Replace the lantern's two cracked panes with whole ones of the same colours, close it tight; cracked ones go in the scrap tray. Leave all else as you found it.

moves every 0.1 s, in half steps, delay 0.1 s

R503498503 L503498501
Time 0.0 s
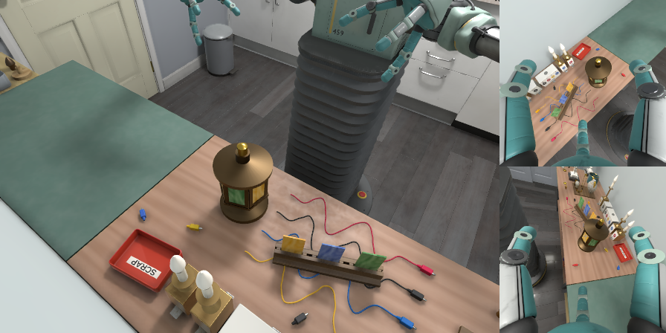C549 R472600474546551427412515454142t500418647i571541647m429541647e466598578 L559577392425561474450474583142t500582647i571459647m429459647e649583377

B504498503
B513492511
B526485521
B538479531
B546475537
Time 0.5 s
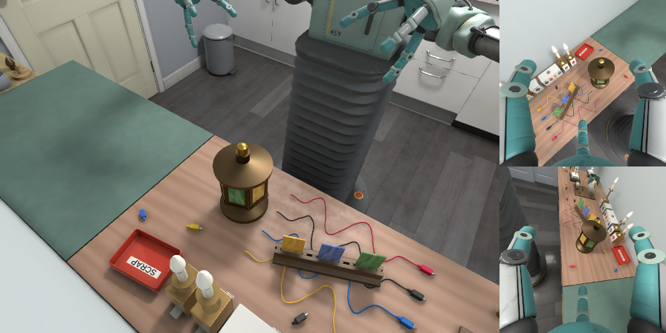C549 R466599464550551430415514450142t500418647i571541647m429541647e453597567 L557576387426561470446474580142t500582647i571459647m429459647e646583375

B549473540
B548474538
B542478533
B531483525
B518490515
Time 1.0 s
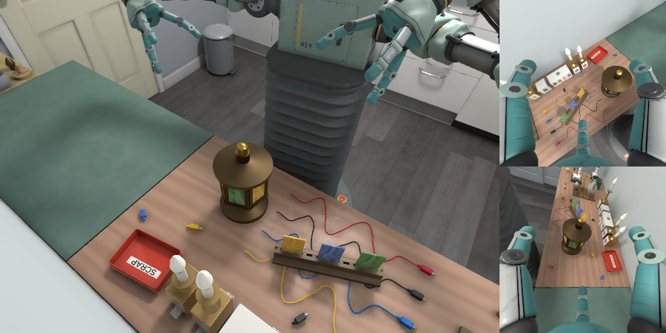C549 R447601435559551437422515440142t500418647i571541647m429541647e424598537 L546577370431562462436474573142t500582647i571459647m429459647e640583372

hold
hold
L507496506
hold
hold
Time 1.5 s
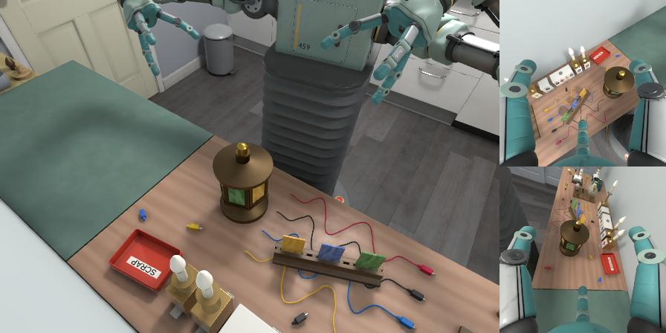C549 R448600435559551437422514439142t500418647i571541647m429541647e422598535 L548576371431561461436474572142t500582647i571459647m429459647e640582371

hold
hold
hold
hold
hold
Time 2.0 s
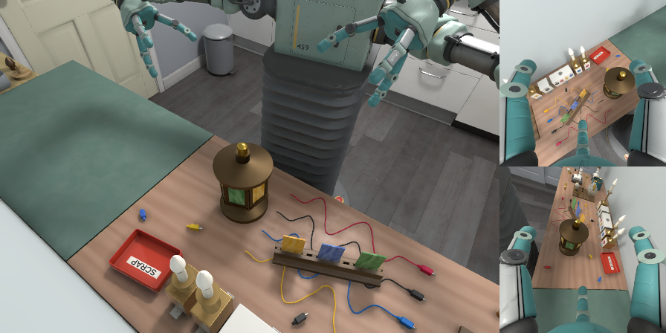C549 R447600434559551437422515439142t500418647i571541647m429541647e422598535 L547577370431561461436474572142t500582647i571459647m429459647e639583371

hold
hold
hold
hold
R504500505
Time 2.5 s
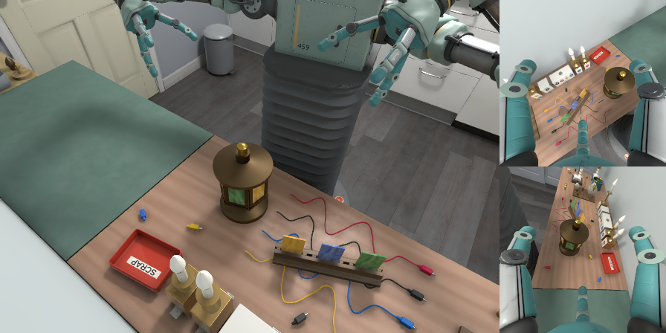C549 R447600434559551437422515439142t500418647i571541647m429541647e422598535 L547577369431561461436474572142t500582647i571459647m429459647e639583371

R504504505504502500500
R505508507507502502500e498502501
R504512505510504503500e497504492
R505516507511504502500e497512492
R504520505513506501500e497510492
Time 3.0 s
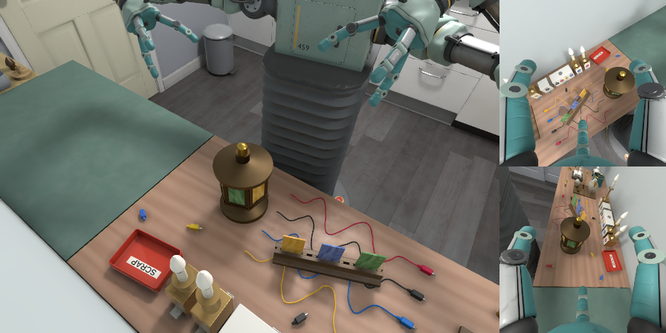C549 R447602434557554439421517441142t500418647i571541647m429541647e422599534 L547577370431561461436474572142t500582647i571459647m429459647e639583371

R506524504516508503500e497512491
R506526504517508505500e496514482
R507526502517510506500e495516481
R506526498519510506500e493516475
R507526495520512508500e491516471
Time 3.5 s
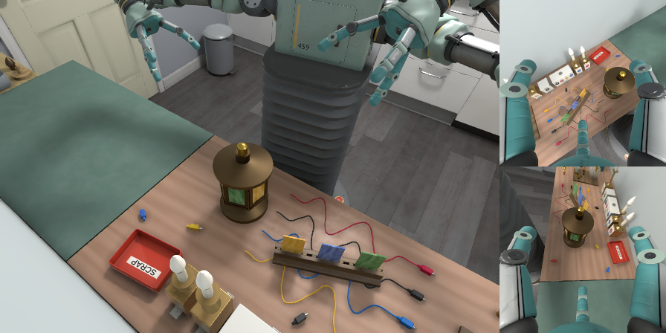C549 R448608434552563442417521448142t500418647i571541647m429541647e421602531 L547577370431561461436474572142t500582647i571459647m429459647e639582371

R505524492521514509500e490516461
R505522490521516511500e490514455
R503518486520518514500e489510453
R502514482520520514500e488506451
R501508480518522515500e489500447
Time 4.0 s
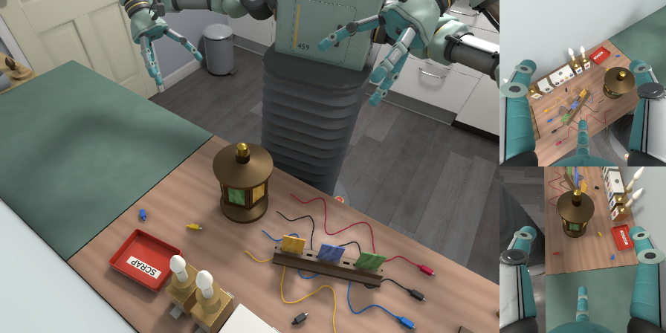C549 R447614431541575447410522462142t500418647i571541647m429541647e419604524 L547577370431561461436474572142t500582647i571459647m429459647e639583371

R501502478517524517500e489492447
R498496477513526519500e490484450
R497492475511526519500e490482450
R495486476508526521500e492478450
R496480478506528521500e493474447
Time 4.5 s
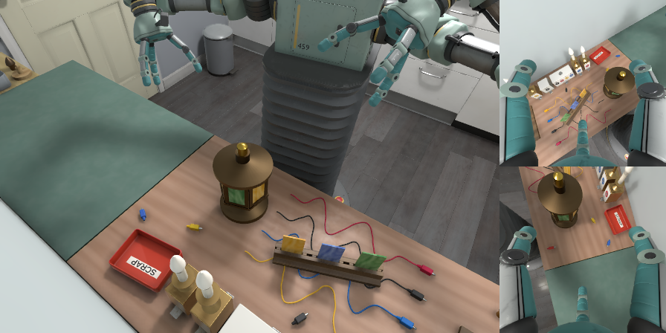C549 R446614426522584450403513480142t500418647i571541647m429541647e417601514 L547577370431561461436474572142t500582647i571459647m429459647e639583371

R492476479503528520500e495466457
R493474481501528519500e495466459
R492472484501526519500e498464465 Le497502499
R493472486498524518500e500466466
R491472488497522516500e500468472
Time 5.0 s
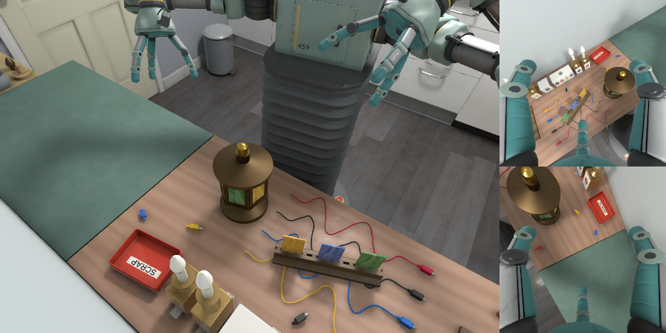C549 R444609422500586449400500500142t500418647i571541647m429541647e416594506 L547577370431561461436474572142t500582647i571459647m429459647e639583371

R494472489497520514500e501470474
R495474493496518512500e501476478
R496478495497514510500e500478487
R497482497496510508500
R499486498498506505500
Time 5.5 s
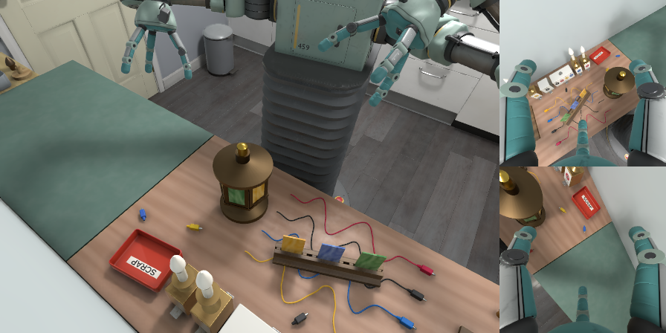C549 R442605420487584448401492512142t500418647i571541647m429541647e417588503 L547577370431561461436474572142t500582647i571459647m429459647e639583371

R500492500
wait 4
R503496503
R504494505
hold
R503496503
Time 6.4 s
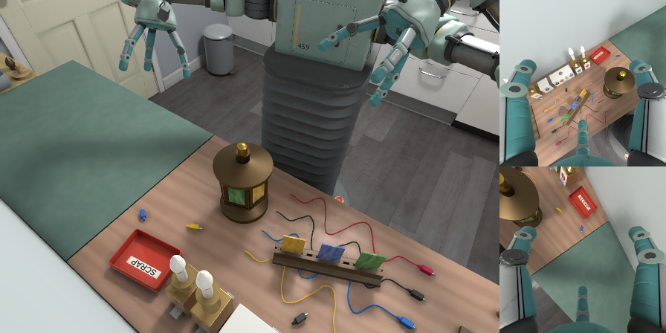C549 R441604420485584448401490513142t500418647i571541647m429541647e417587502 L547577370431561461436474572142t500582647i571459647m429459647e639583371

hold
hold
Rt500507500i494497500m506497500 L500500504499502498500t500493500i494503500m506503500
Rt500512500i490494500m510494500 L496504506499504496500t500488500i489506500m511506500
Rt500511500i490494500m510494500 L490510508495506491500t500489500i490506500m510506500
Rt500509499i491495499m509495499 L484516508493510486500t500491500i491506500m509506500
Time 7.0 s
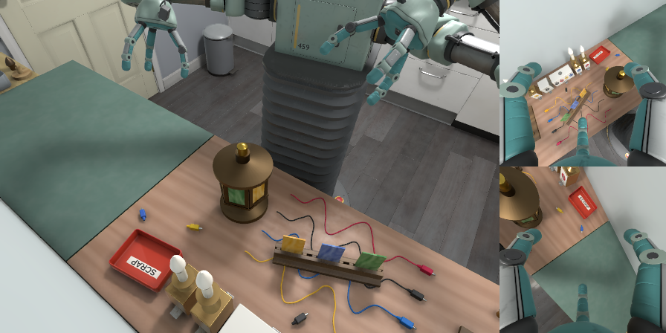C549 R442604420485584448401490513126t500429647i561535647m439535647e417587502 L547577370432562462437476573126t500571647i561465647m439464647e638582371

Rt500506500i491495500m509495500 L474526512490516478500t500494500i490506500m509506500
Rt500505500i490494500m510494500 L467534514490520474500t500495500i490506500m510506500
Rt500505500i490494500m510494500 L458542518489524470500t500495500i490505500m510505500
Rt500507500i490494500m510494500 L454544519488528466500t500493500i490505500m510505500
Rt500508500i490494500m510494500 L450548521487530464500t500492500i490506500m510506500
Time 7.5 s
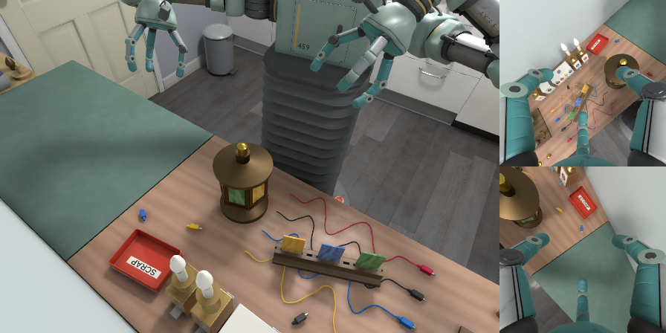C549 R441604420485584448401490513097t500439647i547527647m453527647e417587502 L539585373439571466445493583097t500561647i547473647m453473647e630579369

Rt500508500i490494500m510494500 L450548521487532464500t500492500i490506500m510506500
Rt500508500i490495500m510495500 L450548521488534466500t500492500i490506500m510506500
Rt500509500i496498500m504498500 L450546521489536466500t500491500i490506500m510506500
Rt500509500i496498500m504498500 L448546521490536467500t500491500i495503500m505503500
Rt500507500i499499500m501499500 L448544521492536467500t500489500i495503500m505503500
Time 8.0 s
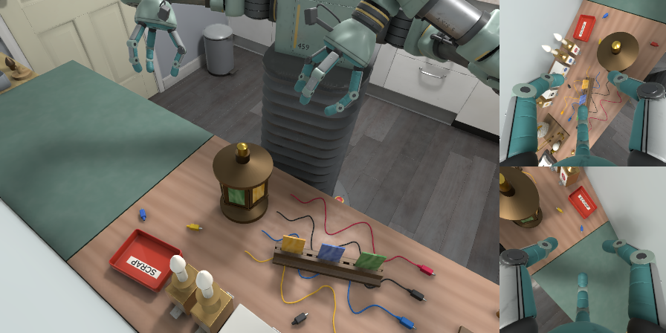C549 R441604420485584448401490513071t500453647i536521647m464521647e417587502 L529596377451583472467512594067t500548647i533481647m467481647e616574367

Rt500511498i483490495m517490495 L446546522493536469500t500488500
Rt500503500i499499500m501499500 L446544522493538469500t500495499i493504498m507504498
Rt500510498i490494497m510494497 L446544522495538470500t500481494i475514489m525515489
Rt500500501i507504502m493504502 L448544521495540470500t500495499i495503499m506503499
L450546521498540471500t500500501i507496502m493496502
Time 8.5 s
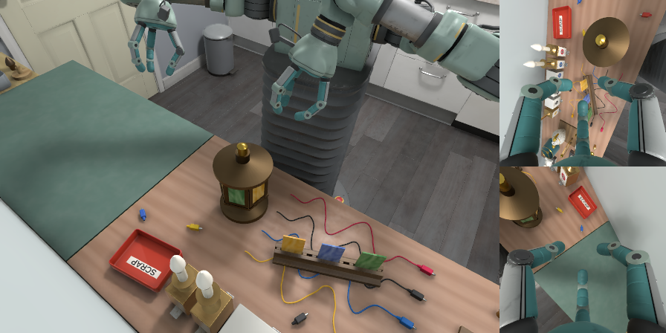C549 R441604420485584448401490513050t500464646i527516645m473516645e417587502 L517606381465591480497521598028t500528644i516490642m484491642e600571367

L451548518498540473500e426506506
L451550518501540474500e422514508
L453552517501542474500m497498501
L454552519503542473500
L456552519504542475500
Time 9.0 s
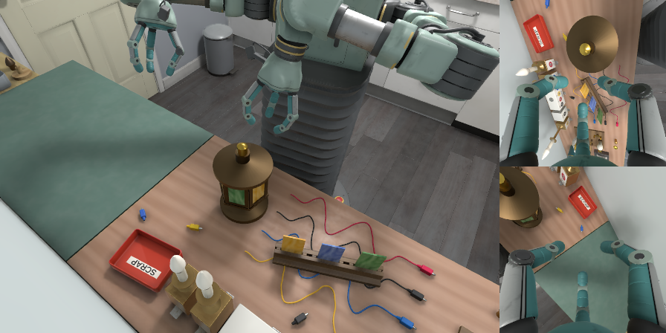C549 R441604420485584448401490513062t500461647i534520647m466520647e417587502 L507617385479597488530518594052t500534646i529483646m470483647e585572369

L458554518504542475500
L459556517506542476500
L461554515507540478500
L464548513508538482500
L471540513507532485500
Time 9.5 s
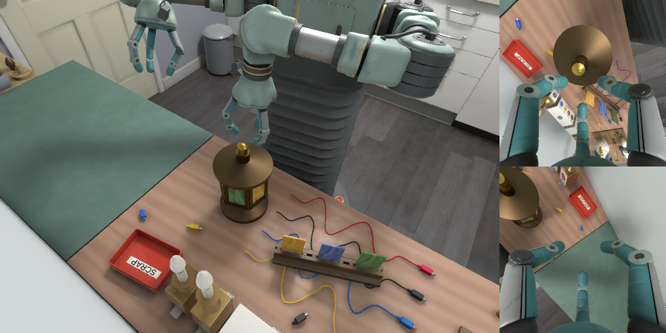C549 R441604420485584448401490513063t500461647i534520647m466520647e417587502 L498629389494600497558506581052t500534646i529483646m470483647e570575373

L478532510504526488500
L486522507504518492500
L491514505502512495500
L497506503
hold
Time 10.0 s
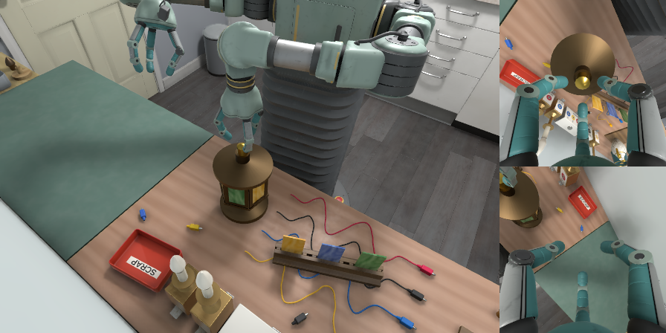C549 R441604420485584448401491513063t500461647i534520647m466520647e417587502 L495634390500600500569500572052t500534646i529483646m470483647e564576376

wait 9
R504496500 L505496502
hold
L505494502
L505496502
hold
hold
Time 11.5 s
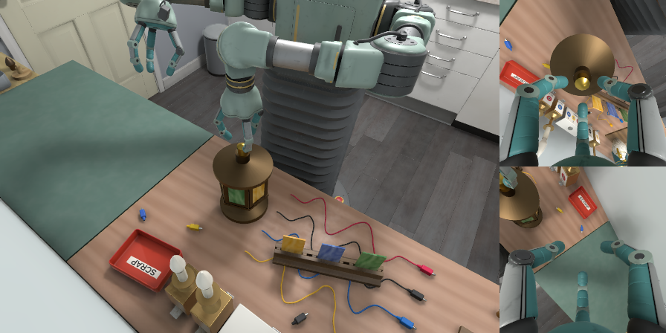C549 R441604420485584448401491513063t500461647i534520647m466520647e417587502 L495634390500600500569500572052t500534646i529483646m470483647e564576376

hold
L503506501t500495500i497502500m504503500
L503518501
L503532501i497502500m505503500
L503538501t500496500i497502500m505502500
L503536501t500496500i497502500m505502500
L503526501t500496500i497502500m505503500
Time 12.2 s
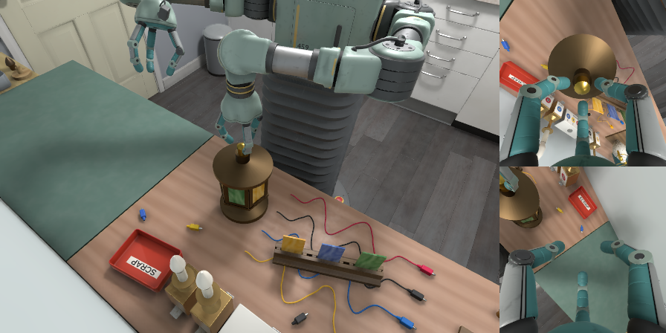C549 R441604420485584448401491513063t500461647i534520647m466520647e417587502 L495639390500600500569500572041t500528646i526485646m476486647e564580375

L503514503t500496500i497502500m504503500
Lt500496500i497502500m504503500
Lt500496501i497502501m505503500
Lt500496500i497502500m501500499
L503498501500498500500t500495500i496502500m500500499
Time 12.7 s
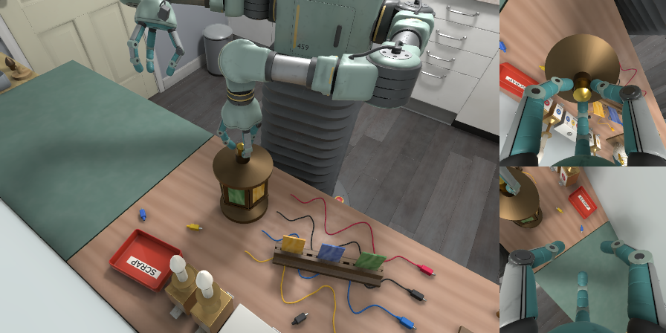C549 R441604420485584448401491513063t500461647i534520647m466520647e417587502 L495642390500600500569500572029t500521647i521488647m481489647e564581375

L503498501500494500500t500494500i495502500
L503498501500478500500t500499500i496502500
L503498501500462500500t500498499i499500500e496516500
L503500501500442500500t500491496i491505496m510506496
L503500501500432500500t500485493i484509491m517510492
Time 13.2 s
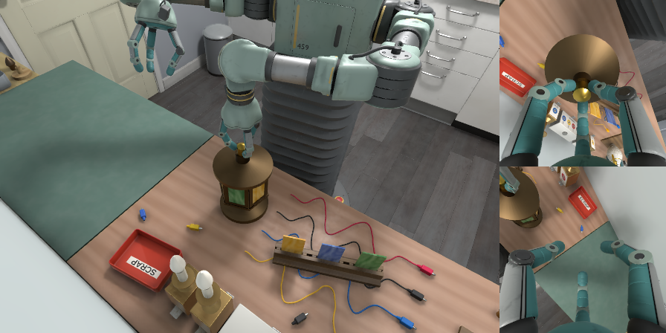C549 R441604420485584448401491513063t500461647i534520647m466520647e417587502 L495642391500600500559500581026t500519647i518490647m480489647e564583375

L502500499498446501500t500485493i483509490m517510491
hold
L504498500m516510491
Lt500484492i481509490m518512490
Lt500483491i480510488m520513488
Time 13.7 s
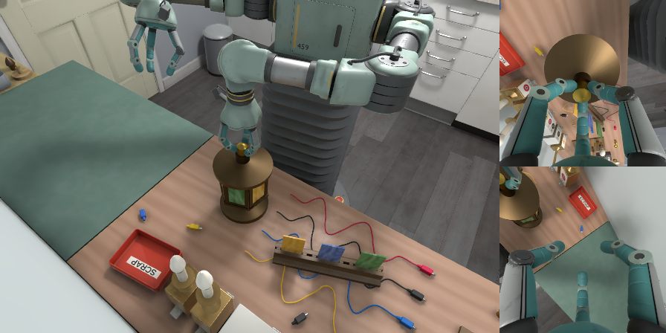C549 R441604420485584448401491513063t500461647i534520647m466520647e417587502 L495642391500600500534500594022t500517646i517491646m482489646e564584375

Li479510488
L504498499500474500500
L504498499500430500500
L504496499500388500500t500484492i480510489m519513489e497530499
L504496500500364500500
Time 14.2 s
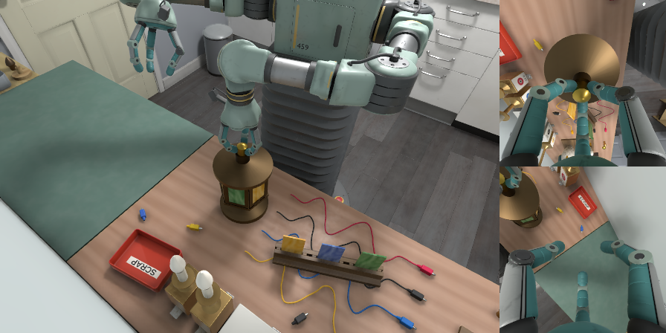C549 R441604420485584448401491513063t500461647i534520647m466520647e417587502 L495642391501600500505500600022t500517646i517491646m483489646e563586375

L504496500501356502500i480509489m517512490
L504496500498354501500
L504496500498354501500e492538501
L507496502500352500500t500485493i481508490
L507496502500352500500
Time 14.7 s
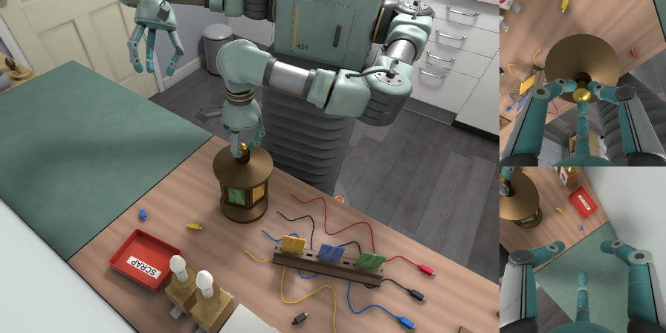C549 R441603420485584448401491513063t500461647i534520647m466520647e417586502 L494642390500600500418500557022t500517646i517491646m483490646e563593374

L508496504500352500500
L506496504500354500500m516512491
L506496504500354500500e492512503
L507496506500354500500e492502503
L507496506500352500500e494496502
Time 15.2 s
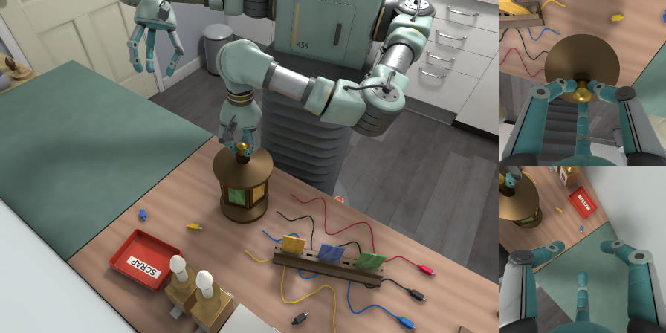C549 R441604420485584448401490513063t500461647i534520647m466520647e417587502 L495642390500600499409499458022t500517647i517491646m482490646e562598375

L505496507502352499500e492498503
L505496507502354499500e495500504
L505496507500354500500e494502502
L503494508500354500500e495500504
L503496508500354500500e492500503
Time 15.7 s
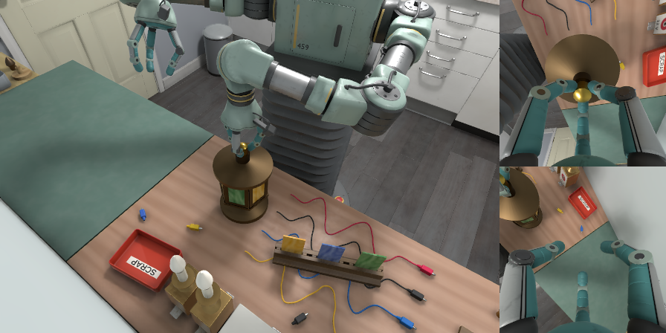C549 R442604420485584448401490513063t500461647i534520647m466520647e417587502 L495642390500600499491499400022t500517647i516491646m482490646e562598375

L502494506502354499500e492496503
L502496506500354500500e495500504
L502494506500354500500e492498503
L500494504501354502500e494498502
L501496504501354502500
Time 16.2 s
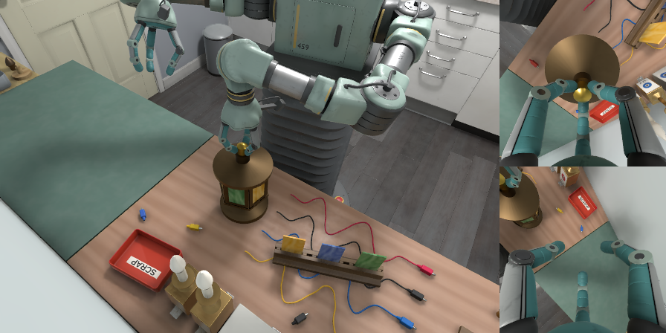C549 R441604420485584448401490513063t500461647i534520647m466520647e417587502 L495642390501600500581499441022t500518647i516491646m482491646e562597375

L501494504501354502500t500484492i483507491
L501496502500354500500
L501496502500380500500
L501496502500424500500
hold
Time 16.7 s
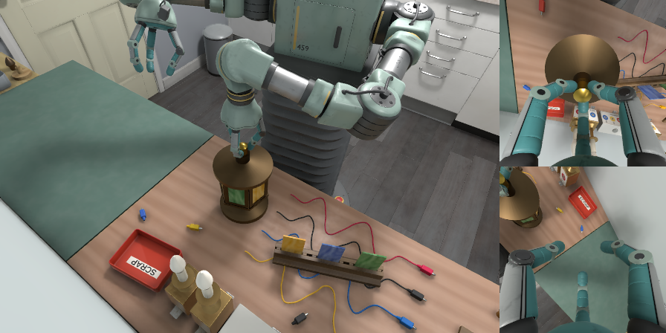C549 R441604420485584448401491513063t500461647i534520647m466520647e417588502 L495642391501600500596499529022t500518647i516491646m481491646e561602375

hold
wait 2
Lt500492496i491504496m509506496
L503496501498504501500t500499500i499500500m501500500
L503496501498518501500t500501500i501499500m499499500
L503496501500540500500t500502500i502498500m498499500
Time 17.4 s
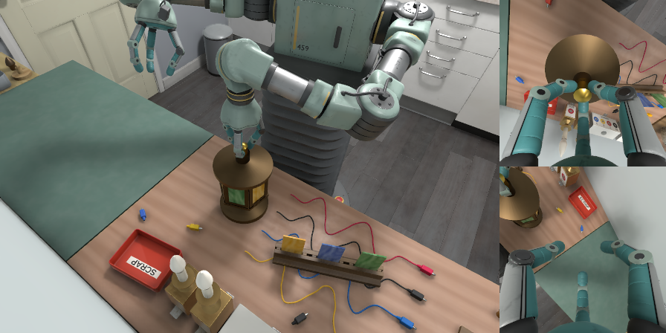C549 R441604420485584448401491513063t500461647i534520647m466520647e417588502 L495642391500600500595500532024t500519647i517491646m480490647e561602376

L503496501500576500500t500503499i503498499m497498499
L503496501502608499500t500506499i505498500m496497500
L504498500500632500500t500506499i503498500m497497500
L504498500500642500500t500504500i502499501m500499500
L504498500501644502500t500501500m501500500e503474497
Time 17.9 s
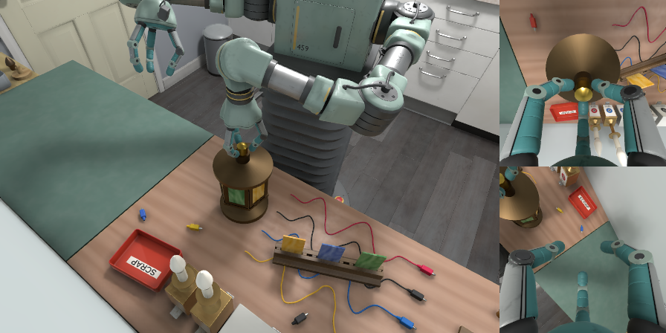C549 R441604420485584448401491513063t500461647i534520647m466520647e417588502 L495642390501600500595499469036t500526646i521488646m476487646e562596375

L503496501502644499500
L503496501502644499500
L503498501500644500500
L503500503500646500500
L503498501500646500500
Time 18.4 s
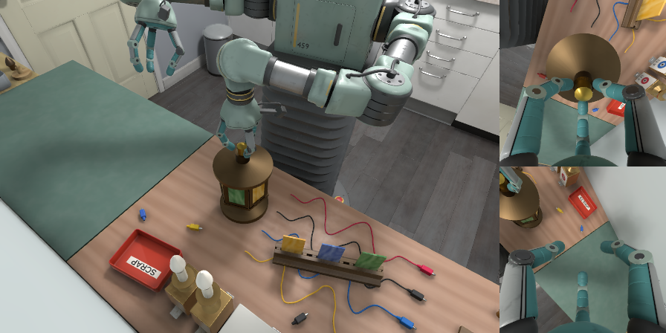C549 R441604420485584448401490513063t500461647i534520647m466520647e417587502 L495642390500600500522500403036t500526646i522487647m477487646e563589374

L504498500500646500500
L504496500500644500500e503474503
L504496500501644502500
L503496503500644500500
L503496501500644500500
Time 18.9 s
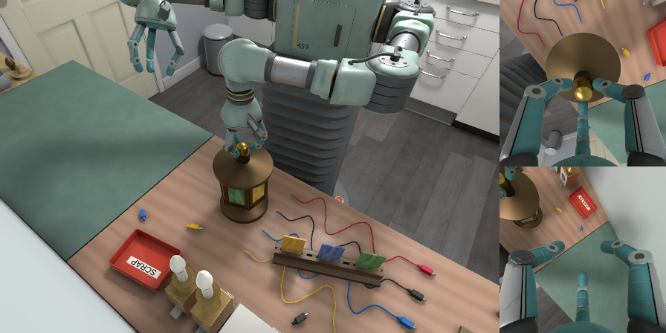C549 R441604420485584448401491513063t500461647i534520647m466520647e417587502 L495642390500600500428500431036t500526646i522487647m477487646e564583375

L503496501500646500500
L503498501500646500500i501500500
L503498501500646500500
L503498501500644500500e500484504
L504498500500644500500
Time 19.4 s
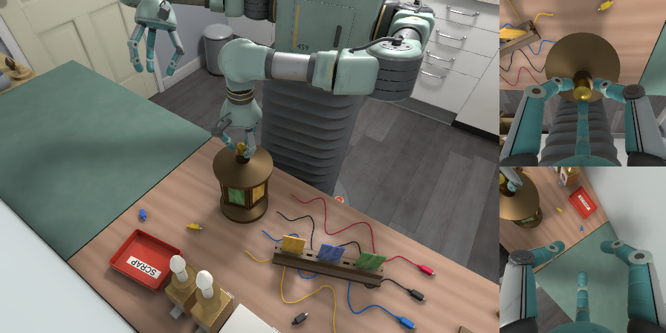C549 R441604420485584448401491513063t500461647i534520647m466520647e417587502 L495642390500600499404500527036t500526646i523487647m477487646e564577376

L503496501502644499500
L503496501500646500500
L503498501500646500500
L503498501500646500500
L504498500500644500500
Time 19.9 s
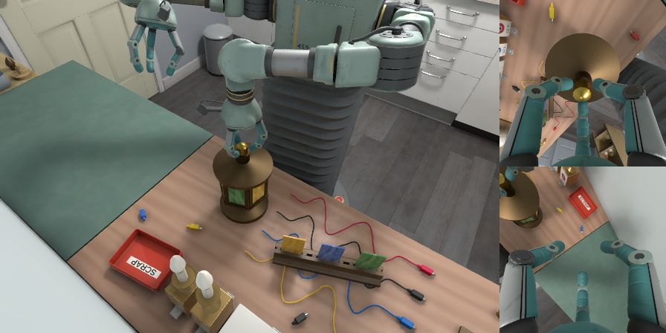C549 R441604420485584448401491513063t500461647i534520647m466520647e417587502 L495642390500600500474500597036t500526646i523487647m477487646e564573377

L505496502502644499500e495494504
L503496501500646500500
L503496501500638500500
L503498501500600500500
hold
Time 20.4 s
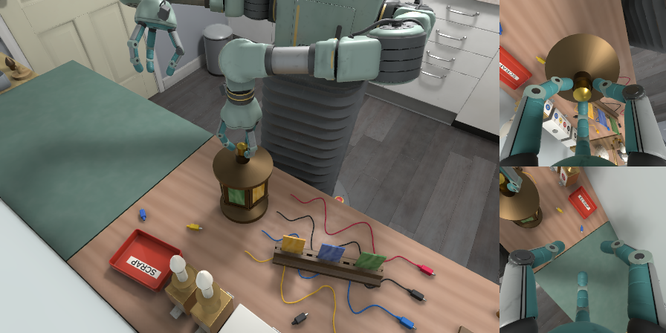C549 R441604420485584448401491513063t500461647i534520647m466520647e417587502 L495641390500600500568500573036t500526646i523487647m477487646e564571378

L503498503500520500500
hold
hold
hold
L503498501500498500500t500496500i495502500m504502500
L503498501500496500500
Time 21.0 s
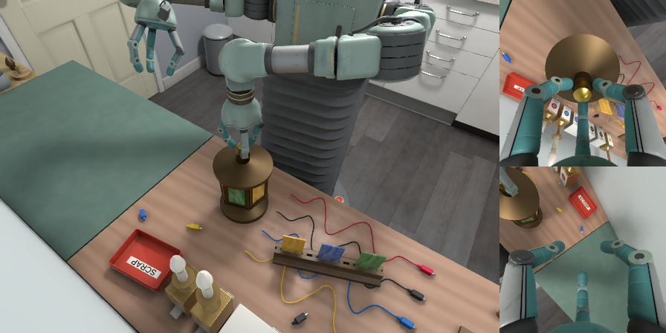C549 R441604420485584448401491513063t500461647i534520647m466520647e417587502 L495641391500600500579500562036t500526646i523488647m477487646e563570378

L503498501500494500500t500496500i495502500m504502500
L504498500500492500500t500496500i495503500m504502500
L504498500500484500500t500496500i496503500m500499500
L504498500500468500500t500496500i499500500m499499500
L503498503500432500500t500498499i495502498m504502499
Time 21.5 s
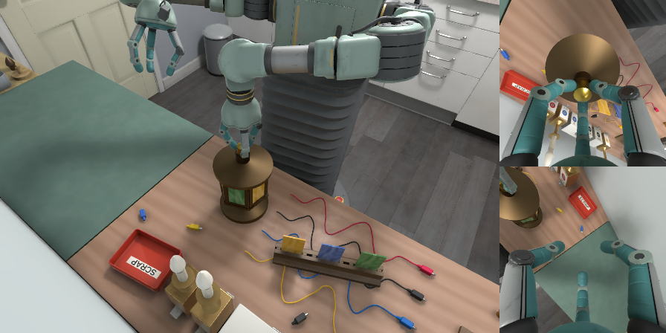C549 R441604420485584448401491513063t500461647i534520647m466520647e417587502 L495641390500600500575500567026t500520647i517490647m481488647e563571378

L503496501500396500500t500494497i488506494m511507495
L504496500500370500500t500491495i483509491m515509493
L504496500498358501500t500491496i484508492
L505496502498356501500t500491496i483507492m514509493e500522494
R505496502 L505494502498354501500t500489495i481508490m516509492
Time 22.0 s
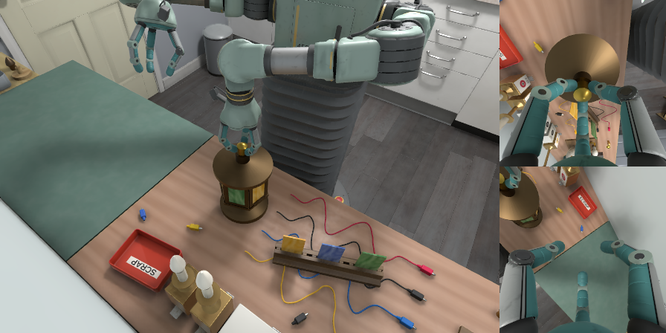C549 R441604420485584448401491513063t500461647i534520647m466520647e417587502 L495642390501600500506500600023t500519646i517492647m482489646e563573377

L505494502501354502500t500488494i479509488m518510490
L505494502501354502500t500487494i478509488m518511490
L505494502500354500500
L506494504500354500500
L506494504500354500500
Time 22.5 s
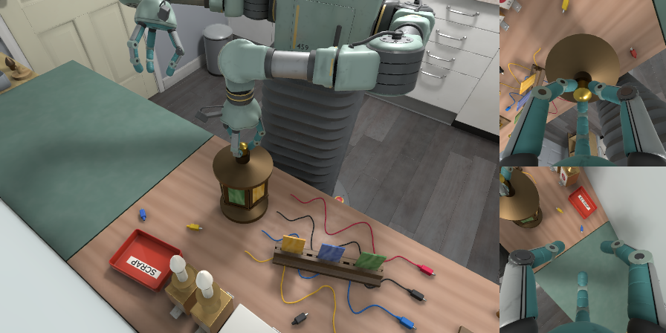C549 R441604420485584448401491513063t500461647i534520647m466520647e417587502 L495642390500600500417500556022t500518646i517492647m483490646e564577376

L506494504500354500500
L506494504500354500500e499526496
L504494505500354500500
L504494505500354500500
L504492505500354500500
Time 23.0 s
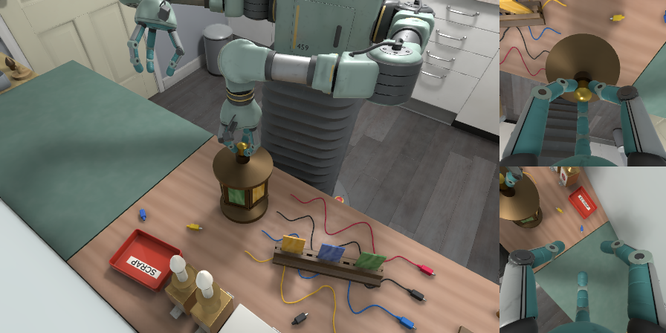C549 R442604420485584448401491513063t500461647i534520647m466520647e417587502 L495641390500600500410500457022t500519646i517492647m483490646e564581375

L504492505500354500500e493532498
L504492505500354500500
L502492506500354500500
L502492506500356500500
L502492506498356501500
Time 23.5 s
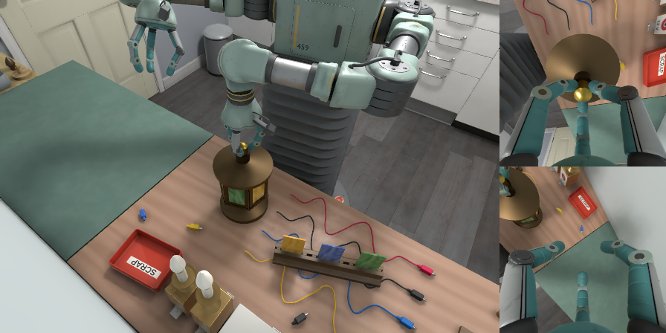C549 R442604420485584448401491513063t500461647i534520647m466520647e417587502 L495641390500600500491500400022t500519646i517492647m482490646e563587374

L502492506498356501500
L501492504498354501500i478507488m519509490e492534503
L501492504501354502500e490540502
L501492504501354502500e491538503
L501490502501354502500e489538506
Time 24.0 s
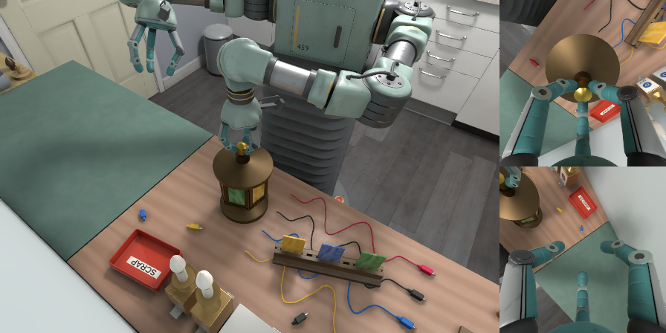C549 R442604420485584448401491513063t500461647i534520647m466520647e417587502 L495641390500600500581500442022t500519646i516492647m482490646e562595374

L501492502500354500500
L503490501500362500500
L503492501498400501500
hold
hold
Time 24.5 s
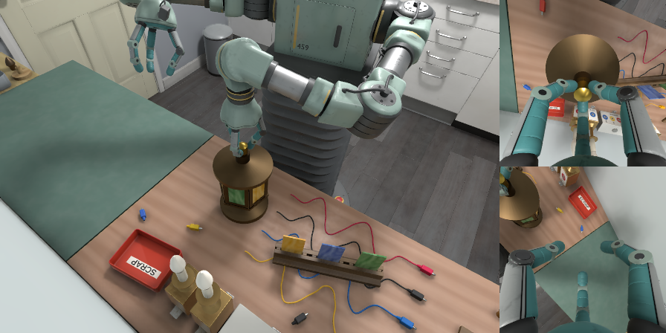C549 R441604420485584448401491513063t500461647i534520647m466520647e417587502 L495641390500600500596500529022t500518646i516491647m482490646e561601375

hold
hold
Lt500490496i484506492m515507493
L503492501500504500500t500497499i494502498m505502498
L503492501500518500500t500501500i501500500m499500500
L503492501500538500500t500502500i502499500m498499500
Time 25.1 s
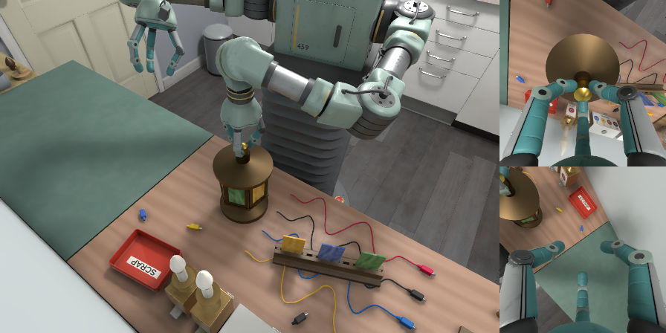C549 R442604420485584448401491513063t500461647i534520647m466520647e417587502 L495641390500600499595500530025t500520646i517491647m481489647e561600375

L503496501500574500500t500503499i502498499m497499499
L504498500500608500500t500504499i503498499m497498499
L504500500500632500500t500504500i505497500
L503498501502642499500i504498500
L503498503502644499500
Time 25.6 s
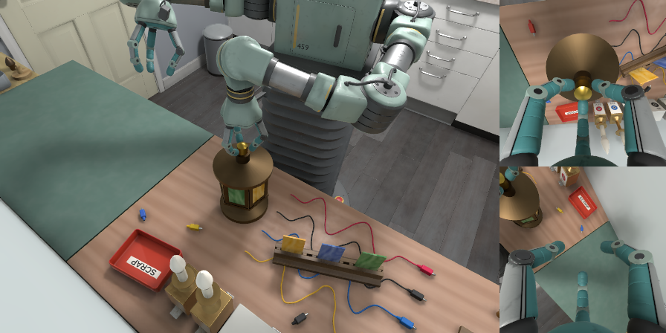C549 R442604420485584448401491513063t500461647i534520647m466520647e417587502 L495641390500600499591500460035t500525646i522488647m477487646e562594375

L503498503500644500500e500472500
L503498503500644500500
L504498500500646500500
L504498500500646500500
L504500500500646500500
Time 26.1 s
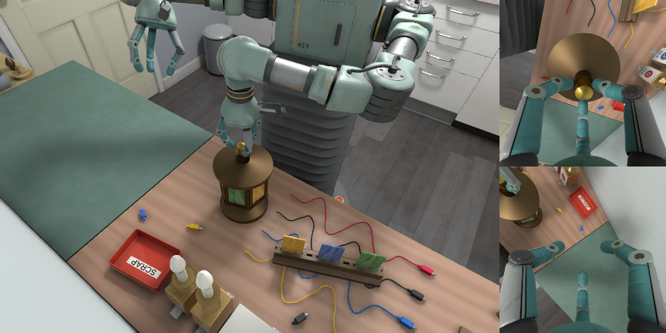C549 R442604420485584448401491513063t500461647i534520647m466520647e417587502 L495641390500600500512500401036t500525646i523488646m477487646e563588374

L503498501500644500500
L503498501500644500500
L503496501500644500500e498478505
L503496501500644500500
L504498500502646499500
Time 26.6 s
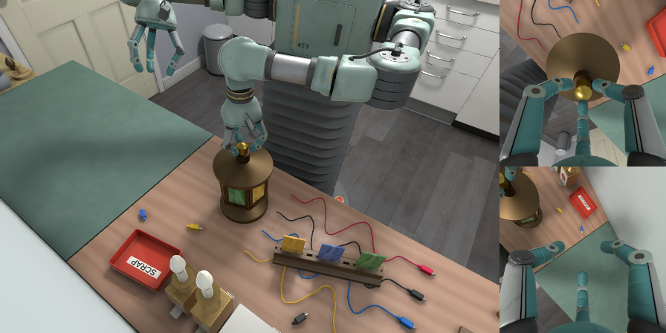C549 R442604420485584448401491513063t500461647i534520647m466520647e417587502 L495641390500600499421500439036t500525646i523488646m477487646e564582375

L503498501500646500500
L503498501500646500500
L503498503500644500500
L503498501500644500500
L504498500500644500500
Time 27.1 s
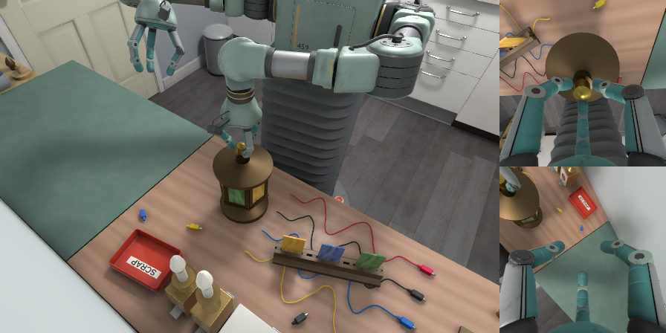C549 R442604420485584448401491513063t500461647i534520647m466520647e417587502 L495641391500600500407501537036t500525646i523488646m477487646e564576376

L504498500500646500500e497492503
L505498502502646499500
L503498501502646499500
L503498501500644500500
L503498501500644500500
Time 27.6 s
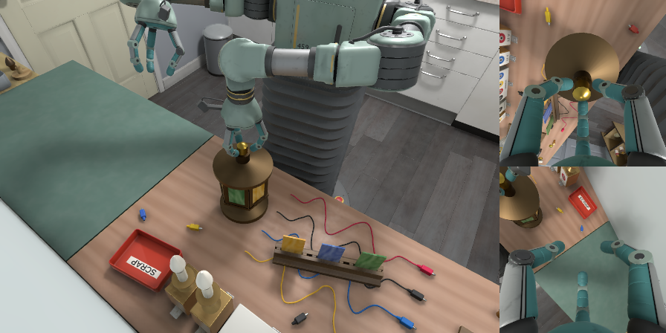C549 R442604420485584448401491513063t500461647i534520647m466520647e417587502 L495641390500600500484500599036t500525646i523488646m477487646e564573377

L503498501500646500500
L503498501500646500500
L503496501500638500500
L503498503500598500500
L503498503500554500500
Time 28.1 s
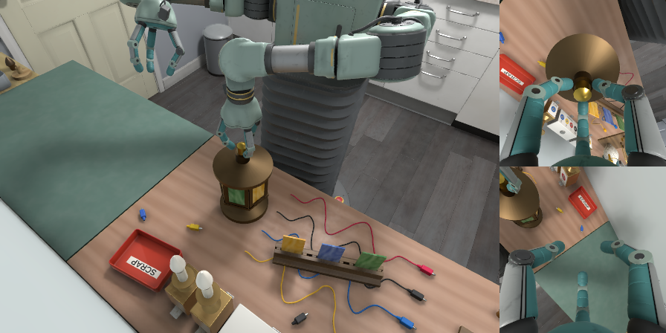C549 R442604420485584448401491513063t500461647i534520647m466520647e417587502 L495641390500600499573500568036t500525646i523488646m477487646e563570378

hold
hold
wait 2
Lt500496500i496502500m503502500
L504498500500498500500
L504498500500496500500t500496500i496502500m504502500
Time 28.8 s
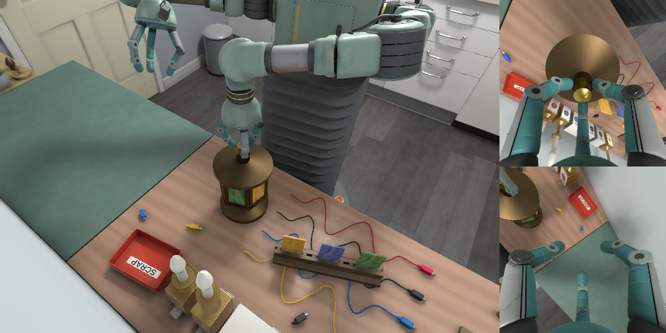C549 R442604420485584448401491513063t500461647i534520647m466520647e417587502 L495641391500600500578500562032t500523646i521488647m478488646e563570378

L504498500500492500500t500496500i496502500m504502500
L503496501500482500500t500496500i496502500
L503496501500468500500t500496500i499500500m499499500
L503496501500432500500t500498499i495502498m504502498
L503496501500396500500t500492496i488506494m512507494
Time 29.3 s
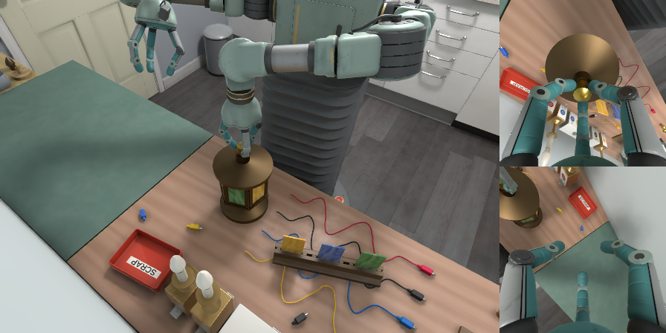C549 R442604420485584448401491513063t500461647i534520647m466520647e417587502 L495641391501600500570500571026t500519647i518490647m480489647e563570378

L503496501501370502500t500488494i483509490m517510491e500520494
L503494501501360502500t500491496i486507493m513508494
L504494500498356501500t500490495i485507492m514509493
L505492502498354501500t500488494i483508491m515510492
L505492502498354501500t500487494i481509490m517511491
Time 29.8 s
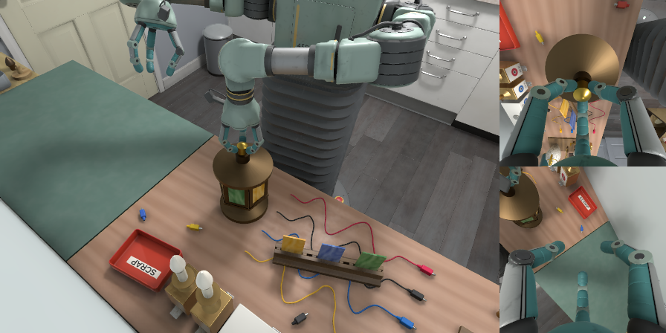C549 R441604420485584448401491513063t500461647i534520647m466520647e417587502 L495641390500600500486500599023t500518646i517492646m483490646e563573377

L505492502500362500500
L505492502500400500500
L505492502500444500500
hold
Li480507490m516511491
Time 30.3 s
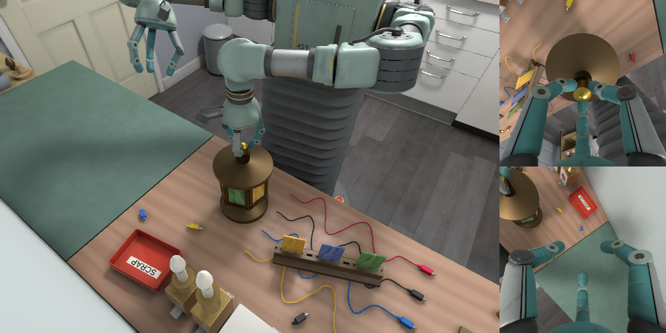C549 R441604420485584448401491513063t500461647i534520647m466520647e417587502 L495641390500600500422500563022t500518646i517492646m483490646e564575376

hold
hold
L505492502500456500500e497514499
L505492502500410500500
L506492504501370502500
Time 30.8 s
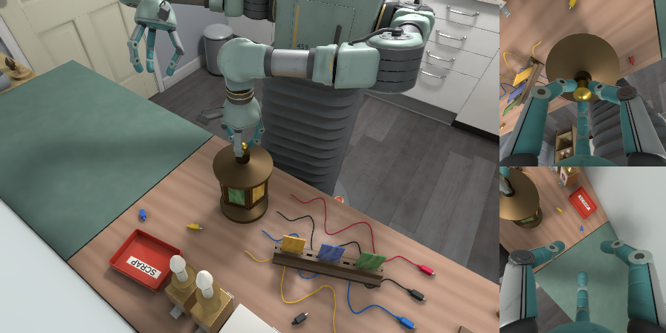C549 R441604420485584448401491513063t500461647i534520647m466520647e417587502 L495641390500600500415501553022t500518646i517492646m483490646e564576376

L506492504500358500500
L506492504500354500500
L506492504500354500500
L504492505500354500500
L504492505500354500500e495528498
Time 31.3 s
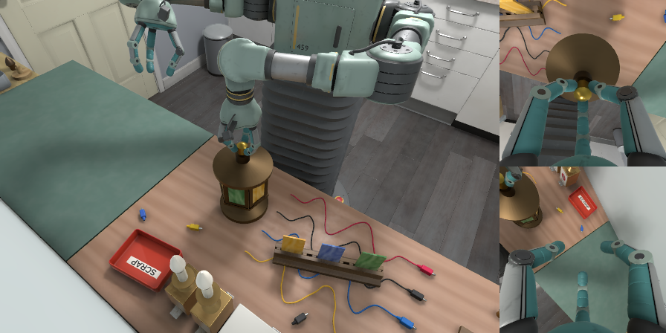C549 R441604420485584448401491513063t500461647i534520647m466520647e417587502 L495641390500600500410500457022t500518646i517492646m483490646e564580375

L504492505500354500500e495530498
L504492505500362500500e493532498
L504492505500400500500
hold
hold
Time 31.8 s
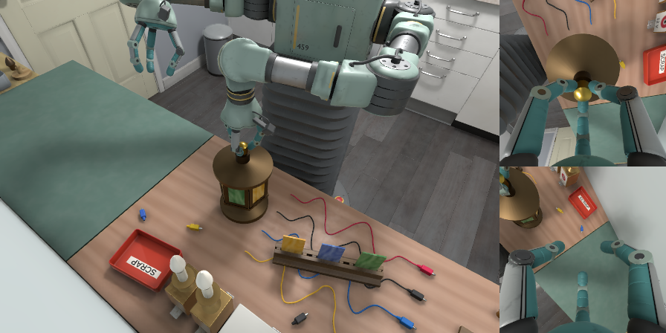C549 R442604420485584448401490513063t500461647i534520647m466520647e417587502 L495641390500600500479500402022t500519646i517492646m482491646e564586374

hold
L502492506500500500500
hold
hold
L502492506500456500500
L502492506500410500500
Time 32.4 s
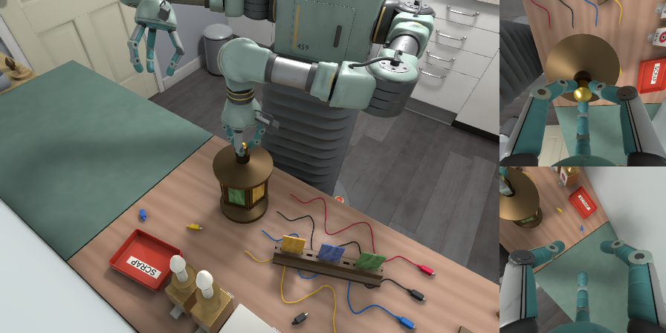C549 R442604420485584448401491513063t500461647i534520647m466520647e417587502 L495641390500600500484500401022t500519646i517492646m482491646e564586374

L502492506500372500500
L502492506498358501500
L501492504498356501500t500486493i481506490
L501492504498354501500
Re500500496 L501492504501354502500e491540503
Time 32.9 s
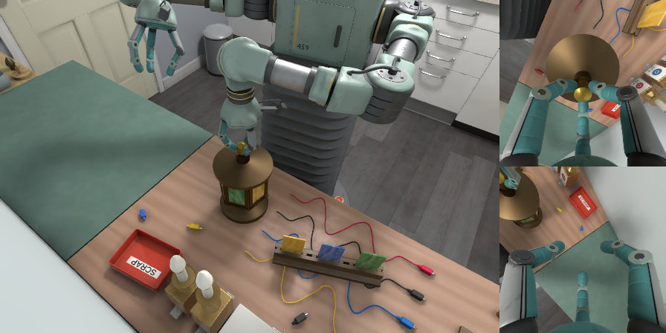C549 R442604420485584448401490513063t500461647i534520647m466520647e417587502 L495641390501600499567499426022t500519646i516491646m482491646e563591374

L501492504501354502500
L501492504501354502500
L501492502500362500500
L503492501500400500500
hold
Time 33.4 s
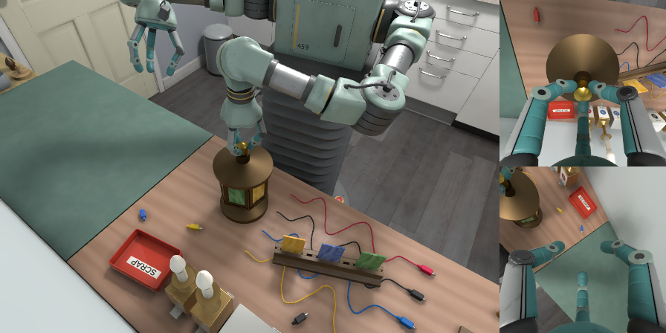C549 R442604420485584448401491513063t500461647i534520647m466520647e417587502 L495641390500600500598500519022t500518646i516491646m482491646e561599375

hold
hold
hold
Lt500489495i486506493m513508493
L503494501498504501500t500496498i495502498m505503498
L503494501498518501500t500501500i501500500m499500500
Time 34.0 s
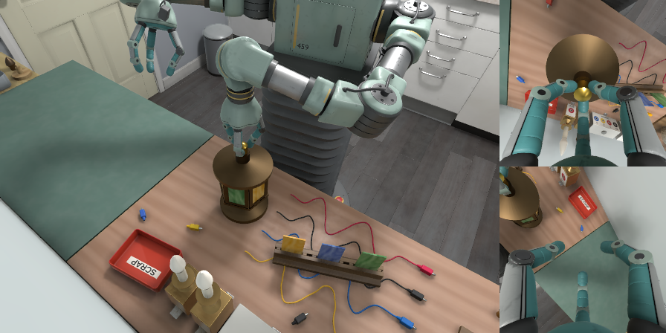C549 R441604420485584448401491513063t500461647i534520647m466520647e417587502 L495641390500600500595500532023t500519646i516491646m481491646e561599375

L503494501500538500500t500502500i502499500m498499500
L503496501500574500500t500503500i503498500m498498500
L503498501500608500500t500504500i503498500m497498500
L503500501500632500500
L505498502500642500500i503498500m499499500
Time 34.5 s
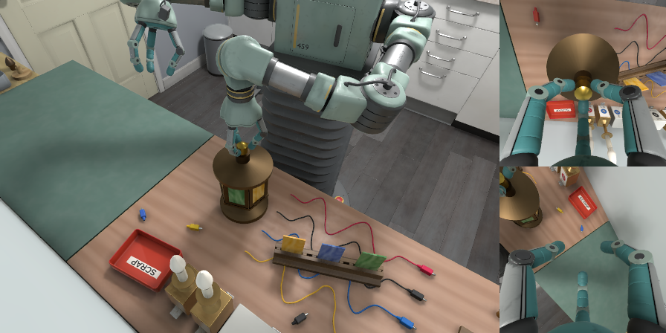C549 R442604420485584448401491513063t500461647i534520647m466520647e417587502 L495640390500600499598500479032t500524646i520488647m478489647e562595375

L505498502502644499500t500501500m500499500e500474500
L505498502500644500500t500501500
L503498501500644500500m500499500
L503498501500646500500t500501500
L503498501500646500500
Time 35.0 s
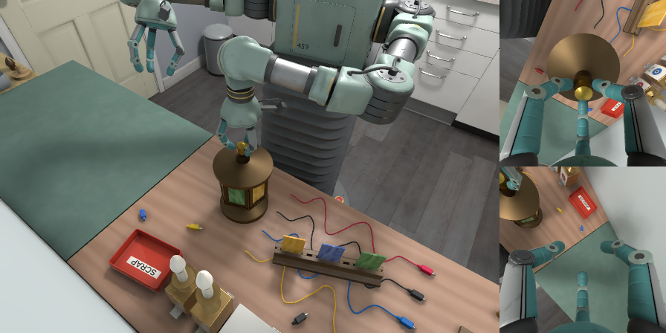C549 R442604420485584448401491513063t500461647i534520647m466520647e417587502 L495641391500600500532500405035t500525647i522487647m478487647e563588374

L503498501500646500500
L504498500500644500500
L504498500500644500500
L504498500500644500500
L503498501500646500500e498480505
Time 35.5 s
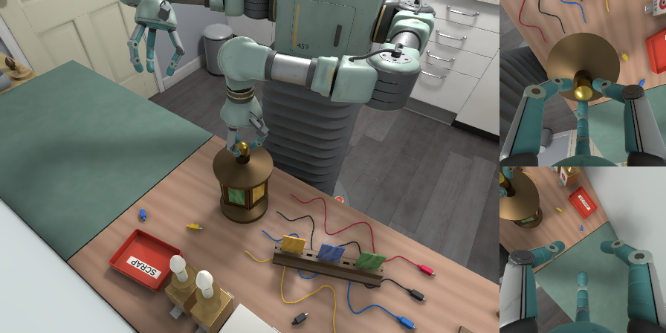C549 R442604420485584448401491513063t500461647i534520647m466520647e417587502 L495641390500600500435500424036t500526647i522487647m477487647e564581375

L503496501500646500500
L503498503500646500500
L503496501500644500500
L503498503500644500500
L503498501500644500500
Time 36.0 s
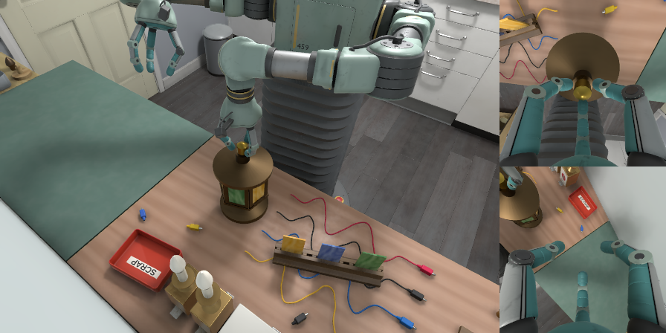C549 R442604420485584448401491513063t500461647i534520647m466520647e417587502 L495641390500600500401500517036t500526647i522487647m477487647e564576376

L503498501500646500500
L503498501500646500500
L503498501502646499500e496490506
L504498500502644499500
L504498500500644500500
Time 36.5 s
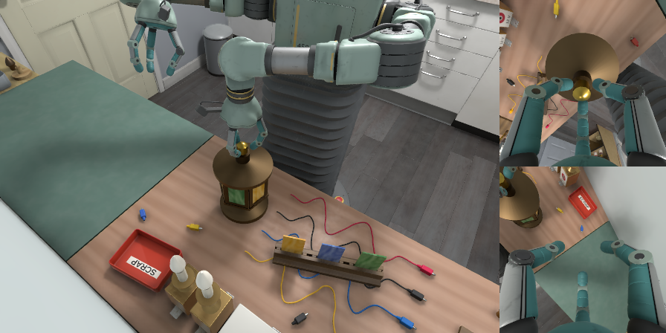C549 R442604420485584448401491513063t500461647i534520647m466520647e417587502 L495641390500600500464500593036t500526647i522487647m477487647e564573377

L503498501500646500500
L503498503500646500500
L503498503500646500500
L503498501500638500500
L504498500500600500500
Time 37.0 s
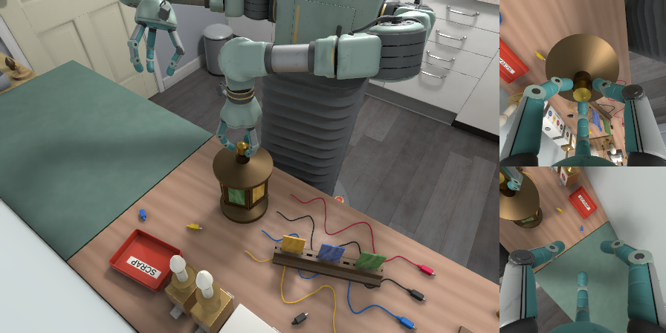C549 R442604420485584448401491513063t500461647i534520647m466520647e417587502 L495641391500600500562500579036t500526647i522487647m477487647e563570378

hold
hold
hold
hold
Lt500496500i496502500m504502500
L503498501500498500500t500495500i496503500m505502500
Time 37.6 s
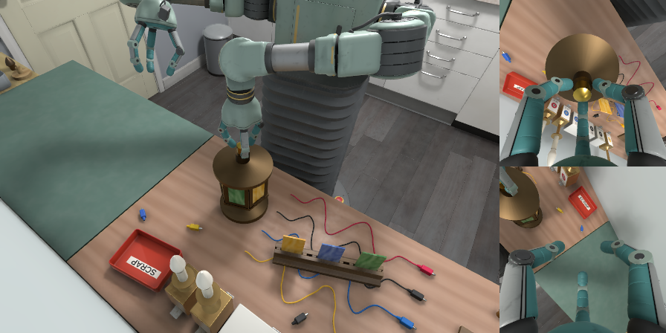C549 R442604420485584448401491513063t500461647i534520647m466520647e417587502 L495641390500600500578500562036t500526647i522487647m478487647e563569378

L503498501500496500500t500495500i496503500m505502500
L503498501500492500500t500495500i496503500m505503500
L503496503500482500500t500495500i495502500m501501500
L503496503500468500500t500499500i498501499m502501499
L503496503500432500500t500494497i491505495m509506495e499514496
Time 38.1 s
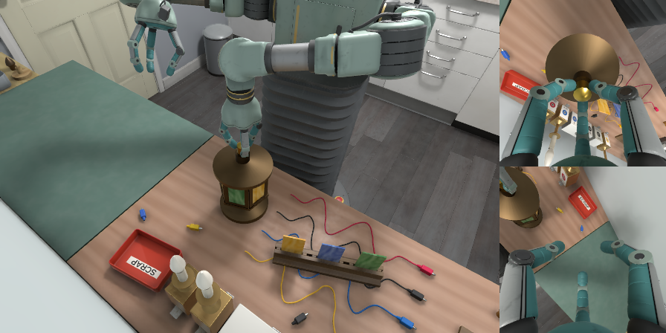C549 R442604420485584448401491513063t500461647i534520647m466520647e417587502 L495641390500600500574500567025t500519647i518490647m481489648e563569378

L503496501500396500500t500489494i484509491m517511491
L503494501501370502500t500486493i481510489m521513488
L504494500499358503500m520513488
L505492502498356501500
L503492503500354500500m519512489
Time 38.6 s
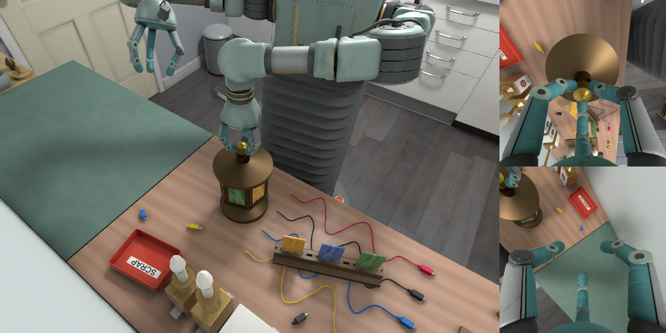C549 R441604420485584448401491513063t500461647i534520647m466520647e417587502 L495641390500600500506500600022t500518646i517492646m483489647e564572377

L503492503500354500500i480508489
L505490502500362500500
L505490502500400500500e497516497
hold
hold
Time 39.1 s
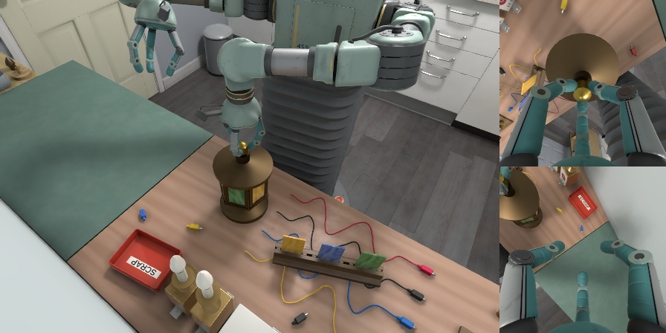C549 R441604420485584448401491513063t500461647i534520647m466520647e417587502 L495641390501600500425500566022t500518646i517491646m483489647e564575376

hold
hold
L506492504498454501500
L506492504498408501500i480507489m518513489
L506492504498370501500
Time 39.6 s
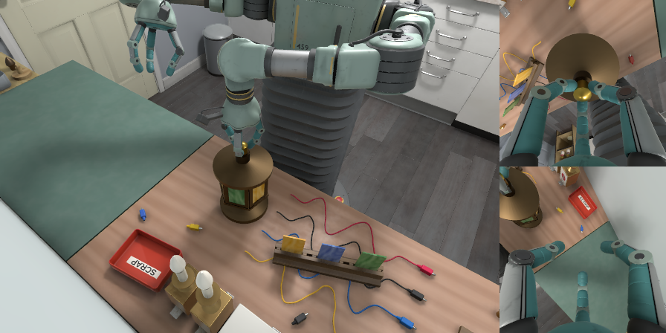C549 R441604420485584448401491513063t500461647i534520647m466520647e417587502 L495641390500600500415500553022t500518646i517491646m483489647e564576376

L506492504500358500500
L506490504500354500500
L504490505500354500500
L504492505500354500500e495528498
L504492505500354500500e495530498
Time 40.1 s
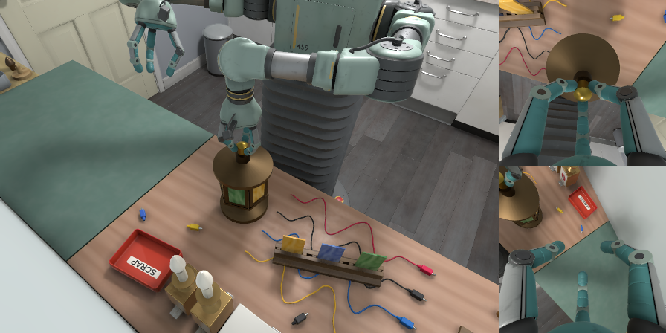C549 R441604420485584448401491513063t500461647i534520647m466520647e417587502 L495641390500600500410500457022t500519646i517491646m483490647e564579375

L504492505500354500500e495532498
L503496503500362500500
L503498501500400500500t500486493i482507491
hold
hold
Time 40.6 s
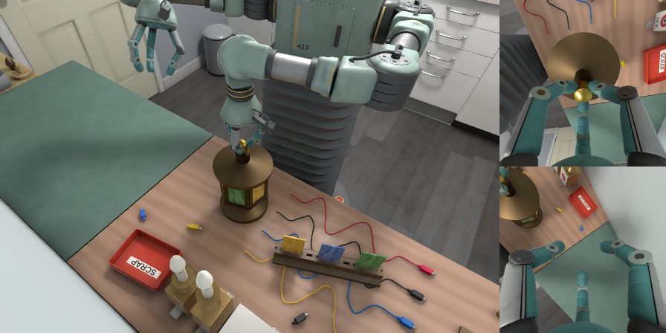C549 R442604420485584448401491513063t500461647i534520647m466520647e417587502 L495640391500600500479500402022t500518646i515490646m482491647e564584375

hold
hold
R512502498501502497500 L504488500i483509491m521510489
R524510489505506496500 L510478498
R545524477511512490500 L530470493
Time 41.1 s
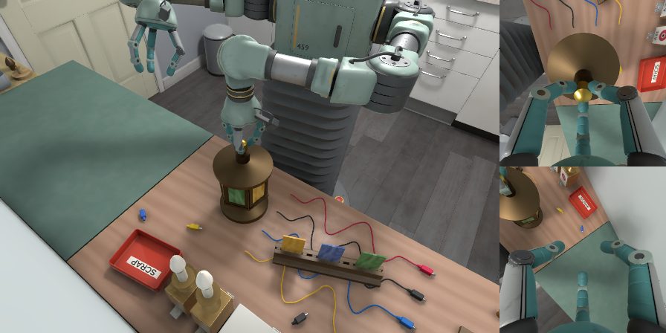C549 R443604420485585449401492514063t500461647i534520647m466520647e417587501 L495639390500600500483500401022t500518646i516490646m482490647e564583375

R565536463517516487500 L553466487
R588548450522522483500 L583472478
R604554442525526480500 L604482470
R613556437527530480500 L614512468501498502500
R618556437528530479500 L609544471
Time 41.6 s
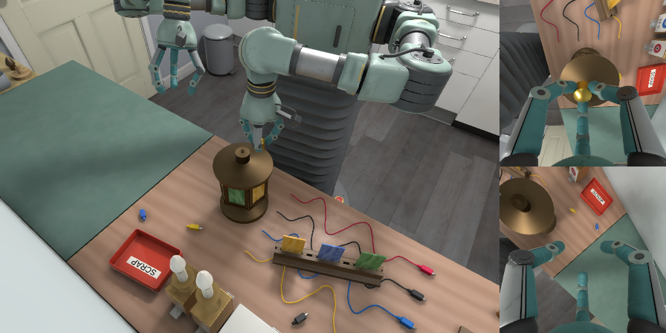C549 R459614410489593464404500529063t500461647i534520647m466520647e420587477 L511635385500600500483500401022t500518646i516490646m482490647e579581369

R618556437529530481500 L599578474
R616558438530530483500 L589598476498500501500
R610566440530532484500 L583610478
R604572442529532487500 L582614478
R594574448527530488500 L582614478
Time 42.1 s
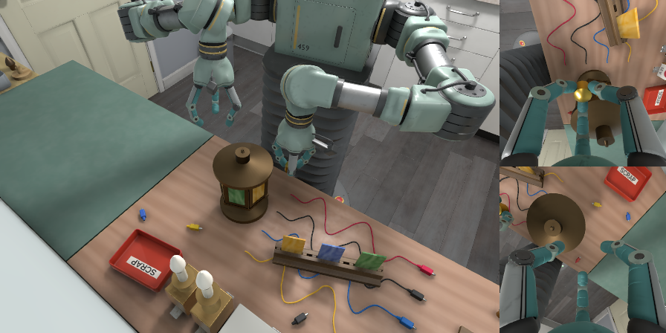C549 R482628397496599486413503550063t500461647i534520647m466520647e434591448 L529655380499600499483499401022t500518646i516490646m482490647e598594364

R581568455524526491500 L582616480
R560552467519520493500 L582614480
R542536480511514496500 L580614481
R523518492 L580614479
L578614480i483509491m521511488
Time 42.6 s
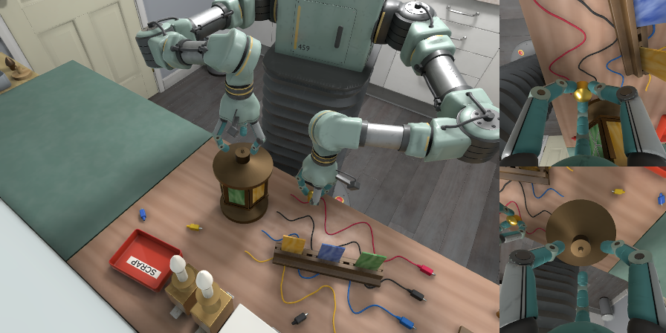C549 R495639390500600500422500562063t500461647i534520647m466520647e445598436 L546679375499600500483499401022t500518646i516490646m482490647e615609365

R501500502 L570606481499500503500
R499498503500500500500 L558594485
L539572490
L520550497
L506526500
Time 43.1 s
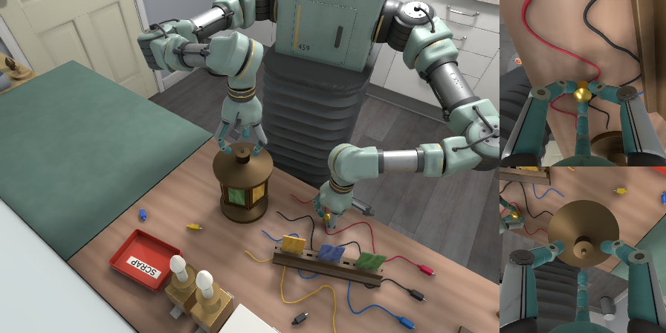C549 R495639390500600500422500562063t500461647i534520647m466520647e445598436 L557698371498600499483499401022t500518646i516491646m482490647e626619369

hold
hold
hold
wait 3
R497498503
hold
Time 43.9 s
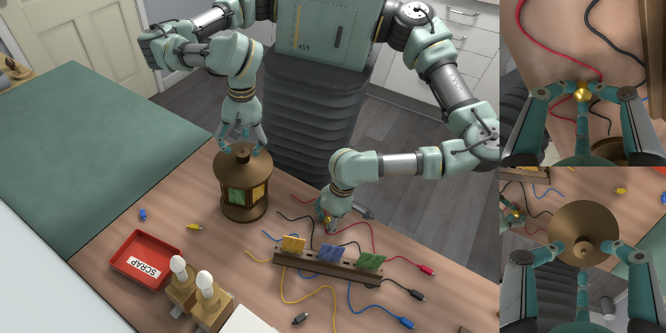C549 R495639390500600500422500562063t500461647i534520647m466520647e445598436 L557699371498600499483499401022t500518646i516491646m483490646e626620369

R497498503
hold
R499498503
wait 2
R499508503t500505500i495497500m505497500 Lt500493497i491504496m511506495
R499518503 L499498503500502500500t500501500i499500500m501500500
R499534503t500505500i495497500m505497500 Lt500502500i501499500m499499500
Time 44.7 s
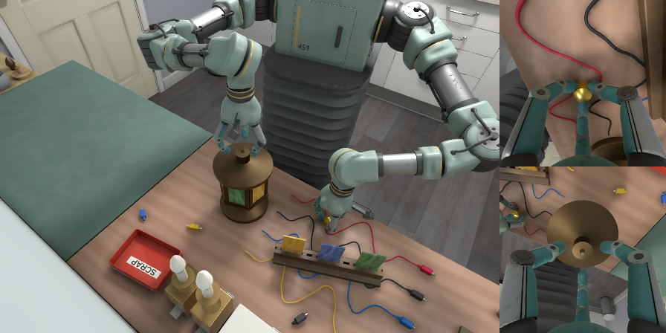C549 R495641390500600500422500562055t500464647i531518647m469518647e445599436 L557699371498600499483499401024t500519646i517490646m482489647e626620369

R499540503t500505500i495497500m505497500 Lt500502500i502499500m498499500
R499538503t500505500i495497500m505497500 L501490502t500503500i503498500m497498500
R501528502t500505500i495497500m505497500 L503476501t500506500i506497500m495497500
Rt500505500i495497500m505497500 L504454494500494500500t500506500i505497500
R501504502t500505500i495497500m505497500 L508436482500486500500i504498500
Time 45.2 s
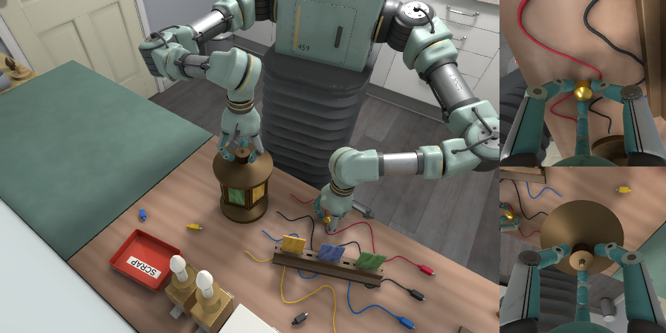C549 R494648390500600500422500562039t500472647i524514647m476514647e445604437 L557697371498600499483499401036t500526646i522487646m477486647e626618369

Rt500505500i495497500m505497500 L517424460501470497500t500502500
Rt500505500i495497500m501499500 L526416437501456497500
Rt500504498i494497497m506497497 L531412422503444497500
Rt500510495i486492493m514492493 L535406417504438499500
Rt500512494i484491491m517490491 L535404417504434499500
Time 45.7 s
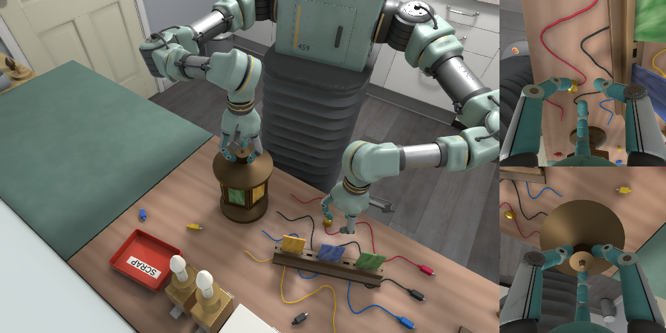C549 R495648390500600500422500562033t500475646i520512647m479512647e445604437 L562680358499600500513500401040t500528646i524486646m476486647e631609369

Ri485491492m516491492 L537408416503432497500
R499490503 L536426414503432497500
R499480503 L538450411502434495500
R499462503 L536480414502440495500
R501446502 L532502424502448495500
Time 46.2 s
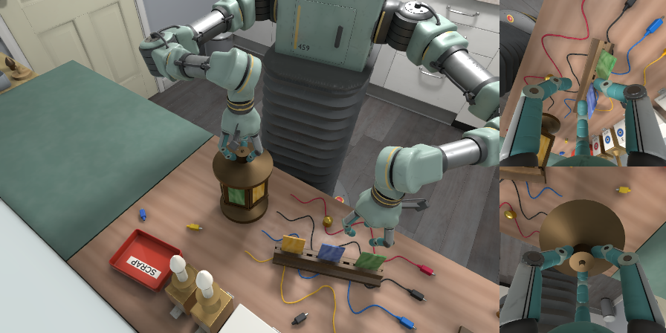C549 R494646390500600500422500562032t500476646i520512646m479512646e444602437 L570667340501600503557502418040t500528646i524486646m476486647e633602368

R501434502 L524512444501462497500
R501430504t500513495i483489491m518490491 L517514464499474498500
R500430504t500515494i481488490m520489490 L508508482
R500434504t500517493i480487489m522488489
R500444504i480487488
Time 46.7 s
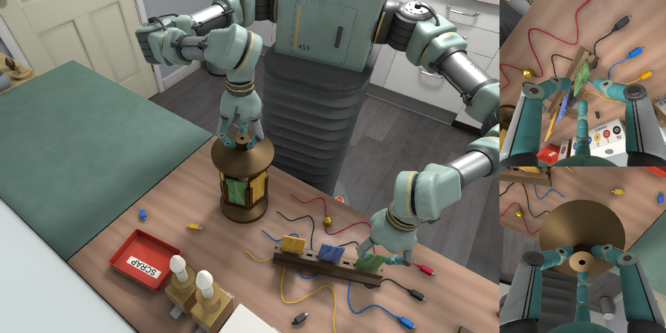C549 R495633390500600500422500562031t500476646i520512646m480512646e445592436 L573669331501600504572502431040t500528646i524486646m476486647e631604368

R499458503m521488489
R499474503
hold
hold
hold
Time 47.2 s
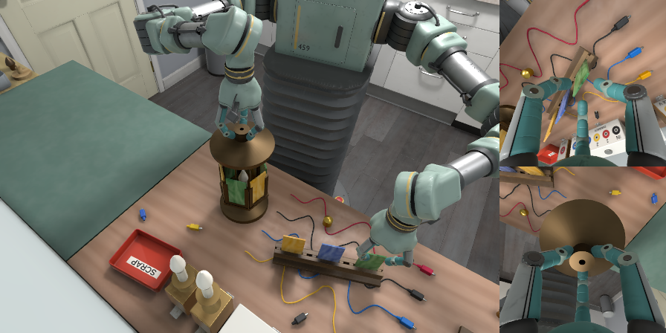C549 R495628390500600500422500562031t500476646i520511646m480512646e445588436 L573670331501600503572501430040t500528646i524486646m476486647e631604368

hold
hold
hold
L496496506
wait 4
R492492507t500520491i475486485m524486486 L499500503t500496500i496502500m505503499
R481488511t500526487i469482479m530482480 L500504504
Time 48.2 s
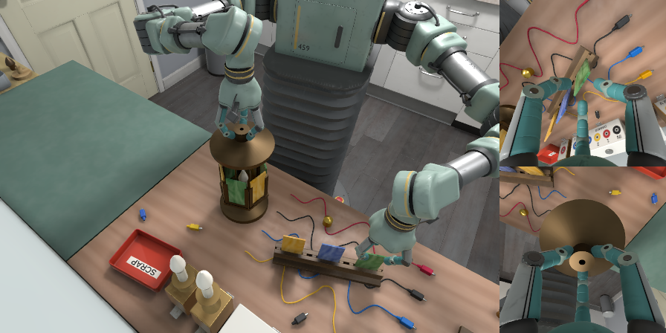C549 R495628390500600500422500562031t500476646i520511646m480512646e445588436 L573669332501600503572501430040t500527646i524486646m476486647e631604368

R458482518t500526486i468481477m531481478 L498508505500498500500t500496501m505503500
R437480525t500526486e461494540 L498510505t500496500i496502500m504503500
R412486533 L498518505t500495500m504502500
R395498539499500498500 L500526504t500495500i496502500m504503500
R387524542 L500528504502500499500t500495500i496502500m504502500
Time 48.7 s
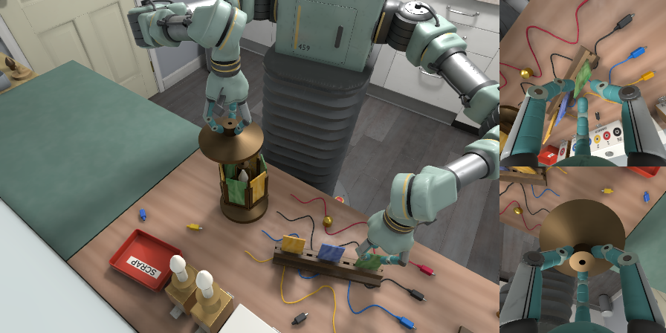C549 R484625394500600500422500562030t500476646i520512646m480511646e437587445 L572672332501600504572502431025t500520646i518489646m483490647e631606368

R389546541 L500522504t500495500i496502500m504503500
R395568539 Lt500495500i496502500m504503500
R402580536 Lt500495500i496502500m504503500
R414592532e466566564 Lt500495500i496502500m505502500
R426602530 Lt500495500i496503500m505502500
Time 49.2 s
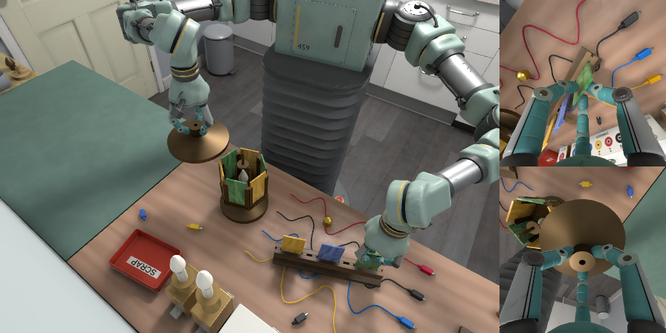C549 R461637401501600500422501562030t500476646i520512646m480511646e426595462 L572676332502600505572502431011t500512647i513492646m488494647e630607368

R443612523 Lt500495500i496503500m505502500
R456620519 Lt500495500i500501500m505503500
R471626513 Lt500499499i498501499m502501499
R480628510 L503496501t500490494i485509491m513508491
R488628507 L502488499t500481487i473515480m524514479
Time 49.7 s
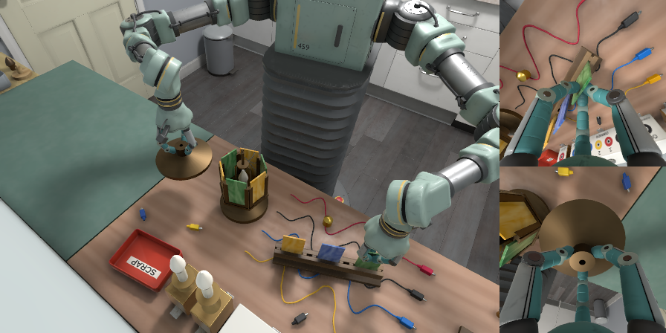C549 R451662405501600500422501562030t500476646i520512646m480511646e423610471 L572676332502600504572502431004t500508647i512493647m493496647e630607368

R489626506498500501500 L502472499t500475482i467519471m531517471
R492616507 L499446498i469518473
R494602507 L499420498m529516473
R498574505 L499402498
R499550503 L500398500
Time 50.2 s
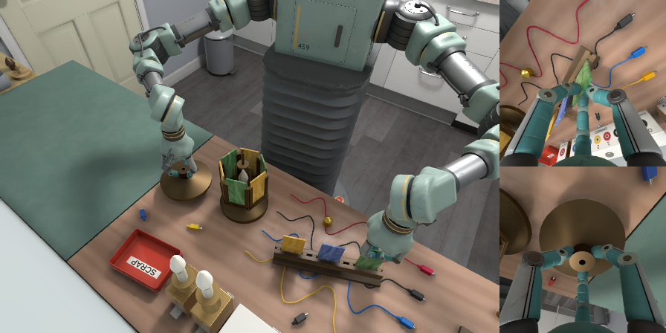C549 R448687406501600500422501562030t500476646i520512646m480511646e426623473 L572668331502600504572502431000t500506645i509494646m495497645e631601367

R501524502 L501416502
L501440504
L501466504
hold
hold
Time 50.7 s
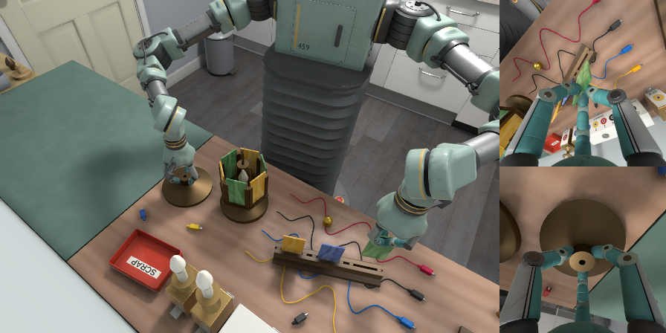C549 R448692406500600499422501562030t500476646i520512646m480511646e426625473 L572654331502600504572502431000t500506645i509494646m495497645e631594367

hold
hold
hold
L503498501
hold
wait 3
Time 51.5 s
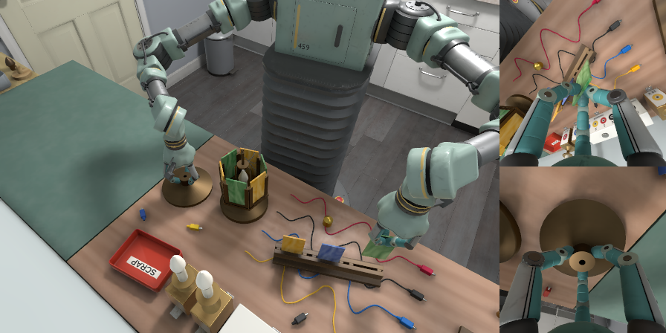C549 R448692406500600499422501562031t500476646i520512646m480512646e426625473 L572654331502600505572502431000t500506645i509494646m495497645e631595367

R501498502t500514495i483489491m517490492
R501498502500502500500t500501500i499500500m501500500
Rt500499500i501501500m499501500
R501496502t500498500i502501500m498501500
R501488502t500497499i502501499m497501499
R503474501t500494500i506503500m494503500e500500496
R508450499500496500500t500494500e495482493
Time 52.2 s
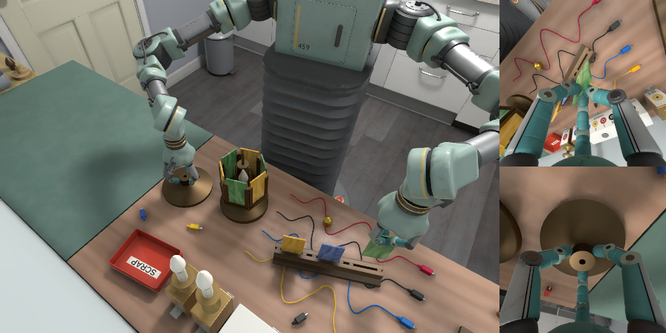C549 R448690406500600500422501563040t500471646i524514646m476514646e426624473 L572654331502600505572502431000t500506645i509494646m495497645e631595367

R516426498500492500500t500497500e493468488
R532400495500482500500t500499500e493448475
R544384492500476500500
R554376491500470500500
R559374491500470500500
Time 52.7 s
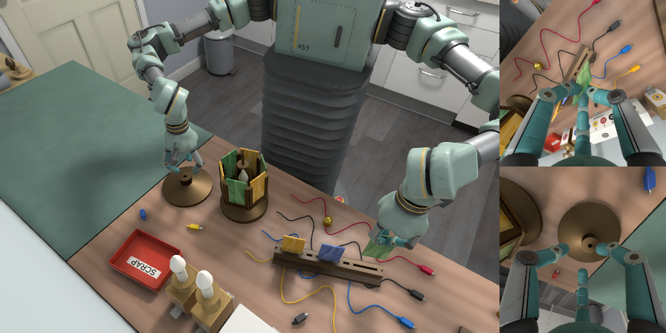C549 R455672405501600499415501553048t500468646i527516646m473516646e425614469 L572654331502600505572502431000t500506645i509494646m495497645e631595367

R564376489500468500500
R571380489500468500500
R580388485500468500500
R588394484500468500500
R600406482500468500500e546444421
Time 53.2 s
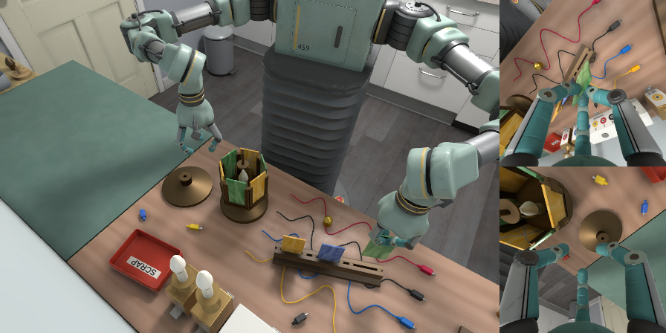C549 R469648401500600499405501532048t500468646i528516646m473516646e428599458 L572654331502600505572502431000t500506645i509494646m495497645e631595367

R608414481502466499500e556450415
R616428479502466499500
R618442478500466500500
R613468477500464500500
R604496481500464500500
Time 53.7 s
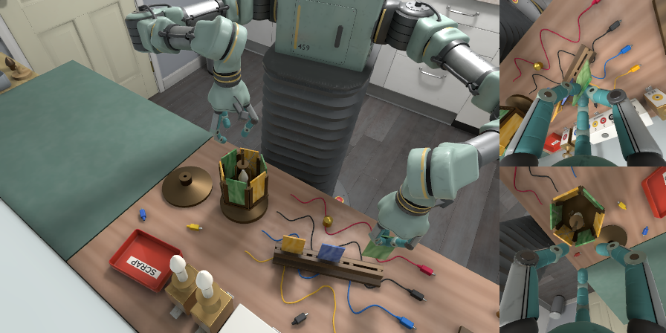C549 R493634396500600500400500508048t500468646i528516646m473516646e440590441 L573654331502600505572502431000t500506645i509494646m495497645e631595367

R586538485500462500500
R568570488500464500500
R547590493499468498500e530566472 Le495502498
R531590497499474498500e520568484
R517574500499480498500e511560494
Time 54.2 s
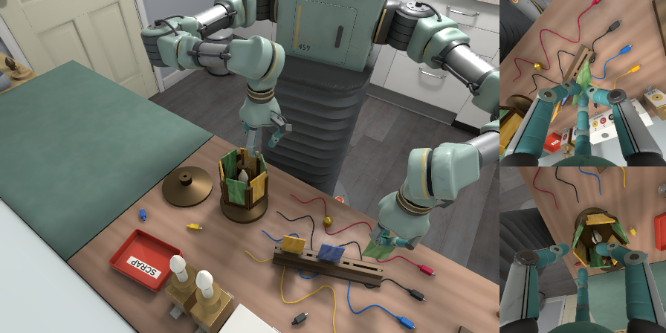C549 R507647393500600500401500484048t500468646i528516646m473516646e449597432 L573654331502600505572502431000t500506645i509494646m495497645e631595367

R509550501
R503526503498492501500
R501512504
hold
hold
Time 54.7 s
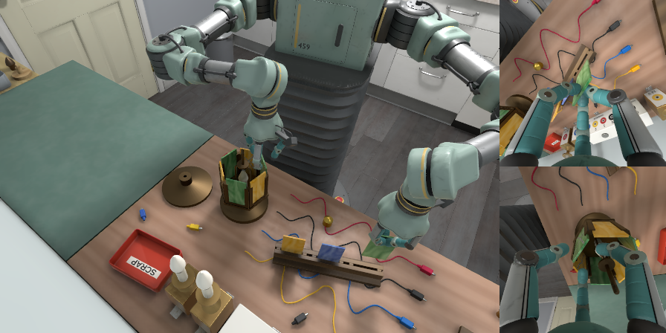C549 R508654393500600500403500477048t500468646i528516646m473516646e450602432 L573654331502600505572502431000t500506645i509494646m495497645e631594367

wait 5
R499498503t500504500i496498500m504498500
R499500503
R499502503t500504500i496498500m504498500
R500504504t500504500i496497500m504498500
R500504504t500504500i496497500m504498500
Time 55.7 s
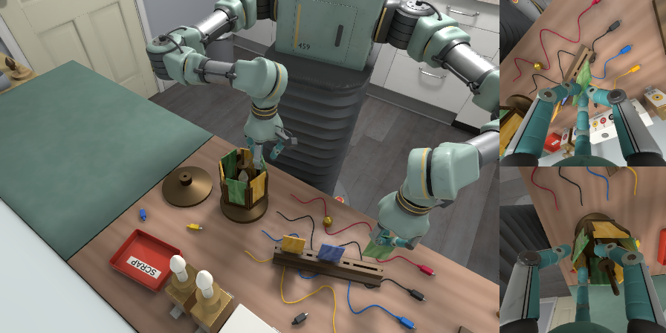C549 R508654393500600500403500477039t500472646i524514646m476514646e450603432 L573654331502600505572502431000t500506645i509494646m495497645e631594367

R500504504t500504500i496497500m504498500
R501504504t500504500i496498500m504498500
R501506504t500504500i496498500m504497500
R501516504t500504500i496498500m504497500
R499526503t500504500i496498500m504497500
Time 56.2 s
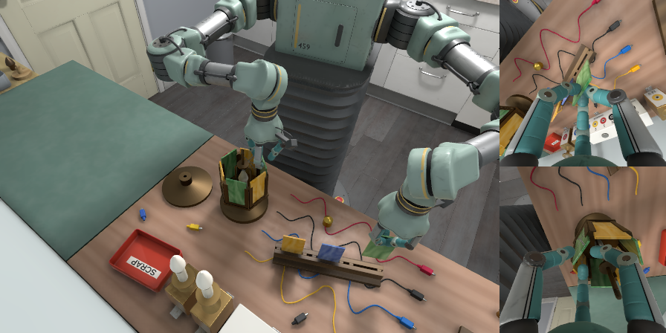C549 R508656393500600500403500477026t500479646i518510647m482510646e450604432 L573654331502600505572502431000t500506645i509494646m495497645e631594367

R499528503502502499500t500504500i496498500m504498500
R499522503t500504500i496498500m504498500
Rt500504500i496497500m504498500
Rt500504501i496497500m504498500
Rt500504501i495497500m504497500
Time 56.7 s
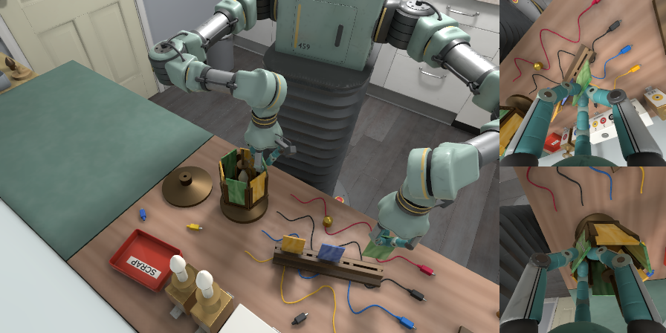C549 R508660393500600501402500478013t500485646i512507647m488507647e450607432 L573654331502600505572502431000t500506645i509494646m495497645e631594367

R500498504t500504500i495498500m504497500
Rt500506500i495497500m504497500
Rt500501500i499499500m505497500
Rt500500499m505497499
R499498503t500508496i491494495m507495495
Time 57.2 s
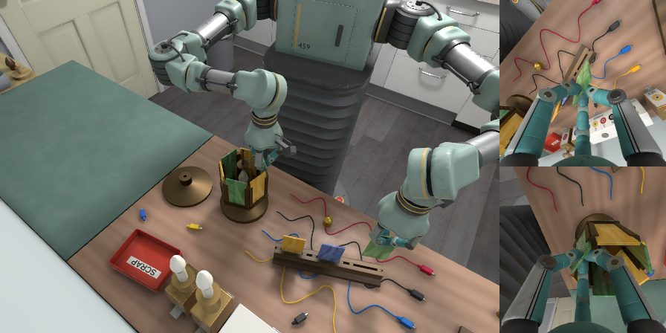C549 R508660393500600501402500478005t500488648i508505648m492505648e450607432 L573654331502600505572502431000t500506645i509494646m495497645e631594367

R499488503t500515492i484490489m513491490
R499474503t500519490i479487485m518488486
R499448503
R499426503i482488486
R500408504i481488486m518488486
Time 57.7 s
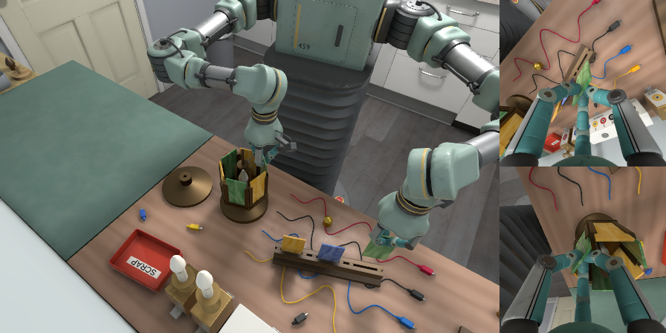C549 R508654393500600501402500478000t500490647i505504646m494504646e450602432 L573654331502600505572502431000t500506645i509494646m495497645e631594367

R500398504e502438495
R500398504
R499404503
R499424503
R499444503
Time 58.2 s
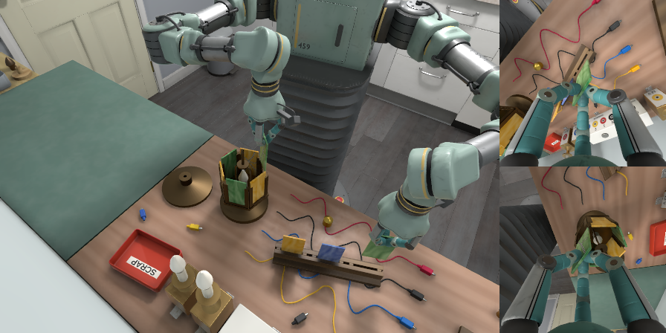C549 R508635393500600500402500478000t500490647i505504646m494504646e451589431 L573654331502600505572502431000t500506645i509494646m495497645e631594367

R500468504
hold
hold
hold
R499488496498498501500 L493492509498504501500
R497476491496494501500 L484488519498508501500
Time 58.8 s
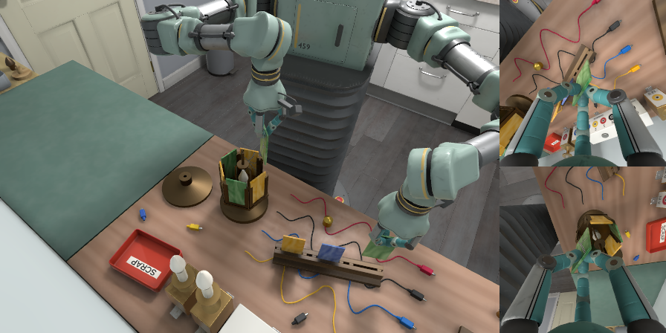C549 R508631393500600501402500478000t500490647i505504646m494504646e451586431 L573654331502600505572502431000t500506645i509494646m495497645e631594367

R492454479493490505500 L466478536496516501500
R488438466491484505500 L451468552496522500500
R476430451488480507500 L434458569496532500500
R461436442486474507500 L423450580495538498500
R440462435483472511500e500468511 L415446587495542498500
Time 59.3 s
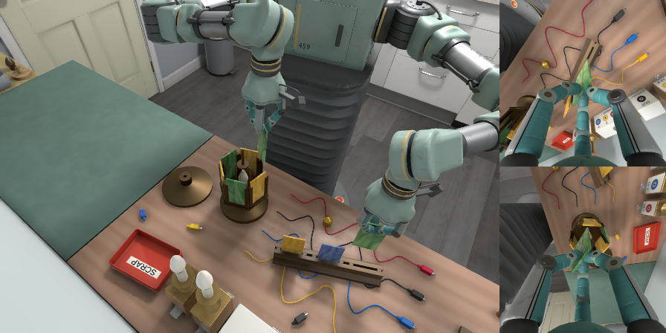C549 R506621386497600495405496469000t500490647i505504646m494504646e453575432 L564649340502600502562500421000t500506645i509494646m495497645e627591366

R423494435483470513500 L412442590495544498500
R409530438483472513500 L412442590495544498500
R402554442485472512500 L412440590495544498500
R400572448485474512500 L412440590495544498500
R401580451486474514500 L413440592495544498500
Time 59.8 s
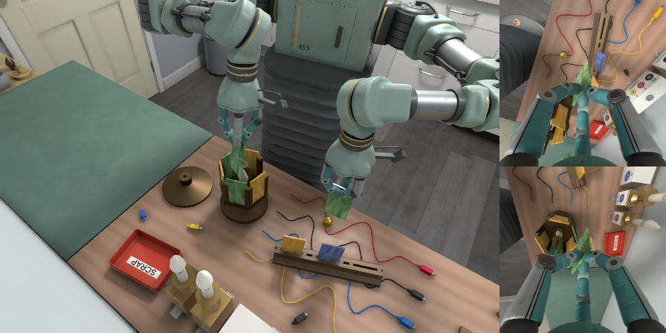C549 R489624372491598483414484451000t500490647i505504646m494504646e448578436 L546638357503600497534496406000t500506645i509494646m495497645e613583365

R401580451486476514500 L413444592495544498500
R403580451486476514500 L411452593494544496500
R401580451486476514500e474568516 L409466595494544496500
R403580451488476515500e483568511 L408480596493546494500
R401580451488476515500 L408498596495546493500
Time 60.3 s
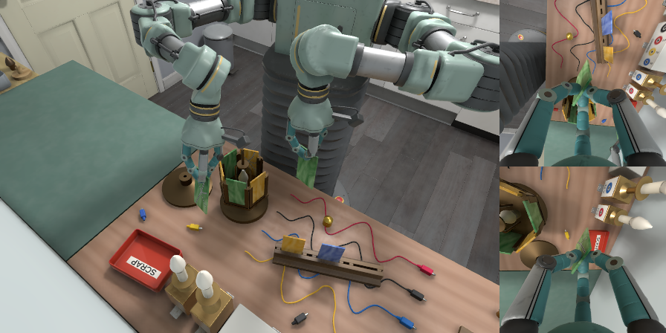C549 R468641361486595472426471439000t500490647i505504646m494504646e441590440 L528628376504600491503491400000t500506645i509494646m495497645e591574367

R403580451488476515500 L409510593495544493500
R403580451487476518500 L419518586496540495500
R405578450487476518500 L430522575496534495500
R405578452487478518500 L450518555497526497500
R404580454488478519500 L467514538499518498500
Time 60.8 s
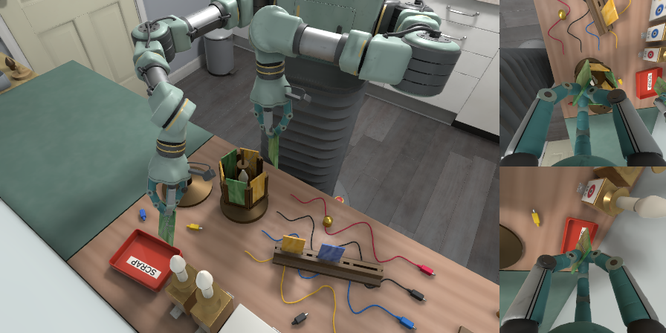C549 R447658350481591462441459430000t500490647i505504646m494504646e440602441 L510631394506599486473488404000t500506645i509494646m495497645e570573374

R403580470488478519500
R404580489490478519500
R415574508491480516500 L501498504
R430564519492484514500
R458550518
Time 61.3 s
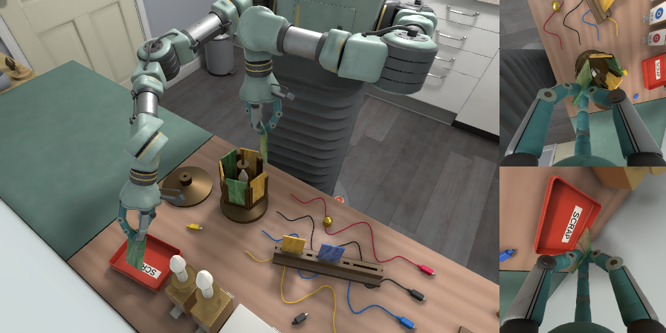C549 R427675346477585453458448425000t500490647i505504646m494504646e439613444 L507633397505599486468488406000t500506645i509494646m495497645e567574375

R477536513496496506500
R496520506
R503508503
hold
hold
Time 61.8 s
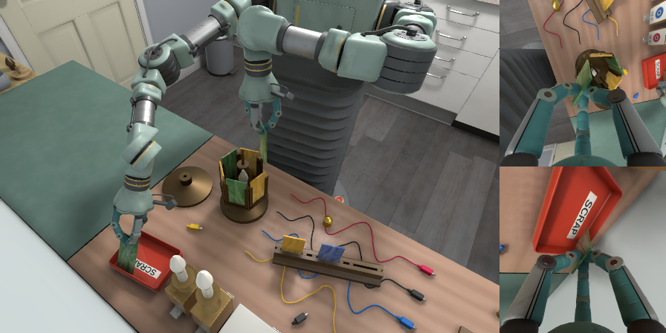C549 R422682347476584451462445425000t500490647i505504646m494504646e439617446 L507633397505599486468488406000t500506645i509494646m495497645e567574375

hold
hold
hold
R505494502 L504496500
R507494502 L506496500
hold
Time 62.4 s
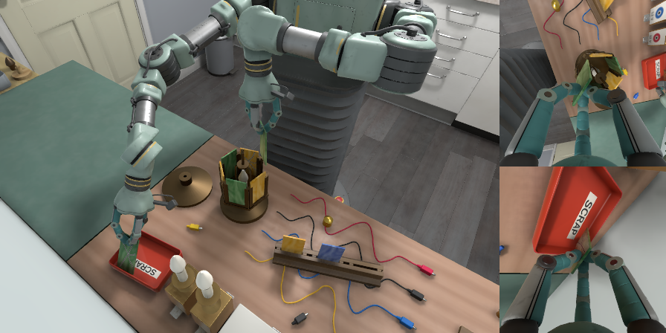C549 R422682348476584451462445426000t500490647i505504646m494504646e439617446 L507633397505599486468488406000t500506645i509494646m495497645e567574375

hold
hold
hold
R502498499t500509496i490493494m510494494 L504516499
R501500497t500499500i499500500m501500500 L504532499
R500500496t500499500i501501500m499501500 L506536498
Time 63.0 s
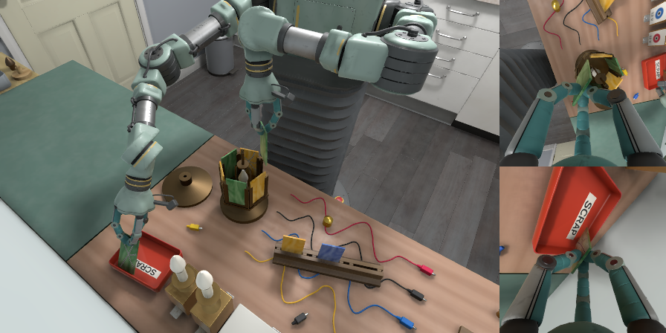C549 R422682347476584451462445426002t500489647i506505647m494505647e439617445 L507635397505599486468488406000t500506645i509494646m495497645e567575375

R500498494t500498499i502501499m498501499 L504528500
R500498496t500497499i503501499m497501499 L503516501
R501498497t500493500i508504500m492504500 L503512503
R503500501t500486500i513507501m487507501 L502508506
R503502503t500489500i512506501 L503506508
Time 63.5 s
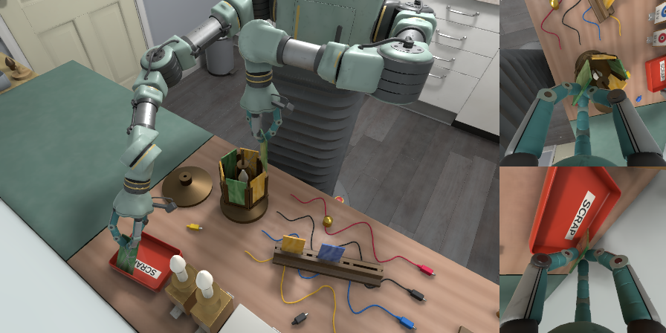C549 R422683346476584451462445426020t500479647i514509646m486509646e441617444 L507640397505599486468488406000t500506645i509494646m495497645e567578374

R507506508 L502504506
R509508514t500499500 L504504500503500501500
R511510519m498500500 L504508494507500502500
R513510523 L506512487512500504500
R516512526 L506518483517500505500e525544482
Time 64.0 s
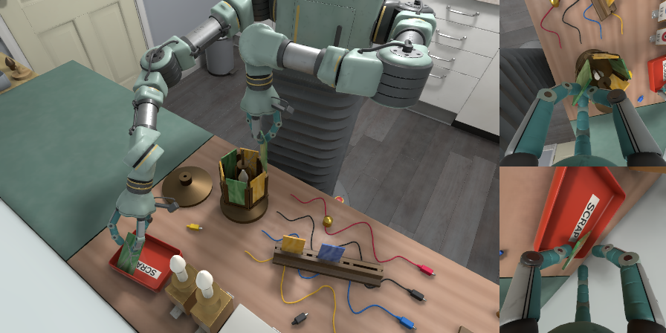C549 R423685348475584451462445426035t500473647i521513647m479512647e439618446 L507642396505599489468491406000t500506645i509494646m495497645e568581373

R517512530 L508526482517500505500
R519510534 L507536485514500503500
R520508535e484496519 L507548489510500503500
R520506535e485496518 L505558496
R516506532t500502500e488498515 L504564500503500501500
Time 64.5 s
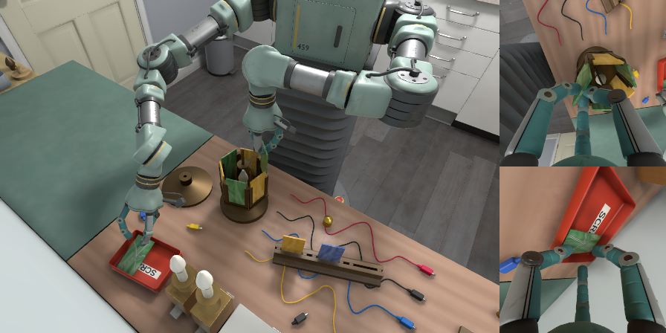C549 R426688354475583451462445426035t500473647i521513647m478512647e435618451 L508650394503600498468499405000t500506645i509494646m495497645e572591370

R513500525502500499500e493502511 L503558501
R508496516 L503548501
L503532501
R503492503 L503522501
hold
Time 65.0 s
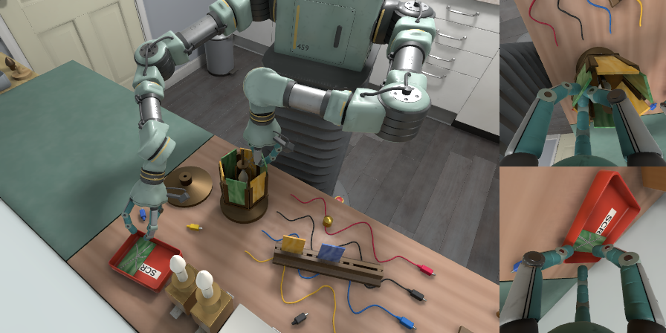C549 R428688357476584451462446425034t500475647i521513647m478512647e434618454 L508660394503600499468500405000t500506645i509494646m495497645e572597370

L503504501
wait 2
R503486501m501500500 L504498500500502500500t500487493i483510489m516509489
R503474503 L504496500t500499500i499500500m501500500
R508454510 L504488500t500501500i501499500m499499500
R513440523504498500500 L504476500500498500500t500502500i502499500m498499500
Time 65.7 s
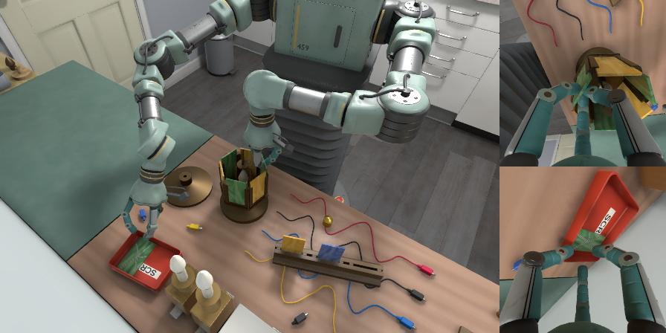C549 R428686358476584451462446425034t500475647i521513647m479512647e433616454 L508660394502600499467500406002t500507646i510493647m493497646e572598370

R522430547508498499500 L506452493500492500500t500503499i502499499m498499499
R533428571512496498500 L510432486501482502500t500509500i506497500m493495500
R540428592515496494500 L516428468501470502500t500516500i511494500m486491500
R548428600517496494500 L522438451501460502500t500513501i508496501m488493501
R558428598519494493500 L531464427500452500500i505498500m493496501
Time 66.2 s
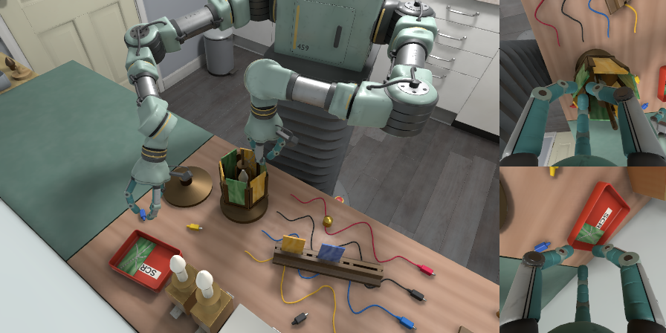C549 R433673369478587456463451421033t500475647i521513647m479512647e426605463 L509650390502600499478500402025t500520646i518488646m483491646e576591369

R567428595521494492500 L538486407502446499500
R580428583521494492500 L545506392502442499500
R589426574521494492500 L550518381501438502500
R601428561521494494500 L550530381501434502500
R609430552521494494500 L549542384500432500500
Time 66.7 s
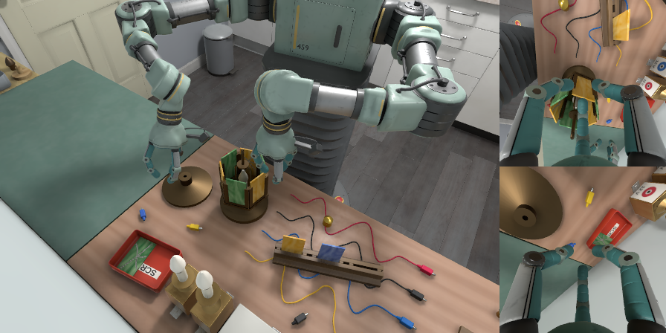C549 R448658387484593467464464414033t500475647i521513647m479512647e423593467 L517649370502600501518501402033t500524647i521488646m479488647e588593366

R612432544519494493500 L545558392502432499500
R613432541519496493500 L541572397500434500500
R613434539519496493500 L536578414500440500500
R615436539519494493500 L530572431499448498500
R616450538520494490500e543474437 L522556451499460498500
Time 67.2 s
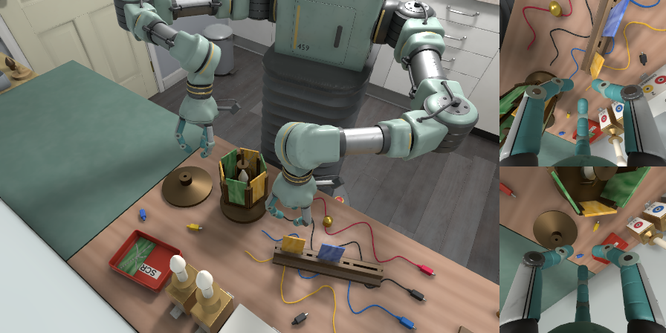C549 R470645396489597480465477409033t500475647i521513647m479512647e429582458 L525663348501600503560502420033t500524647i521488646m479488647e593603365

R616470536522494490500e547490431 L514538469500474500500
R607504531522494490500 L507520485498486501500
R594534523520492490500
R574556515518494491500
R557564509514494493500 L501498502500500500500
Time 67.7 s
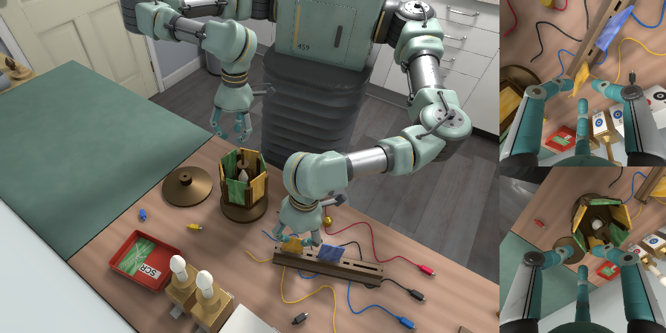C549 R493643402496600494469493405033t500475647i521513647m479512647e438584445 L527670342501600503572502431033t500524647i521488646m479488647e593606365

R538556505511496494500 L501496504
R522542502
R511522502
hold
R503500501500500500500
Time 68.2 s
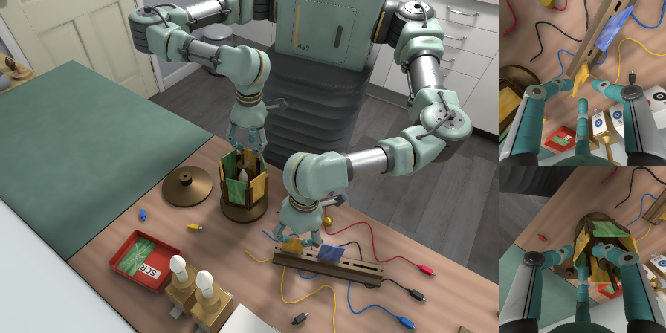C549 R499653403500600500471500404033t500475647i521513647m479512647e440590441 L527670343501600503572502431033t500524647i521488646m479488647e593606365

R501498502
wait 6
R501498502
R499500503 L499496503
L497496503
hold
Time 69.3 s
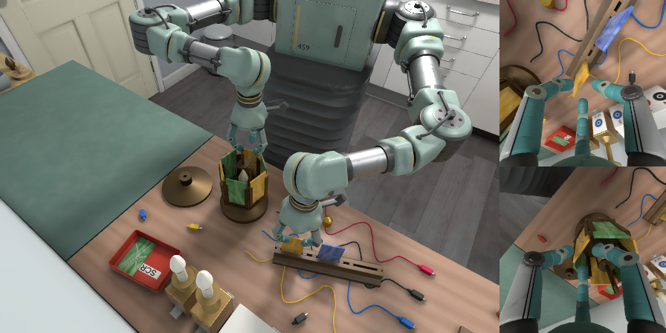C549 R499654403500600500471500404033t500475647i521513647m479512647e440590441 L527669343501600503572502431033t500524647i521488646m479488647e593606365

hold
R501498502
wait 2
R501506502t500506500i495497500m505497500 L501506504t500495500i496502500m504502500
R501514502 L502516506
R501526502t500506500i495497500m505497500 L500526506t500495500i496502500m505502500
R501532502t500506500i495497500m505497500 L500532504t500495500i496503500m505502500
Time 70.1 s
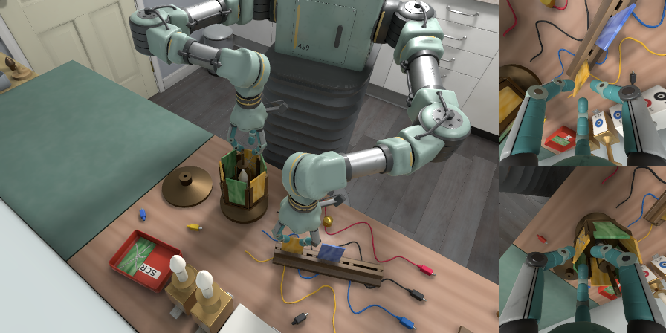C549 R499655403500600500471500404024t500480647i518511647m483510647e440592441 L527671343501600503572502431025t500520647i518489646m482490647e593607365

R501530502t500506500i495497500m505497500 L500528504t500495500i496503500m504503500
R501522502t500506500i495497500m505497500 L501522504t500495500i496503500m504503500
Rt500506499i494496499m505497499 L501510504t500495500i496502500m505503500
Rt500506499i494496499m505497499 L501504502t500495500i496502500m505503500
R501500504t500501500i495497500m505497500 Lt500495500i496502500m505503500
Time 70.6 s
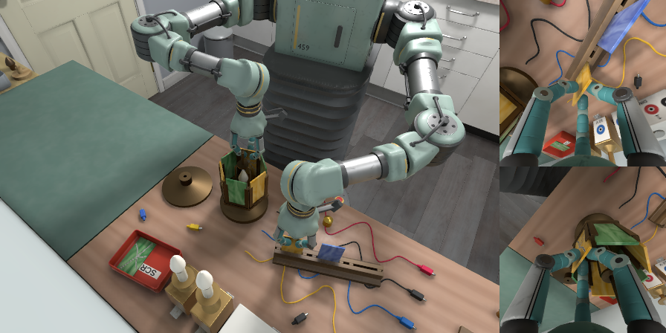C549 R499660403500600500471500404008t500488647i510506647m490506647e440595441 L527676343501600503572502431011t500513647i513493647m489494647e592610366

Ri495497500m500499500 Lt500495500i496503500m505503500
Rt500502499i496497499m501499499 Lt500499500i499500500m505503500
R501498502t500513493i488492491m512492491 Lt500495497i493504496m507503496
Rt500523487i478485481m524485482 Lt500485491i480511486m518510486
R501496502t500529481i471481472m531481473 L501496504t500477484i470517475m528515475
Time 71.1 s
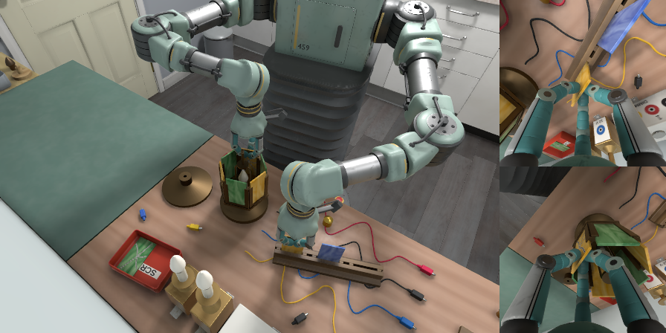C549 R499661403500600500471500404001t500489647i505505646m493505646e440595441 L527676343501600503572502431002t500508646i511494647m494497647e592610366

R501486502 L501486502t500475483i468519473m530517472
R501472502t500526482i471482472 L503470501i469518474
R501448502 L502444499t500477484i470518474m529516473
R501426502 L501420497
R503408501e500450504 L500402500
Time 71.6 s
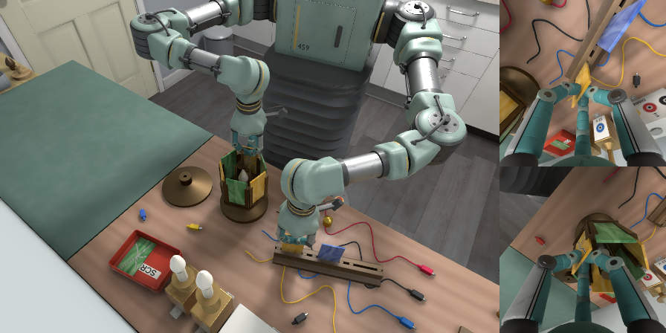C549 R499656403500600500471500404000t500491646i505504646m495504645e440590441 L527672343501600503572502431000t500506645i509494646m495498645e592606365

R501400502 L500398500
R501400502 L501416502
R501404502 L501440504
R503422501 L501466504
R503444503
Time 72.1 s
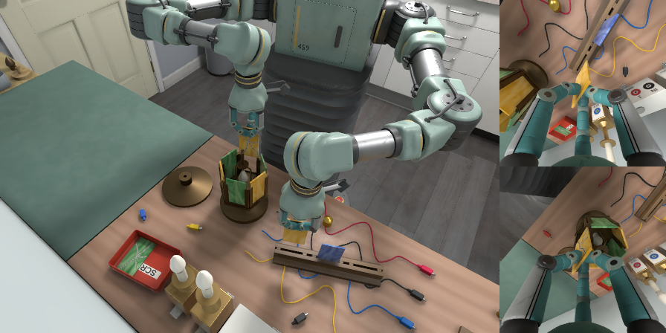C549 R499637403500600500471500404000t500491646i505504646m495504645e441578442 L526655343501600503572502431000t500506645i509494646m495498645e593596365

R503468503
hold
hold
hold
R489494500 L503490509
R475490496496502501500 L508480521
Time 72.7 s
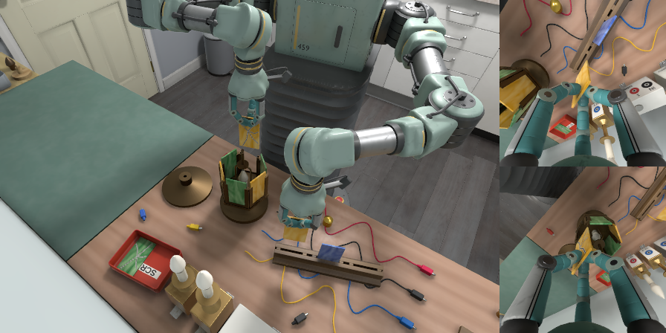C549 R499631403500600500471500404000t500491646i505505646m495504645e441575443 L526654343501600503572502431000t500506645i509494646m495498645e593596365

R450480491492502503500 L511462541501500502500
R426472485489504504500 L512448562501502504500
R400466477486504507500 L506436585502502506500
R384468468484506508500 L502430604502504506500
R377482456480506510500 L496428617500504506500e506484500
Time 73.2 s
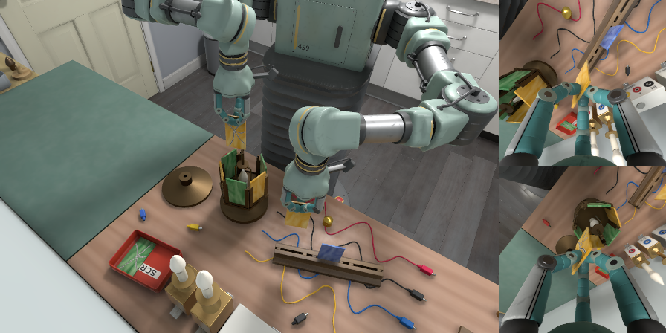C549 R486627400497600494469493405000t500491646i505504646m495504645e435572452 L528646353499600504571504430000t500506645i509494646m495498645e598592364

R380502442478506510500 L492430622500504506500
R395532428478506510500 L488434624500504506500
R412556417478506510500e488556496 L482438624503504508500
R429576411479506508500 L469446623503504508500
R441586411479506508500 L450460619503504508500
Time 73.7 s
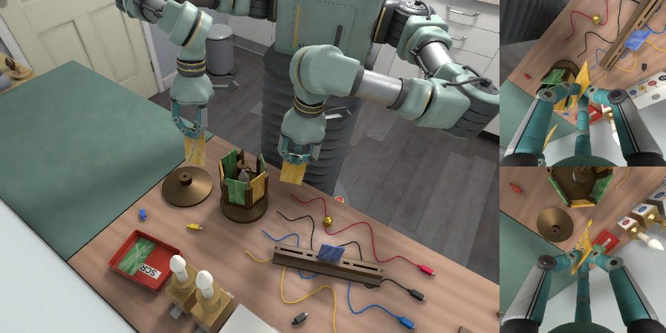C549 R463631386490597480466478409000t500491646i505504646m495504645e430578457 L525632378494600504569507428000t500506645i509494646m495498645e595589365

R448590411479506508500 L429480607501504508500
R450592410479506508500 L414498596501504508500
R451592409479506508500 L409514576501504508500
R451594409479504508500 L415522559502504506500
R453594409479504508500 L435520539
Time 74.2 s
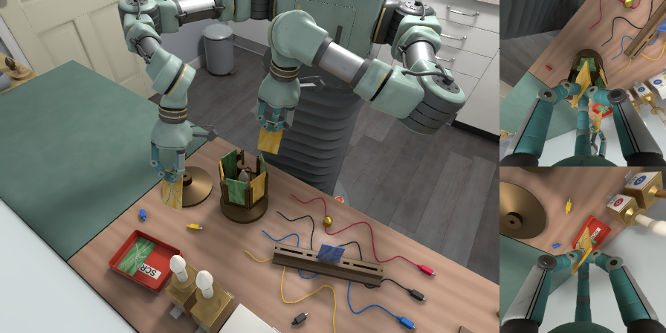C549 R450650367484593468464464414000t500491646i505504646m495504645e433592450 L510630398489599505567511426000t500506645i509494646m495498645e576591369

R455594408479504508500 L456514525501502504500
R460594408479506508500 L477506513
R465592411479504508500
R476590419481504505500
R487582430484504504500
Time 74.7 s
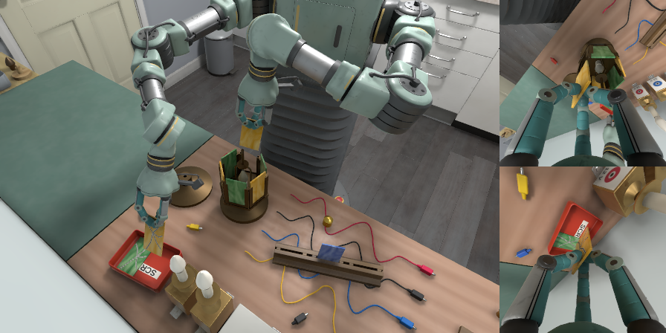C549 R440670347478587456463451421000t500491646i505504646m495504645e441608441 L502633402488599506566512426000t500506645i509494646m495498645e570592371

R498566454488502502500
R504546475
R505526492
hold
hold
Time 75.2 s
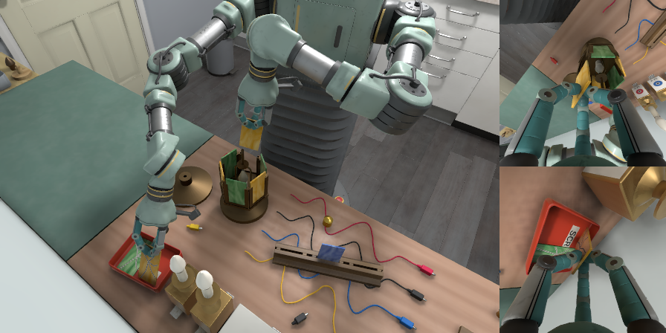C549 R438682339477584451463446424000t500491646i505504646m495504645e447616437 L502633402487599506566513426000t500506645i509494646m495498645e570592371

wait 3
R505496502 L504498500
hold
R505494502 L504498500
R505494502
hold
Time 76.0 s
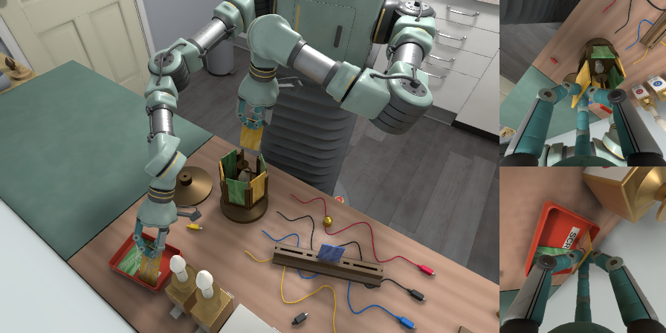C549 R438682339477584451463446425000t500491646i505504646m495504645e447616437 L502633402487599506566513426000t500506645i509494646m495498645e571592371

hold
hold
R502498499498502501500t500514492i484490488m516490489 L503514501498500501500
R499498498t500499500i499500500m501500500 L503530501
R498500494t500499500i501501500m499501500 L503536501496502501500
R498498494t500498500i502501500m498501500 L503528501
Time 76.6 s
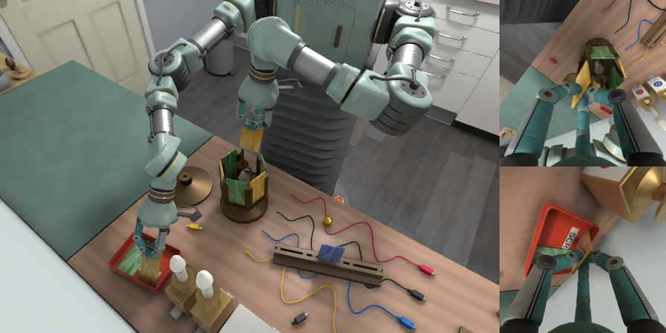C549 R438682339476584451463445425002t500489647i506505647m494505646e448616436 L502636402487599505566512425000t500506645i509494646m495498645e571595370

Rt500498499i502501499m497501499 L503518503
Rt500493500i508504500m493503500 L503512503
R504498505t500485499i513507500m487506500 L506506500
R505498507t500488500m488506501 L508504499
R509502512t500494500i508503500 L506504500
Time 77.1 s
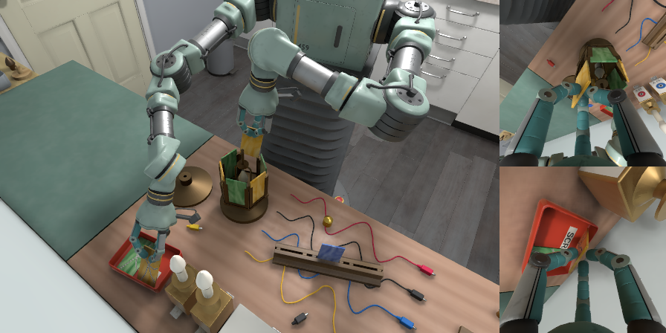C549 R438683338476584451462445425024t500477646i516510646m484510645e448616436 L502640402487599504565512425000t500506645i509494646m495498645e572597370

R510506515 L501506502499500496500
R512510521 L495508504499500492500
R514512527 L489512506498500488500
R516512530 L486518507496498484500
R516512532e487518518 L484526508494500483500
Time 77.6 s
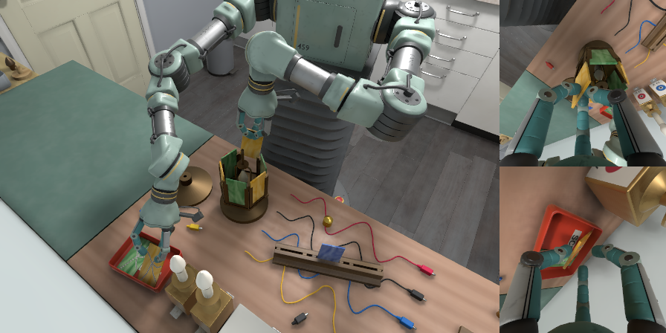C549 R440685341476584451463445425035t500473647i521512646m479513646e446617439 L501643402491600503565508425000t500506645i509494646m495498645e568597372

R516510532 L486536507494500485500
R518510532 L491548505496500489500
R516512530 L497558503
R515514529t500501500 L501564502
R513506523 L503558501
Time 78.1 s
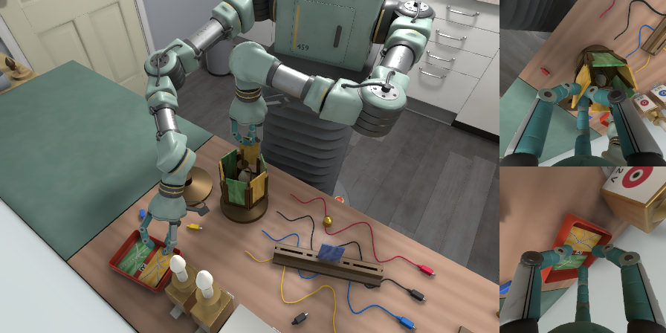C549 R442688347476584451462445425034t500474647i521512646m479513646e442620443 L499652403500600500566500425000t500506645i509494646m495498645e563600375

R508498516t500501500 L503548501
R505492509 L503532501
R503492503 L504520500
L503510501
hold
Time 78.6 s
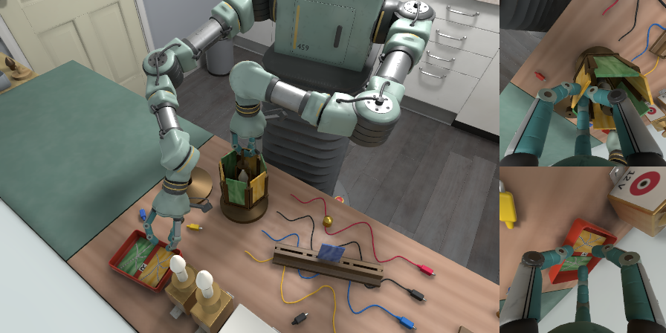C549 R443688350476584451462445425034t500475647i521512646m479513646e441620445 L499661403500600500566500425000t500506645i509494646m495498645e563606375

hold
R503486501t500496500i504502500m496502500 Lt500482488i476514482m523513481
R503474503t500487500i512507500m488506500 L503498501500502500500t500494497i491505495m509505495
R504458511500506496500t500486500i513507500m487507500 L504490500t500501500i501500500m499500500
R505448526502516489500 L505478502t500502500i502499500m498499500
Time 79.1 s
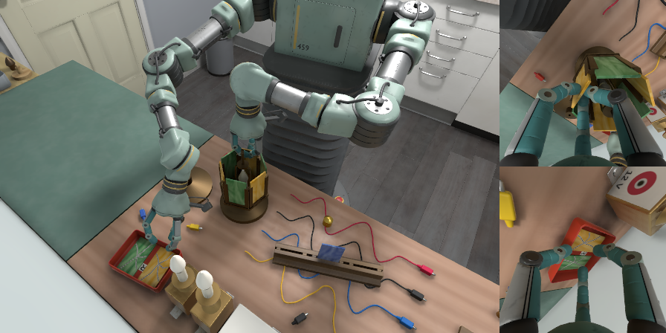C549 R444686349476584451462445425049t500467647i528516646m472516646e440618445 L499661403500600500566500425001t500507645i510494646m494498646e563606375

R506448551504538475500 L512454504t500503499i502499499m498498499
R508454574505556462500 L521432505t500503499i502499499m497498499
R509468595509572454500 L539422507t500513500i510494500m488492500
R510476603510580452500 L554426508t500521501i517490501m481488501
R512486607512586453500 L571450501t500520501i516491501m482489501
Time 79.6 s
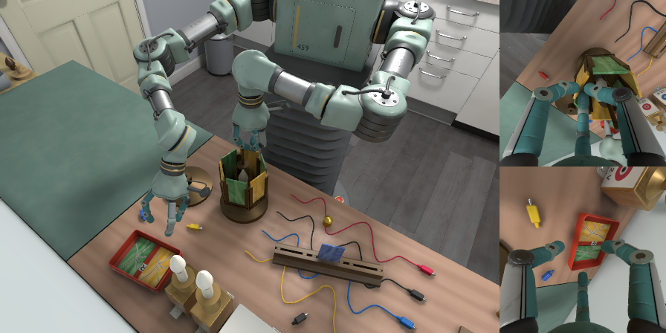C549 R445678362481590460429459442064t500460647i535520646m465520646e433613453 L502651404500600500565500424019t500517645i517490646m486492645e566598373

R510492607514588457500 L585478494i510495501m488493501
R510500607517590460500 L601510486500500500500t500505501i504498500e587524470
R510504607518592463500e479522548 L615528481
R510512607520592467500e482524545 L622538478
R511518605521592471500e484530544 L624544478m499499500
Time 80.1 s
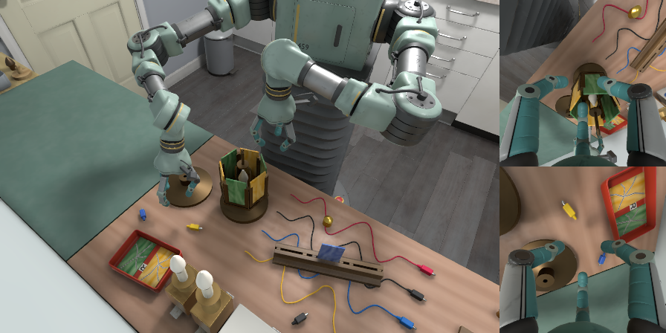C549 R447678385490597479401489497064t500460647i535520646m465520646e427615464 L521649401499600500565500424052t500534647i529483647m471483647e584601366

R509522599523588476500 L619550471
R510522590523582481500 L613558465
R507518570519566487500 L600570454
R506514551514546491500 L587578447
R504506528507526495500 L571588438
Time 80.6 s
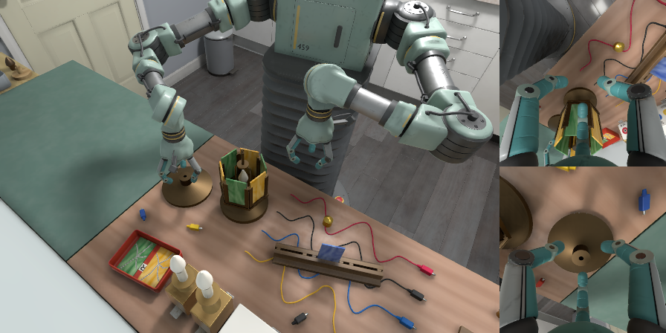C549 R449682404499600497414500551064t500460647i535520646m465520646e425619472 L544661394500600500566500424052t500534647i529483646m470483647e610609365

L555594430498498501500
L544600428
L537598427
L531590433
L525578442
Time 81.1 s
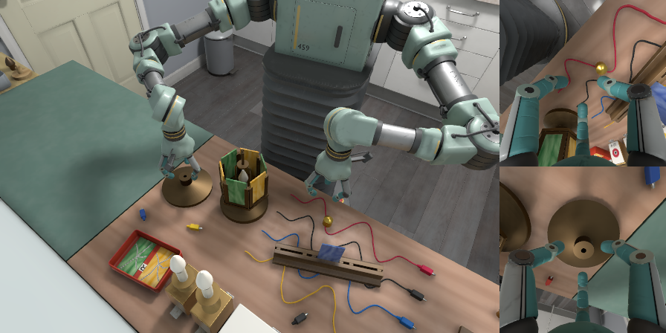C549 R449683406500600500418500558064t500460647i535520646m465520646e425620473 L554681379500600500566500425052t500534647i529483646m470483647e625619369

L518558457
L513538472
L508518486
hold
hold
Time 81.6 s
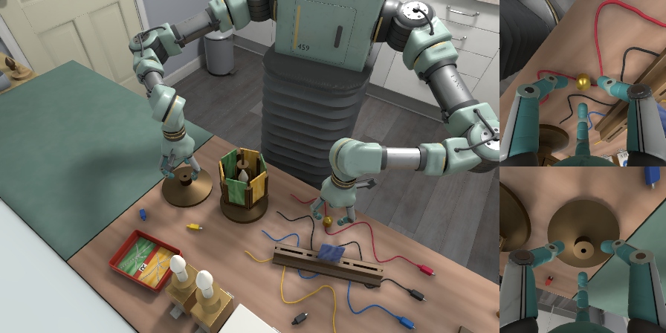C549 R449683406500600500418500558064t500460647i535520646m465520646e425620473 L557692371499600500566500425052t500534647i529483646m470483647e627622371

L501498502
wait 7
R499498503 L499496503
hold
hold
hold
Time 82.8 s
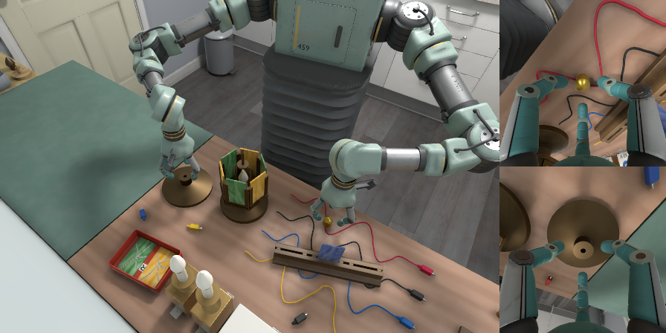C549 R449683406500600500418500558064t500460647i535520646m465520646e425620473 L557692371499600500566500425052t500534647i529483646m470483647e627622370

hold
R500506500t500505500i496498500m504498500 L499506503t500495500i496502500m504503500
R498518501 L499518503499500498500
R498532501t500505500i496498500m504498500 L499530503t500495500i496502500m504502500
R498538501t500505500i496498500m504498500 L499538503t500495500i496503500m504502500
R500536500t500505500i496498500m504498500 L501534502t500495500i496503500m504502500
R500526500t500505500i496498500m504498500 L501526502t500495500i496502500m504502500
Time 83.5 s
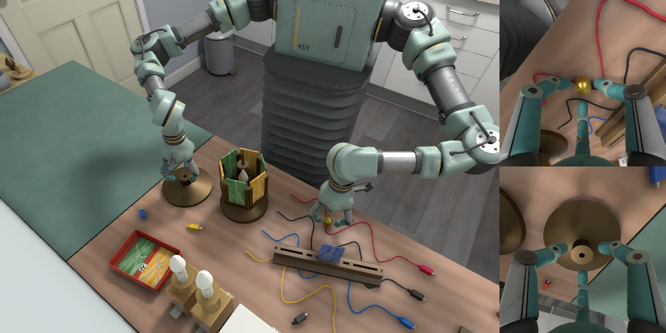C549 R448689406500600500418500558052t500467647i530517646m470517646e426623473 L557697372500600500566499425040t500527647i524486646m475486647e626626371

R503514501t500505500i496498500m504498500 Lt500495500i496502500m504502500
R501504502t500505500i496498500m504498500 L501506502t500495500i496502500m504502500
Rt500505500i496498500m504498500 L501500502t500495500i496502500m504503500
Rt500505500i496498500m504498500 Lt500495500i496502500m504503500
Rt500505500i496498500m503498500 Lt500495500i496502500m504503500
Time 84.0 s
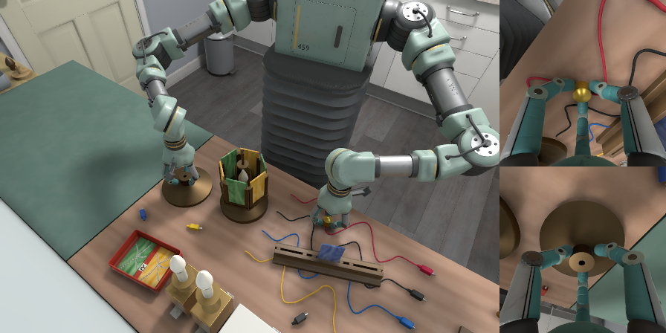C549 R448692406500600500418500558038t500475647i524514646m476514646e426624473 L557700372500600499566499425026t500519647i519489647m481489647e625627372

Rt500501500i496498500m504497500 Lt500497498i496502498m504502498
Rt500501500i499499500m501499500 Lt500491495i488507494m513507494
Rt500508496i492495496m509494496 L501496502t500485491i481512488m520511488
R503490501t500515494i484491492m517490492 L501488502t500483491i479512487m522512487e496488495
R503478501t500518491i479488488m522487488 L501478502
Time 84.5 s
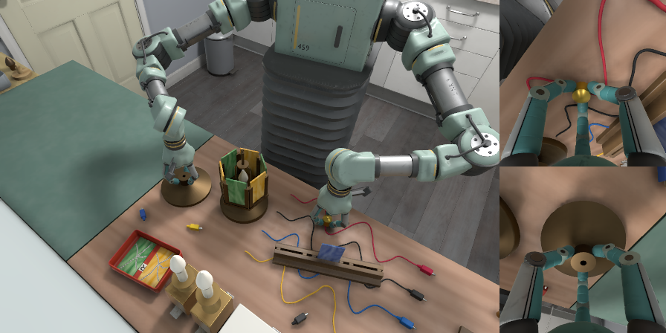C549 R448692406500600500418500558033t500478646i521512646m478513646e426624473 L557700372500600499566499425021t500516646i517490646m483490646e625627372

R503458501t500517492i480489489m521488489 L501460502t500485493
R501446502 L503448501
R501446504 L503446501
R503456501502500499500 L503458501
R501472502 L501474502
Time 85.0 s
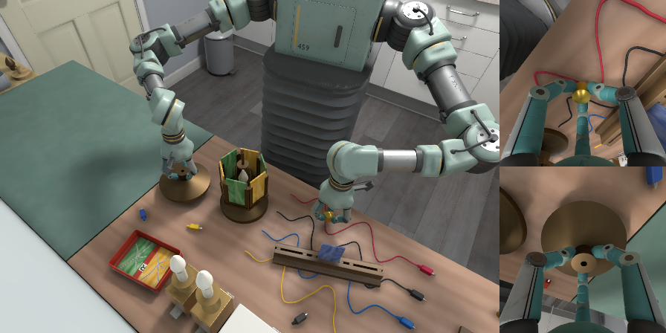C549 R448684406500600499418500558031t500479646i521512645m478513646e425619473 L557692371500600499566499425021t500516646i517490646m483490646e626621370

hold
hold
hold
R503486503
R505472502
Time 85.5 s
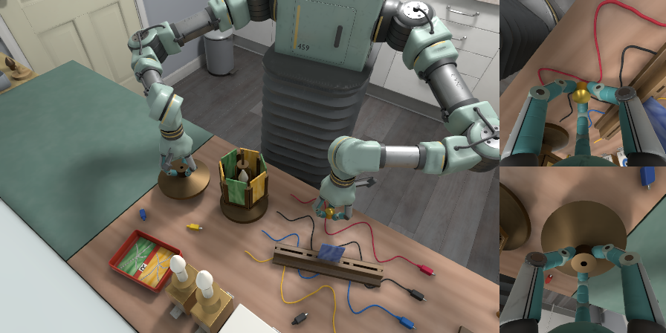C549 R448682406500600500418500558031t500479646i521512645m478513646e424618472 L556690371500600499566499425021t500516646i517490646m483490646e626620370

R506446500
R506422500
R508394499e494448485
R510376498e496440482
R512366498t500515493i481489490m522489488
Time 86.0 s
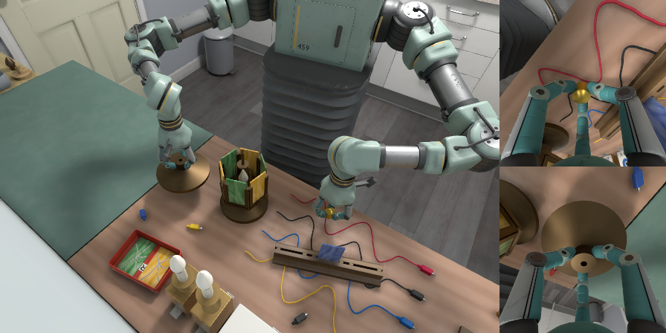C549 R449669406500600500418500558031t500479646i521512645m478513646e423610471 L556690371500600499566499425021t500516646i517490646m483490646e626620370

R512362498
R516362496
R524364495
R543374488
R566386482
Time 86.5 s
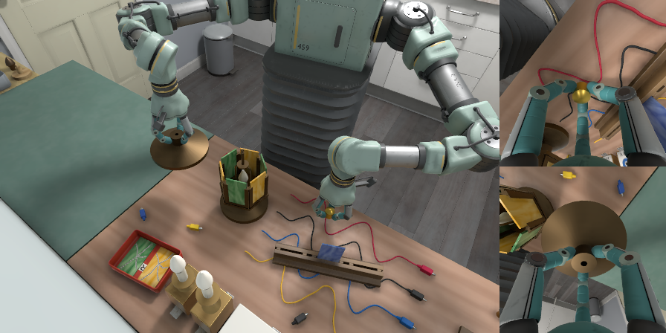C549 R452641404500600500418500558031t500479646i521512645m479513646e423594467 L556690371500600499566499425021t500516646i517490646m483490646e626620370

R590410473
R609430466e551464413 Li479510488m521512487
R620452462
R624466461
R625488462
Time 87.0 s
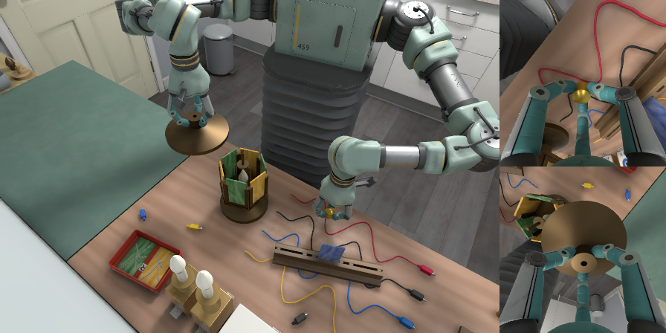C549 R471625398500600500418500558031t500479646i521512645m479513646e433585450 L557690371500600499566499425021t500516646i517490646m483490646e626620370

R619508464
R604524470502500499500
R583530476e556532439
R554530484500500500500
R530526493
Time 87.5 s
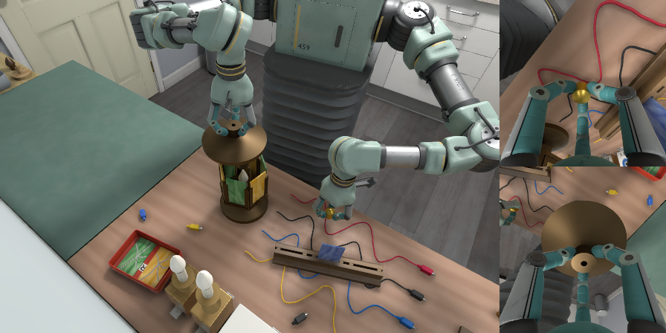C549 R493628390500600501418499558031t500479646i521512645m479513646e445589436 L557690371500600499566499425021t500516646i517490646m483490646e626620370

R511516500i480490490m521488489
hold
R500500504
hold
hold
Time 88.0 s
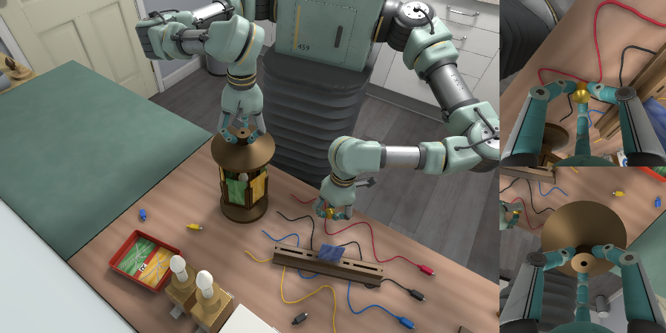C549 R496631390500600501418500558031t500479646i521512645m478513646e446591435 L557690371500600499566499425021t500516646i517490646m483490646e626620370

hold
hold
R497496503
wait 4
R500504504
R500510504497500499500
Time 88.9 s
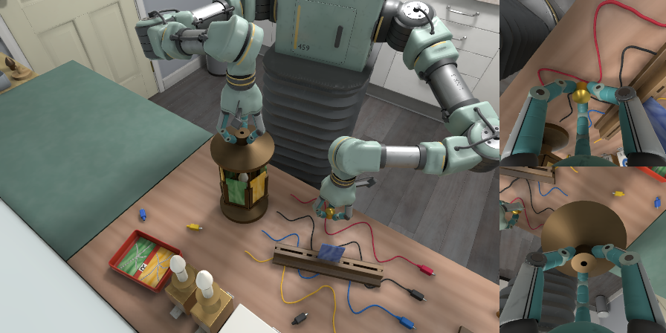C549 R495631390500600501418500558031t500479646i521512645m478513646e446591435 L557690371500600499566499425021t500516646i517490646m483490646e626620370

R500516504
R499516503
R499514503
R501516502
R501522504
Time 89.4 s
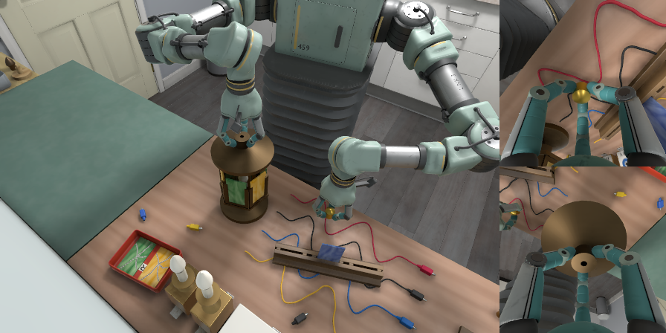C549 R495635390501600500418501558031t500479646i521512645m478513646e445594436 L557690371500600499566499425021t500516646i517490646m483490646e626620370

R501532504
R500542504
R499550503
R499546503i479491490
R501538502
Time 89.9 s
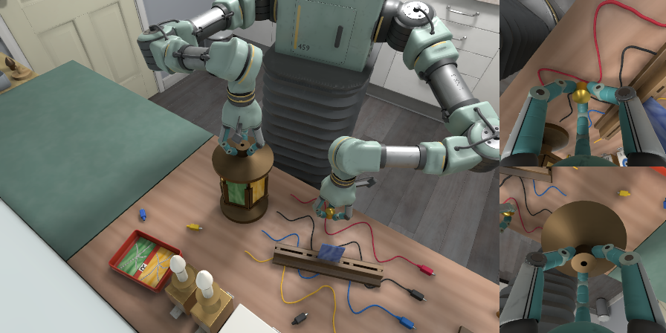C549 R495644390501600500418500558031t500479646i521512645m478513646e445600436 L557690371500600499566499425021t500516646i517490646m483490646e626620370

R499526503
R500516504
R500508504
hold
hold
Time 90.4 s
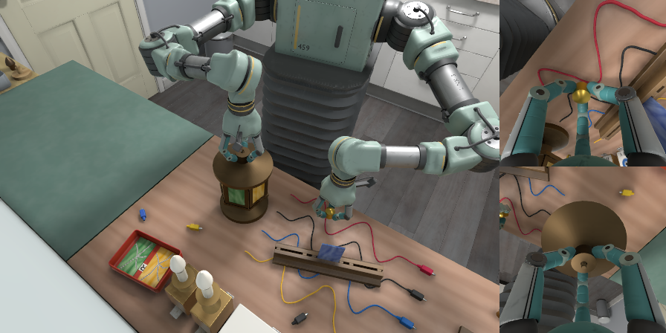C549 R495648390501600500418501558031t500479646i520513645m478513646e444603437 L557690371500600499566499425021t500516646i517490646m483490646e626620370

R501500502t500511495i485492493m517492492 L493488505500496500500t500486493m522511486
Rt500504499i495497498m506497498 L484478508500492500500
Rt500499500i501500500m499500500 L464456513500484500500
R499498503500502500500t500498500i502501500m498501500 L447436518500476500500
R499488503t500497500i502502500m498501500 L429416522500466500500
R497476503t500496500i503502500m497502500 L420402525500460500500
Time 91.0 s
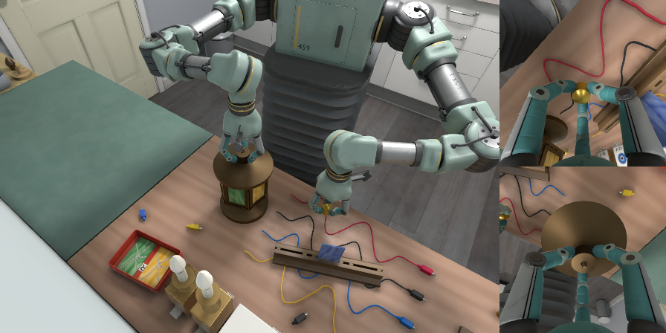C549 R495648390500600500419500558036t500477646i523513646m476514646e445603437 L551683373500600499573500432021t500516646i517490646m483490645e619618367

R491454499498500501500t500492500i506503500m495503500 L415394529501458502500
R479440495494500502500t500493500i504502500m496502500e496464501 L413390530501456502500
R453436483488500507500t500495500m498501500 L413388530501456502500
R428442471481500511500i501500500 L412388528500456500500
R404450461475498513500i501500501 L414388527500456500500
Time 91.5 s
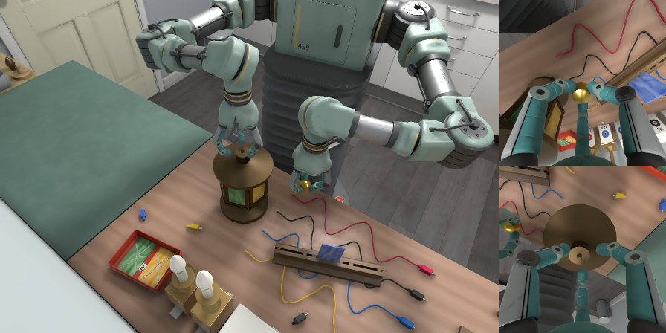C549 R491639388498600496419501558048t500468646i527516646m472517646e442596438 L533661379499600500590500457021t500516646i517490646m483490645e600608365

R390454456473500514500 L412390528500456500500
R383460454471500515500 L409394531501456502500
R380466453471500515500 L404404534501454502500
R378474451470500517500 L395428534501456502500
R377478450470500517500e473514536 L390452537501458502500
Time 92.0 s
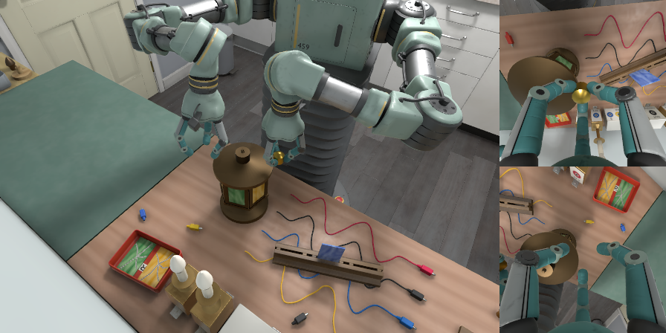C549 R467631378489597477418504558049t500468646i528516647m472517646e434590448 L514640385499600500599501488021t500516646i517490646m483490645e578596368

R376486448470500517500e475524535 L401476532501464502500
R379494449470500517500e476520534 L421492527501472502500
R389498454471500515500e478514534 L451504516501482502500
R404502459475500513500e483518523 L476514509
R431502470483500511500 L493514505
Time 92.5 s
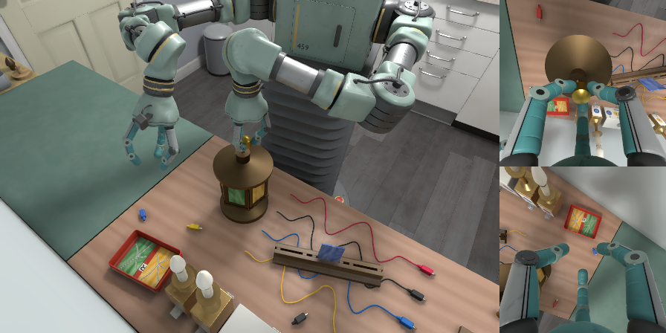C549 R441629367478588458418506557049t500468646i528516647m472517646e429593456 L496637390499600500599501510021t500516646i517490646m483490645e563595374

R456500478488500509500 L501506502
R477498489
hold
R498498501498500501500
hold
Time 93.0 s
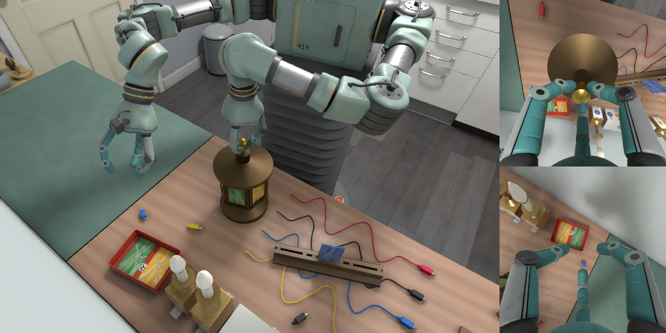C549 R433630363474584453418506556049t500468646i528516647m472517646e428595457 L495639390498600501599502511021t500516646i517490646m483490645e563596374

hold
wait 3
R505496502 Lm521511488
R507494502 L504498500
R508494499 L506498500
hold
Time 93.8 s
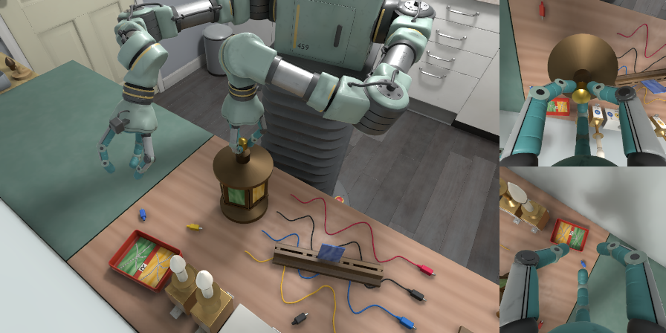C549 R433630363474584452418506556049t500468646i528516647m472517646e428595457 L496639390498600500599502511021t500516646i517490646m483490646e563596374

hold
L504496500500498500500
hold
hold
L501500504499500498500
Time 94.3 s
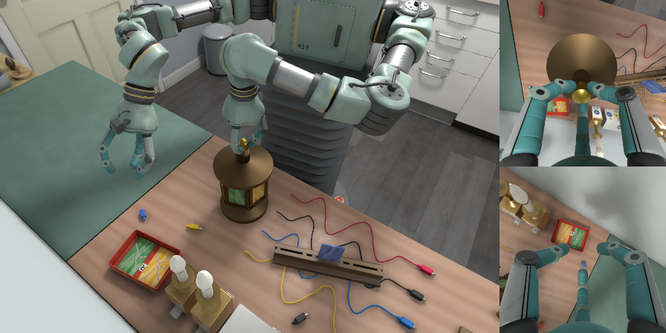C549 R433629362474584452418506556049t500468646i528516647m472517646e429595456 L496639390499600500599501511021t500516646i517490646m483490646e563596374

L501506504499500496500t500487494i480509489m521510489
L501512502
L501514502
L501514502t500488494m520510489
L499512503i481509490
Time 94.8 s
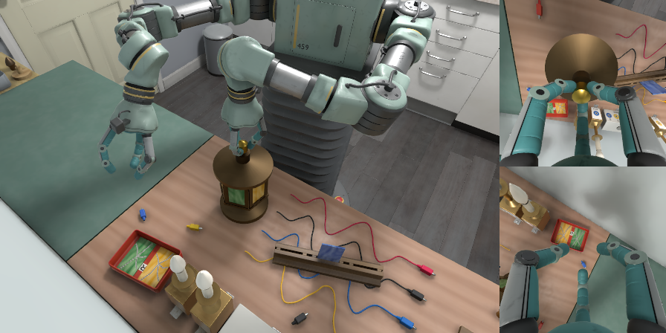C549 R433630362474584452418506556049t500468646i528516647m472517646e429595456 L495641390500600500599500511021t500516646i517490646m483490646e562597375

L499508503498504501500
L501502502498516501500
L501502502500554500500i481508490
L501502502500596500500
L500502500502628499500
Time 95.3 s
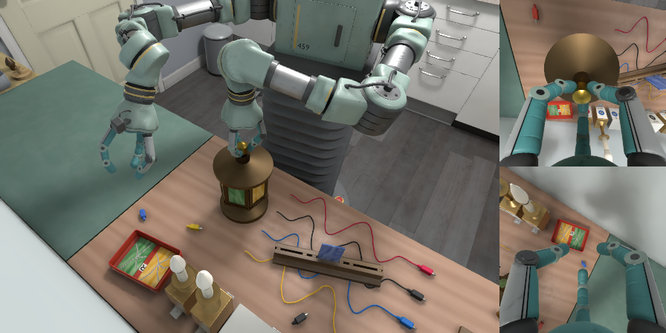C549 R433629362474584452418506556049t500468646i528516647m472517646e429595456 L495642390500600499599500488021t500517646i516490645m482491646e562596375

L501500502500642500500
L501500502500646500500
L501502504500648500500i482508491m520507490
L501502504499648498500e499474503
L501500504501648497500
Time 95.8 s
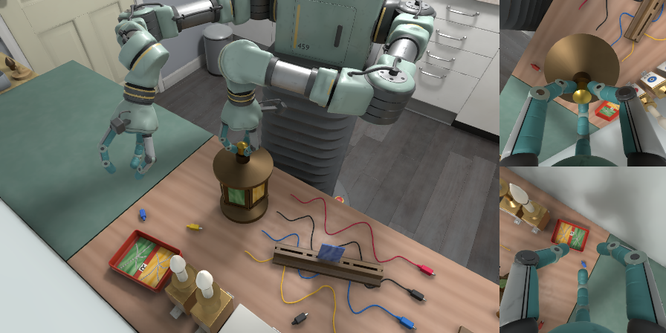C549 R433630362474584452418506556049t500468646i528516647m472517646e429595456 L495642390500600499542499409021t500517646i516490645m482491646e563588374

L501500504501648497500
L502500506502646499500
R503496503 L502502506502646499500
L504500505502648499500
L504500505500648500500
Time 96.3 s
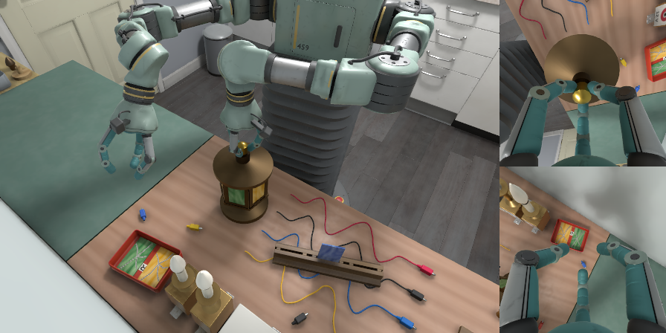C549 R433630362474584452418506556049t500468646i528516647m472517646e429595456 L495642390500600499444500417021t500517646i516490645m483491645e563582375

L505500507500648500500
L507502506500648500500i482509491m520507490
L506500504501648497500e500486504
L506502504501648497500
L508502504501646497500
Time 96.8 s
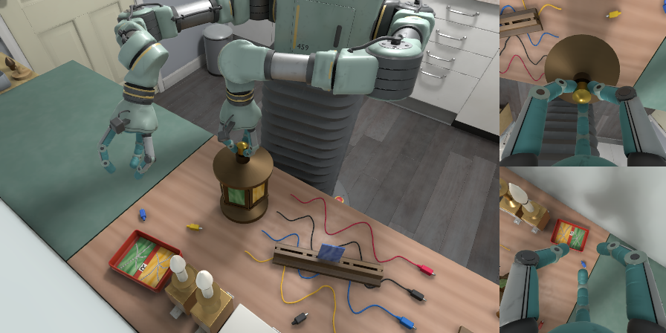C549 R433630363474584452418506556049t500468646i528516647m472517646e429595456 L494642390500600499400500507021t500517646i517491645m483491645e563577376

L507500502502646499500
L507500502502646499500
L507500502502648499500
L506500500500648500500
L506502500500648500500
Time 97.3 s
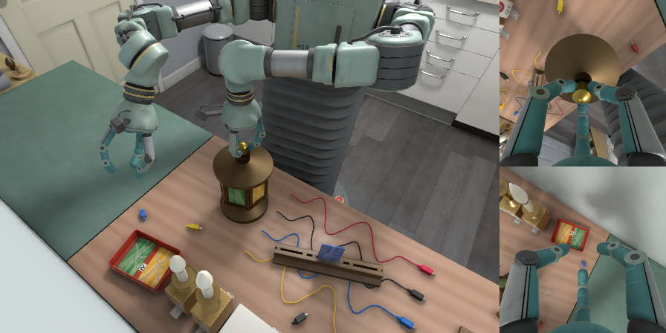C549 R433629363474584452418506556049t500468646i528516647m472517646e429595456 L495642390500600500456500590021t500517646i517491646m483490645e563573377

L506502500499646498500
L504500500499646498500
L504500499499646498500
L504500499502648499500
L504500499502640499500
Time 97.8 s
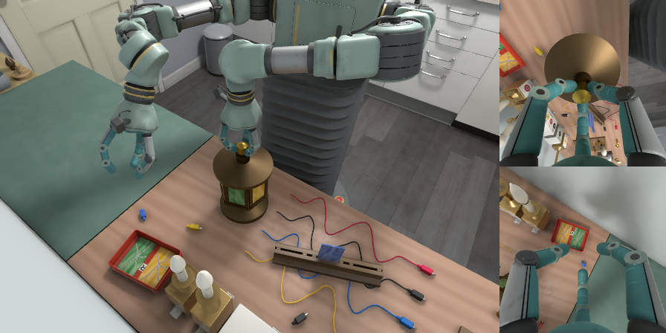C549 R433629363474584452418506556049t500468646i528516647m472517646e429595456 L495642391500600499554500584021t500517646i517491646m483490645e563570378

L502500499500602500500
hold
hold
L502500499500506500500
hold
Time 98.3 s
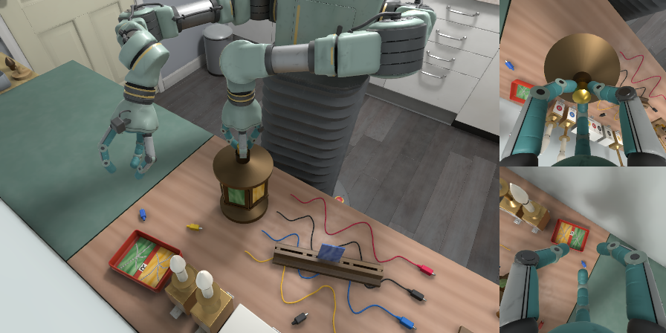C549 R433629362474584452418506556049t500468646i528516647m472517646e429595456 L495642390500600500585500553021t500517646i517491646m483490645e563569379

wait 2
Lt500493498i490504496m510504496
L502502499500496500500t500501500i499500500m501500500e497514497
L502502499500482500500t500501500i501499500m499499500
L503502501500462500500t500502499i502499500m498498500
L503498501498426501500t500503500i503498500m497498500
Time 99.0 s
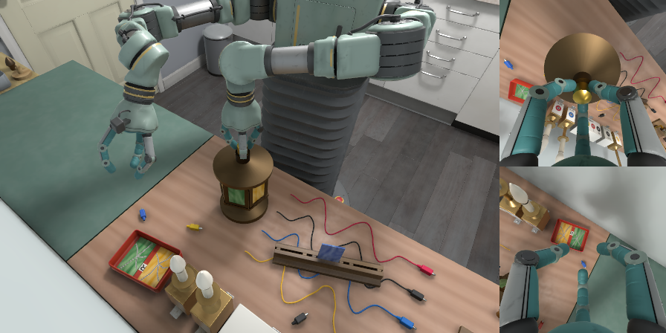C549 R433630362474584452418506556049t500468646i528516647m472517646e429595456 L495643390501600500581500559026t500520646i519490646m481489646e563570378

L503496501498392501500t500503500i503498500m497498500
L503496503498368501500m499499500
L503496503501358502500i500499500
L503496503501354502500t500503500i500499500m499500500
L504496500501354502500
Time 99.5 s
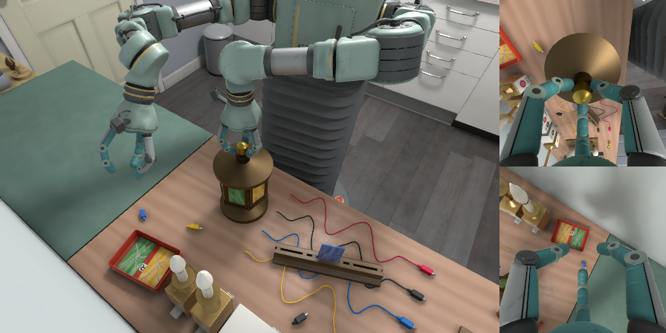C549 R433629363474584452418506556049t500468646i528516647m472517646e429595456 L495643390500600500507500600032t500523646i521488646m479488646e563572378

L504496500498354501500i501499500e498522494
L504496500498356501500t500501500
L503496501498356501500t500501500
L503498501500356500500m499499500
L503496501501354502500
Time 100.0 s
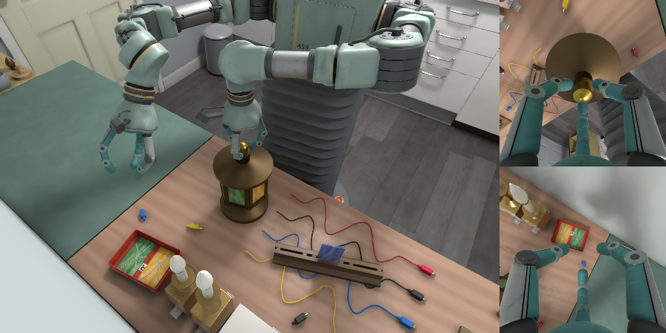C549 R433629362474584452418506556049t500468646i528516647m472517646e429595456 L495642390500600499418501557035t500526646i522487646m478488646e563575376

L503498501500354500500
L503496503498354501500
L503496503498354501500
L503496503498356501500e500526496
L503496501499356503500
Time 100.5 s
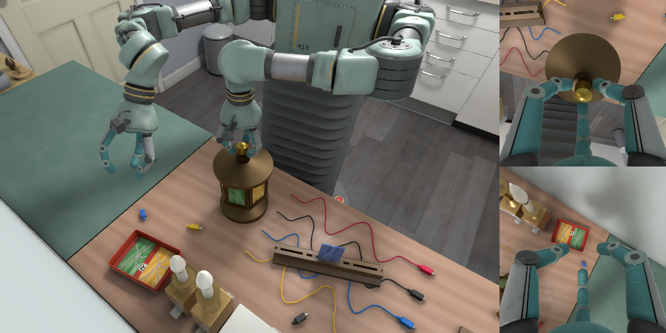C549 R433630362474584452418506556049t500468646i528516647m472517646e429595456 L495642390500600499409500458036t500526646i522487646m477487646e564579376

L504498500500356500500
L503496501500354500500
L503498501500354500500
L503496501498354501500e493536498
L503496501498354501500
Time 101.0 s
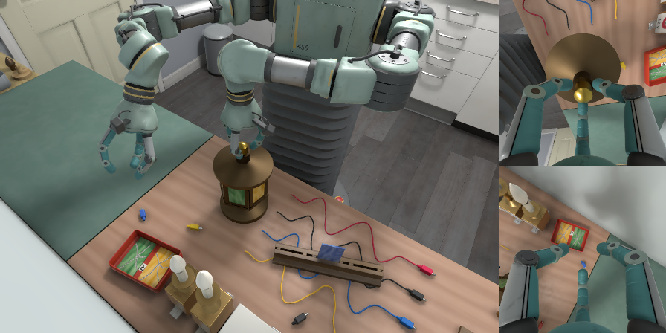C549 R433629362474584452418506556049t500468646i528516647m472517646e429595456 L495642390501600500490500401036t500526646i522487646m477487646e563584375

L505496502498356501500
L505496502499356503500
L503496503499356503500
L503498501501354502500
L503498501500354500500
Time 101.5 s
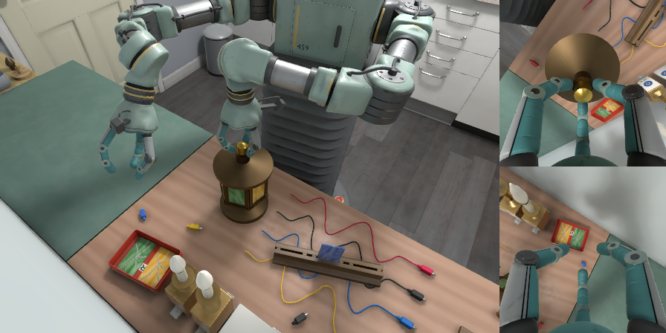C549 R433629362474584452418506556049t500468646i528516647m472517646e429595456 L495642390500600499580500440036t500526646i522487646m477487646e563591374

L503498501500354500500
L503496501500362500500
L503496501500402500500
L504496500500446500500
hold
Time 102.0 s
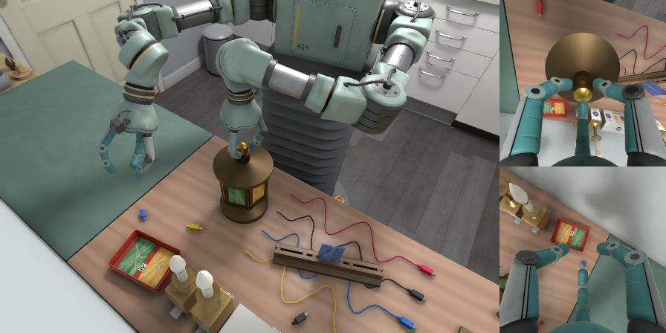C549 R433630362474584452418506556049t500468646i528516647m472517646e429595456 L495641390501600500598499519036t500526646i522487646m477487646e562596375

L503498503
hold
hold
Lt500495500i497502500m503502500
L503498501498502501500
L504498500500506500500t500495500i497502500
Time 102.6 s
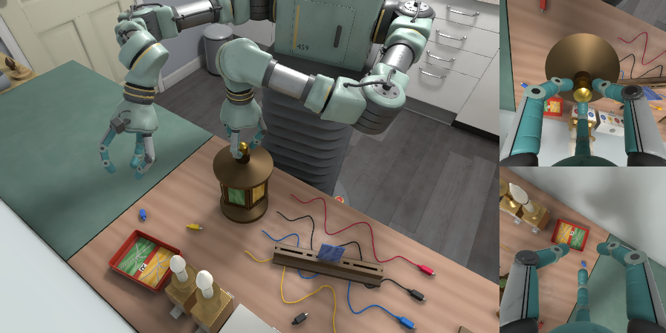C549 R433629362474584452418506556049t500468646i528516647m472517646e429595456 L495642390501600500598499521031t500522646i520488646m479488646e562596375

L504498500500510500500t500496500i497502500m503502500
L504496500500518500500i497502500m503502500
L503496501501532502500t500501500i497502501m503502501
L503498501500566500500t500497499i498502499m502501499
L503498501500602500500t500491496i491506495m510505495e502484499
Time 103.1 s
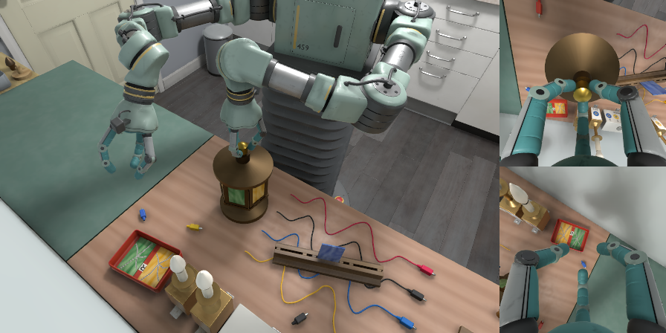C549 R433629362474584452418506556049t500468646i528516647m472517646e429595456 L495642390500600500600500503026t500520647i518490647m481490647e562595375

L503498501500630500500t500485493i484510490m517509490
L503496501500642500500t500484493i483510490m518509490
L503496501500646500500t500487494i486508492m516508492
L503494501500646500500t500486493i484509491m517509491
L503494503502646499500
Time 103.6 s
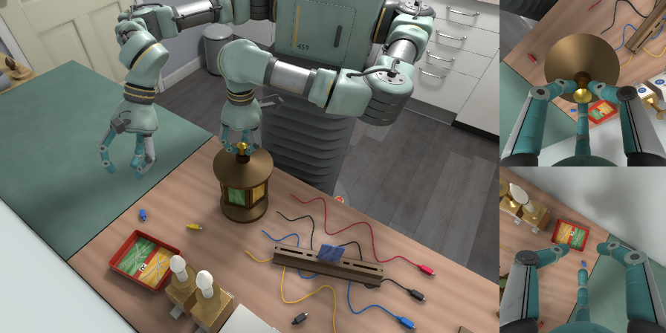C549 R433629362474584452418506556049t500468646i528516647m472517646e429595456 L495642390500600499559499419022t500518646i516491645m483490646e563589374

L503494503502644499500
L503494503502644499500
L501494504500646500500
L503494503500646500500e501476504
L503496503500646500500
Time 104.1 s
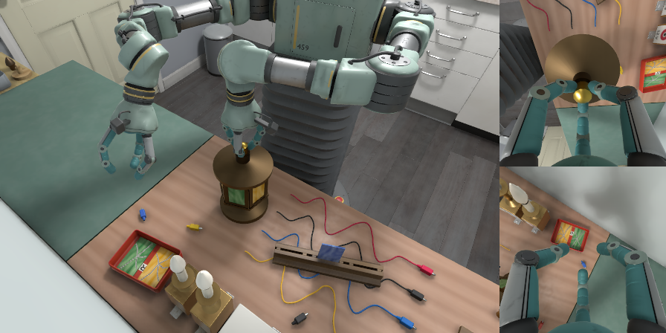C549 R433630362474584452418506556049t500468646i528516647m472517646e429595457 L495642390501600499461500408022t500518646i516491645m483491646e563582375

L503496503500646500500
L504494505502646499500
L504494505502646499500
L504496505502646499500
L504496505500646500500
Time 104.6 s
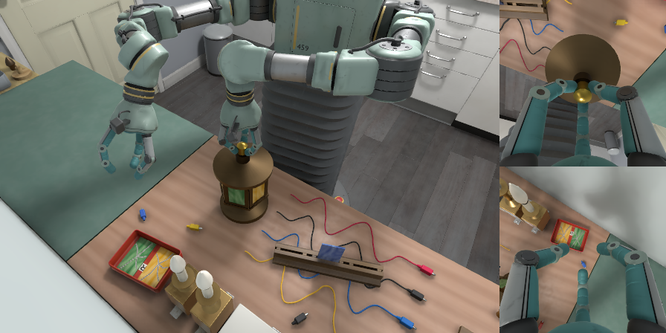C549 R433630362474584452418506556049t500468646i528516647m472517646e429595457 L495642390500600500401500487022t500518646i516491645m483490646e564577376

L506494504500646500500
L506494504500646500500e497490503
L505496502502644499500
L505496502501644497500
L505496502499644498500
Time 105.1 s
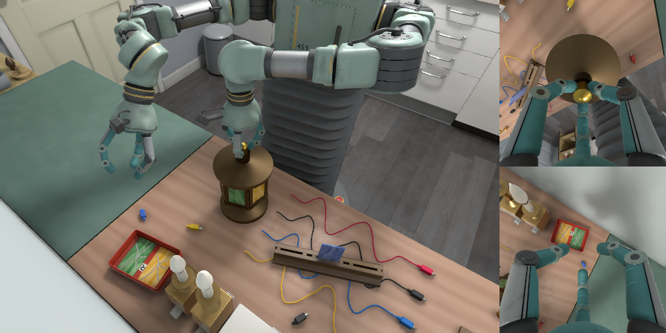C549 R433629362474584452418506556049t500468646i528516647m472517646e429595456 L495642390500600500438500579022t500518646i516491645m483490646e563574377

L505496502500646500500
L505496502500646500500
L504496500502646499500
L504496500500646500500
L504496500500646500500
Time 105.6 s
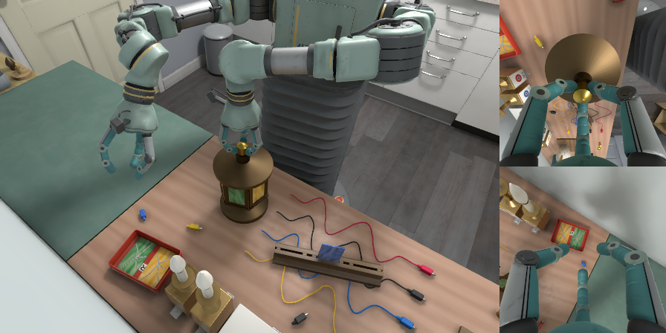C549 R433629362474584452418506556049t500468646i528516647m472517646e429595456 L495642390500600500536500593022t500518646i516491645m483490646e563570378

L504496500500638500500
L504496500499600498500
hold
L503496501500520500500
Lt500489495i487508493m514508492
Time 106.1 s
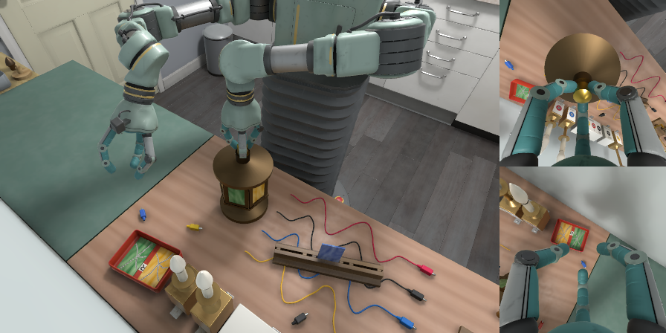C549 R433629362474584452418506556049t500468646i528516647m472517646e429595456 L495642390501600499585500552022t500518646i516491645m483490646e563569379

hold
hold
L504496500500498500500t500494498i493504497m508504497
L504496500500494500500t500499500i499500500m501500500
L504496500500482500500t500501500i501499500m499499500
L503496501500462500500t500502500i502499500m498499500
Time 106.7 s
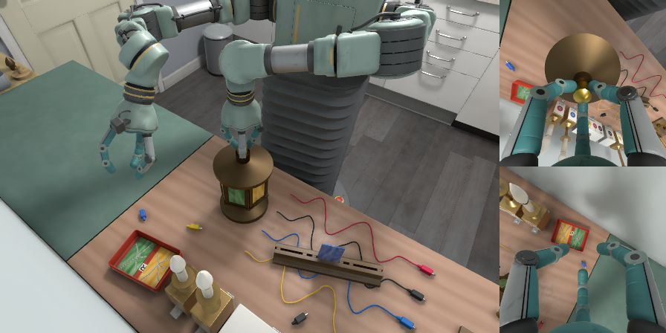C549 R433629362474584452418506556049t500468646i528516647m472517646e429595456 L495642390500600500585500553024t500519647i517490646m482489646e563569379

L503496501498426501500t500504499i503498499m497499499e497514497
L503498501498392501500
L503498503498368501500i501499500m499500500
L504498500500358500500t500502501i501499501m499499501
L503496503501356502500t500502501i501499501m499499501
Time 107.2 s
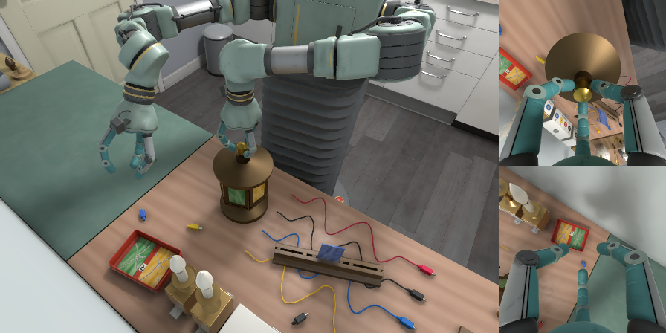C549 R433629362474584452418506556049t500468646i528516647m472517646e429595456 L495642390501600499537501593031t500523646i521488646m479488646e563571378

L503498501501354502500i501499501
L503498503498354501500t500501500i501499500
L504498500498354501500t500501500
L503496501498356501500i501500500
L503498503501356502500e500526494
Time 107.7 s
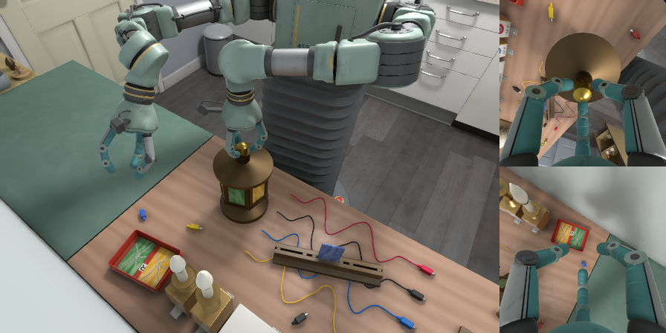C549 R433630362474584452418506556049t500468646i528516647m472517646e429595456 L495642390500600499439501579035t500525647i522487646m478488646e563573377

L503498503501356502500
L504498500500354500500
L504496500498354501500
L503496501498354501500
L503498501498356501500
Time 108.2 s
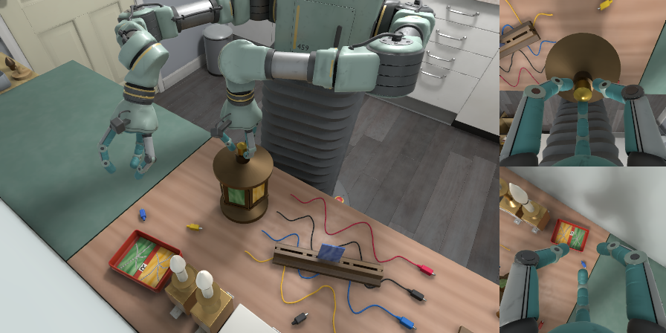C549 R433629362474584452418506556049t500468646i528516647m472517646e429595456 L495642390500600500401500488035t500526647i522487646m478488646e564577376

L503498501500356500500e496534495
L503498501500354500500
L504498500500354500500
L504498500498354501500
L504498500498356501500
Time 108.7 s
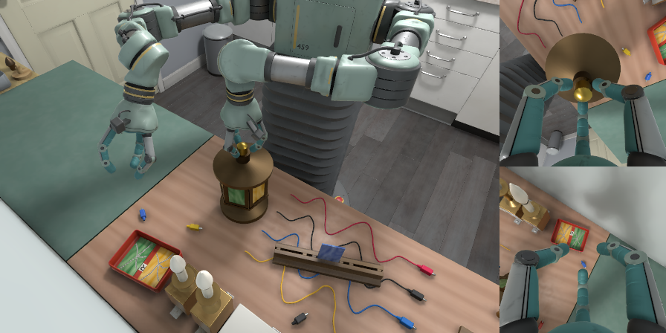C549 R433629362474584452418506556049t500468646i528516647m472517646e429595456 L495642390501600500460500408035t500526647i522487646m478487646e563583375

L503496503498356501500
L503496503498354501500
L503496503499354503500
L503498501501354502500
L503498501501356502500e494540500
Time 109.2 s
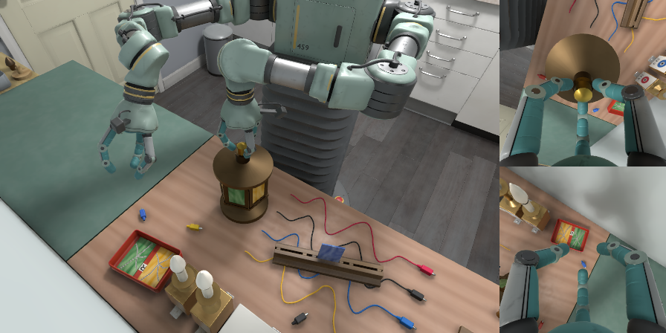C549 R433629362474584452418506556049t500468646i528516647m472517646e429595456 L495642390500600499558499419035t500526647i522487646m478487646e563589374

L503498501500356500500
L503498503500356500500
L503498501498362501500
L503498501498400501500
hold
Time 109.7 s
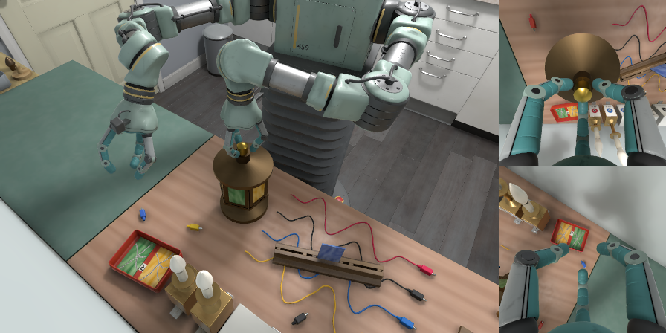C549 R433629362474584452418506556049t500468646i528516647m472517646e429595456 L495642390500600500600500507035t500526647i522487646m478487646e562596375

L503496501500480500500
hold
hold
L503498503
L503498503500502500500t500495500i496502500m504502500
hold
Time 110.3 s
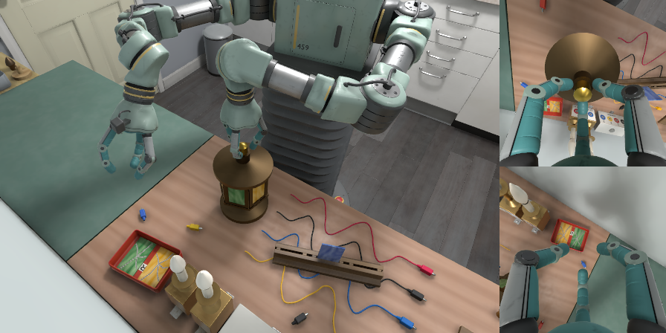C549 R433629362474584452418506556049t500468646i528516647m472517646e429595456 L495642390501600499598499522035t500526647i522487646m478488646e562596375

L503498501500504500500t500495500i496502500m504502500
L504498500500506500500t500496500i496502500m504502500
L504498500500514500500t500498499i497502499m503502499
L504498500501522502500t500494497i493504496m508505496
L503498501500548500500t500491495i489507494m512507493
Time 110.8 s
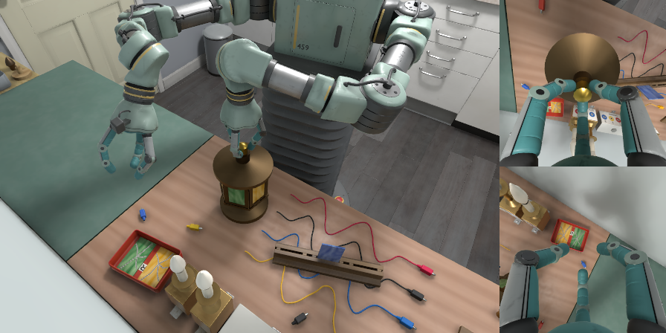C549 R433629362474584452418506556049t500468646i528516647m472517646e429595456 L495642390501600499599499517025t500520647i518490646m482490647e562596375

L503496501500586500500t500491496i489507494m513507493
L503496501500620500500
L503496503500638500500
L503496503500644500500t500491496i488507494m513507494e503472501
L503496503500644500500t500489495i486508493m515508492
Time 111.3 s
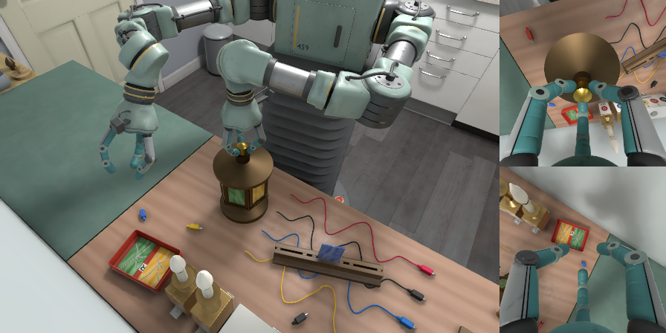C549 R433629362474584452418506556049t500468646i528516647m472517646e429595456 L495642390501600499587499450023t500519646i517490646m483491646e563590374

L503496503502646499500t500487494i485509492m517508491
L503496501502646499500i485510491m518508490
L503496501502646499500
L503496503500646500500
L503496503500646500500
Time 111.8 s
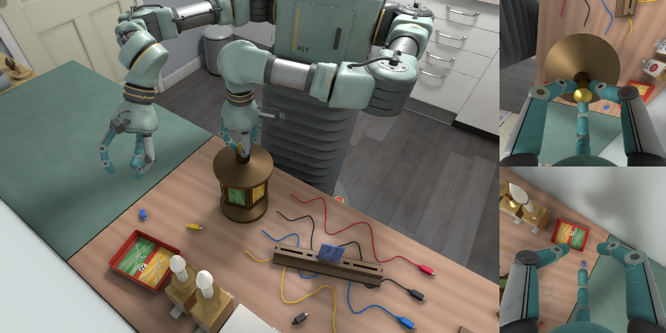C549 R433629362474584452418506556049t500468646i528516647m472517646e429596456 L495642390501600500501500400022t500519646i517491645m483491646e563584375

L503496503500646500500
L503496503502644499500
L503496503502644499500
L503496503502646499500
L505496502500646500500e496488501
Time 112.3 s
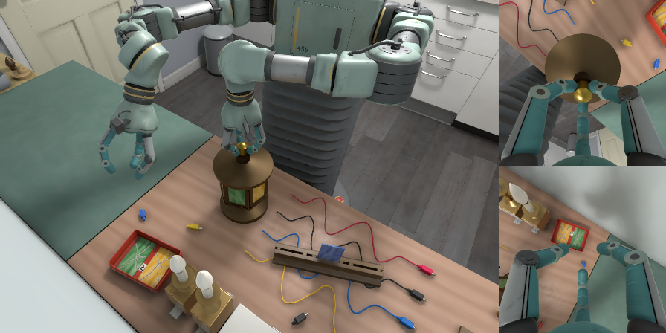C549 R433630362474584452418506556049t500468646i528516647m472517646e429596456 L495642390500600499415500448022t500519646i517491645m483491645e564578376

L505496502500646500500
L505496502500646500500
L505496502502646499500
L505496502502646499500
L503496503499646498500
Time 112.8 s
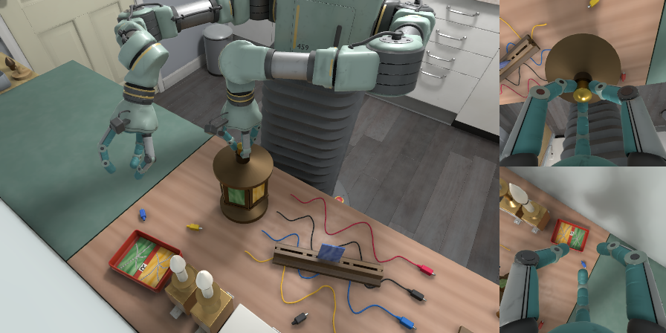C549 R433630362474584452418506556049t500468646i528516647m472517646e429595456 L495642390500600500412500548022t500519646i517491645m484490645e564574376

L503496503500646500500
L503496503500646500500i483509491m516509491
L504496500502644499500
L504496500499644498500
L504496500500646500500
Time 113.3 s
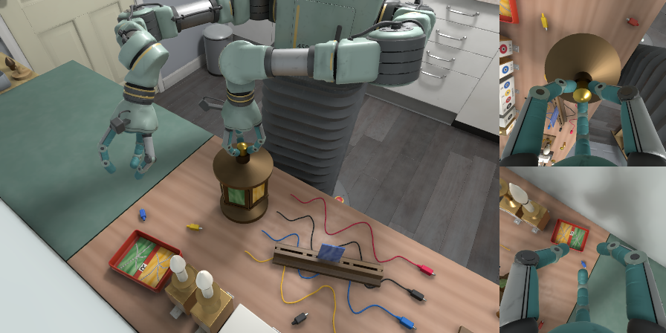C549 R433630362474584452418506556049t500468646i528516647m472517646e429595456 L495642390500600500496500600022t500519645i517490646m484490645e563571378

L503496501500646500500
L503496501500646500500
L503496501500620500500
L503496501500578500500
hold
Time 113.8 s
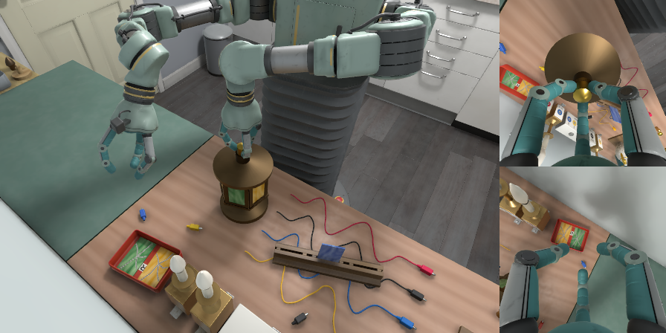C549 R433629362474584452418506556049t500468646i528516647m472517646e429595456 L495642390500600500580500559022t500519645i517490645m483490646e563569379

hold
hold
hold
L503496503498498501500t500490496i488508494m513507494
L503496503498494501500t500497499i496503498m505502498
L503496501498482501500t500501500i501500500m499500500
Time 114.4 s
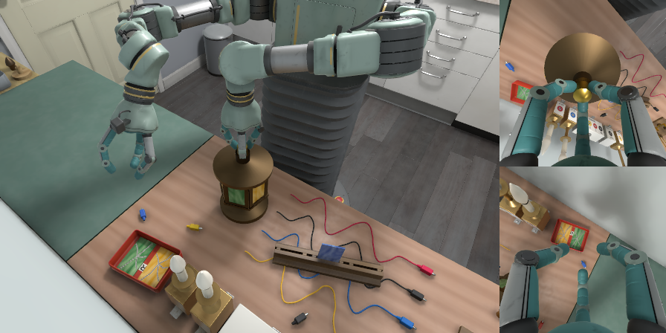C549 R433629362474584452418506556049t500468646i528516647m472517646e429595456 L495642390500600500585500552023t500519646i517490646m483490646e563568379

L503496501500462500500t500502500i502499500m498499500e499514496
L504498500500426500500t500503500i502498500m498499500
L504498500501392502500i502498500
L504498500501368502500
L503498503498358501500t500502500i502499500m498499500
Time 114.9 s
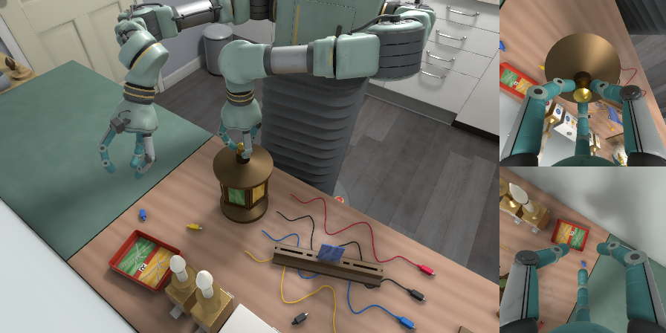C549 R433629363474584452418506556049t500468646i528516647m472517646e429595456 L495642390500600499555500584029t500523646i520488646m480489646e563570378

L503498503500356500500t500502500
L503498503498354501500t500502500i502499500m498499500
L503496501499354503500
L504496500498354501500t500501500m499499500
L504496500501354502500
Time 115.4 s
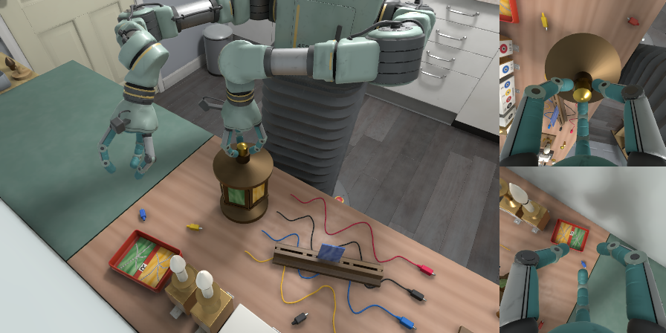C549 R433630363474584452418506556049t500468646i528516647m472517646e429595456 L495642390500600499456501590034t500525646i522487646m478488646e563572377

L503498501501356502500e498526494
L503498503501356502500
L503498501500356500500
L503496501498354501500
L503498501498354501500
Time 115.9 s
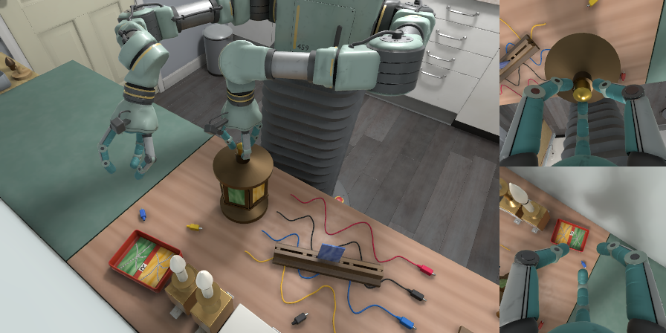C549 R433630362474584452418506556049t500468646i528516647m472517646e429595456 L495642390500600500400500509035t500525646i522487646m478487646e564576376

L503498503498354501500
L505498502500354500500e498532494
L504496500500354500500
L504498500500356500500
L503498501498356501500
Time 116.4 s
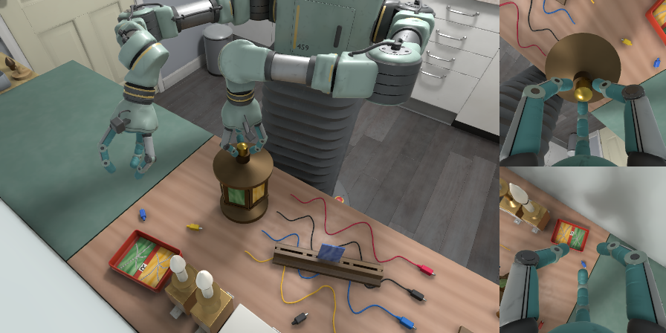C549 R433629362474584452418506556049t500468646i528516647m472517646e429595456 L495642390501600500442500418035t500525646i522487646m478487646e564581375

L503498501498356501500
L503498501498354501500
L503496503501354502500
L503496501499354503500
L503496501499356503500
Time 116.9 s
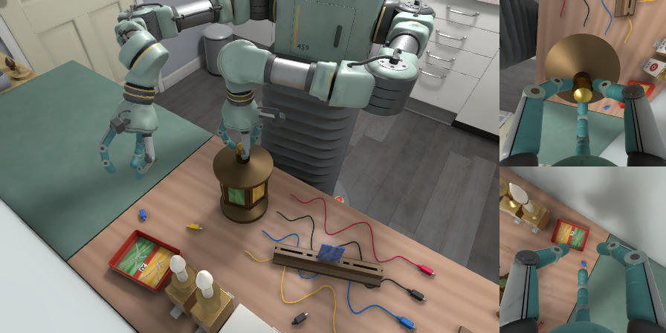C549 R433629362474584452418506556049t500468646i528516647m472517646e429595456 L495642390500600500540499409035t500525646i522487646m478487646e563587374

L503498501498356501500e492538501
L503498503500356500500
L503498503500354500500
L504498500500362500500
L503498501500400500500
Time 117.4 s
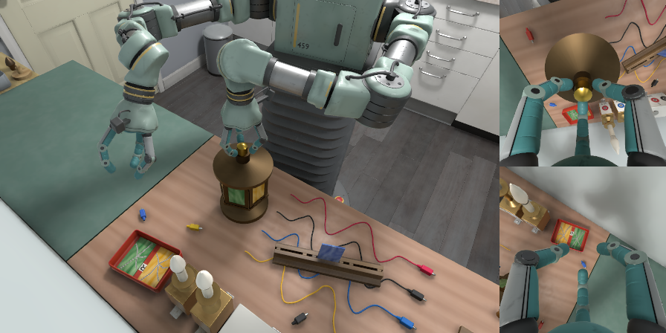C549 R433630362474584452418506556049t500468646i528516647m472517646e429595456 L495642390501600499599499488035t500525646i522487646m478487646e562594375

hold
hold
hold
hold
Lt500497501i498501501m503502501
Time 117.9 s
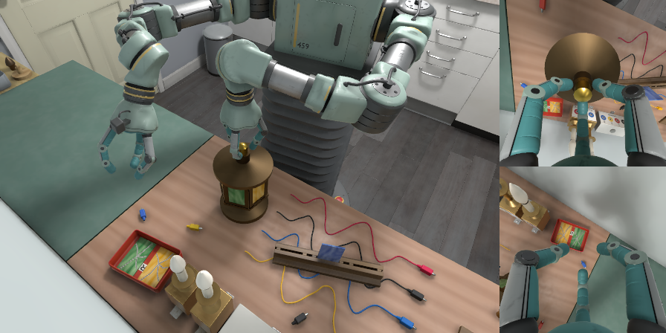C549 R433630362474584452418506556049t500468646i528516647m472517646e429595456 L495642390501600500598499521035t500525646i522487646m478487646e562596375

Lt500496501i497502501
L504498500500504500500t500496500i497502500m504503500
L504498500500508500500t500495500i495503500m505503500
L504498500500518500500t500498499i498501499m503502499
L503498503501532502500t500494497i492505496m509505495
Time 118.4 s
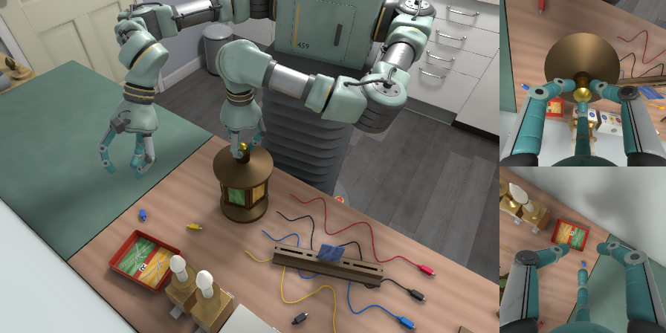C549 R433629362474584452418506556049t500468646i528516647m472517646e429595456 L495642390501600500599499517026t500520647i518489647m482490647e562595375

L503498503501562502500t500490495i488507493m514508492
L503498503500592500500i488508494
L503496503500614500500t500490496
L503496503500622500500i488508494m515507493
L503496503500624500500t500491496i489507495m513506494
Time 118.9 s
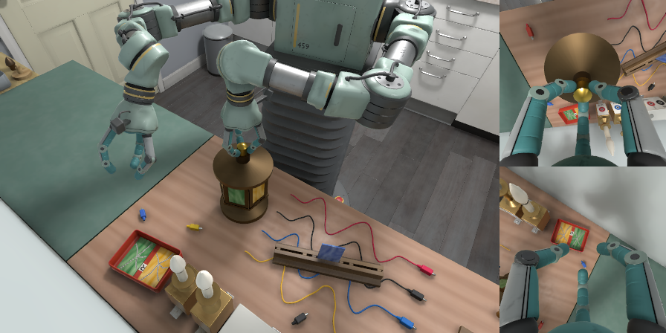C549 R433630362474584452418506556049t500468646i528516647m472517646e428595457 L495642390500600500590499457023t500519646i517490645m482491646e563591374

L503496503500626500500t500489496i488508494m515506493
L503496503500626500500t500488494i486509492m517507491
L503496503502626499500t500486494i484510491m519508490
L503496503502626499500
L503496503500624500500
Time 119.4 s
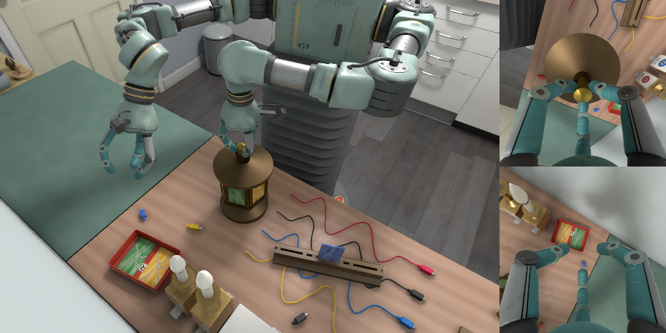C549 R433630362474584452418506556049t500468646i528516647m472517646e428595457 L495642390501600500523500403022t500519646i517490646m483491646e563584375

L503496503500618500500e499486503
L505496502500612500500
L505496502500606500500
L505496502500600500500
L505496502500570500500
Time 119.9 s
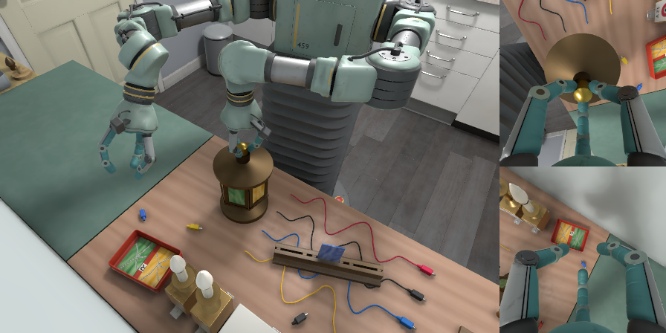C549 R433630362474584452418506556049t500468646i528516647m472517646e428595457 L495642390500600499446500416022t500519646i517491646m483491646e564581375

L505496502500538500500
hold
hold
L503496503500500500500
hold
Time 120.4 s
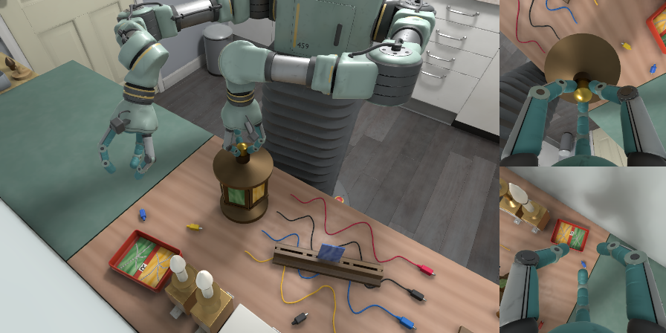C549 R433630362474584452418506556049t500468646i528516647m472517646e429595457 L495642390500600499432500426022t500519646i517491646m483491646e564580375

L503496503500512500500t500481490i479513486m523511486
L505496502500536500500t500480489i477513485m524512485
L505496502500558500500
L505496502500572500500m524512485
L505496502500576500500
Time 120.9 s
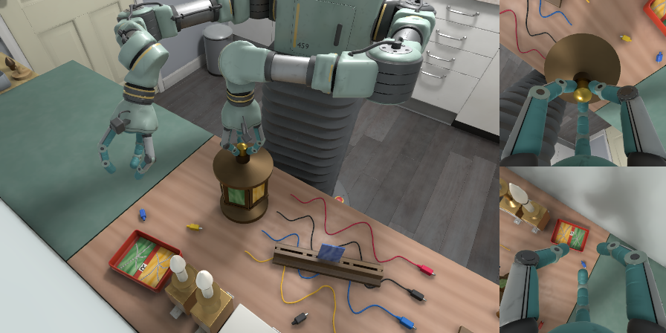C549 R433630362474584452418506556049t500468646i528516647m472517646e429595457 L495643390500600499415500447022t500519646i517491645m484491646e564578375

L505496502500576500500
L505496502499564498500
hold
L505496502500518500500
hold
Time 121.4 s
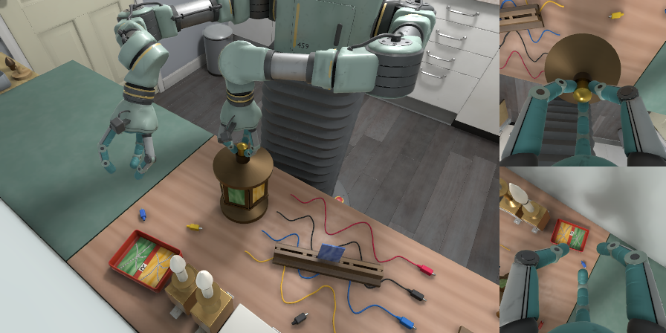C549 R433630362474584452418506556049t500468646i528516647m472517646e429595457 L495643390500600499401500483022t500518645i517491645m484491646e563576376

hold
hold
L505496502500522500500
L505496502499548498500
L505496502499568498500
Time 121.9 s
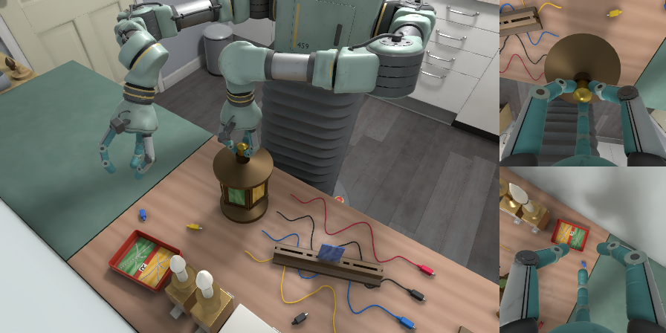C549 R433630362474584452418506556049t500468646i528516647m472517646e429595457 L495643390500600500400500494022t500518645i517491645m484492646e564576376

L504496500500576500500
L505496502500576500500
L505496502500572500500i477515485m525511485
L505496502500552500500
L505496502500530500500i478516485m526509485
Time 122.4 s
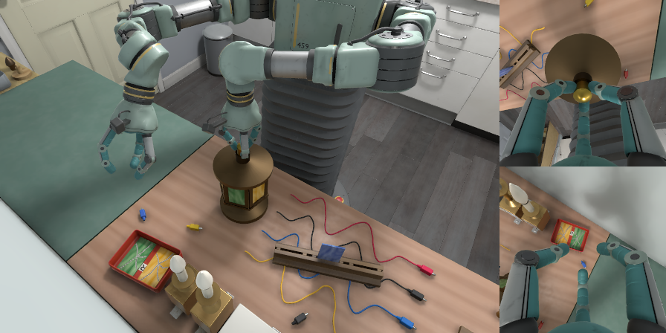C549 R433630362474584452418506556049t500468646i528516647m472517646e429595457 L495643390500600499410500543021t500518645i516489645m482493646e563574377

hold
Li479517485m527507485
hold
hold
L505496502500524500500i479518485m528506485
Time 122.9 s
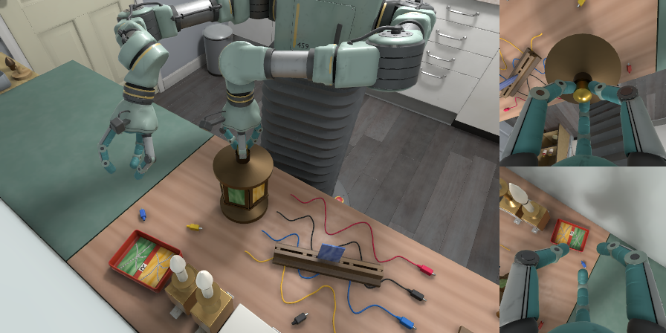C549 R433630362474584452418506556049t500468646i528516647m472517646e429595457 L495643390500600499412500548021t500518645i515489645m482493646e563573377

L505496502500550500500
L505496502500570500500
L505496502500576500500i480519485
L503496501500578500500i480521484m526506485
L503494501500574500500
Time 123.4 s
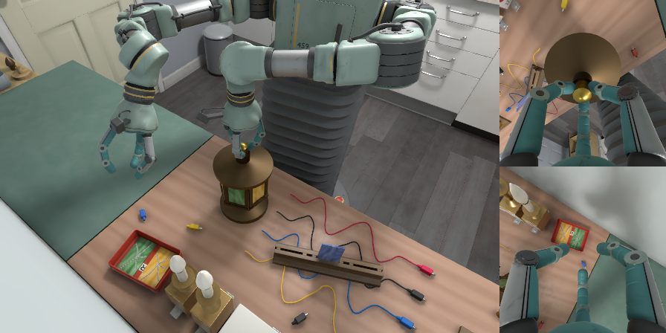C549 R433629363474584452418506556049t500468646i528516647m472517646e429595457 L495643390500600500439500580021t500518645i515487645m484494645e563572377

L502494499500554500500i482524484m526503487
Li483526484m527500487
L502494499500512500500
Li485527484
hold
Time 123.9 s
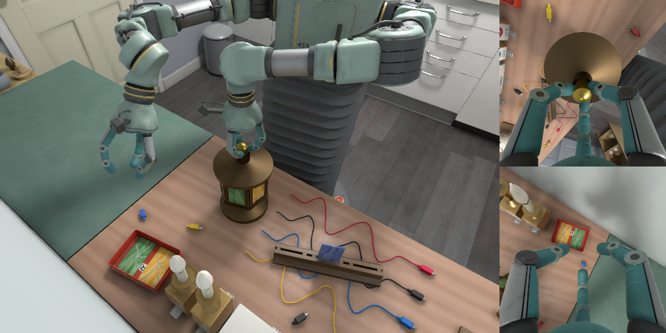C549 R433629362474584452418506556049t500468646i528516647m472517646e429595456 L495643390500600500460500591021t500518645i513486645m484494645e563571377

Lt499481490i485529484m527500487
Lt500490495i492515493m513503494
L501494502t500499500i499500500m500501500
L501494502498504501500t500501500i501499500m499500500
Lt500502500i503499500m499498500
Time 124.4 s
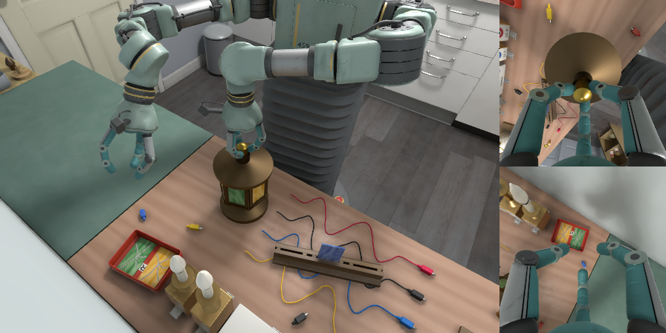C549 R433630362474584452418506556049t500468646i528516647m472517646e429595456 L495643390500600500460500592025t500520646i514484645m481494646e563571377

L503490503500502500500t500503499i504499499m499498499
L505480502t500508500i509498500m494494499
L508462497500498500500i509499501m492492500
L513444489496494501500t500506501i507501502m494494501e515474501
L524438472491486505500i504501501
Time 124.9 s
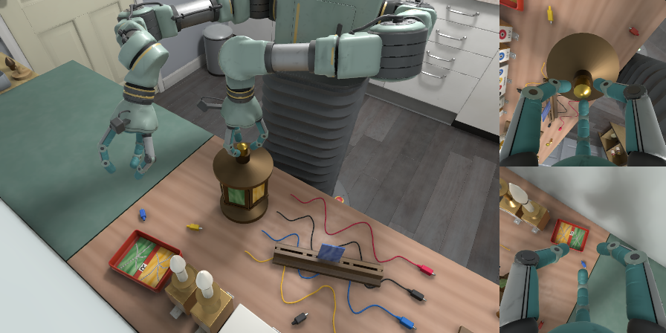C549 R433630362474584452418506556049t500468646i528516647m472517646e429595457 L495638390500600499460501592042t500529646i524483646m474486646e564568378

L541446449486476509500i502501501
L560464425482466515500
L573484405477460519500
L582496393476458522500
L584502388477456524500
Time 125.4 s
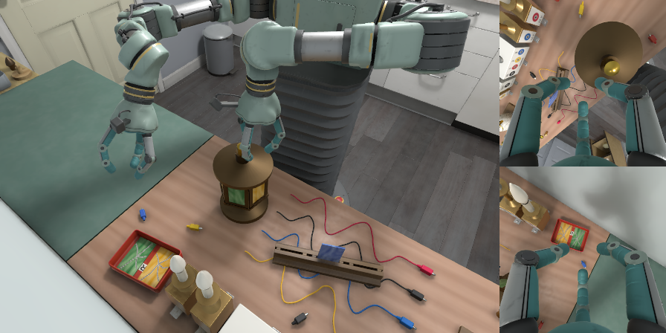C549 R433629362474584452418506556049t500468646i528516647m472517646e429595456 L506631374491599485440507580044t500530646i526484647m474485646e580564373

L584508388477456525500
L583516390478454527500
L584528392479456529500
L582538393480456533500
L576546399480460533500
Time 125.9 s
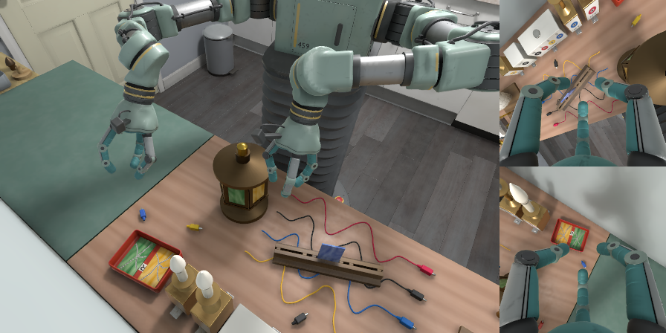C549 R433629362474584452418506556049t500468646i528516647m472517646e429595457 L522635350480592466417502556044t500530646i526484647m474485646e604570367

L567550411484464532500
L553546429486470525500
L540534451490478519500
L524520472493488511500
hold
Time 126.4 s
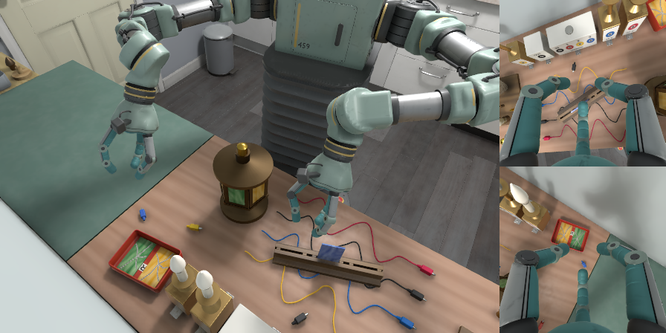C549 R434629362474584452418506556049t500468646i528516647m472517646e429595457 L532644335473584454408491538044t500530646i526484647m474485646e618581366

L504502499499498503500
hold
L501498502
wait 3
L499496503
hold
hold
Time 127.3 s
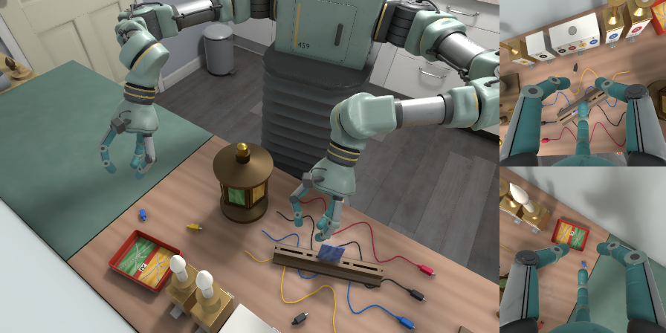C549 R433629362474584452418506556049t500468646i528516647m472517646e429595457 L533644334472584453408490537044t500530646i526484647m474485646e618582366

hold
hold
hold
hold
hold
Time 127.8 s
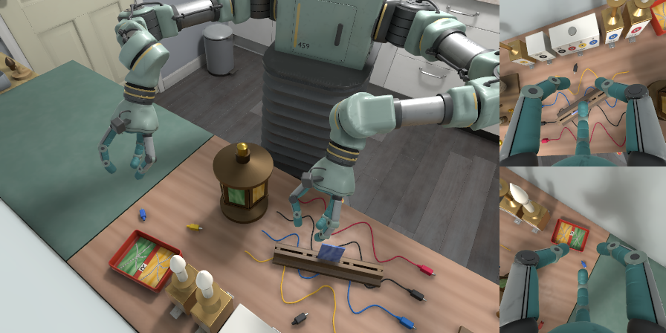C549 R433629362474584452418506556049t500468646i528516647m472517646e429595457 L532644334472584453408490537044t500530646i526484647m474485646e618582365

hold
hold
hold
hold
hold
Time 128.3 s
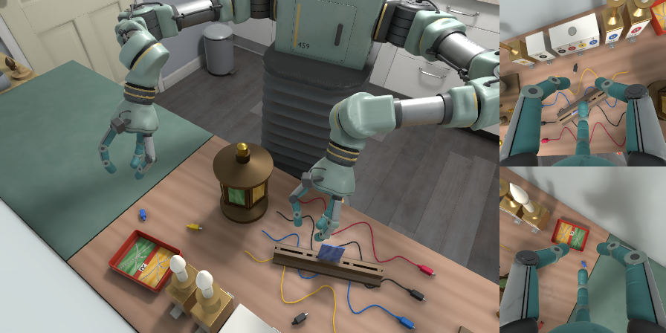C549 R433629362474584452418506556049t500468646i528516647m472517646e429595457 L532644334472584453408490537044t500530646i526484647m474485646e618582365

done
